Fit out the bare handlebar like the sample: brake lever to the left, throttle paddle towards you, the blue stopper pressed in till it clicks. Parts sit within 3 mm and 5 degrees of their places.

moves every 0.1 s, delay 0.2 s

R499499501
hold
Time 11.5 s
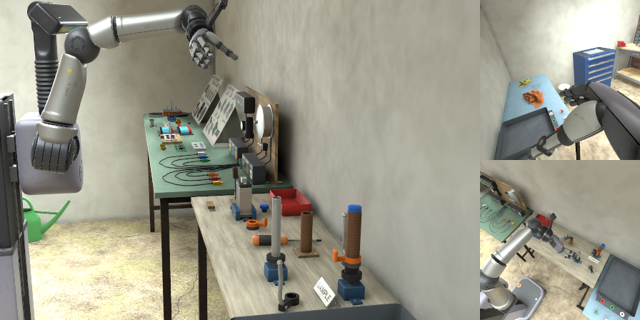C513 R490522596569556454446497416081t513490603i518589604m503590605r489590602e400517634

Ri501500500r500491501
Rm501500500r500464495
Ri502500500m502500500r502446473
Rr502456456
Rr502479460
hold
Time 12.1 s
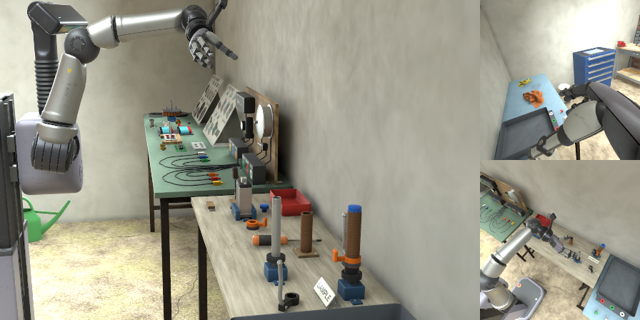C513 R490522596569556454446497416081t513490603i519589604m504590605r489554597e400517634

hold
Rr500500497
R500497501
R500491501e500492500
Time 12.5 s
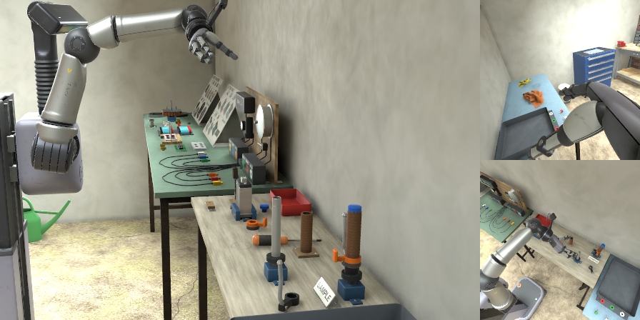C513 R490522596569556454446497416081t513489603i520589604m505590605r491533557e400517634

R500482501e500483500
R499473501e500475500
R499467502e501473499
R499467501e501473499
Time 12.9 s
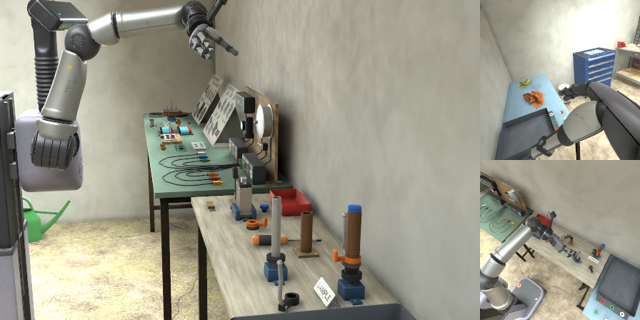C513 R490519596569556454446497416081t513489603i520589604m505590605r491533555e400515634

R499471501e500473500
R499473501e500473500
R499474501e499473500
R499474501e500473500
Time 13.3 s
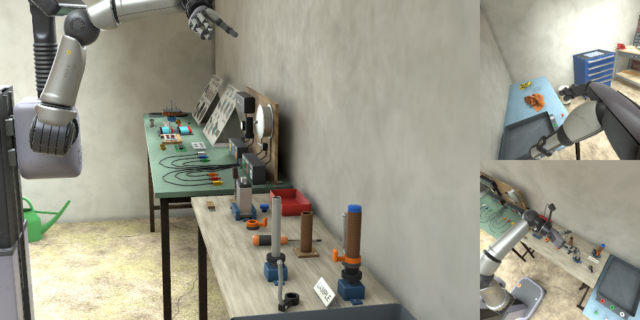C513 R490508596569556454446497416081t513489603i520589604m505590605r491533555e400506634

R500479501e499473501
R500487501e499481501
hold
hold
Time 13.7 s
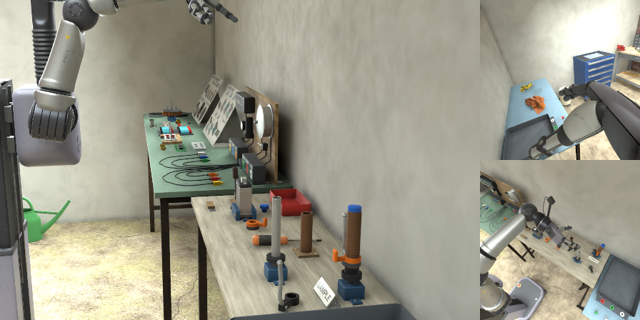C513 R490500596569556454446497416081t513489603i520589604m505590605r491533555e400497634

hold
R499498501
B501495500
B503485500
B505472500
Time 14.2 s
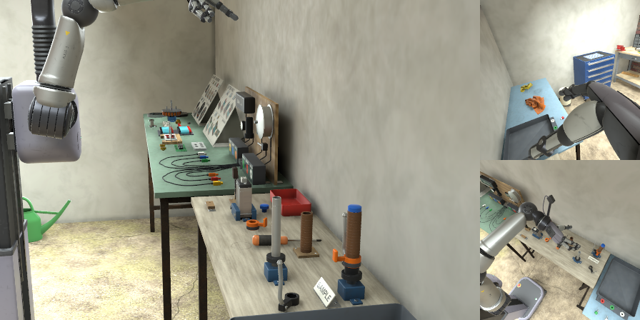C513 R490499596569556454446497416081t513489603i520589604m505590605r491533555e400494634

B508459500
B510449500
B511442500
B512438500
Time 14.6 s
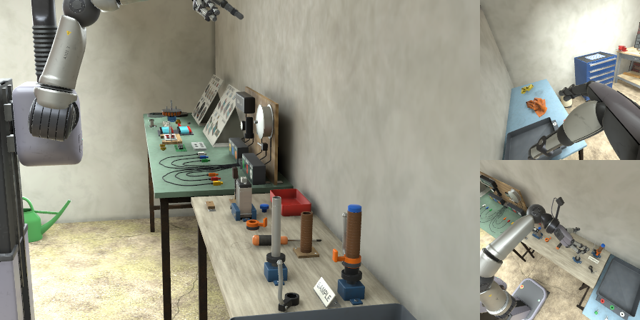C513 R495499585569555454446497416081t513489603i520589604m505590605r491533555e404494625

B512436500
B512437500
B511441500
B510448500
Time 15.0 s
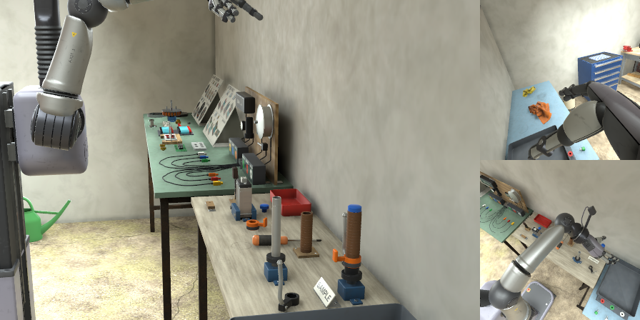C513 R505499559569556454446497416081t513489603i520589604m505590605r491533555e413494600

B509457500
B506468500
B504481500
hold
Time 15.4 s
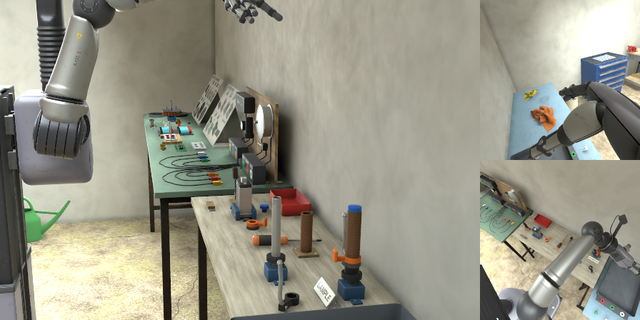C513 R513500538569556454446498416081t513489603i520589604m505590605r491533555e422494579

hold
hold
hold
hold
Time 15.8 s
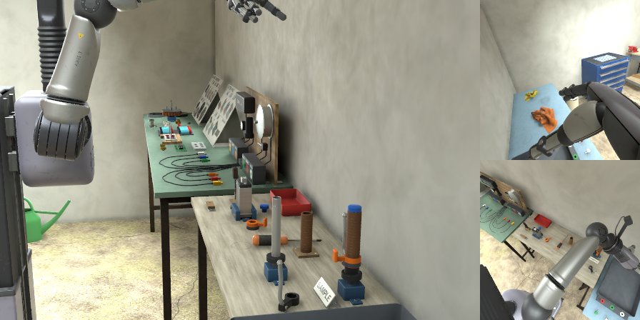C513 R514499537569556454446497416081t513489603i520589604m505590605r491533555e424494575

hold
hold
R499499503
hold
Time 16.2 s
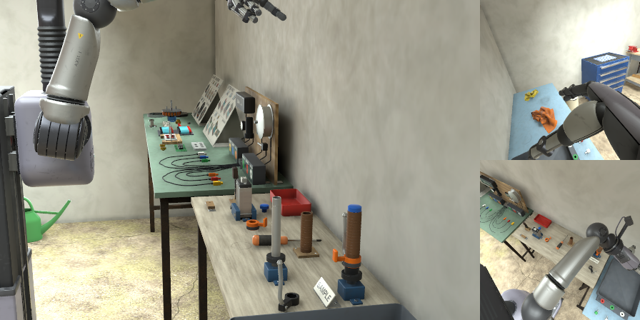C513 R514499536569556454446497416081t513489603i520589604m505590605r491533555e424494575

hold
hold
R500507501t500505501i500492501m500494500
R500517502t500512501i500485501m500488500
R501531503500499500500m500488500
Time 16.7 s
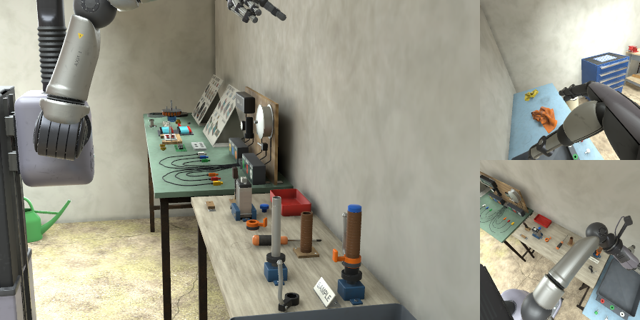C513 R514499536569556454446497416081t513489603i520589604m505590605r491533555e424494575

R502542504500498500500t500512500i500489500m500488500
R504553504500496500500t500512500i500489500m500488500
R506561505500494499500t500513500i500490500m500488500e498501509
R508565505500492499500t500506500i500495500m500495500e502502510
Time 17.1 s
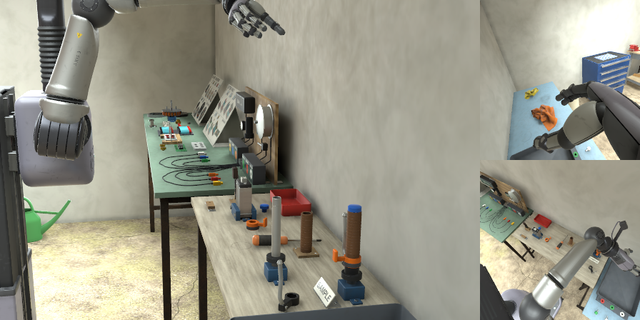C513 R515508537570556455447497415061t513502604i520574605m505577605r491533555e423494575

R508567505500491500500t500504500i500497500m500495500e506504511
R508567505500490500500t500499500i500499500m500499500
R508567504500489500500t501512498i500493499m500493498r500501499
R508567504500488500500t500502500i500499500m500498500r500501500e517507506
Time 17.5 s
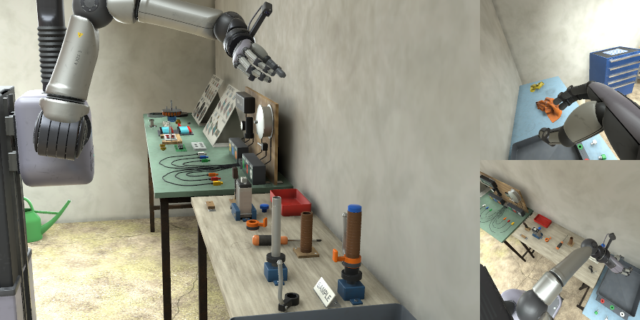C513 R518529538574555460454497411041t513512604i520565605m505567605r491533555e423495578

R507566505501486500500t500512498i500494499m500493499r500500499e520508503
R506567505501485500500t499497501i500503500m500502501r500500501e523509499
R505567505501484500500e526511499
R502567505501483501500e528514501
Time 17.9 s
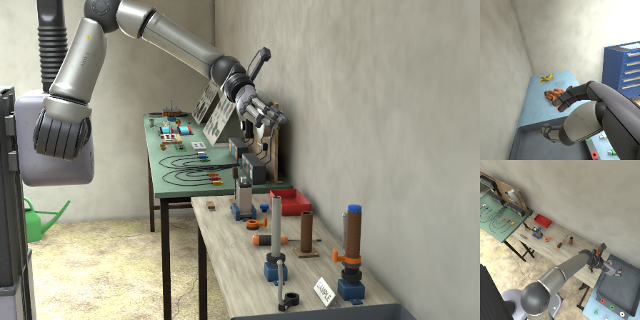C513 R521552540579554470467497406031t513518604i520561605m505562605r491534555e428497581

R499566504501481502500e530514492
R495565503501479503500e531514481
R492562502501477504500e533514468
R491558500501476505500
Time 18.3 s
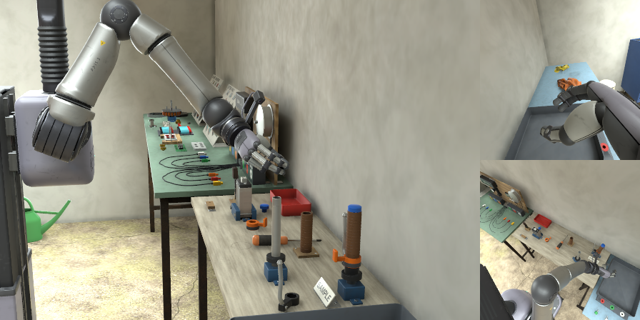C513 R522575542582555487486497401035t512516605i520563605m505564605r491534556e437502581

R490553499500476505500
R490549497500476505500
R491546496499476506500
R492543494499477506500
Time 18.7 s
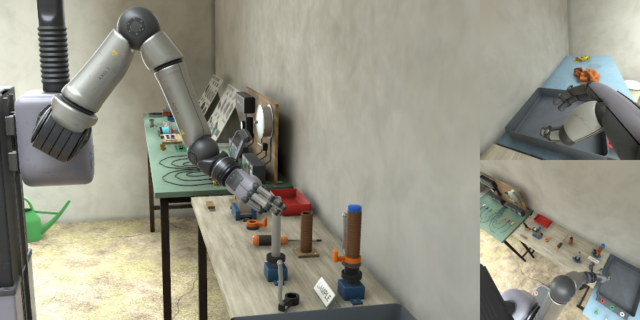C513 R520596542580560509512498401036t512515605i520563605m505564605r491534556e448507569

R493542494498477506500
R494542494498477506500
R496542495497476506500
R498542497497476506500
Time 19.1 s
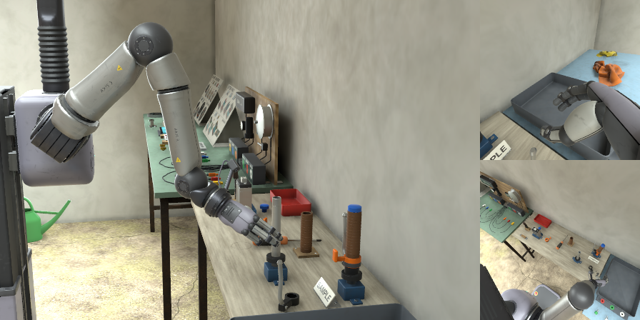C513 R517612541570565528538499408036t512515605i520563605m505564605r491534556e456515553

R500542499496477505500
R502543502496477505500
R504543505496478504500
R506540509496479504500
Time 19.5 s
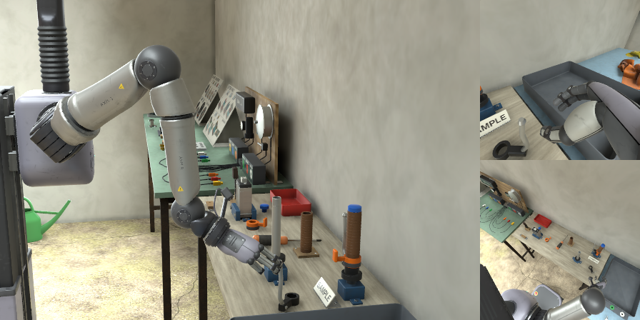C513 R516627540555571544562499422036t512515605i520563605m505564605r491534556e461526542

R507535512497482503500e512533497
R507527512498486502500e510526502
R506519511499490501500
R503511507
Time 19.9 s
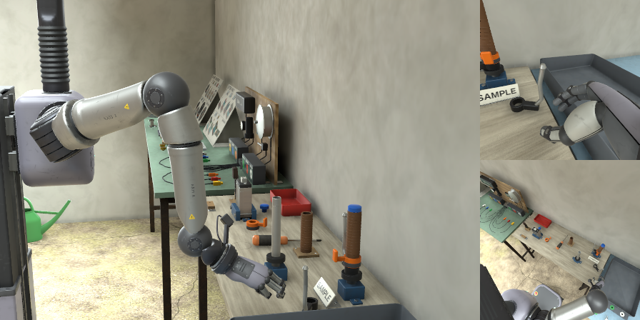C513 R517641542540575552580500440036t512515605i520563605m505564605r491534556e465538538

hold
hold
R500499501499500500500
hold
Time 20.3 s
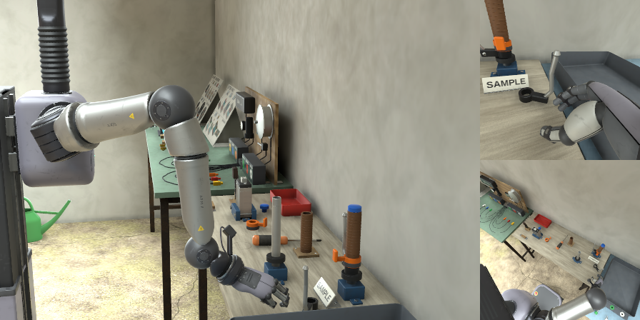C513 R519647545534576555585500447036t512515605i520563605m505564605r491534556e467543539

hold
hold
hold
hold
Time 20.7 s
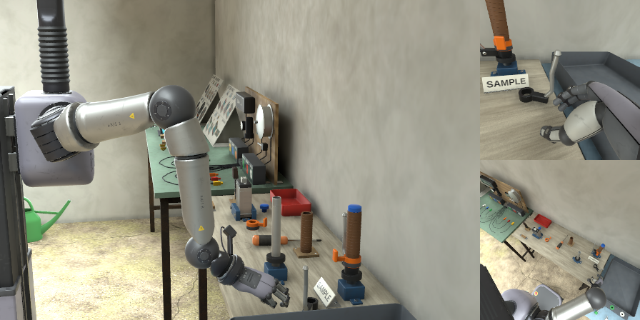C513 R519647545534577554585500447036t512515605i520563605m505564605r491534556e468543539

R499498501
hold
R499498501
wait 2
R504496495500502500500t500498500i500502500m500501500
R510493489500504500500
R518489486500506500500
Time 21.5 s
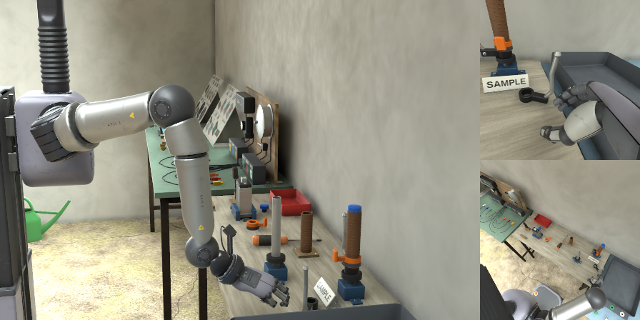C513 R519646545534577554585500447036t512515605i520563605m505564605r491534556e468543539

R524488488500507500500
R528489495500509500500
R530492503499509501500
R529498512499509501500
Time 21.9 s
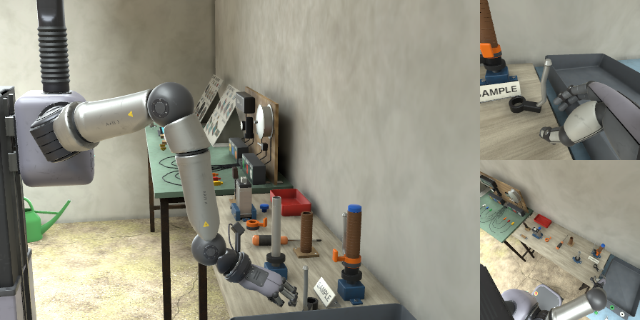C513 R524644541537577552582500442039t512514605i520565605m505565605r491534556e467542539

R525505517499508500500
R518511518500507500500
R512515516
R507517513500503500500
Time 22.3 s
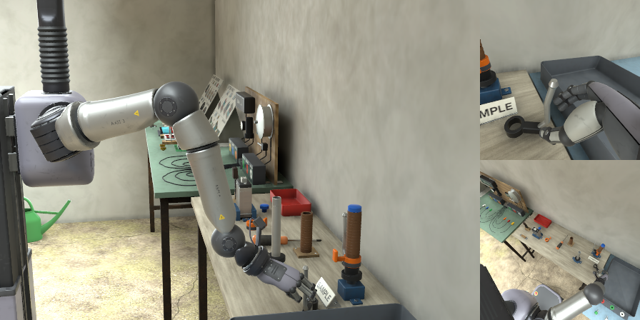C513 R534643543542577548575500434039t512514605i520565605m505565605r491534556e469542545

R503518510
R501518508499502500500
R499518507
R499516506
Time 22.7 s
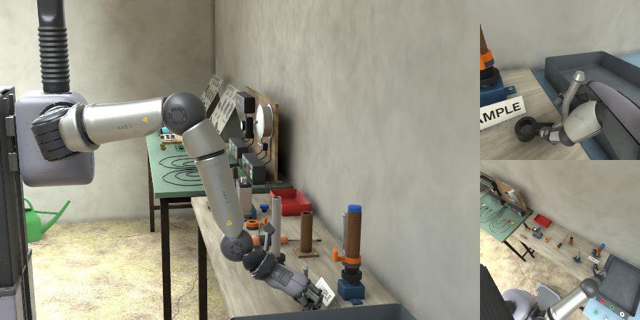C513 R538649547544577546572501431039t512514605i520565605m505565605r491534556e472548551

R499512504
R499507502
hold
hold
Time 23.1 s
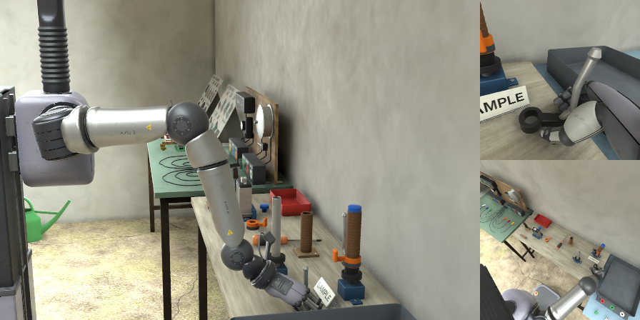C513 R538654549544578545571500430039t512514605i520565605m505565605r491534556e473554553

Rt501505500i500496500m500496500
Rt501506500i500495500m500495500
Rt500506500
Rt500505500i500496500m500495500
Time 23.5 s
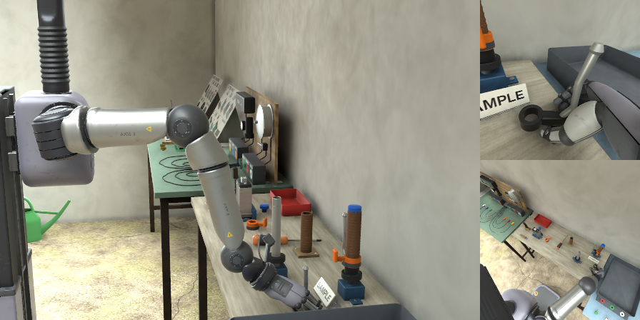C513 R538655549544578545571500430035t512516605i520563605m506564605r491534556e473555553

Rt500505500i500496500m500495500
Rt500505500i500496500m500495500
Rt500505500i500496500m499495500
Rt500505500i500496500m499495500
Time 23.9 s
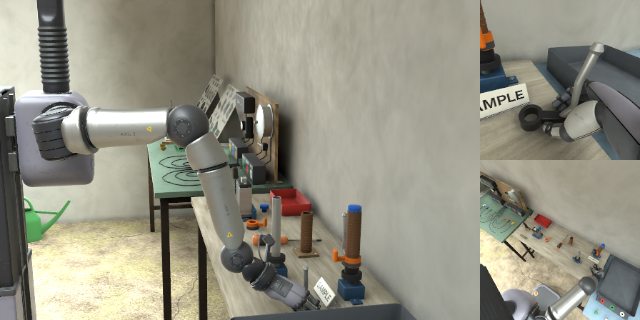C513 R538655549544578545571500430024t513522605i520558605m506559605r491534556e473555553

Rt500505500i500496501m499495500
Rt500500499i500496500m500499499
Ri500495500m500500499
Ri500494500
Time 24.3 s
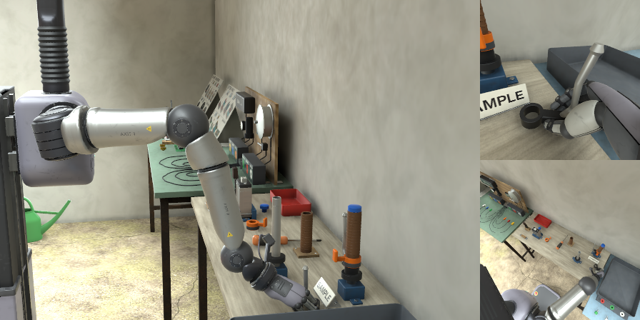C513 R538655549544578545571500430016t513526605i520554606m505556606r491534556e473555553

Rt500501500i500499500
Rt501509498i499497498m499496499r500500499
Rt502518495i499494497m499492498r500500497
Rt502522492i498491496m499490497
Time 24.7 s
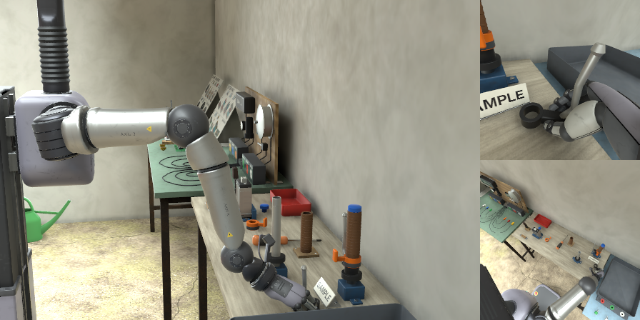C513 R538655549544578545571500430016t513524604i520550606m506556605r491534556e473555553

Rt502517494m500492498
Rt502518493i498489496m500492497r500500498
Rr500500498
Rt501512496i499493497m499495498r500500498
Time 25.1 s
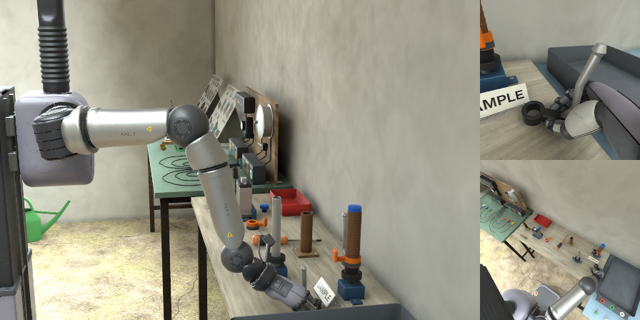C513 R538655549544578545571500430012t513528604i519551605m505554605r491534553e473555553

R499499501r500500498
Rr500500498
Rr500501498
R497499502500501500500
R493498503500504500500r500501498
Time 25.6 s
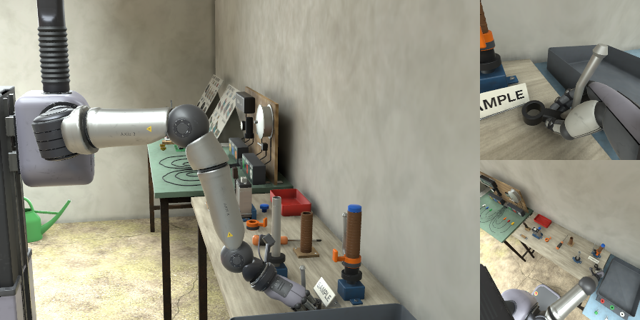C513 R538655549544578545571500430012t512528604i519551605m505554604r491534550e473555553

R488497506500507500500
R484497509500512500500
R480496511500516500500
R477497513500519500500
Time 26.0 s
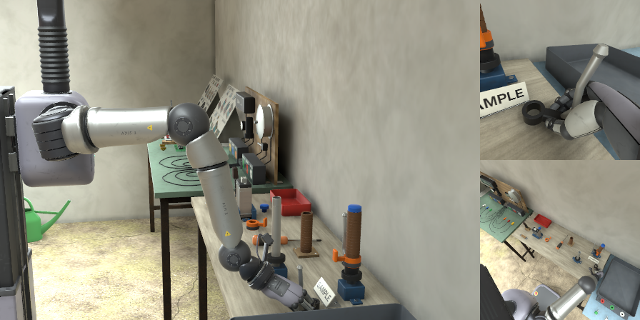C513 R536655550545578543569500427012t512528604i519551605m505554604r491535548e474554555

R476498513500521500500e499493536
R476499513500522500500t501513495i499492498r500501499e498496537
R477499512500522500500
R478499512500522500500t501515494i499491497m500494498
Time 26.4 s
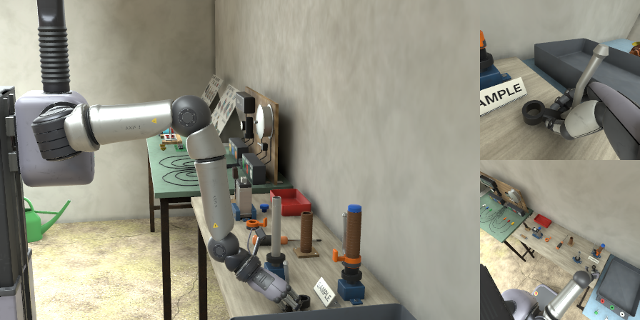C513 R529654553553578533553500415012t512528604i519551605m505554604r491535548e474551565

R479499512500523500500t501517493i499490496m500493497
R479499513499523500500t502518493
R480499512499523500500t502519493m500492497
R480499512500522500500
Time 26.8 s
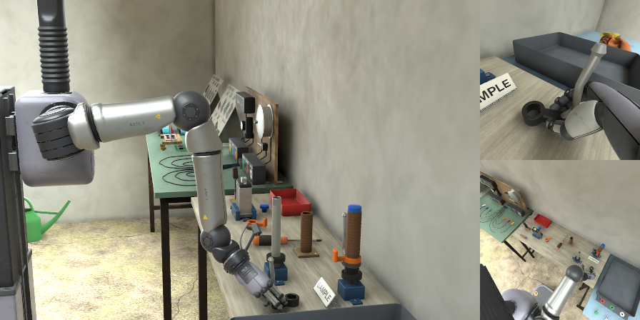C513 R522654557560578519529501404012t512528604i520550605m505554604r491536547e472550576

R481499512500522500500
R481499512500522500500
R482500512500522500500
R482501511500522500500
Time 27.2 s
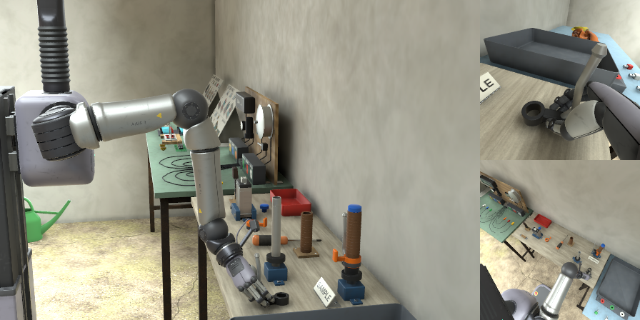C513 R516654560563578502503500400011t512528604i520550605m505554604r491536547e471550582

R484501510500520500500
R486502509500517500500
R490501507500513500500
R494501505500509500500
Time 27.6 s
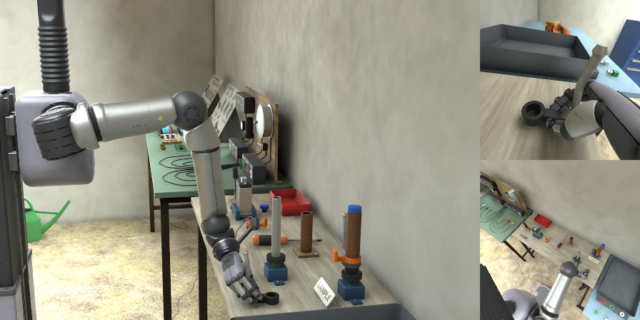C513 R510655563561578486478500403011t512528604i520550605m505554604r491536547e471551584

Rt501510497i499495499m500496499
R498500501500502500500t499500500i500499500m500499500
Rt500498500i500501500m500501500
Rt500498500i500503500m500503500
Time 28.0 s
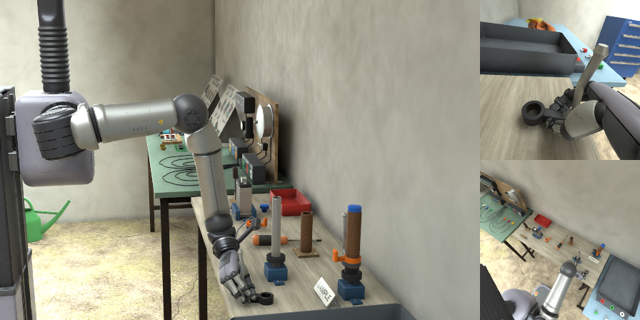C513 R507655565559578478465500406012t512528604i520551605m505554604r491536547e471553584

Rt500497500i500504500m500505500
R499500500t500491500i500509500m500510500r500499502
Rt501490500i500509500m500512501r500499504
Ri500508500m500512501r500499504
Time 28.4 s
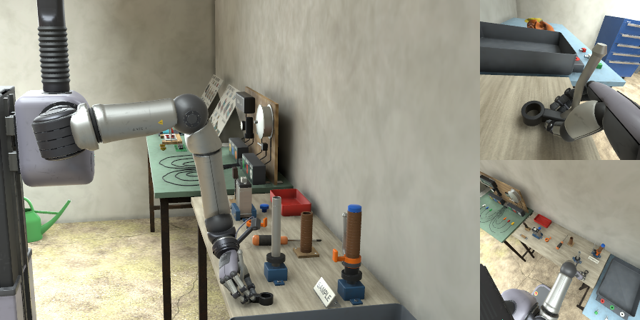C513 R507655565559578478465500406017t512525604i520553605m505556604r491536547e471553584

Rm499510501r500499505
Rm499508501r500499504
Rr500499504
hold
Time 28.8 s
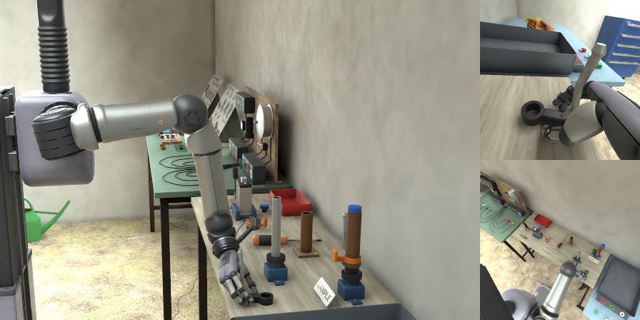C513 R507655565559578478465500406037t513516604i520563605m506567604r491535551e471553584

Rm500503501
Rr500500501
Rm500501501
Rm499501501
R499500501m499500501
R492496503m499500501
R484492506t500497500i500503500m499502501
R474487507500497499500m499502501
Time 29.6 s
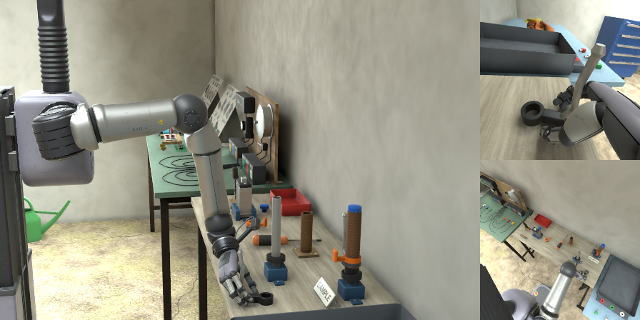C513 R507655565559578478465500406039t513515604i520563605m505569605r491534555e471553584

R469483507500492499500m500499500
R471484501500486498500m501496499
R478487495499481498500e495484504
R484491490499478498500e498491499
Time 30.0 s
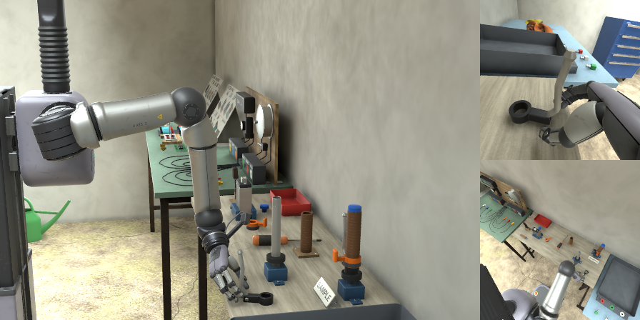C513 R500652567560577480468500405043t513512604i520566605m504571606r491534555e469548586

R489493488499476498500e499495499
R492495488500476498500e499498501
R494495488500476498500e499500503
R495495489500476498500e501503499
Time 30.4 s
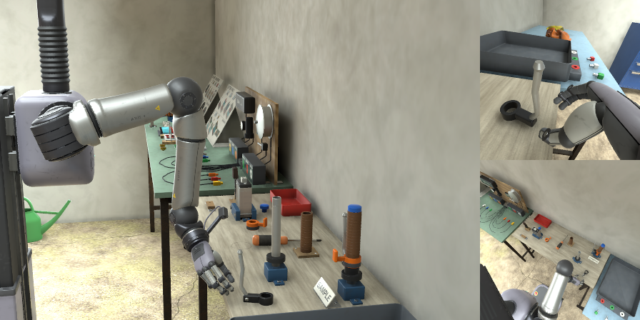C513 R494648565565576495492500400042t513512604i520566605m505567605r491534555e468544587

R496495489500476498500
R498496490501476498500
R500496490501476499500
R501496491501475499500
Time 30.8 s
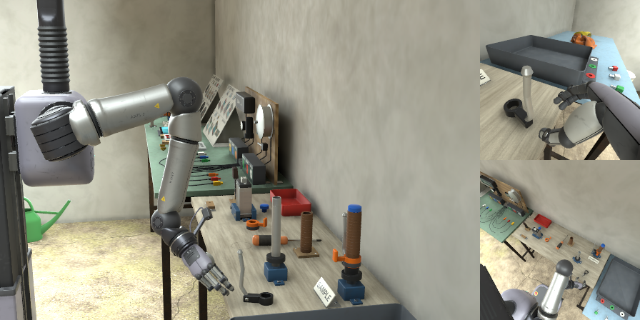C513 R493647561566574513520499402042t513512604i520566605m505567605r491534555e468544587

R502496491500475499500
R503496491501476499500
R505496492500476499500
R507496492500476500500
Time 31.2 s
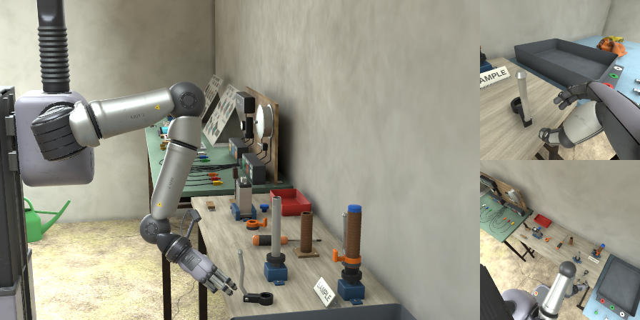C513 R493645558560573532547500412042t513512604i520566605m505567605r491534555e470546583

R508497493500475500500e504509491
R509497493500475500500e504509490
R510497494500476500500e503511492
R510497494500476500500
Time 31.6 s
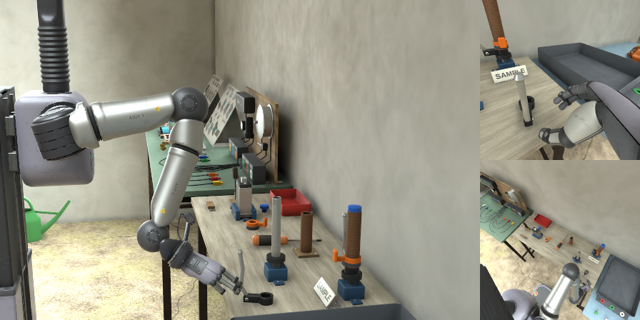C513 R495644556549573548570500429042t513512604i520566605m505567605r491534555e472549579

R512497495500476500500
R513497495499476500500
R514497495499476500500
R515497496499476500500
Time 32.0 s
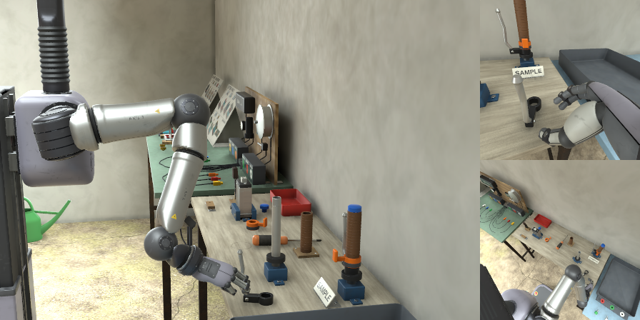C513 R498644554533573560588500452042t513512604i520566605m505567605r491534555e473552576

R515498497499476500500
R517498498498476500500
R518498498498476500500e502515492
R519498499498476500500e501514494
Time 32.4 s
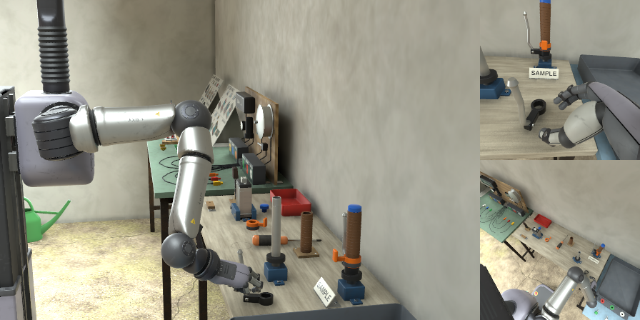C513 R503643552515573566598500478042t513512604i520566605m505567605r491534555e474555572

R519499500498476500500
R519501501498476500500
R520500502498476499500
R519501504498476499500
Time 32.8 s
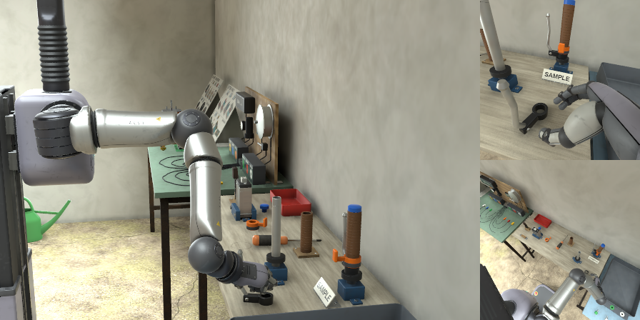C513 R508643552495575566600500507042t513512604i520566605m505567605r491534555e474560570

R520501505498476499500
R519503507498476499500
R518504509498477499500
R516504510499479499500
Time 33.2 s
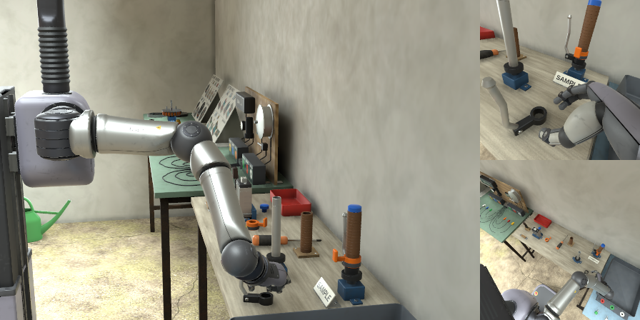C513 R515643553477576561594500535042t513512604i520566605m505567605r491534555e474566565

R514504511499482499500
R509503509499486499500
R506502507500490499500
R502501505
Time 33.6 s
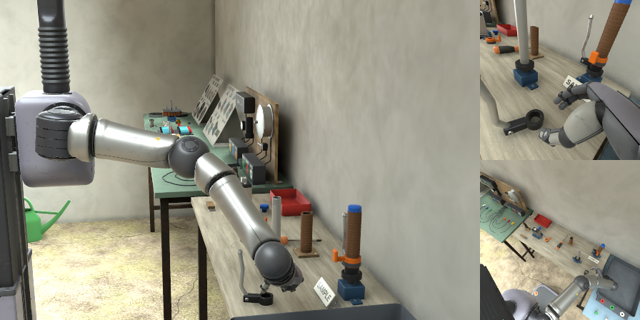C513 R520645555463577552582500558042t513512604i520566605m505567605r491534556e473574559

hold
hold
hold
hold
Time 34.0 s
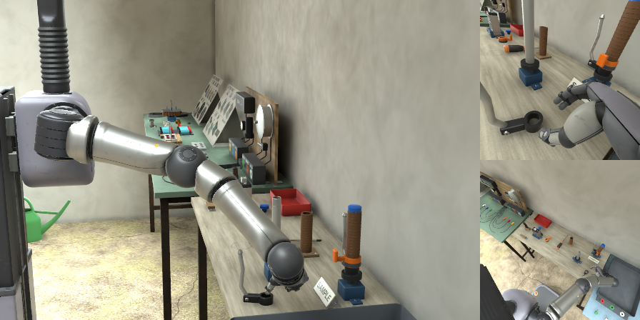C513 R522646557459577548576500565042t513512604i520566605m505567605r491534555e472577557

R496505505499500500500t500497500i500503500m500503500
R491511510
R488518514
R486519516t500505500i500495500m500495500
R488518514i500495500m500495500
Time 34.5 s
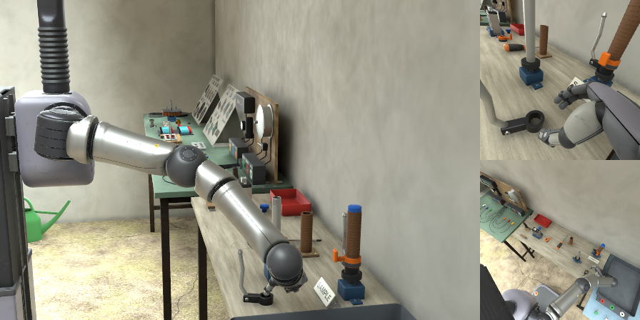C513 R521648558459578548576500565046t512510604i520568605m506569605r491534555e472577558

R490514512t500506500i500495500m500495500
R493509507t500504500i500495500m500495500
Rt500504500i500495500m500495500
Ri500495500m500495500
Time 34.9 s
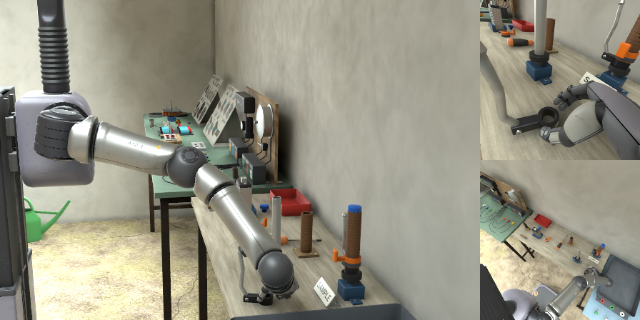C513 R517654562459578548576500565037t513514604i520564605m505565605r491534555e472579562

Rt500504500i500495500m500495500
Rt500499500i500501500m500495500
Rt500503500i499498500m500499500
Rt501511498i499495499m499496499r500500498
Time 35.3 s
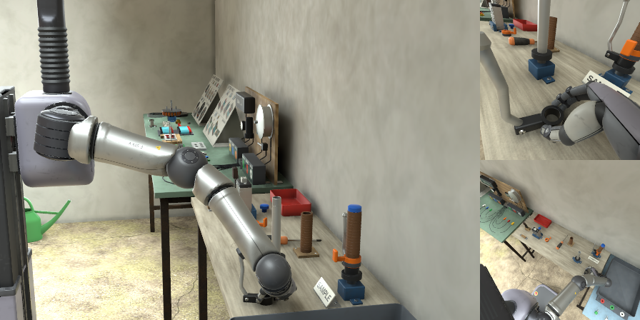C513 R516655563459578548576500565030t513516604i520559606m506559605r491534555e472579563

Rt502520495i499490498m499493497
Rt502522494i499489497m499491496r500500497
Rt502521494i499488497m499489496
Rr500500498
Rt501514497i499491498m500493498r500500498e501490492
Rt501517496i498491498m500492498r500500498e502484485
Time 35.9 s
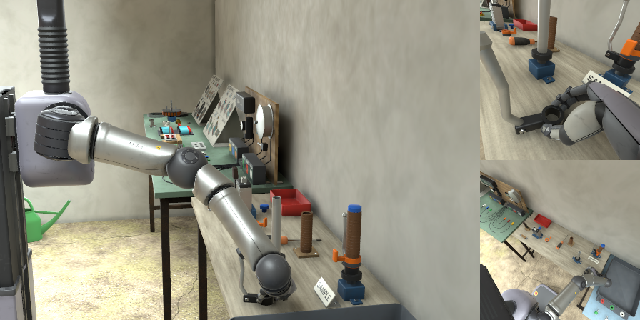C513 R516655563459578548576500565027t513519604i520559605m505559605r491534553e472579563

Rt501519495i498490497m500491497r500500498e502480479
Rt501515497i499492498m500493499r500500498e501482477
Rt501516496i499491498m500492498r500501498e500485476
Rr500501498e498486474
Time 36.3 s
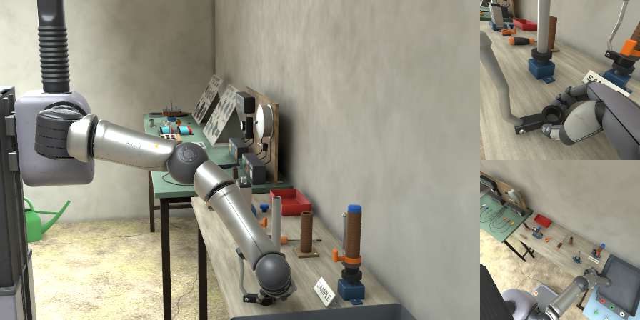C513 R516655563459578548576500565027t513518604i520559605m505558605r491534550e473575559

Rt501515496i499492498m499493498e496488473
Rr500501499e495491472
Rt501516496i499491498r500501499e493493472
Ri499492498e493497474
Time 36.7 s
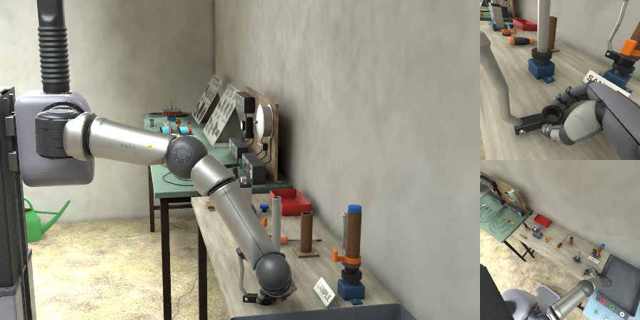C513 R516655563459578548576500565028t513518604i520558605m506558605r491535548e473570550

R500498500t501518496i498491498m500493498
R500496500t501517496
R499490501500501500500t501515496i499492498m500494498
R499482502500504499500
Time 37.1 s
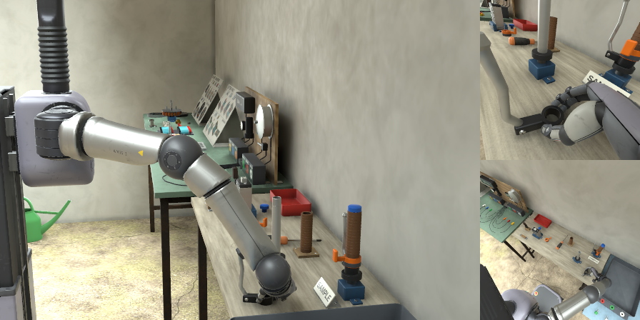C513 R516655563459578548576500565027t512518604i520558605m505558605r491536547e471569542

R498472503500509499500
R497463504500514500500e493450486
R496456507499519500500t502518496i498491498m500492498e487440483
R495450511499521500500t503520495i498490497m500491497e481438481
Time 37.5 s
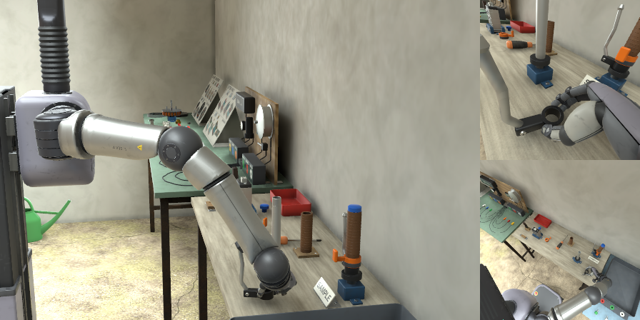C513 R517651564462578549579500562028t512518604i521558605m505558605r491536547e470562540

R494447514500522500500t503522494i498489497m500490497e476439484
R494446516500523500500
R495447518500523500500
R496448519500523500500
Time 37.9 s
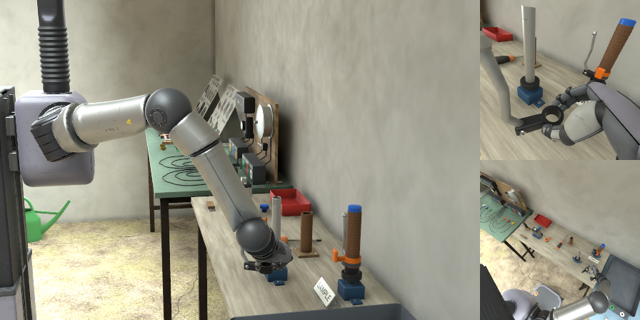C513 R516635566475579556591500541027t512518604i520558605m505558605r491536547e465541534

R497449520500523500500e465463483
R498451522500522500500e467470484
R498456524500521501500e475470500
R499462525500519501500e486463530
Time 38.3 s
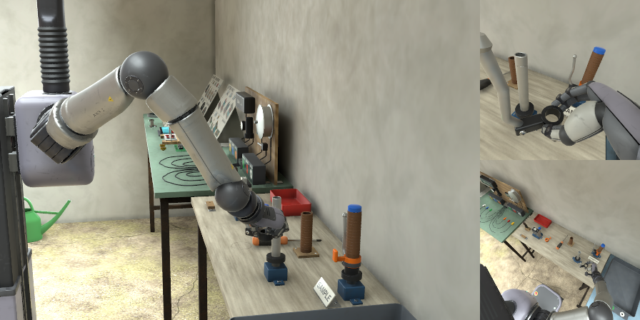C513 R516617573492579561599499515027t512518604i520558605m505558605r491536547e454525530

R501467526500520501500
R504470528501521500500
R506476530501523500500
R507483532501524499500
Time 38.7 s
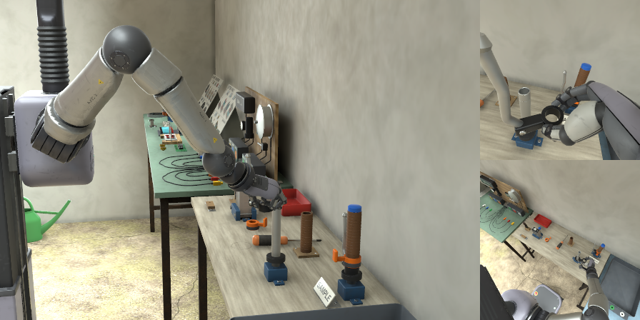C513 R516604580505579561600500491027t512518604i520558605m505558605r491536547e448513537

R509492531501523499500
R510500529500521499500
R510505523500517499500
R508507517500513500500
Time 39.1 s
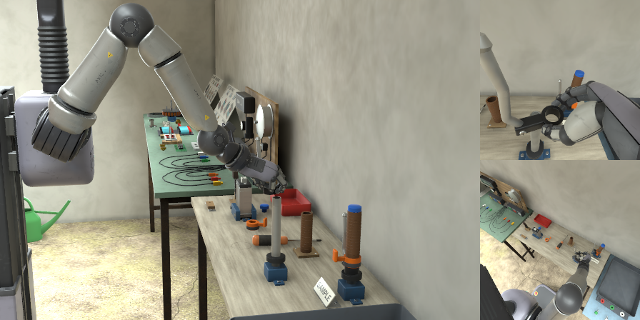C513 R519597591522578558594500465027t512518604i520558605m505558605r491536547e445504566

R505506511501508500500
hold
hold
hold
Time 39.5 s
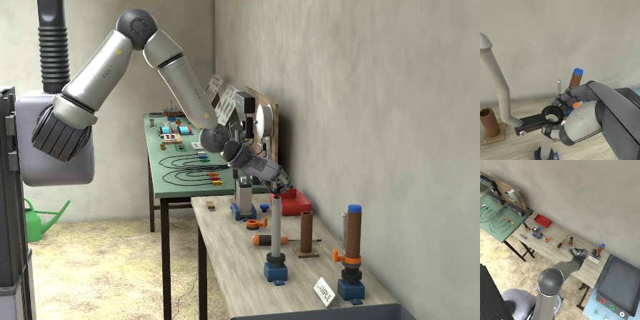C513 R522599597532578554586500450027t512518604i520558605m505558605r491536547e444507584

R499499500500501500500
R499501499499503501500
R499503498498505503500
R499506498498505502500
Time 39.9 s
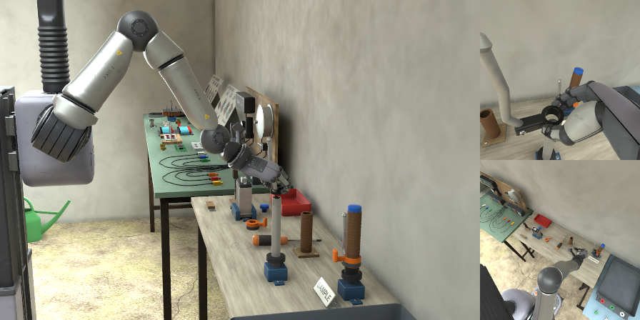C513 R523600597532578554586500449027t512518604i520558605m505558605r491536547e444507585

R499508499
R499509500e506505500
R500509500
R500513500
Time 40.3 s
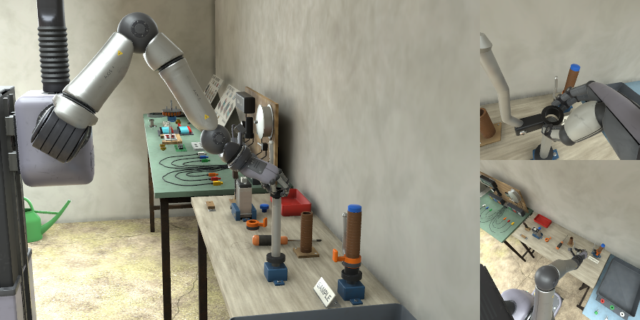C513 R523602597533579551583501444027t512518604i520558605m505558605r491536547e444509589

R500517500e513509497
R500526500e519515496
R500534500
R500541500
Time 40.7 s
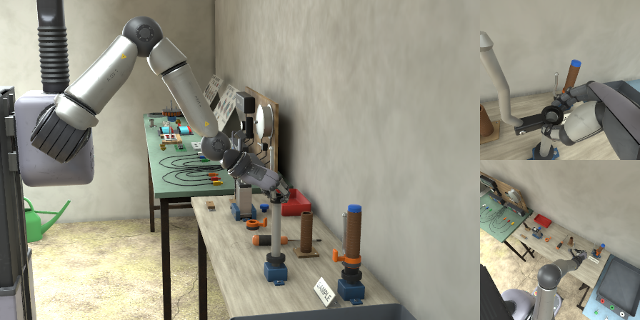C513 R523606596533579551583501444027t512518604i520558605m505558605r491536547e447511588

R500543500e528530496
R500544500500500500500
R500544499
R500543500
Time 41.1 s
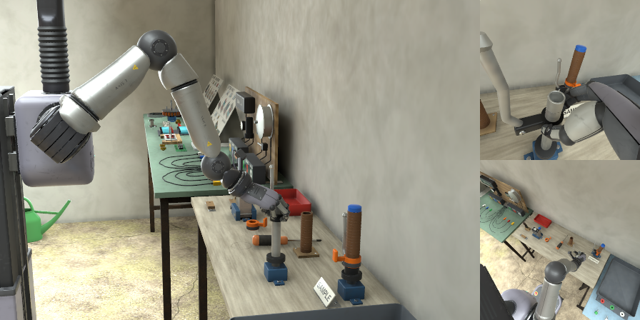C513 R523619597533580551583501444027t512518604i520558605m505558605r491536547e455519588

R500540500
R500533500
R500524499t502517496i499492498m500494498
R500514500t501506499i500497499m500498499
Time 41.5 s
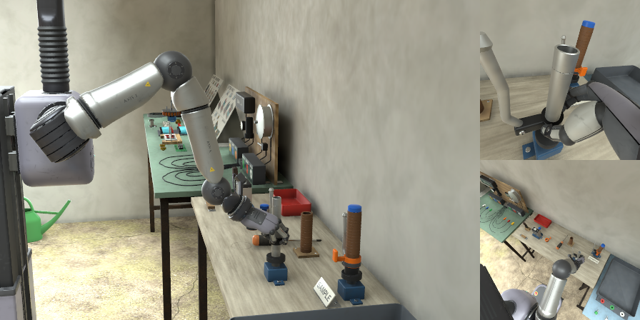C513 R523634597533580551583501444027t512518604i520558605m505558605r491536547e463531587

Rt500499500i500501500m500501500
R500502500t500498500i500503500m500502500
Rt500498500i500504500m500504500
Rt500497500i500505500m500505500
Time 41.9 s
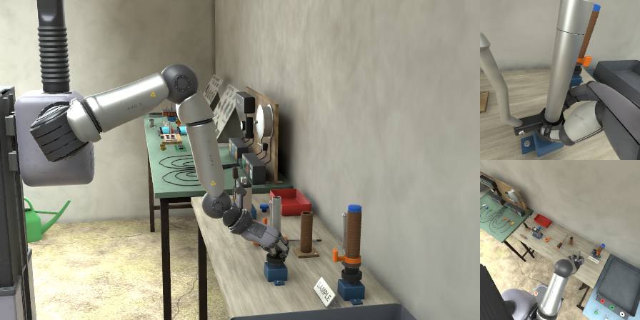C513 R523640596533579551583501444029t513516605i520558605m505558605r491536547e466537587

Rt500491500i500510500m500513501r500499504
Rt500492500m500514501
Rt500496500m500508500r500499504
Rm500502500r500499504
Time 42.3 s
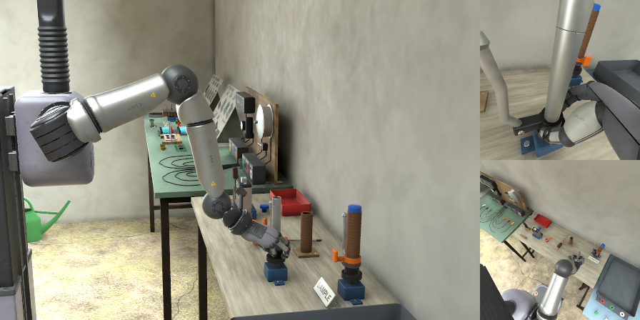C513 R523641596533580551583501444040t512512605i520564605m506564605r491536548e466537587

R497497498m500499500r500499504
R493494492
R487489485500501500500t500497500i500504500m500502500r500500502
R480485479501504499500
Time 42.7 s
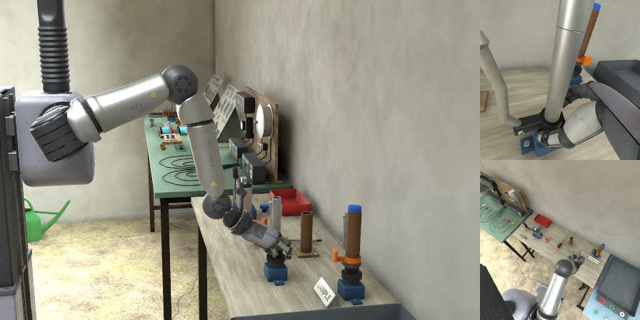C513 R523640596533580551583501444051t512508605i520570605m506572605r491534553e466537587

R474484481503508498500
R467487491504514497500t500499500
R464491503505518495500e492492512
R462494513505520494500e494498514
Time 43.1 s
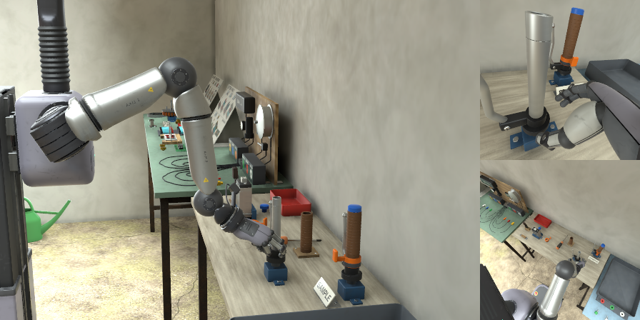C513 R518636590536579550581501441056t512505605i520574605m506573605r491534555e465532584

R464496518505521494500e498503508
R467498520505520494500e502508505
R473500520504519495500e505512501
R480501519503516495500e506514502
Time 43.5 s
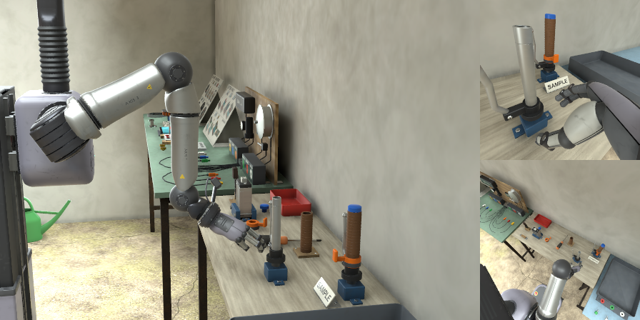C513 R506634592551573545566500425056t512505605i520574605m506573605r491534555e462530588

R487501515502512497500e504512503
Re502507503
R497500504
hold
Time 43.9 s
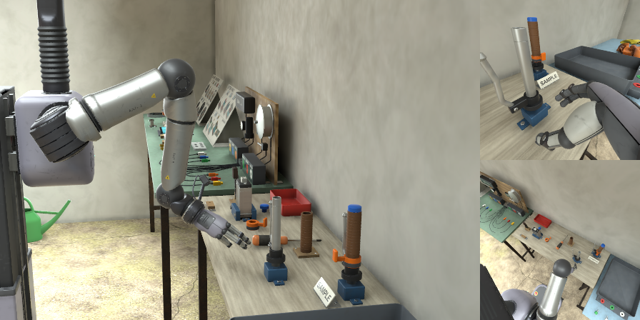C513 R499634598564568537550500413056t512505605i520574605m506573605r491534555e464534588

hold
hold
hold
B501503503
B506512513
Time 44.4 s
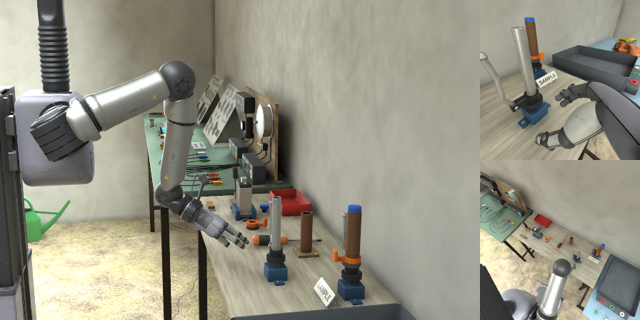C513 R498634599565568536548501412056t512505605i520574605m506573605r491534555e464535589

B512526528
B518540542
B521550552
B522554556
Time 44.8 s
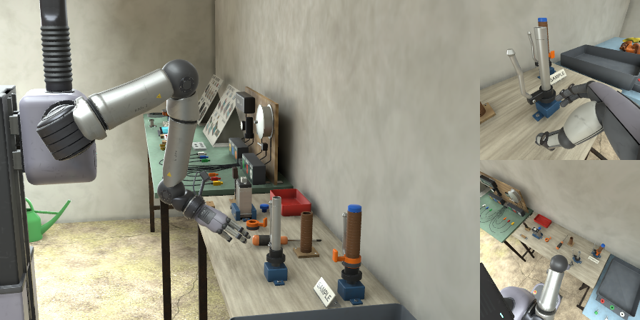C513 R500633612563567540553501415056t512505605i520574605m506573605r491534555e466535597

B521552555
B519545548
B515534536
B509520521
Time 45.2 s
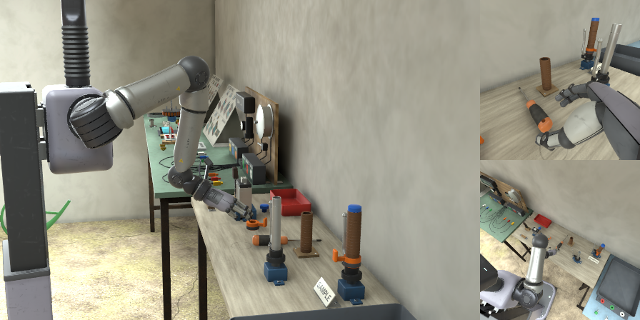C513 R500634656555568548565501424056t512505605i520574605m506573605r491534555e469535634

hold
hold
hold
hold
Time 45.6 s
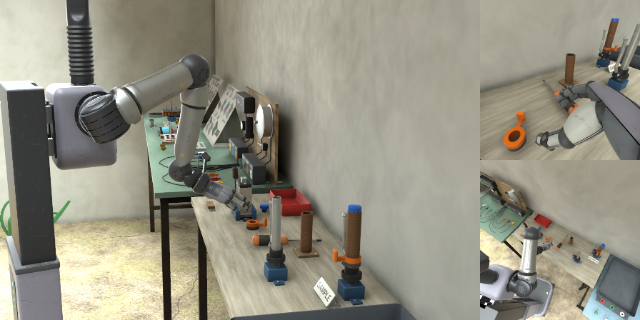C513 R499634670553568551569501428056t512505605i520574605m506573605r491534555e469535651

hold
hold
hold
hold
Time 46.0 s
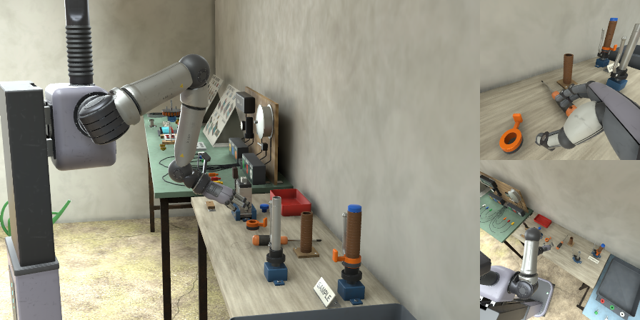C513 R499634669553568551569501428056t512505605i520574605m506573605r491534555e469535650

R500503505500503499500
R500507512501507499500
R501511519502512498500e504522507
R501514523502516497500e507530506
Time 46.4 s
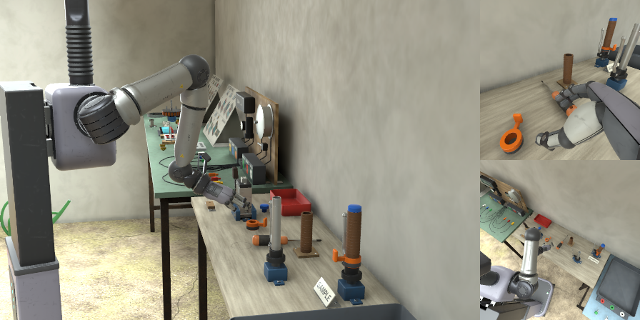C513 R499634670554567551568500427056t512505605i520574605m506573605r491534555e469535650

R501516525502520496500e506535508
R501517527502521496500e504542510
R501517527502521496500e502542509
R501516525501519496500e501544507
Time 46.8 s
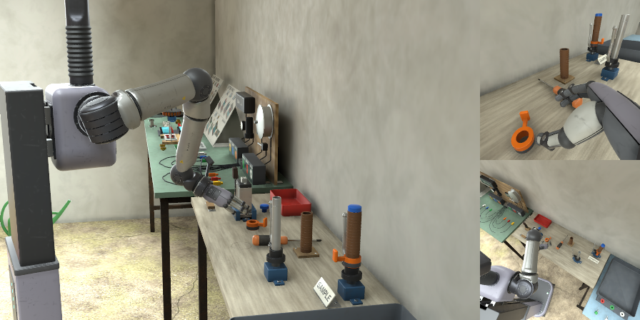C513 R500639677565564541553500415056t512505605i520574605m506573605r491534555e470544653

R501513521501516497500e500539505
R500510516501512498500
R500506509
hold
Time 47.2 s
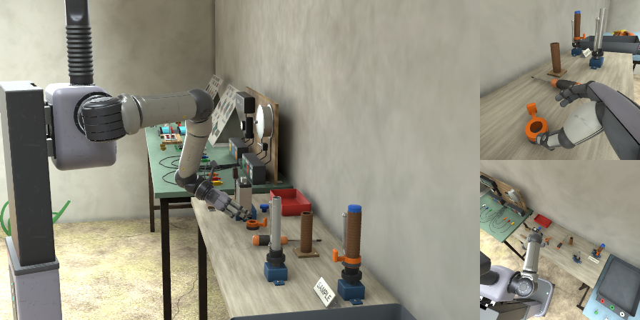C513 R501644685575561526533500406056t512505605i520574605m506573605r491534555e471558656

hold
R499500500500500500500
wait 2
R504506501
R510513502
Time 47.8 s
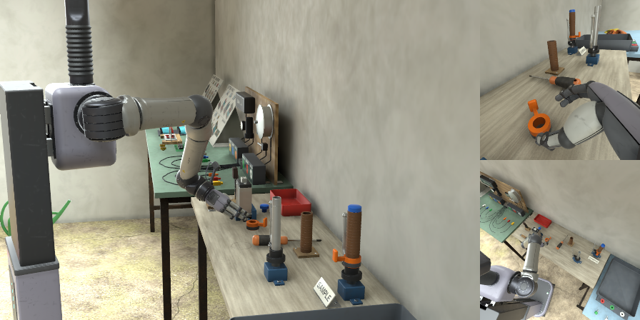C513 R501646686576560523529500404056t512505605i520574605m506573605r491534555e470562657

R515519503
R517521504t500504500i500496500m500496500
R515518504500500499500i500495500m500495500
R512514504t500504500i500495500m500495500
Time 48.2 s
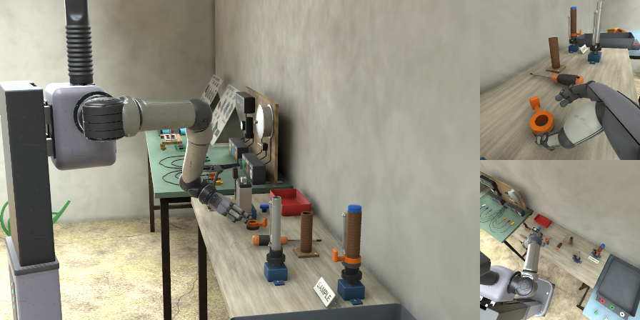C513 R504649687576560523529500404056t512505605i520574605m506573605r491534555e470566657

R507508502t500504500i500495500m500495500
R503504501t500504500i500495500m500495500
Rt500504500i500495500m500495500
Rt500504500i500495500m500495500
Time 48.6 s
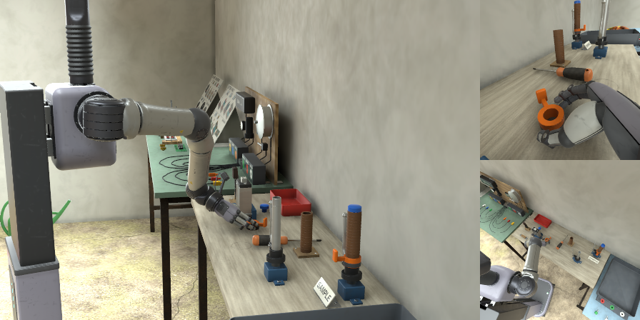C513 R509655688577560523529500404046t512509605i520568605m506568605r491534555e468572657

Rt500504500i500495500m500495500
Rt500504500i500495500m500495500
R500499500t500499500i500495500m499500500
Rt500508499i499497500m500497499
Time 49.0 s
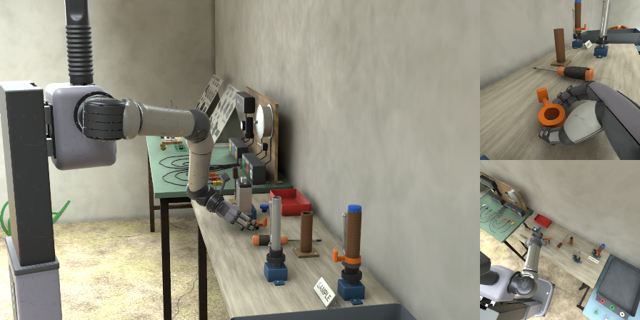C513 R509655688577560523529500404037t513513605i520562605m506562605r491534555e468572657

Rt501517497i499494499m500493498r500500497
Rt502524494i499492497m500490496
Rt502522495i499491498
Rt502523494i499488497m499488496r500500498
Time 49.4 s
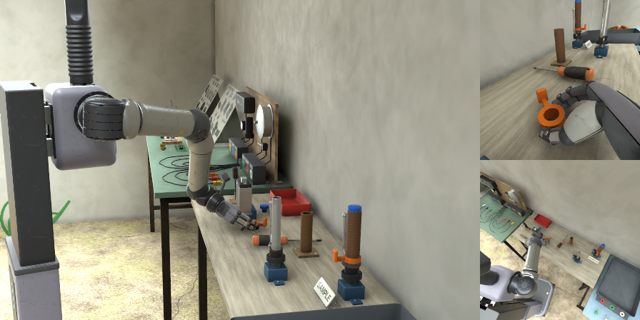C513 R509655688577560523529500404035t512514605i520561606m506561605r491534555e468572657

R499500499t502522495r500500498
Rr500500498
hold
Rr500500498
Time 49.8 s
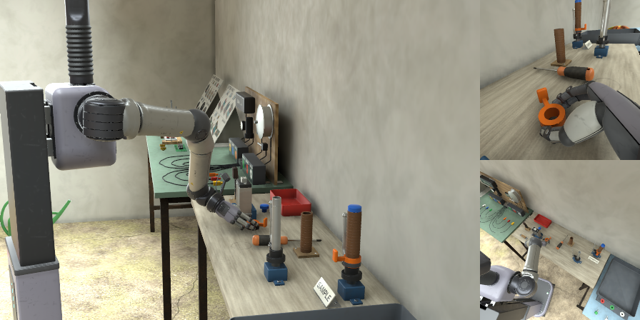C513 R509655688577560523529500404033t513515604i520561605m505561605r491534552e468572657

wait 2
R499498500t502523494r500501498
R499497500
R500497500500498500500
R500497500500496500500
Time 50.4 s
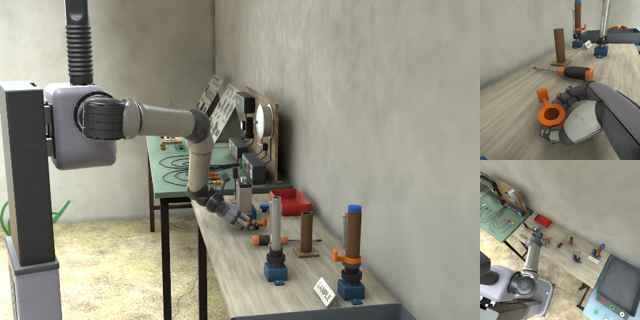C513 R509655688577560523529500404033t513515605i520560605m505561605r491534549e468572657

R500497500500491500500r500501499
R500496499500488500500
R501496498500483500500
R501497498501480500500
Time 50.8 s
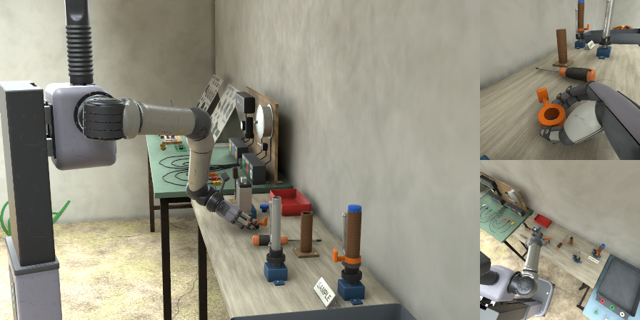C513 R509654688576560526533500406033t513515604i520560605m505561605r491535547e469571657

R501499497500477500500
R501499497500477500500
R501499498500476500500
R501499498500477500500
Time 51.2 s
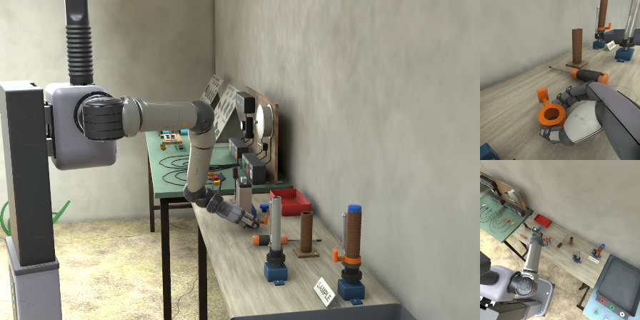C513 R509654688568560543553500415033t513515604i520560605m505561605r491536547e471565655

R501499498500477500500
R501499498500477500500
R501499498500476500500
R502500498500476500500
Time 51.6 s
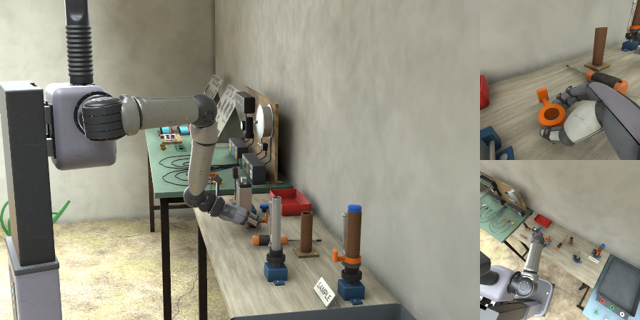C513 R510654688554560559574500433033t513515604i520560605m505561605r491536547e473561652

R502499498500476500500
R502499499500477500500
R502499499500477500500
R502499499500476500500
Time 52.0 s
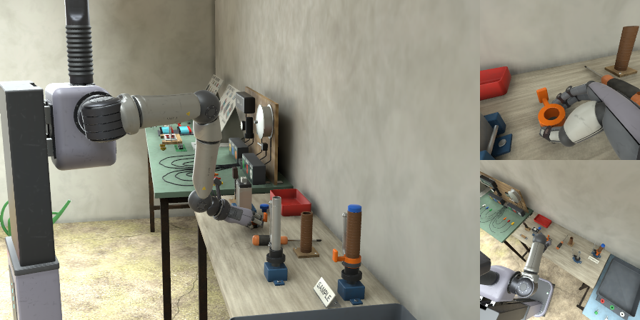C513 R510654688535560572590500456033t513515604i520560605m505561605r491536547e476558649

R502499500500476500500
R502499500500476500500
R502499500500476500500
R502499500500476500500
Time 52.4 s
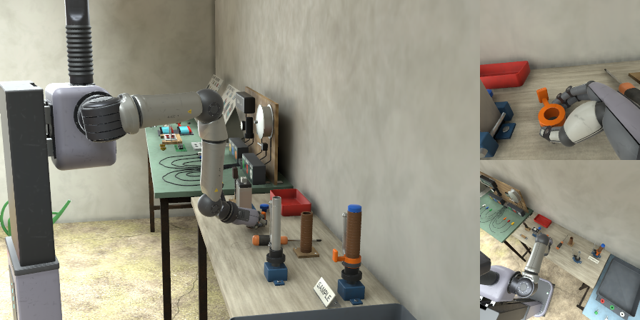C513 R510653688514560579598500482033t513515604i520560605m505561605r491536547e478557645

R502499500500476500500
R502500500500477500500
R502499501500477500500
R502500501500477500500
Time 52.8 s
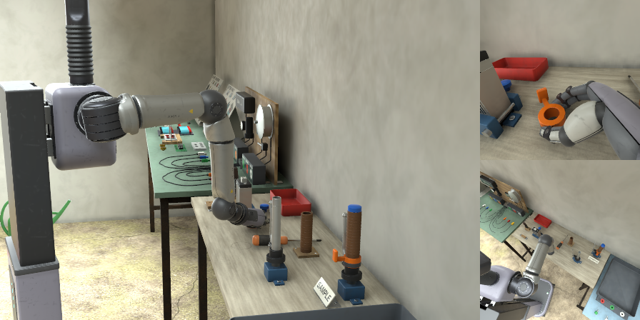C513 R510653688491560580599500510033t513515604i520560605m505561605r491536547e480557641

R501501501500479500500
R500503500499482500500
R500503501500486500500
R500502501500490500500t501517496i499491498m500492498
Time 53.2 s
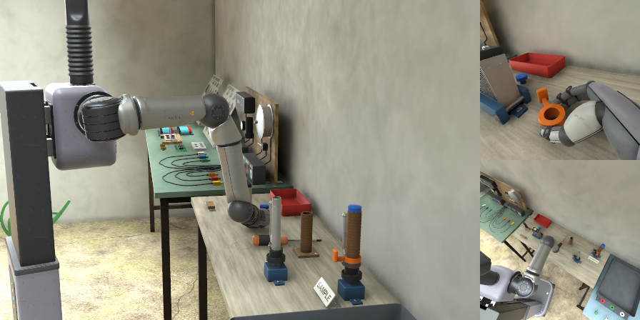C513 R511654688471559575593500536033t513515604i520560605m505561605r491536547e482559638

R499502501t500506499i500497499m500497499
R499501501t500499500i500501500m500501500
Rt500498500i500502500m500502500
Rt500497500i500504500m500503500
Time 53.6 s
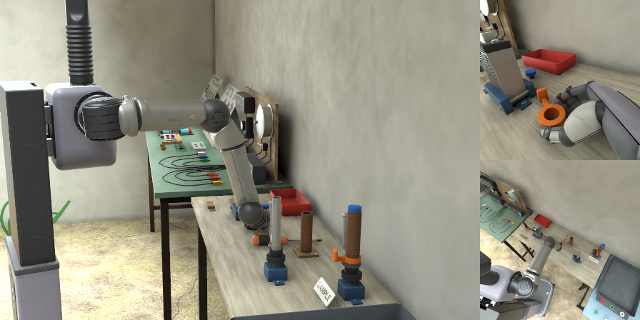C513 R511655688461559570587501549034t513514604i520560605m505561605r491536547e482562637

Rt500497500i500504500m500504500
Rt500491500i500511500m500511500r500499504
Rt500493500m500512500
Rt500496500m500511500r500500505
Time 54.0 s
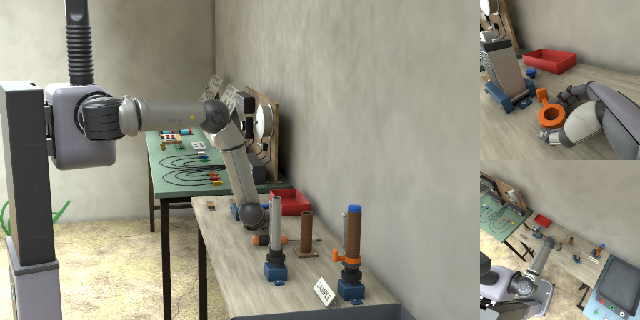C513 R511655688460559570587501549041t512511604i521564605m505564605r491536547e482563637

Rm499507500r500499505
R499499500500501499500i499501500
R499498500500504499500r500499503
R498498500500508499500m500501500
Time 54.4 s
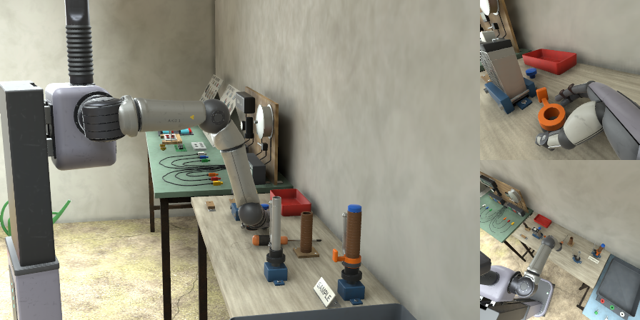C513 R511655688460559570587501549057t512505604i521573605m506576605r491535552e482563637

R497497500500513499500m500499500
R497497500500518499500m500497500
R496497499500522500500m500496500
R496497500500523500500
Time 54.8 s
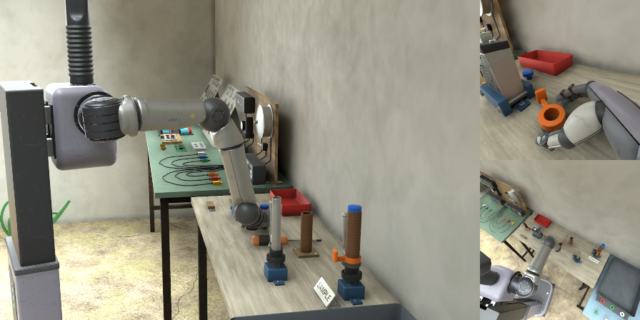C513 R511655688467560573591500542058t512505604i520574605m505578605r491534555e482561637

R496496500500524500500e495493511
R496497500500524500500
R495497500499525500500
R496498500499525500500
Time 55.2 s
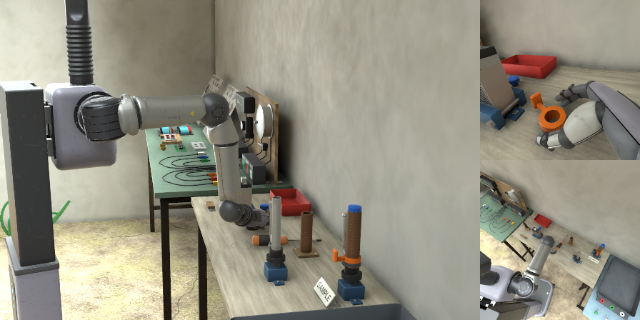C513 R510654688487560579599499517056t512505605i520574605m505574605r491534555e482558639

R496498500500525500500
R496499500500525500500
R496500500500525500500
R496500500500525500500
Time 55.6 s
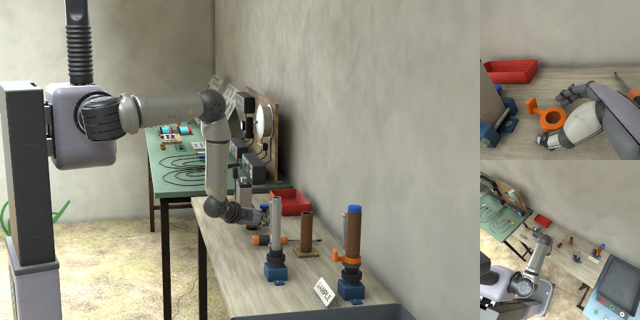C513 R510653688510560579599499488056t512505605i520574605m505574605r491534555e479557643

R496500501500525500500
R496499501500525500500
R496500502500524500500
R496500502500524500500
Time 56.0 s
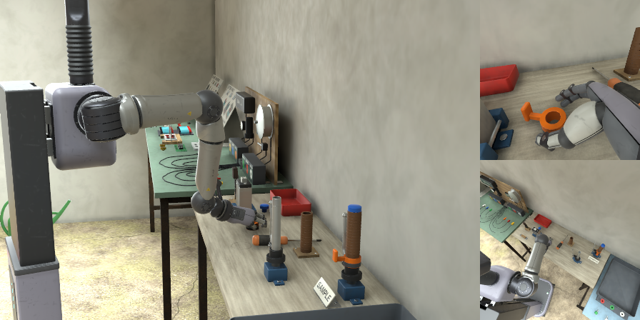C513 R510653688533560573592500460056t512505605i520574605m505574605r491534555e477558647

R497500502500524500500
R497499502500525500500
R497499502500525500500
R497499502500525500500
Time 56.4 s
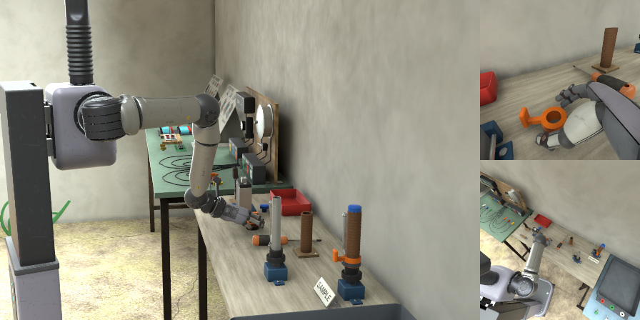C513 R510653688552560561576500436056t512505605i520574605m505574605r491534555e475561650

R497500502500525500500
R497499503500524500500
R497499503500522500500
R498499502500518500500
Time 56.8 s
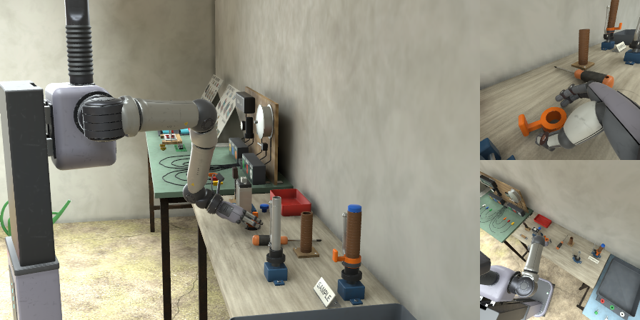C513 R509653688567560543554500416056t512505605i520574605m505574605r491534555e473566653

R499500501500514500500
R499500501500510500500
hold
R499499500
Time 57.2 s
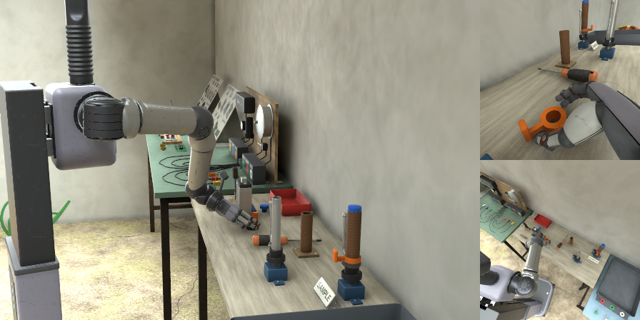C513 R509653688575560527534500406056t512505605i520574605m505574605r491534555e470570655

hold
hold
R499502500t500505500i500495500m500495500
R499504500
R498505500i500495500m500495500
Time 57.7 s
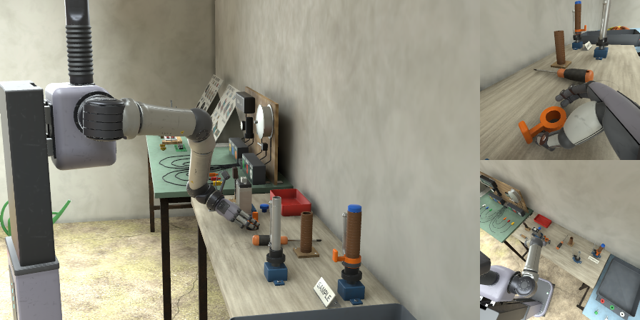C513 R509653688577560523529500404056t512505605i520574605m505574605r491534555e470572656

Rt500504500i500495500m500495500
Rt500504500i500495500m500495500
Rt500504500i500495500m500495500
Rt500504500i500495500m500495500
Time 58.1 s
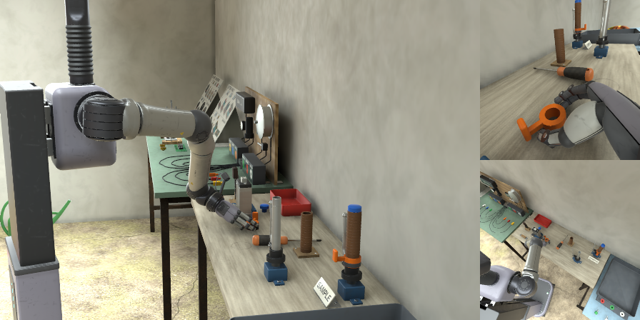C513 R509655688577560523529500404046t513510605i520568605m505568605r491534555e469573656

Rt500504500i500495500m500495500
Rt500499500i500495500m500495500
Rt500504499i500498499m500499499
Rt501514498i500496499m500496499r500500498
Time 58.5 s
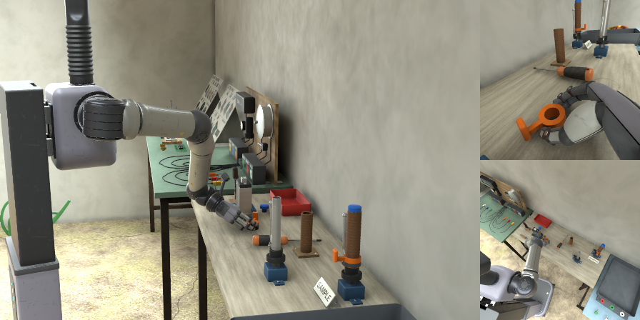C513 R509655688577560523529500404037t513513605i520562605m505563605r491534555e469573656

R500499500t502523495i499493498m500493497
Rt502522495i499491498m500491497r500500498
Rt502522495i499488498m500489497r500500498
Rt501521495r500500498
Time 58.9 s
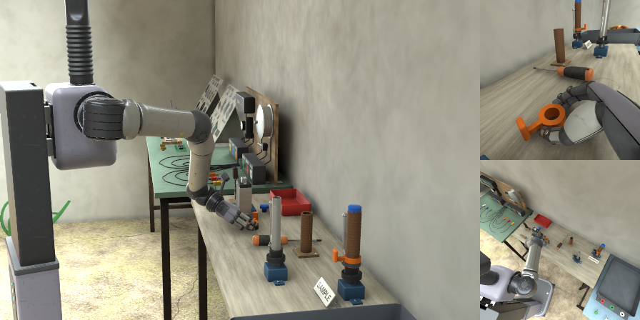C513 R509655688577560523529500404034t513515604i520562605m505562605r491534554e469573656

R500499500r500500498
Rr500500498
hold
R499499500t502522495r500500498
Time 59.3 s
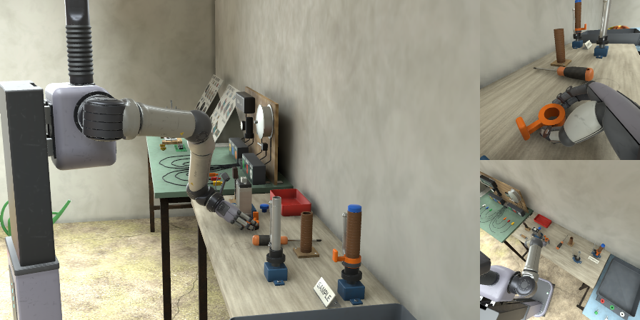C513 R509655688577560523529500404033t513515604i520561605m505561605r491534551e469573656

hold
Rr500501498
R499498500
R499497500
R499493499500499500500
R500487498500497500500r500501499
R500480494500493499500
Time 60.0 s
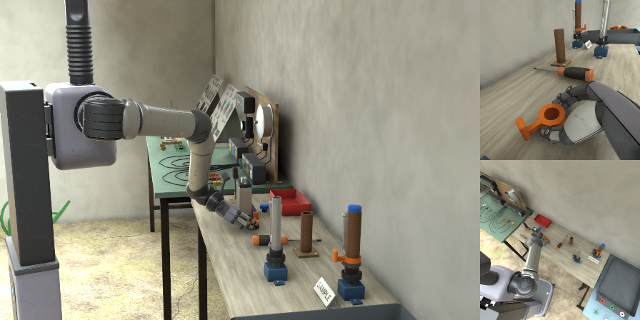C513 R509654688577560523529500404033t512515604i520561605m505561605r491535548e469572656

R501476486501487498500
R501474477501482498500
R502473469501479498500
R503473465501477498500
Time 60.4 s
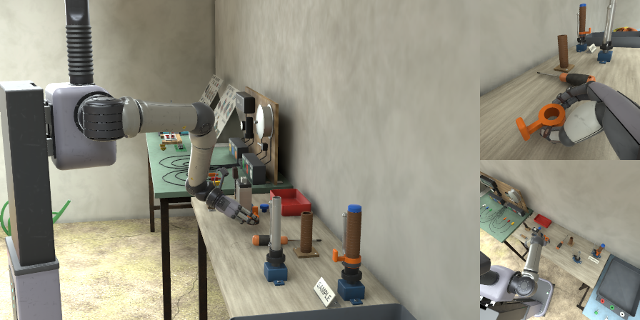C513 R509649687575559529536500407033t512515604i520561605m505561605r491536547e472566654

R503473463501477497500
R503474462501476498500
R503475463502476498500e505463474
R503475464502476499500e503465472
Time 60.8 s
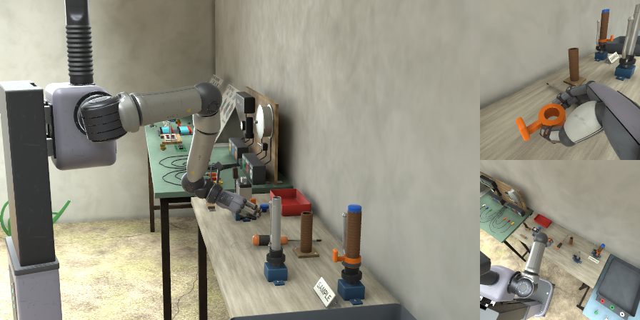C513 R510640677567557548559500419033t512515604i520561605m505561605r491536547e477551646

R503475465502477499500
R504475467501477499500
R504476468501477499500t503522495
R505476470501476499500
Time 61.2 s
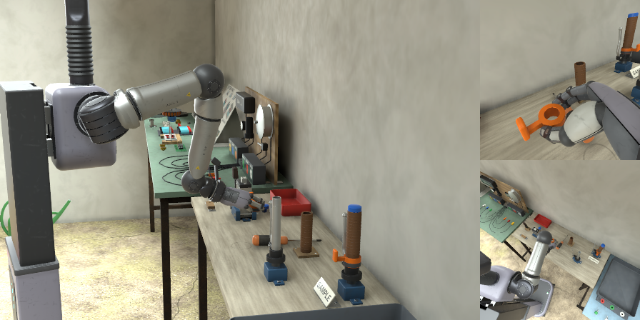C513 R511632665551554566579500439033t512515604i520561605m505561605r491536547e479539636

R505476471500476499500
R506475471500476500500
R506475471500476500500e492476469
R506474470499475500500e490477471
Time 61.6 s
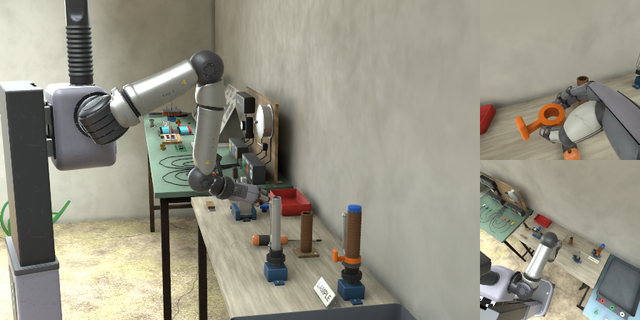C513 R513623654532553579593500463033t513515604i520561605m505561605r491536547e479529624

R507474469499475500500e490481474
R508473467498475500500
R509472464497476500500
R510470460496476499500
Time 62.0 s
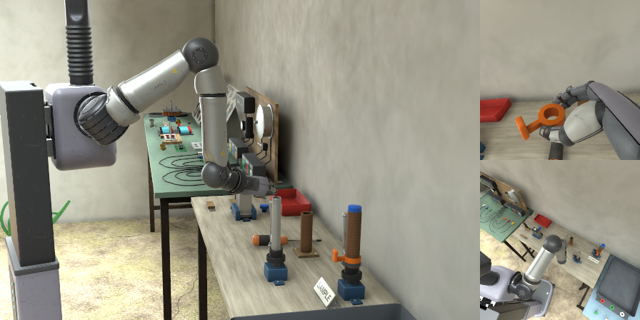C513 R515615644508553584600499490033t513515605i520561605m505561605r491536547e476522614

R511469456496476499500
R512470452496476499500
R512472448495476499500
R511477446495476499500
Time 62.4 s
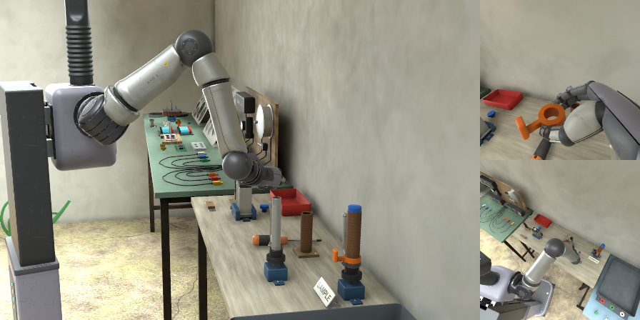C513 R518605630486556581598499518033t513515605i520561605m505561605r491536547e473518607

R510483445495476499500
R508491449496478499500
R506499455497480499500
R504505466498484499500
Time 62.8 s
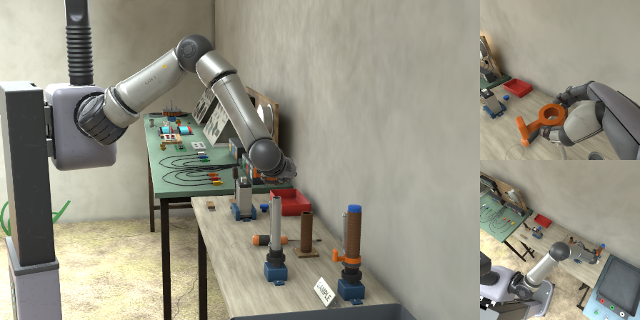C513 R522597612465561571589499545033t513515605i520561605m505561605r491536547e475521601

R502507477499488499500
R501505487500492499500
R500502494
hold
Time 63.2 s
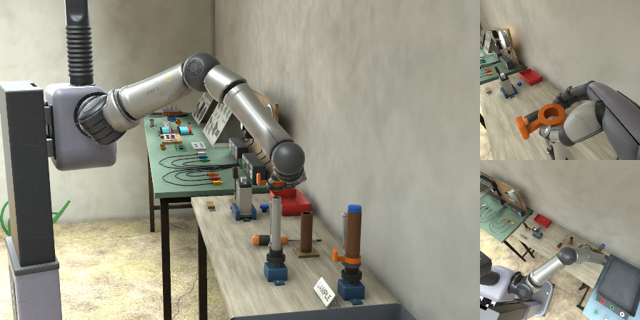C513 R523598598451563561578500563033t513515605i520561605m505561605r491536547e479531593

hold
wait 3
R498499501
R498499502
hold
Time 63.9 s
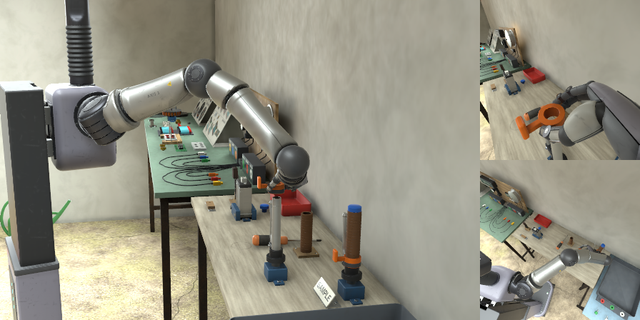C513 R523599596450563559576499565033t513515605i520561605m505561605r491536547e480534592

hold
R499499501
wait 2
R500503501500498500500
R501506500500497499500
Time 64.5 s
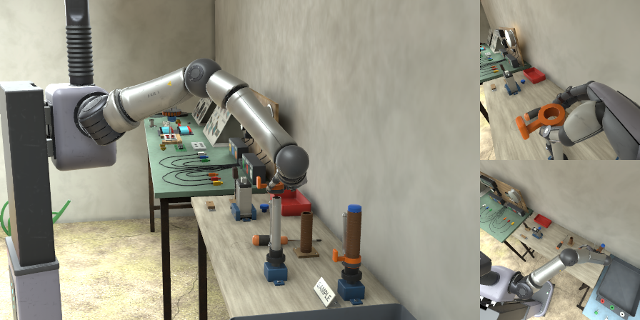C513 R523599597450563559576499565033t513515605i520561605m505561605r491536547e480534592

R501509500
R500510500
R499510501t501522494
R499510501
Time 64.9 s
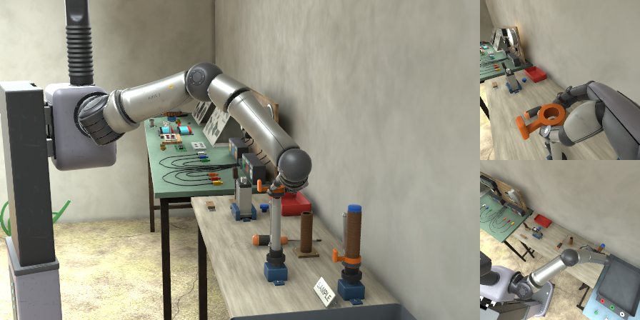C513 R524601597449563558574499567033t513515605i520561605m505561605r491536547e480536592

R499514501
R499521500
R499531500
R499539500
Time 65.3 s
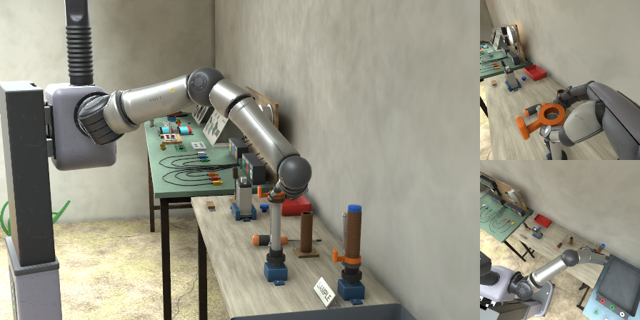C513 R524606597449563558574499567033t513515604i520561606m505561605r491536547e481538591

R499544500
R499545500
R499545500
R499543500
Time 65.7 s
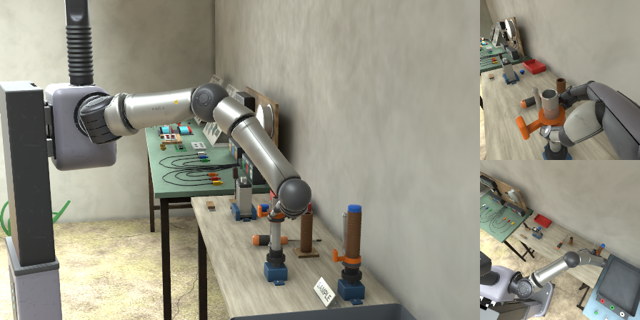C513 R524619597448563558574499567033t513515604i520561606m505561605r491536547e483547590

R499535500
R499526500t501516497i499491498m500492498
R499515501t500505499i499497499m500497499
Rt500499500i500501500m500501500
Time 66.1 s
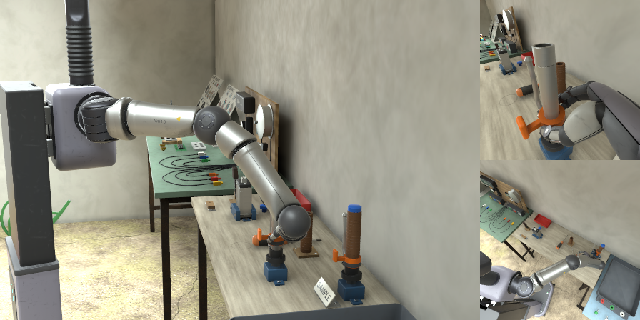C513 R524633597448563558574499567033t513515604i520561606m505561605r491536547e484560589

R499502500t500498500i500502500m500502500
Rt500497500i500503500m500503500
Rt500496500i500504500m500504500
R499499501t499491500i500511500m500511500r500499504
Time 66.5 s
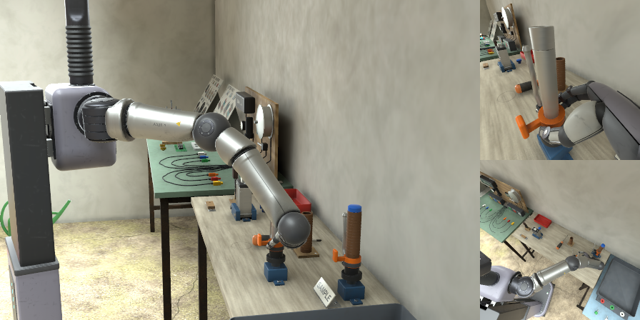C513 R524636597449563558574499567038t513513604i520563606m505563605r491536547e484564588

Rt499493500i500509500m500509500r500498505
Rr500498506
Rr500499504
R501497498r500500503
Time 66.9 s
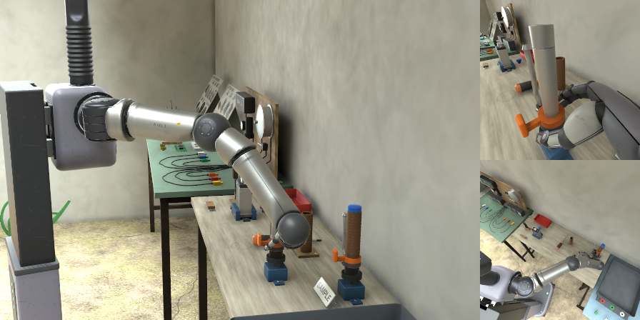C513 R524636597449563558574499567055t513506604i520573606m505573605r492534551e484564588

R506493492r500500502
R513487486500502500500t500502500m500499500
R521480481500505500500t500508500i499498500m500497500
R526473483501510501500t500503500i500498500
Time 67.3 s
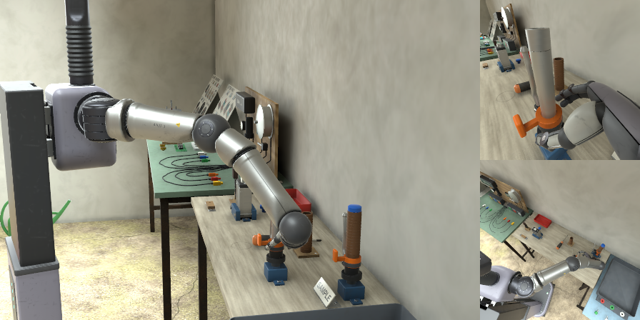C513 R525635595449563558574499567056t512505604i520574606m505573605r491534555e484565588

R526467493502515501500t500505500i500498500
R524465506502520501500t501512499i500493500m500493499r500500498
R521465515502523501500t500502500i500499500m500499500r500500501e502449504
R518467520502524501500t500497500i500499500r500500501e499445509
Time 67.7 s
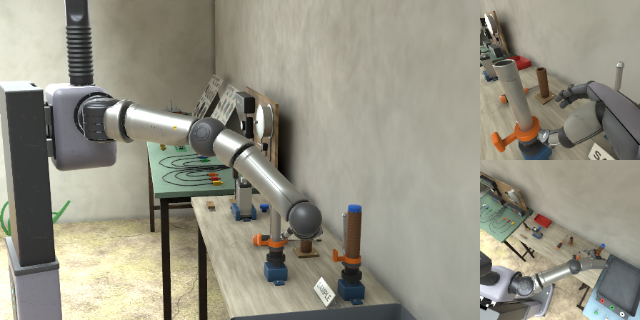C513 R534626590455562564582499558049t512510604i520572606m505571605r492534555e482566584

R515470522503524501500e496449509
R513473522503523501500
R512476524502523501500
R510479525502523501500
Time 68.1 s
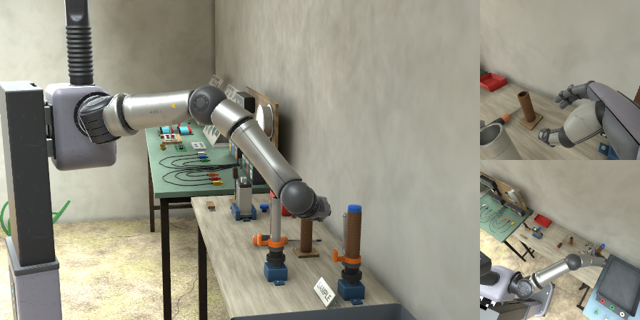C513 R541615597475560576595499533047t513510604i520570606m505570605r492534556e482548586

R508482526502524500500
R506486526502524500500
R505489527501523500500
R503492527501523500500
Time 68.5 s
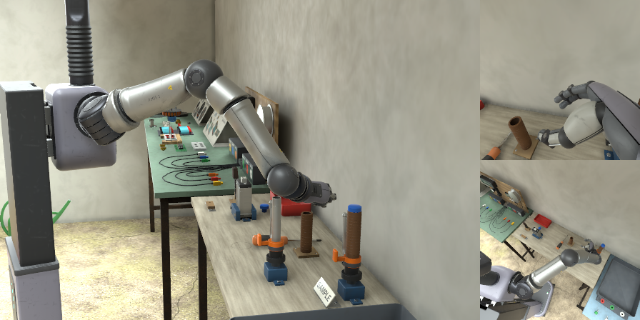C513 R546609606496557582600499505048t513509604i520570606m505570605r492534556e480534591

R502494527501523500500
R500496526501524500500
R498499526500524501500
R496501525500524501500
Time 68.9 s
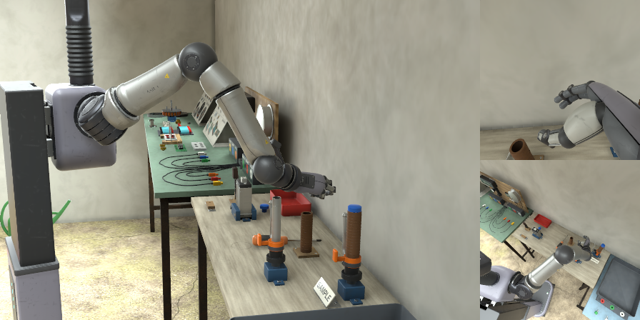C513 R548606615519556581598499478048t513509604i520570606m505570605r492534556e476525596

R495504524500523500500
R494506523500524500500
R493508521500524500500
R492510519500524500500
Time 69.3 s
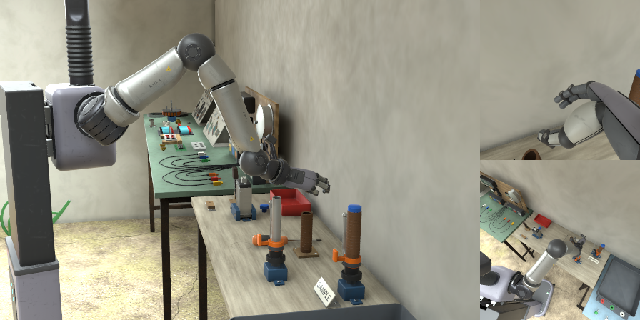C513 R548607623540556573588499452048t513509604i520570606m505570605r492534556e474520606

R490512518499524500500e494508558
R489514516499524501500e491511559
R487515515499524501500
R486517514500524501500
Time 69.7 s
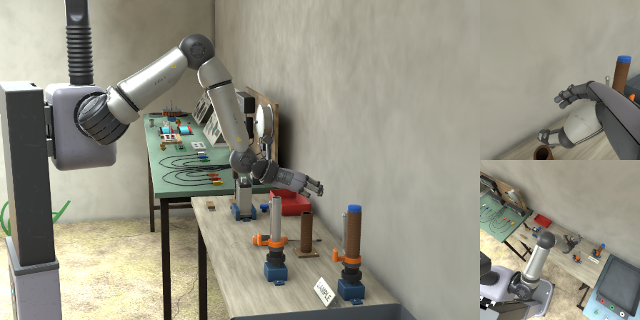C513 R546610629558556559571499430048t513509604i520570606m505570605r492534556e473521624

R484520513500524500500
R483521511500524500500e491520535
R483522509500522500500e497517521
R485519506500518500500e502513508
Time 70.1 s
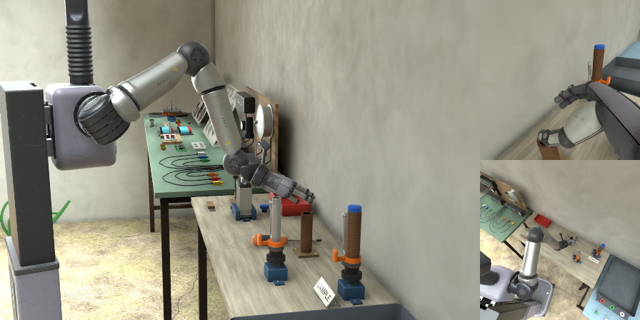C513 R542617633571557540549500413048t513509604i520570606m505570605r492534556e469526642

R488515504500513500500e505511502
R491511502500509500500e505507499
hold
hold
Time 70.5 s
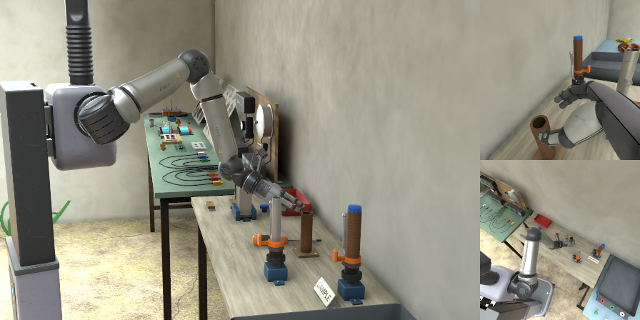C513 R537623634578557525531499405048t513509604i520570606m505570605r492534556e469531648

hold
hold
R505505502
R511512505
R516519506501500500500
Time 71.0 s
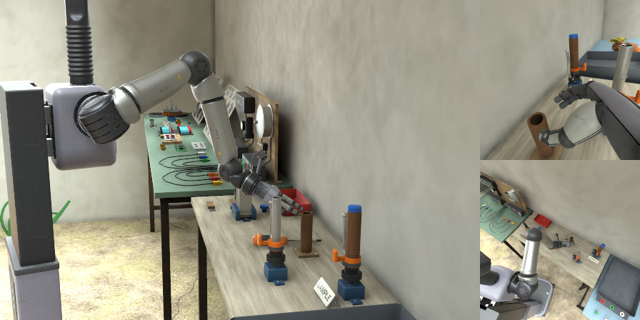C513 R537624634579557523528500404048t513509604i520570606m505570605r492534556e470532647

R517521506t500504500i500496500m500496500
R516518505t500505500m500495500
R512514504t500505500i500495500m500495500
R507508503t500504500i500495500m500495500
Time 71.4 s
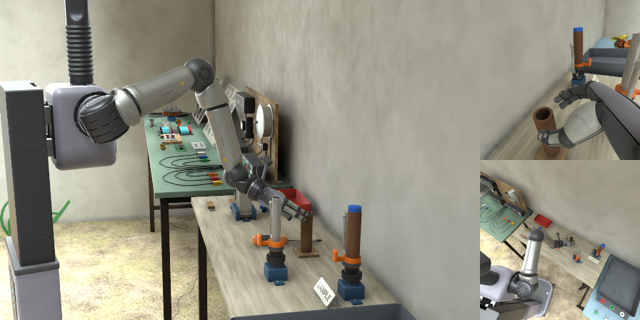C513 R541630636579557523528500404047t513510604i520569606m505569605r492534556e473538647

Rt500504500i500494500m500495500
Rt500504500i500494500m500495500
Rt500504500i500494500m500495500
Rt500504500i500494500m500495500
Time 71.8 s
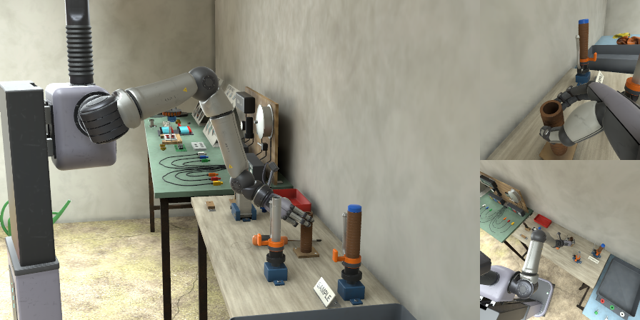C513 R545634637579557523528500404035t513515604i520562606m505562605r492534556e474543647

Rt500499500i500494500m500497500
Rt500504499i500498499m500498499
Rt501509498i499497498m500497498r500500498
Rt501514497i499497498m500496498
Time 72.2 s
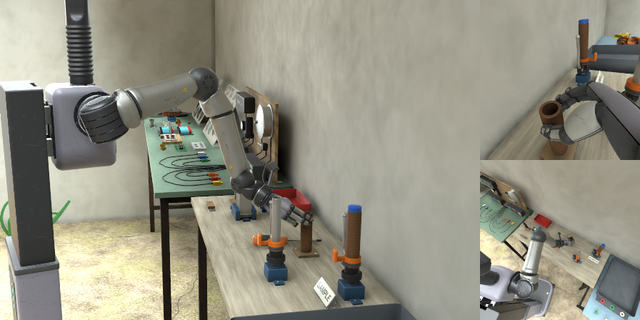C513 R545634637579557523528500404028t513517605i520557606m505558606r492534556e474543647

Ri499495499r500500497
Rm500495499
R499498500t501511498i499494499r500500498
R499497500r500500498
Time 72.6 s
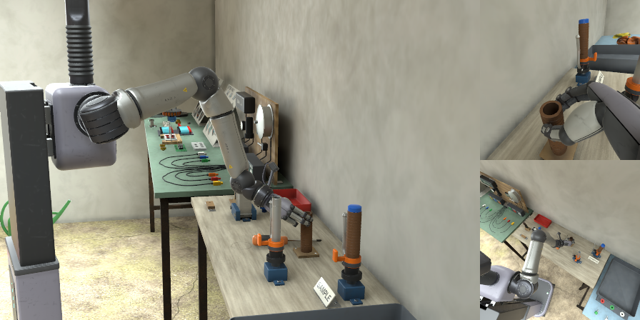C513 R545634637579557523528501404027t513519604i520557605m505558605r492534554e474543647

hold
R499491501r500500498
R499483501
R498469499500501500500r500500498
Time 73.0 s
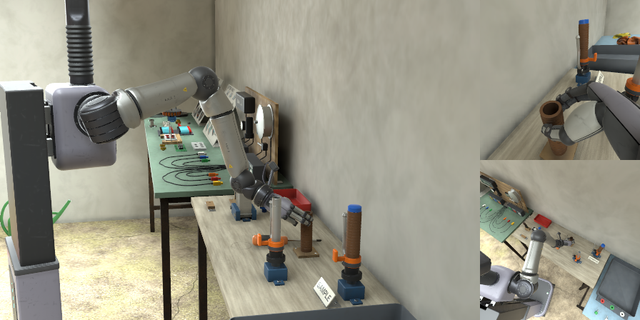C513 R545633637579557523528500404027t513519604i520557605m506558605r492534551e474542647

R495455495500502500500
R491444488499504500500
R486439480499506501500r500501498e473448491
R482438473499509502500
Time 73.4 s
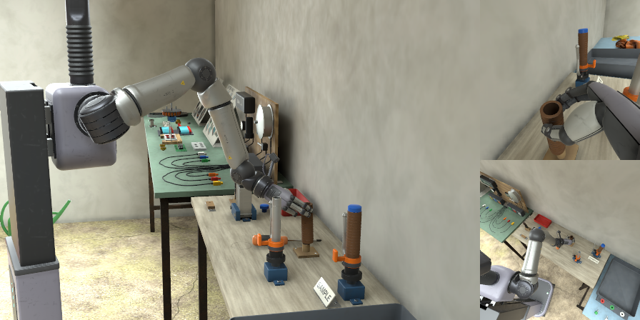C513 R545625637579557523527501404027t513519604i520557605m506558605r492534549e472535646

R479439468500510502500
R478441465500510502500
R477443462500511501500r500501500
R476445460499511502500
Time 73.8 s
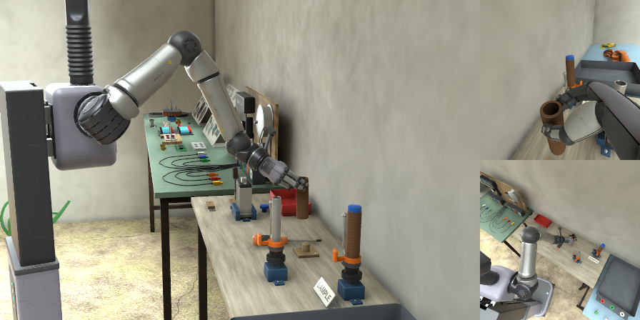C513 R540604628579559515519500402027t513519604i520557605m506558605r492535547e462517642

R474447459499511501500
R472456458500511501500
R470470456500510501500
R473485460500509501500
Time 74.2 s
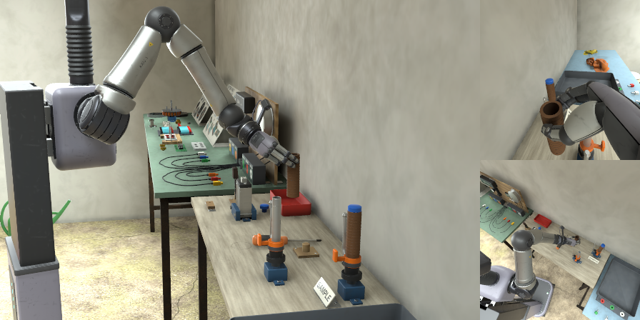C513 R532586615579560505507500400026t513519604i520557605m506558605r492536547e449503633

R479499467499506501500e491495493
R487505479499504501500
hold
R497501497500501500500
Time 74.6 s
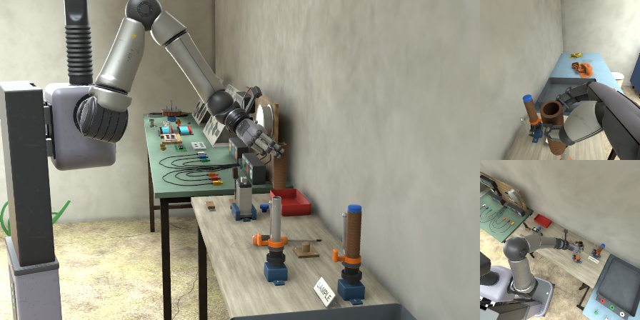C513 R523578600579561497496500400026t513519604i520557605m506558605r492536547e441497627

hold
R499499500
hold
R500500501
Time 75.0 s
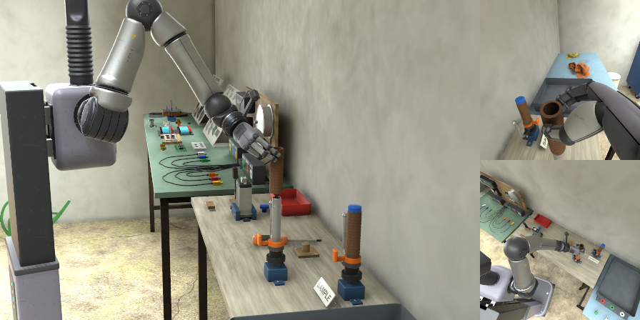C513 R522580597579562496495500400026t513519604i520557605m506558605r492536547e441497627

R500502501
R500505501501500499500
R500508500
R500509500
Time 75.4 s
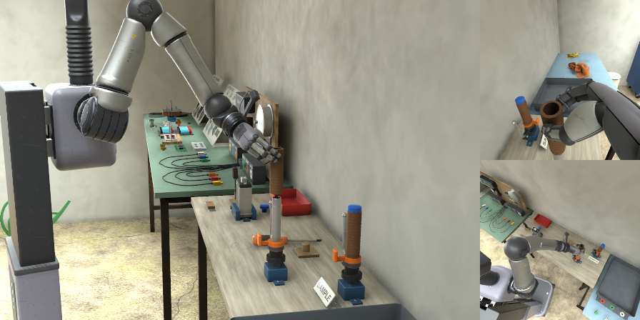C513 R522580597579562496495500400026t513519604i520557605m506558605r492536547e442497627

R500509500
R499507501
R499505501
hold
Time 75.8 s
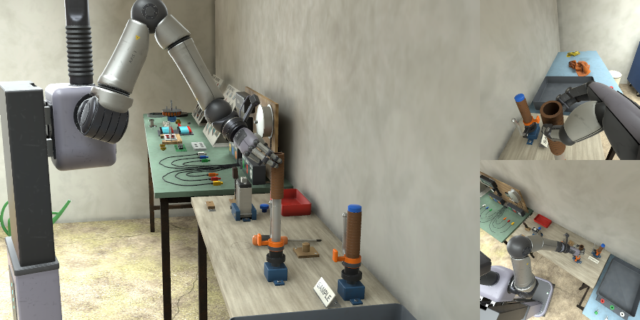C513 R522583597579561496495501400026t513519604i520557605m506558605r492536547e444498627

hold
hold
hold
R500503502t500515497i499492498m499493497
R500506503t501527491i499486496m499487495r500500501
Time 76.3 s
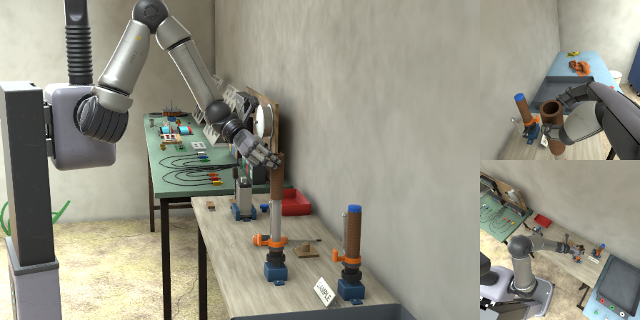C513 R522584597579561496495501400026t514519604i520557605m506558605r492536547e445499627

R500511503t503538482i498480492m499481491
R500516503t503538482i497479492r500501500
R501519502501500501500t503538482i496478492m499480491
R501521502
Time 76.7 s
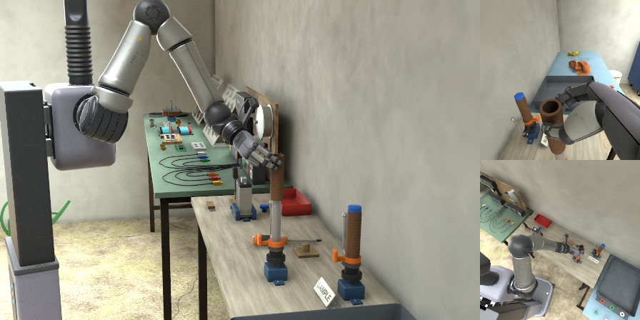C513 R522585598580560496494501400024t514520604i522557605m506557605r491536548e446499628

R502519502t502538481m497481492r500500499
hold
hold
hold
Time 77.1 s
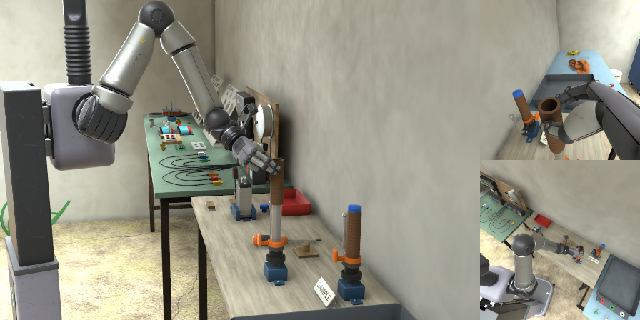C513 R521588598580560496494501400024t517521604i522557605m508557604r491537547e450501628

hold
R501510502
R501512503
R501516503
R501522503
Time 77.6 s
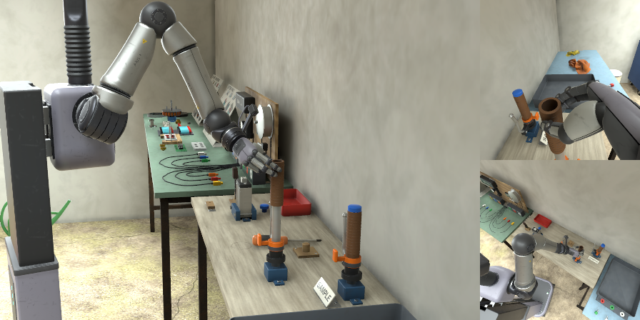C513 R522589598580560496494501400024t517521604i522558605m506557604r492536547e450502629

R501527503
R501532503
R501539503
R501544503
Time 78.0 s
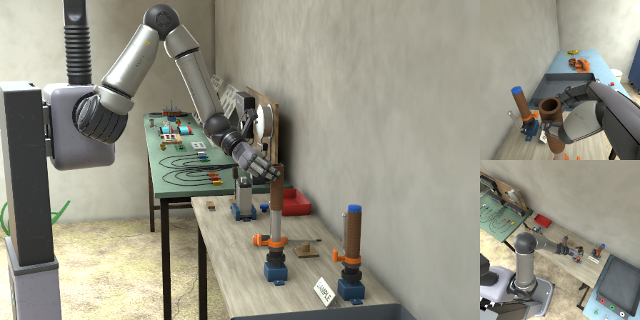C513 R521592598580559495494500400024t517521604i522558606m506557605r492536547e453504629

R502548502
R502547502
R501542502
R501534502
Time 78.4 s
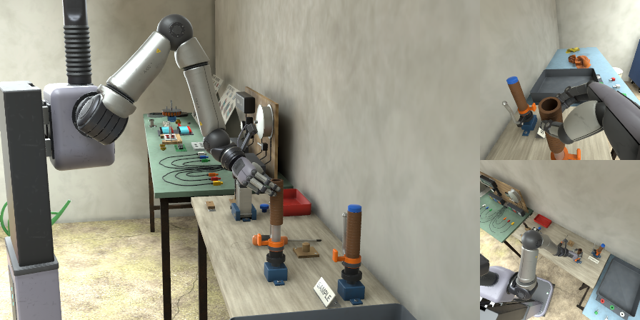C513 R521603598580559495494500400024t517521604i522558606m506557605r492536547e462510630

R501524502
R501516503
hold
hold
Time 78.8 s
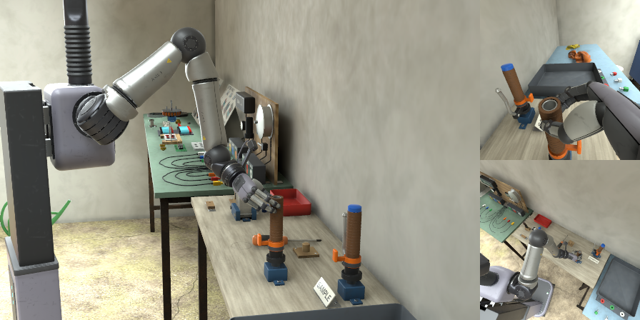C513 R521612598580559495494500400024t517521604i522558606m506557605r492536547e469518631

R501505502501500501500t500530488i496483494m498485494
R500501501500500500500t500511498i499494499m499495499
R500500500t500499500i500501500m500501500
Rt500498500i500502500m501502500
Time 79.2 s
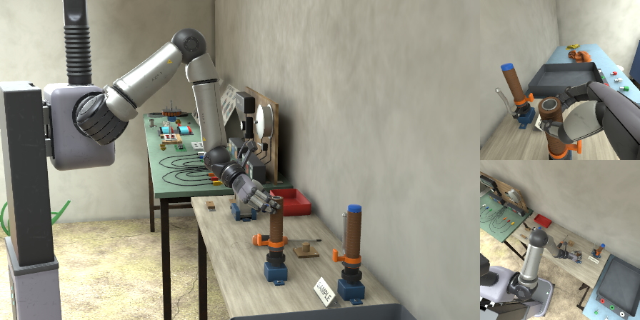C513 R521612598581559495494500400024t517521604i522558606m506557605r492536547e469518631

Rt500498500i500503500m501503500
R499499501t500497500i500504500m500504500
R492496502t497489500i499510500m500513500r500499504
R483491503t496495500i499504500m499506500r500498505
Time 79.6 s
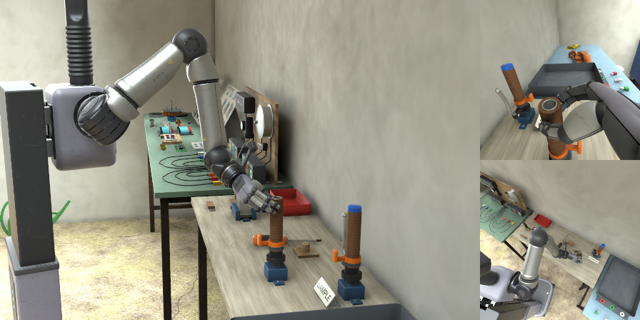C513 R521612598581559495494500400030t518518604i522561606m506560605r492536547e468517631

R473487505500499503500t496496500i498503499r500498505e482483505
R468485508500499507500t498500500r500499505
R470490521500497513500t499501500i499500500r500499504
R476498535500496518500t499501500
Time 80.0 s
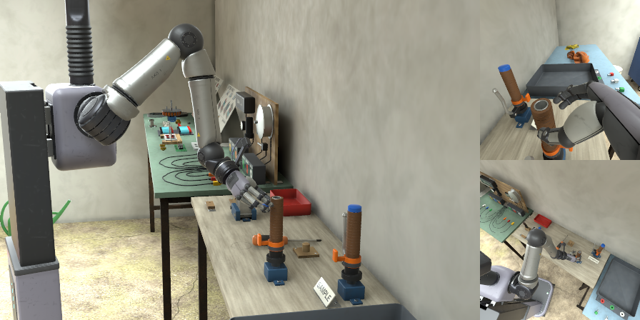C513 R516609599579561496495500400043t514511604i520566605m506567605r492534552e466515632

R486508550500495521500
R494514558500495521500
R502519561500495520500
R507521558500496519500
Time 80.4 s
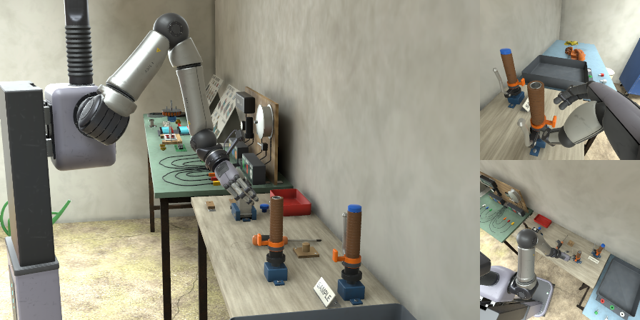C513 R508610610566575499499499400042t513512604i520567606m505567605r492534555e457508635

R510520549500496517500
R509517538500497515500
R506510523
R502505511
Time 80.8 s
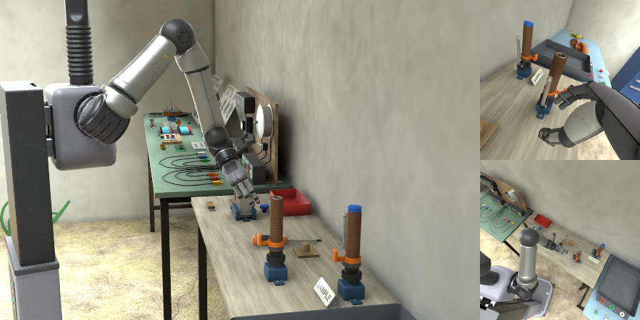C513 R510617629548587501504499400042t513512604i520567606m505567605r492534555e460512637

hold
hold
hold
hold
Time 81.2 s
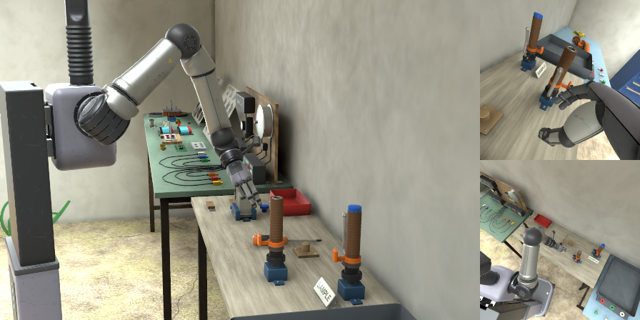C513 R511619633543590502505500400042t513512604i520567606m505567605r492534555e463514636

hold
R500499500
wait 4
B504506502
B512516506
B521528510
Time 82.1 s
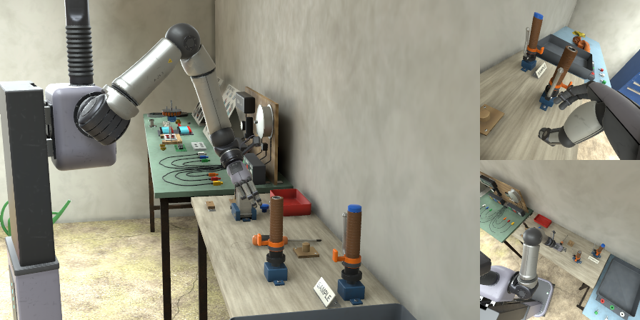C513 R511619633543590502505500400042t513512604i520567606m505567605r492534555e463514636

B528538513
B533546516
B536551518
R500500500 B536552518
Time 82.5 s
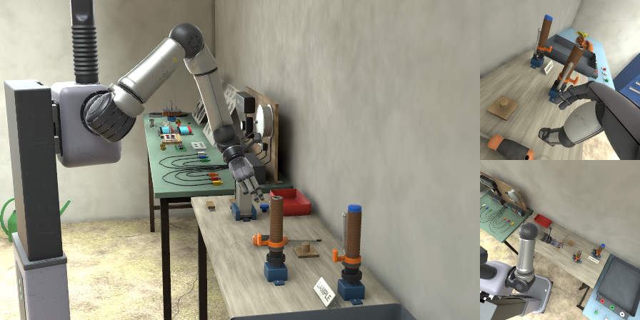C513 R513619648543590503508500400042t513512604i520567606m505567605r492534555e466514650

B535549517
B531543515
B526536513
B518526509
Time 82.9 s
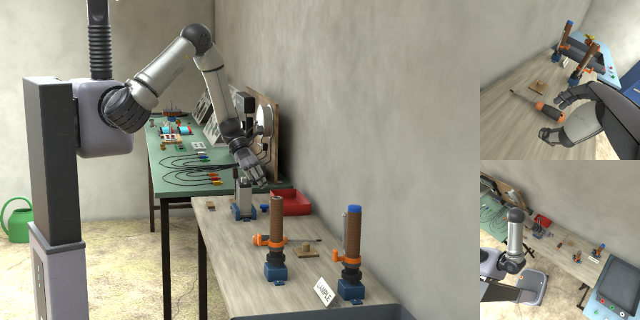C513 R517619682543590505513499401042t513512604i520567606m505567605r492534555e469515680

B510514505
hold
hold
hold
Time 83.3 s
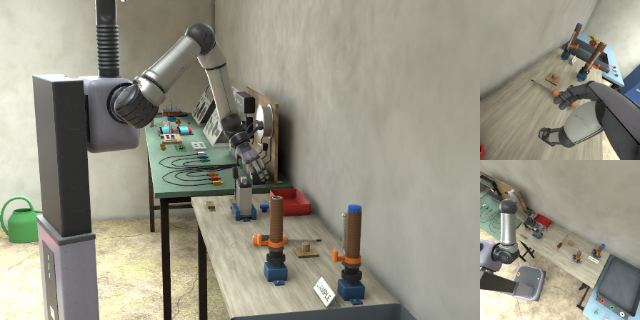C513 R517619700543590506515499401042t513512604i520567606m505567605r492534555e470514697

hold
hold
hold
hold
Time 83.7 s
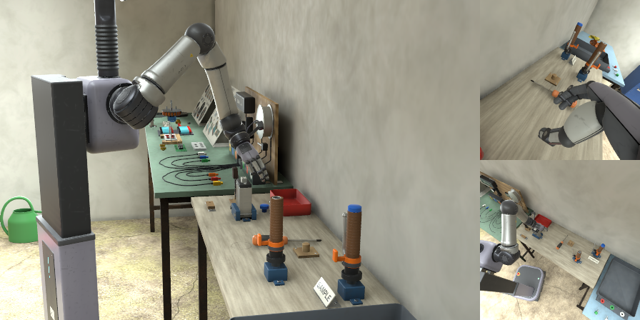C513 R518619699543590506516500401042t513512604i520567606m505567605r492534555e470515697

hold
R502504508500499503500
R505509518499499506500
R510515529498498511500
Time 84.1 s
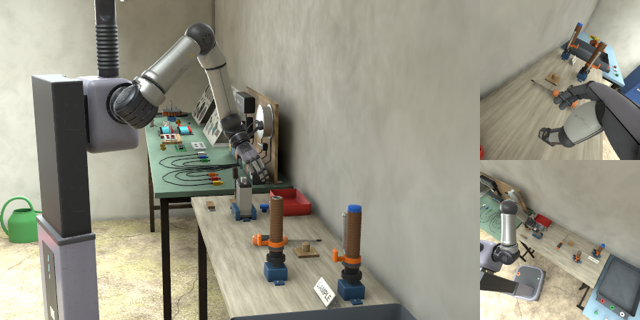C513 R518619699543590506516500401042t513512604i520567606m505567605r492534555e470515697

R514517535497497516500
R516518538496496520500
R516519539496495522500
R513521540496495523500
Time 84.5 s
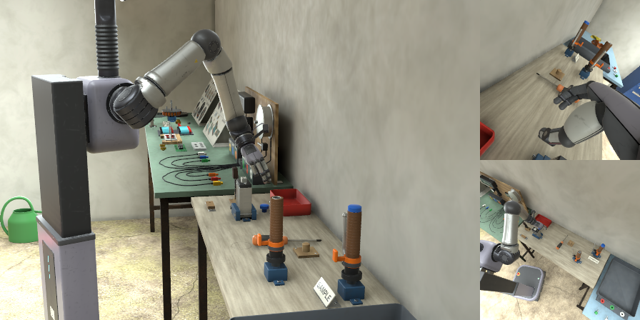C513 R520623707533594505518499402042t513512604i520567606m505567605r492534555e475520697

R509523540496495523500
R503526538495495522500
R498527534496495520500
R493526527497496515500
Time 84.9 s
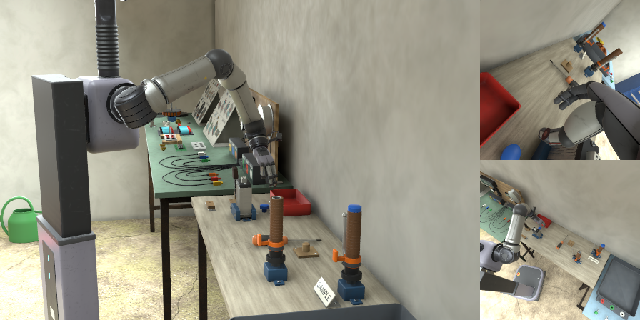C513 R524631720506600501523499403042t513512604i520567606m505567605r492534555e484536699

R492522519498497511500
R494514510
R497507504499499503500
hold
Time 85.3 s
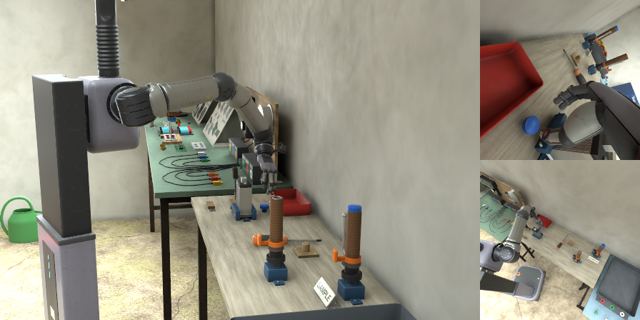C513 R522640730486599496528500404042t513512604i520567606m505567605r492534555e485552705

R499500501500500500500
hold
R499499500
R498503499
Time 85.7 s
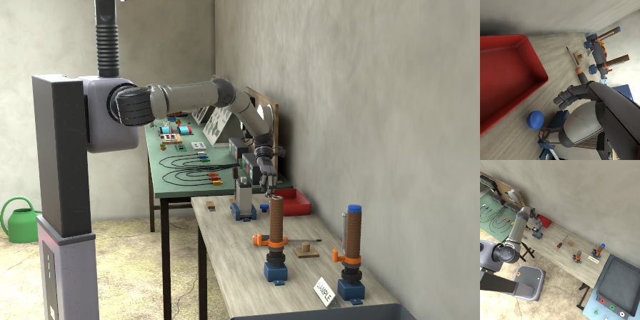C513 R522642731483598495528500404042t513512604i520567606m505567605r492534555e484556706

R498509498
R497517498
R497522498500500499500
R496522499
R497520499
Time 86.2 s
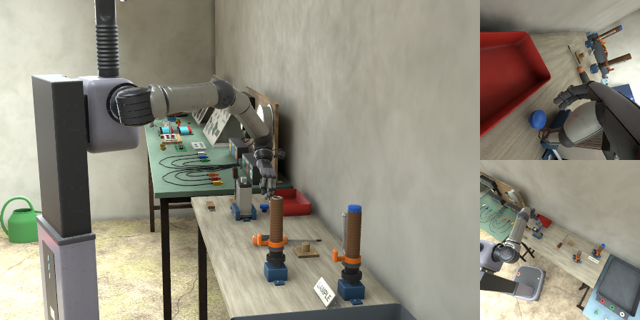C513 R522645730483598495528500404042t513512604i520567606m505567605r492534555e484558707

R497515499t500505500i500495500m500496500
R498509499
R498504500t500505500i500494500m500496500
R499501500t500504500i500494500m500496500
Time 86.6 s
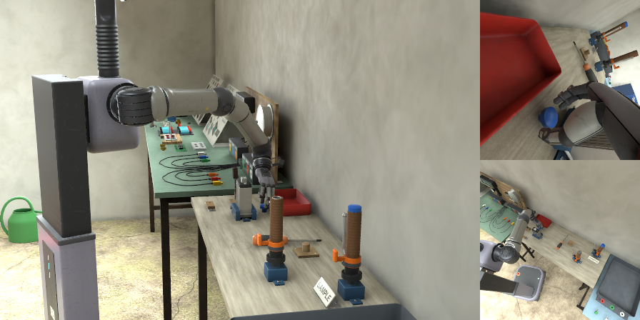C513 R521652730484599495528500404041t513513604i520566606m505566605r492534555e484563707

Rt500504500i500494500m500496500
Rt500504500i500494500m500496500
Rt500499500i500498500m500496501
Rm500496501
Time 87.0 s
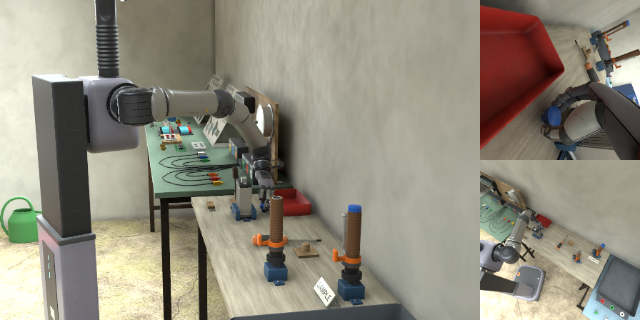C513 R521653730484599495528500404029t513518605i520558606m505561605r492534555e484564707

Rm500495500
Rm500494500
Rt500507499i500495499m500498499
Rt501513497i499493498m500497498r500500498
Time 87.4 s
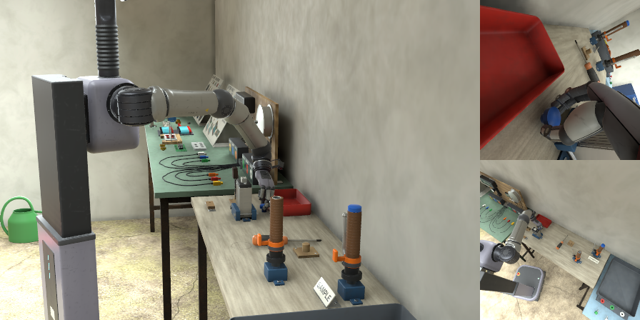C513 R521653730484599495528500404028t513516605i520557606m505557606r492534555e484564707

Rt501518496i499492498m500495497
R499498500t501514497i499494498r500500497
R499495500t501510498m500496498
R499486497500501500500r500500498
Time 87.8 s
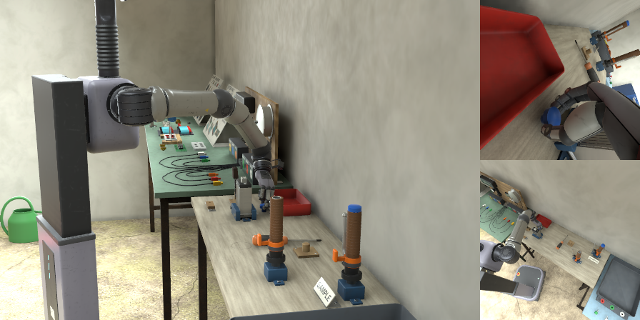C513 R521653730484599495528500404025t513518604i520555605m506556605r492534554e484564707

R499477492500502500500r500500498
R501469477500505500500i499495499r500500498e509462483
R502465462500508500500e511454474
R502464448500510500500t501511498i499494499r500501498e512451465
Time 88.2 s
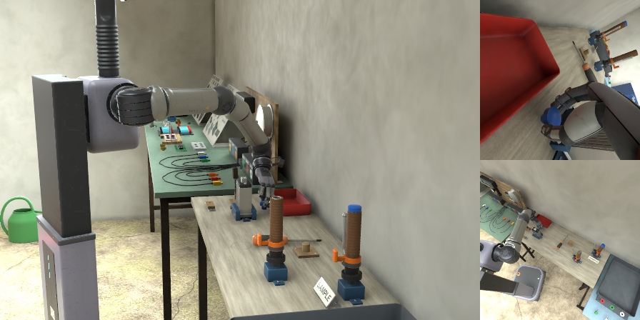C513 R521650729484599495528500404025t513518604i520555605m506556605r492534551e485560706

R502465441500511500500t501513497i499493498m499495498r500501498e510452458
R501466437500511500500t501514497i499492498m499494498e507455454
R501467436500512500500t501515497r500501498e504460452
R500468435500512500500e501464451
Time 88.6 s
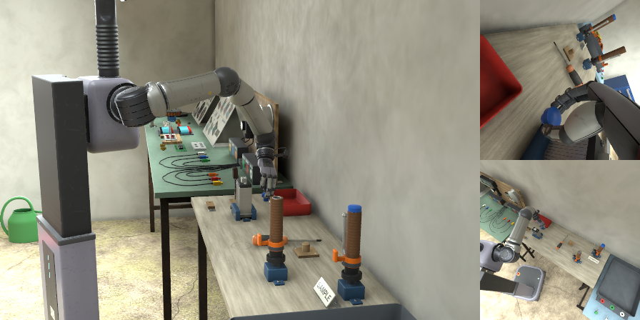C513 R522638714484599497518500402025t513518604i520555606m505556605r492534549e488544696

R499469435500512500500r500501499e497467451
R497469435500511500500
R496470435499511500500
R495470435499511500500
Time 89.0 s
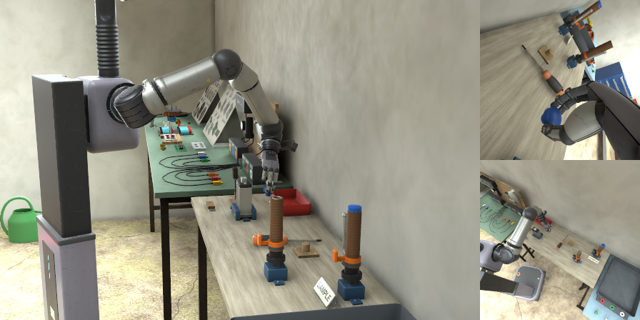C513 R523627692484599500504501400024t512519604i520555606m505556605r492535547e489531679

R495470435499511500500
R496470435500511500500
R496470435500510500500
R497471436499509500500e478486460
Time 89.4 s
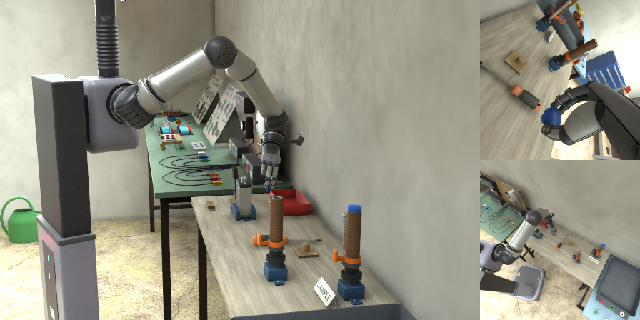C513 R522617670484599502491501400024t512519604i520555606m505556605r492536547e485522662

R498471436499509500500e478488465
R499472435499509500500e479491468
R500474434499508500500e480494469
R500479432499508500500e484496478
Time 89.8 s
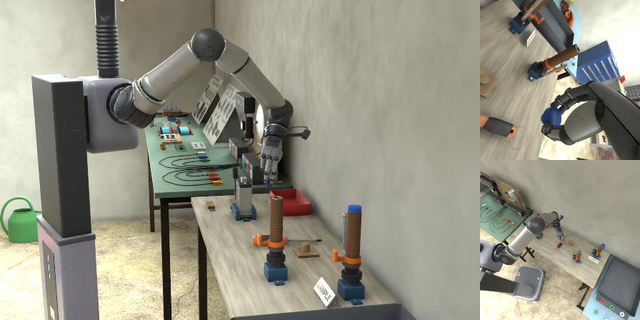C513 R521608648485599504479501402024t512519604i520555606m505556605r492536547e478517647

R501483431499508500500e490495491
R501487431500508500500e497496502
R501489433499508500500e502501502
R501492440499506499500t502513497m500495499r500501500e504507495
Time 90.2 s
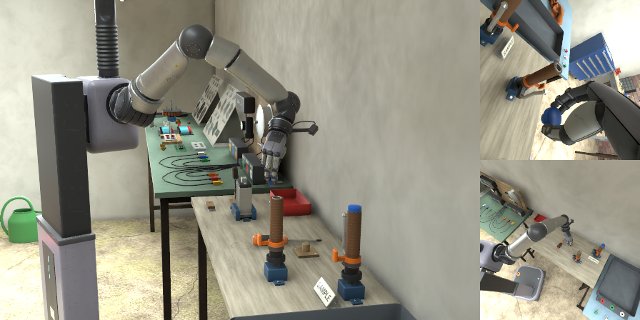C513 R522600624485599506470501405024t512519604i520555606m505556605r492536547e472515638

R501495449499505499500t502514497m500494499
R500498462499504500500i499491497
R500499475t501512498i499492498m500495499
R499499487t501510498i499494498m500496498
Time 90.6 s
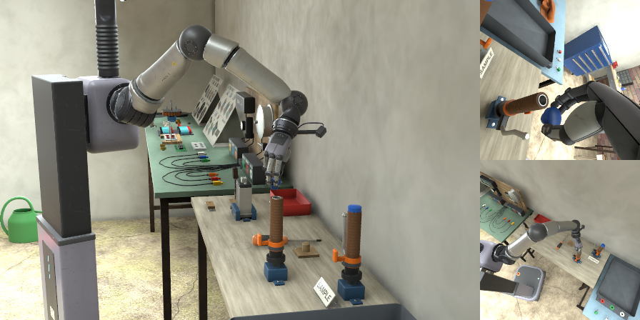C513 R522597603486599507462501407025t513519604i520555606m505556605r492536547e472516637

hold
hold
R499499501500500499500m500497499
hold
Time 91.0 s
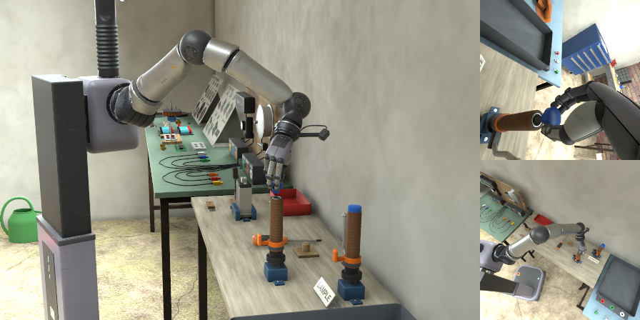C513 R522597596486599507460500408025t513518605i520555605m505556605r492537547e473518635

hold
hold
R500499501
R500500501
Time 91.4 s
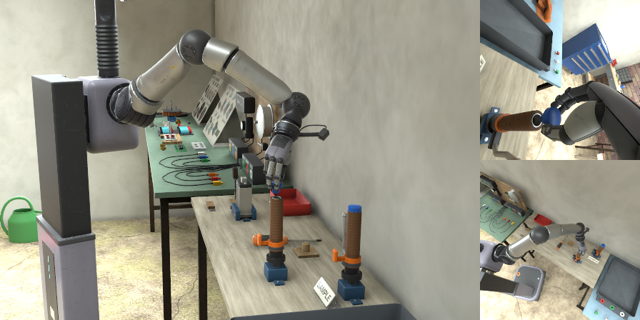C513 R522597596487599507460501408025t513518604i520555605m505556605r492537547e473518634

R501503502
R502506503
R502508503
R501509503
R499508502
R499508501
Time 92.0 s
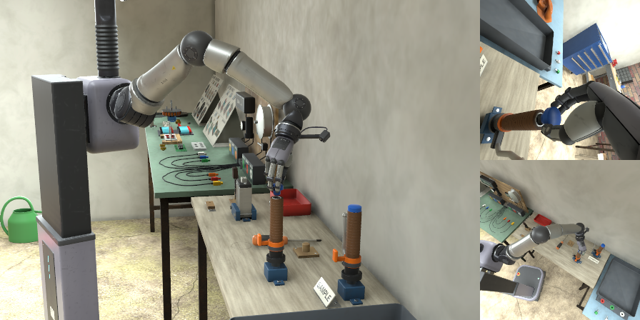C513 R523599597487599507460501408025t513518604i520555605m505556605r492537547e474519634

R499508501
R499509501t501508499i499495499m500497499
R499507501t500503500i500498500m500499500
R499504501t500499500i500501500m500501500
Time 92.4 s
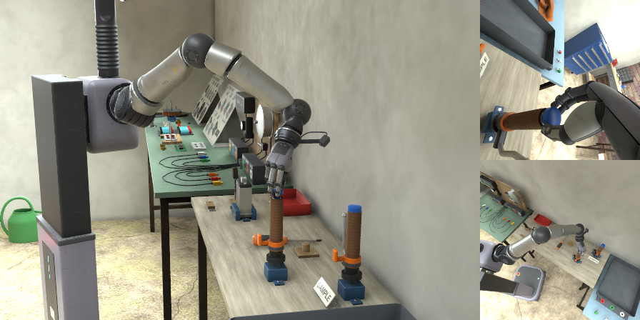C513 R523602597487599507460501408025t512518604i520555605m505556605r492537547e474520634

Rt500498500i500502500m500502500
Rt500497500i500504500m500504500
Rt500496500i500504500m500505500
Rt500495500i500508500m500508500r500498503
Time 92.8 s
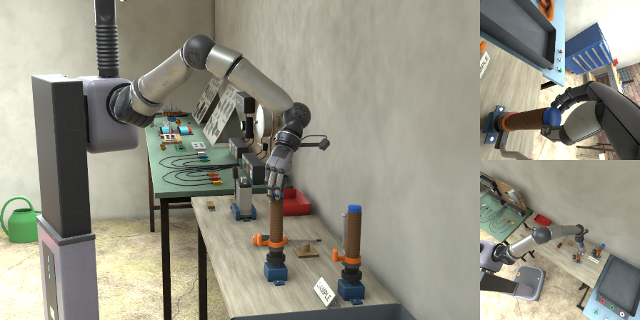C513 R523604597487599507460501408028t512516605i520557605m505557605r492537547e475521634

Rt500497500r500497505
Rr500498506
Rr500499505
R500498501499500500500t501500500r500500504
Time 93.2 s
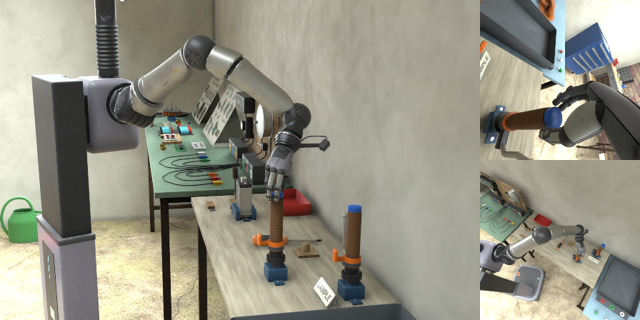C513 R523604597486599507460501408040t512512605i520564606m505565605r492535550e475521634

R499492501498500497500
R498486500497500494500e495486511
R496484499495500491500t500501500e492480517
R494486497494500489500e492479518
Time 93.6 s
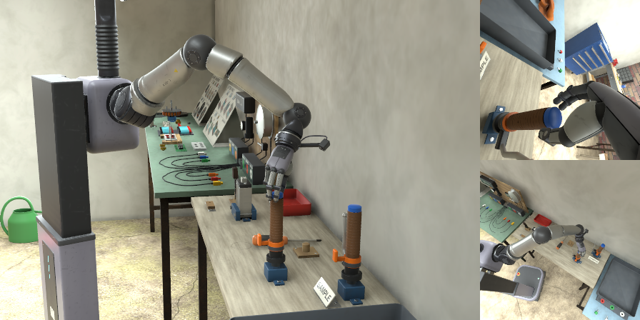C513 R523604597487599506460500408042t513512605i520566606m505566605r492534555e475521634

R494490496493500487500e492480519
R494493495494500486500e493482520
R494495494494500486500e494485519
R493496495494500486500
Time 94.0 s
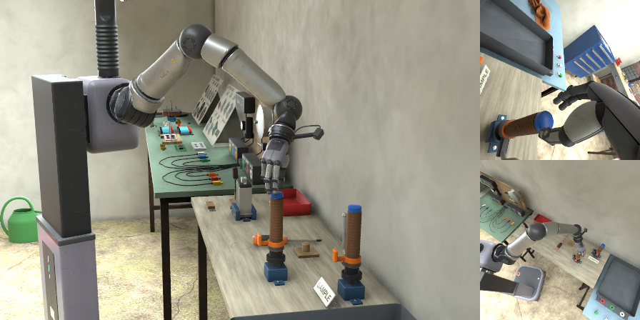C513 R522599596499600500460499408041t513512605i520566606m505566605r492534555e472514640

R493498495494500486500
R493500495494500487500
R494503495494500488500
R496506496495500490500
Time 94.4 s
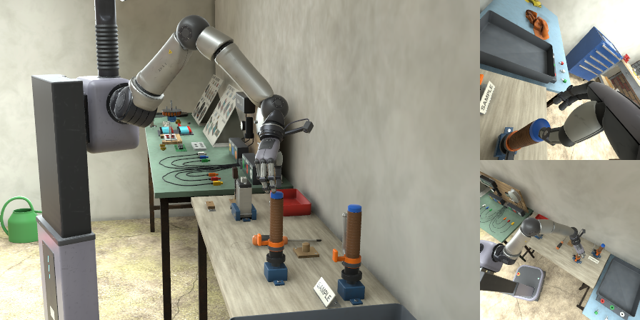C513 R521598594516598493460500408041t513513605i520566606m505566605r492534555e470509646

R497508497
R498509499
R498510500
R499512500
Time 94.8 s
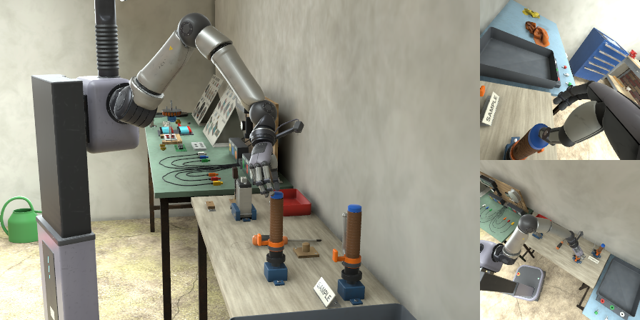C513 R520600592528595487460499408041t513513605i520566606m505566605r492534555e471508651

R500514500
R501516499t497500500
R502516499
R502515499t495500500
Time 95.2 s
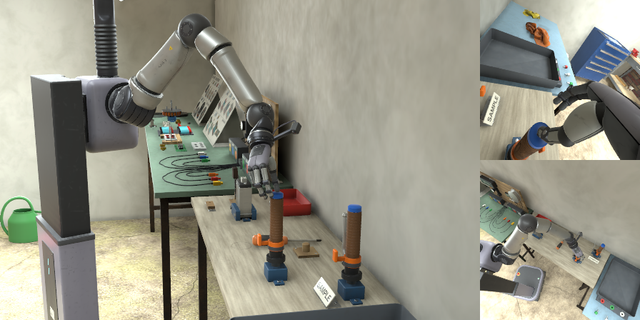C513 R519601592530595487460500408041t516512604i520566606m505566605r492534555e471509650

Rt494501501
Rt493500501
Rt492500501
Rt491500501
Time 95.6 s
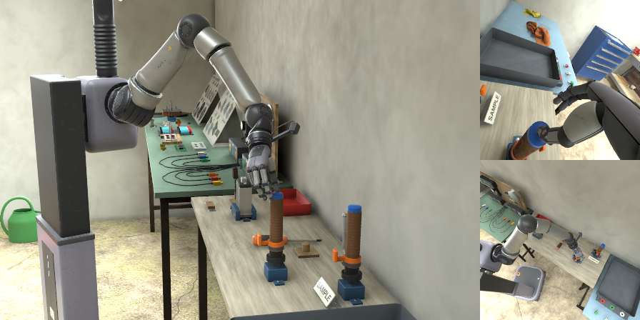C513 R519601592531594488460501408041t517513604i520566606m505566605r492534555e471509650

R500506501499501502500t490500500
R494491506499500501500
R484480514499499501500t488490500i500509500m500508500e482481522
R471472524498498501500t489484499i500512500m500512500e477476538
R461472532498498500500t501488500e475476544
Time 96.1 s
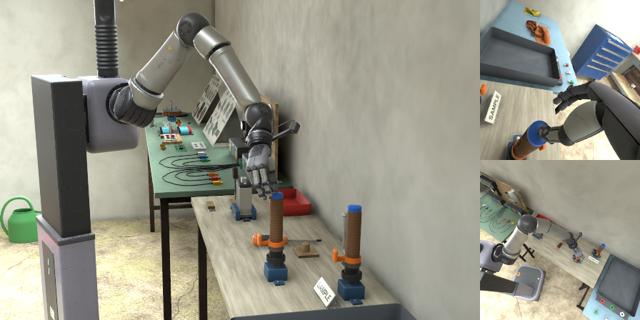C513 R519601592531595489460502408041t511513605i520566606m505567605r492534555e470508650

R459480534498498500500t506495500
R465489529499498500500
R473495521499498501500t504500500
R482497514
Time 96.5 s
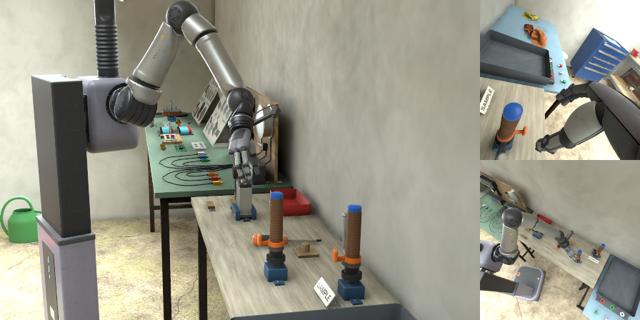C513 R507592603531594488463500407065t510500605i520577606m505578605r492534555e462500664

hold
hold
hold
hold
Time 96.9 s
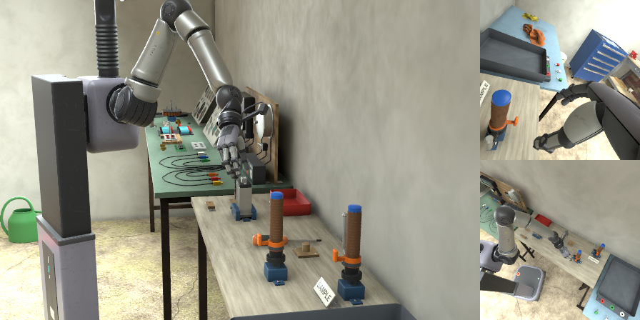C513 R501591607531594487464499407065t512500605i520577606m505578605r492534555e456497670

hold
hold
hold
hold
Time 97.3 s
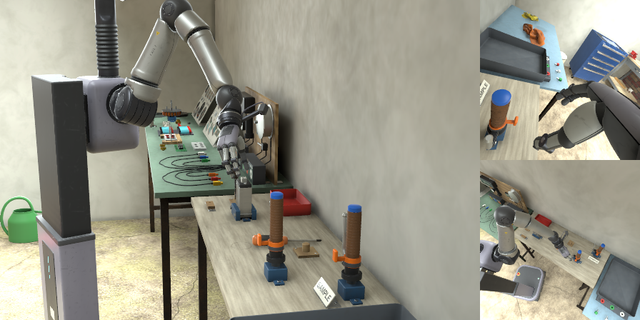C513 R501591607531594487464499407065t512500605i520577606m505578605r492534555e456497670

hold
hold
hold
hold
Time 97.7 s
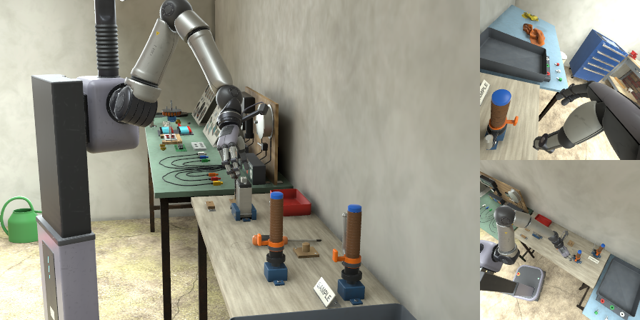C513 R501591607531594487464499407065t512500605i520577606m505578605r492534555e456497670

hold
hold
hold
hold
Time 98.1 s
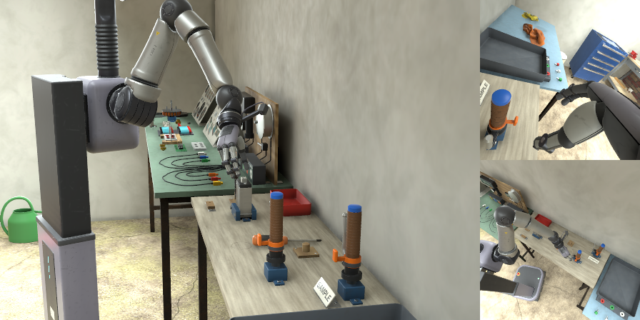C513 R501591607531594487464499407065t512500605i520577606m505578605r492534555e456497670

done
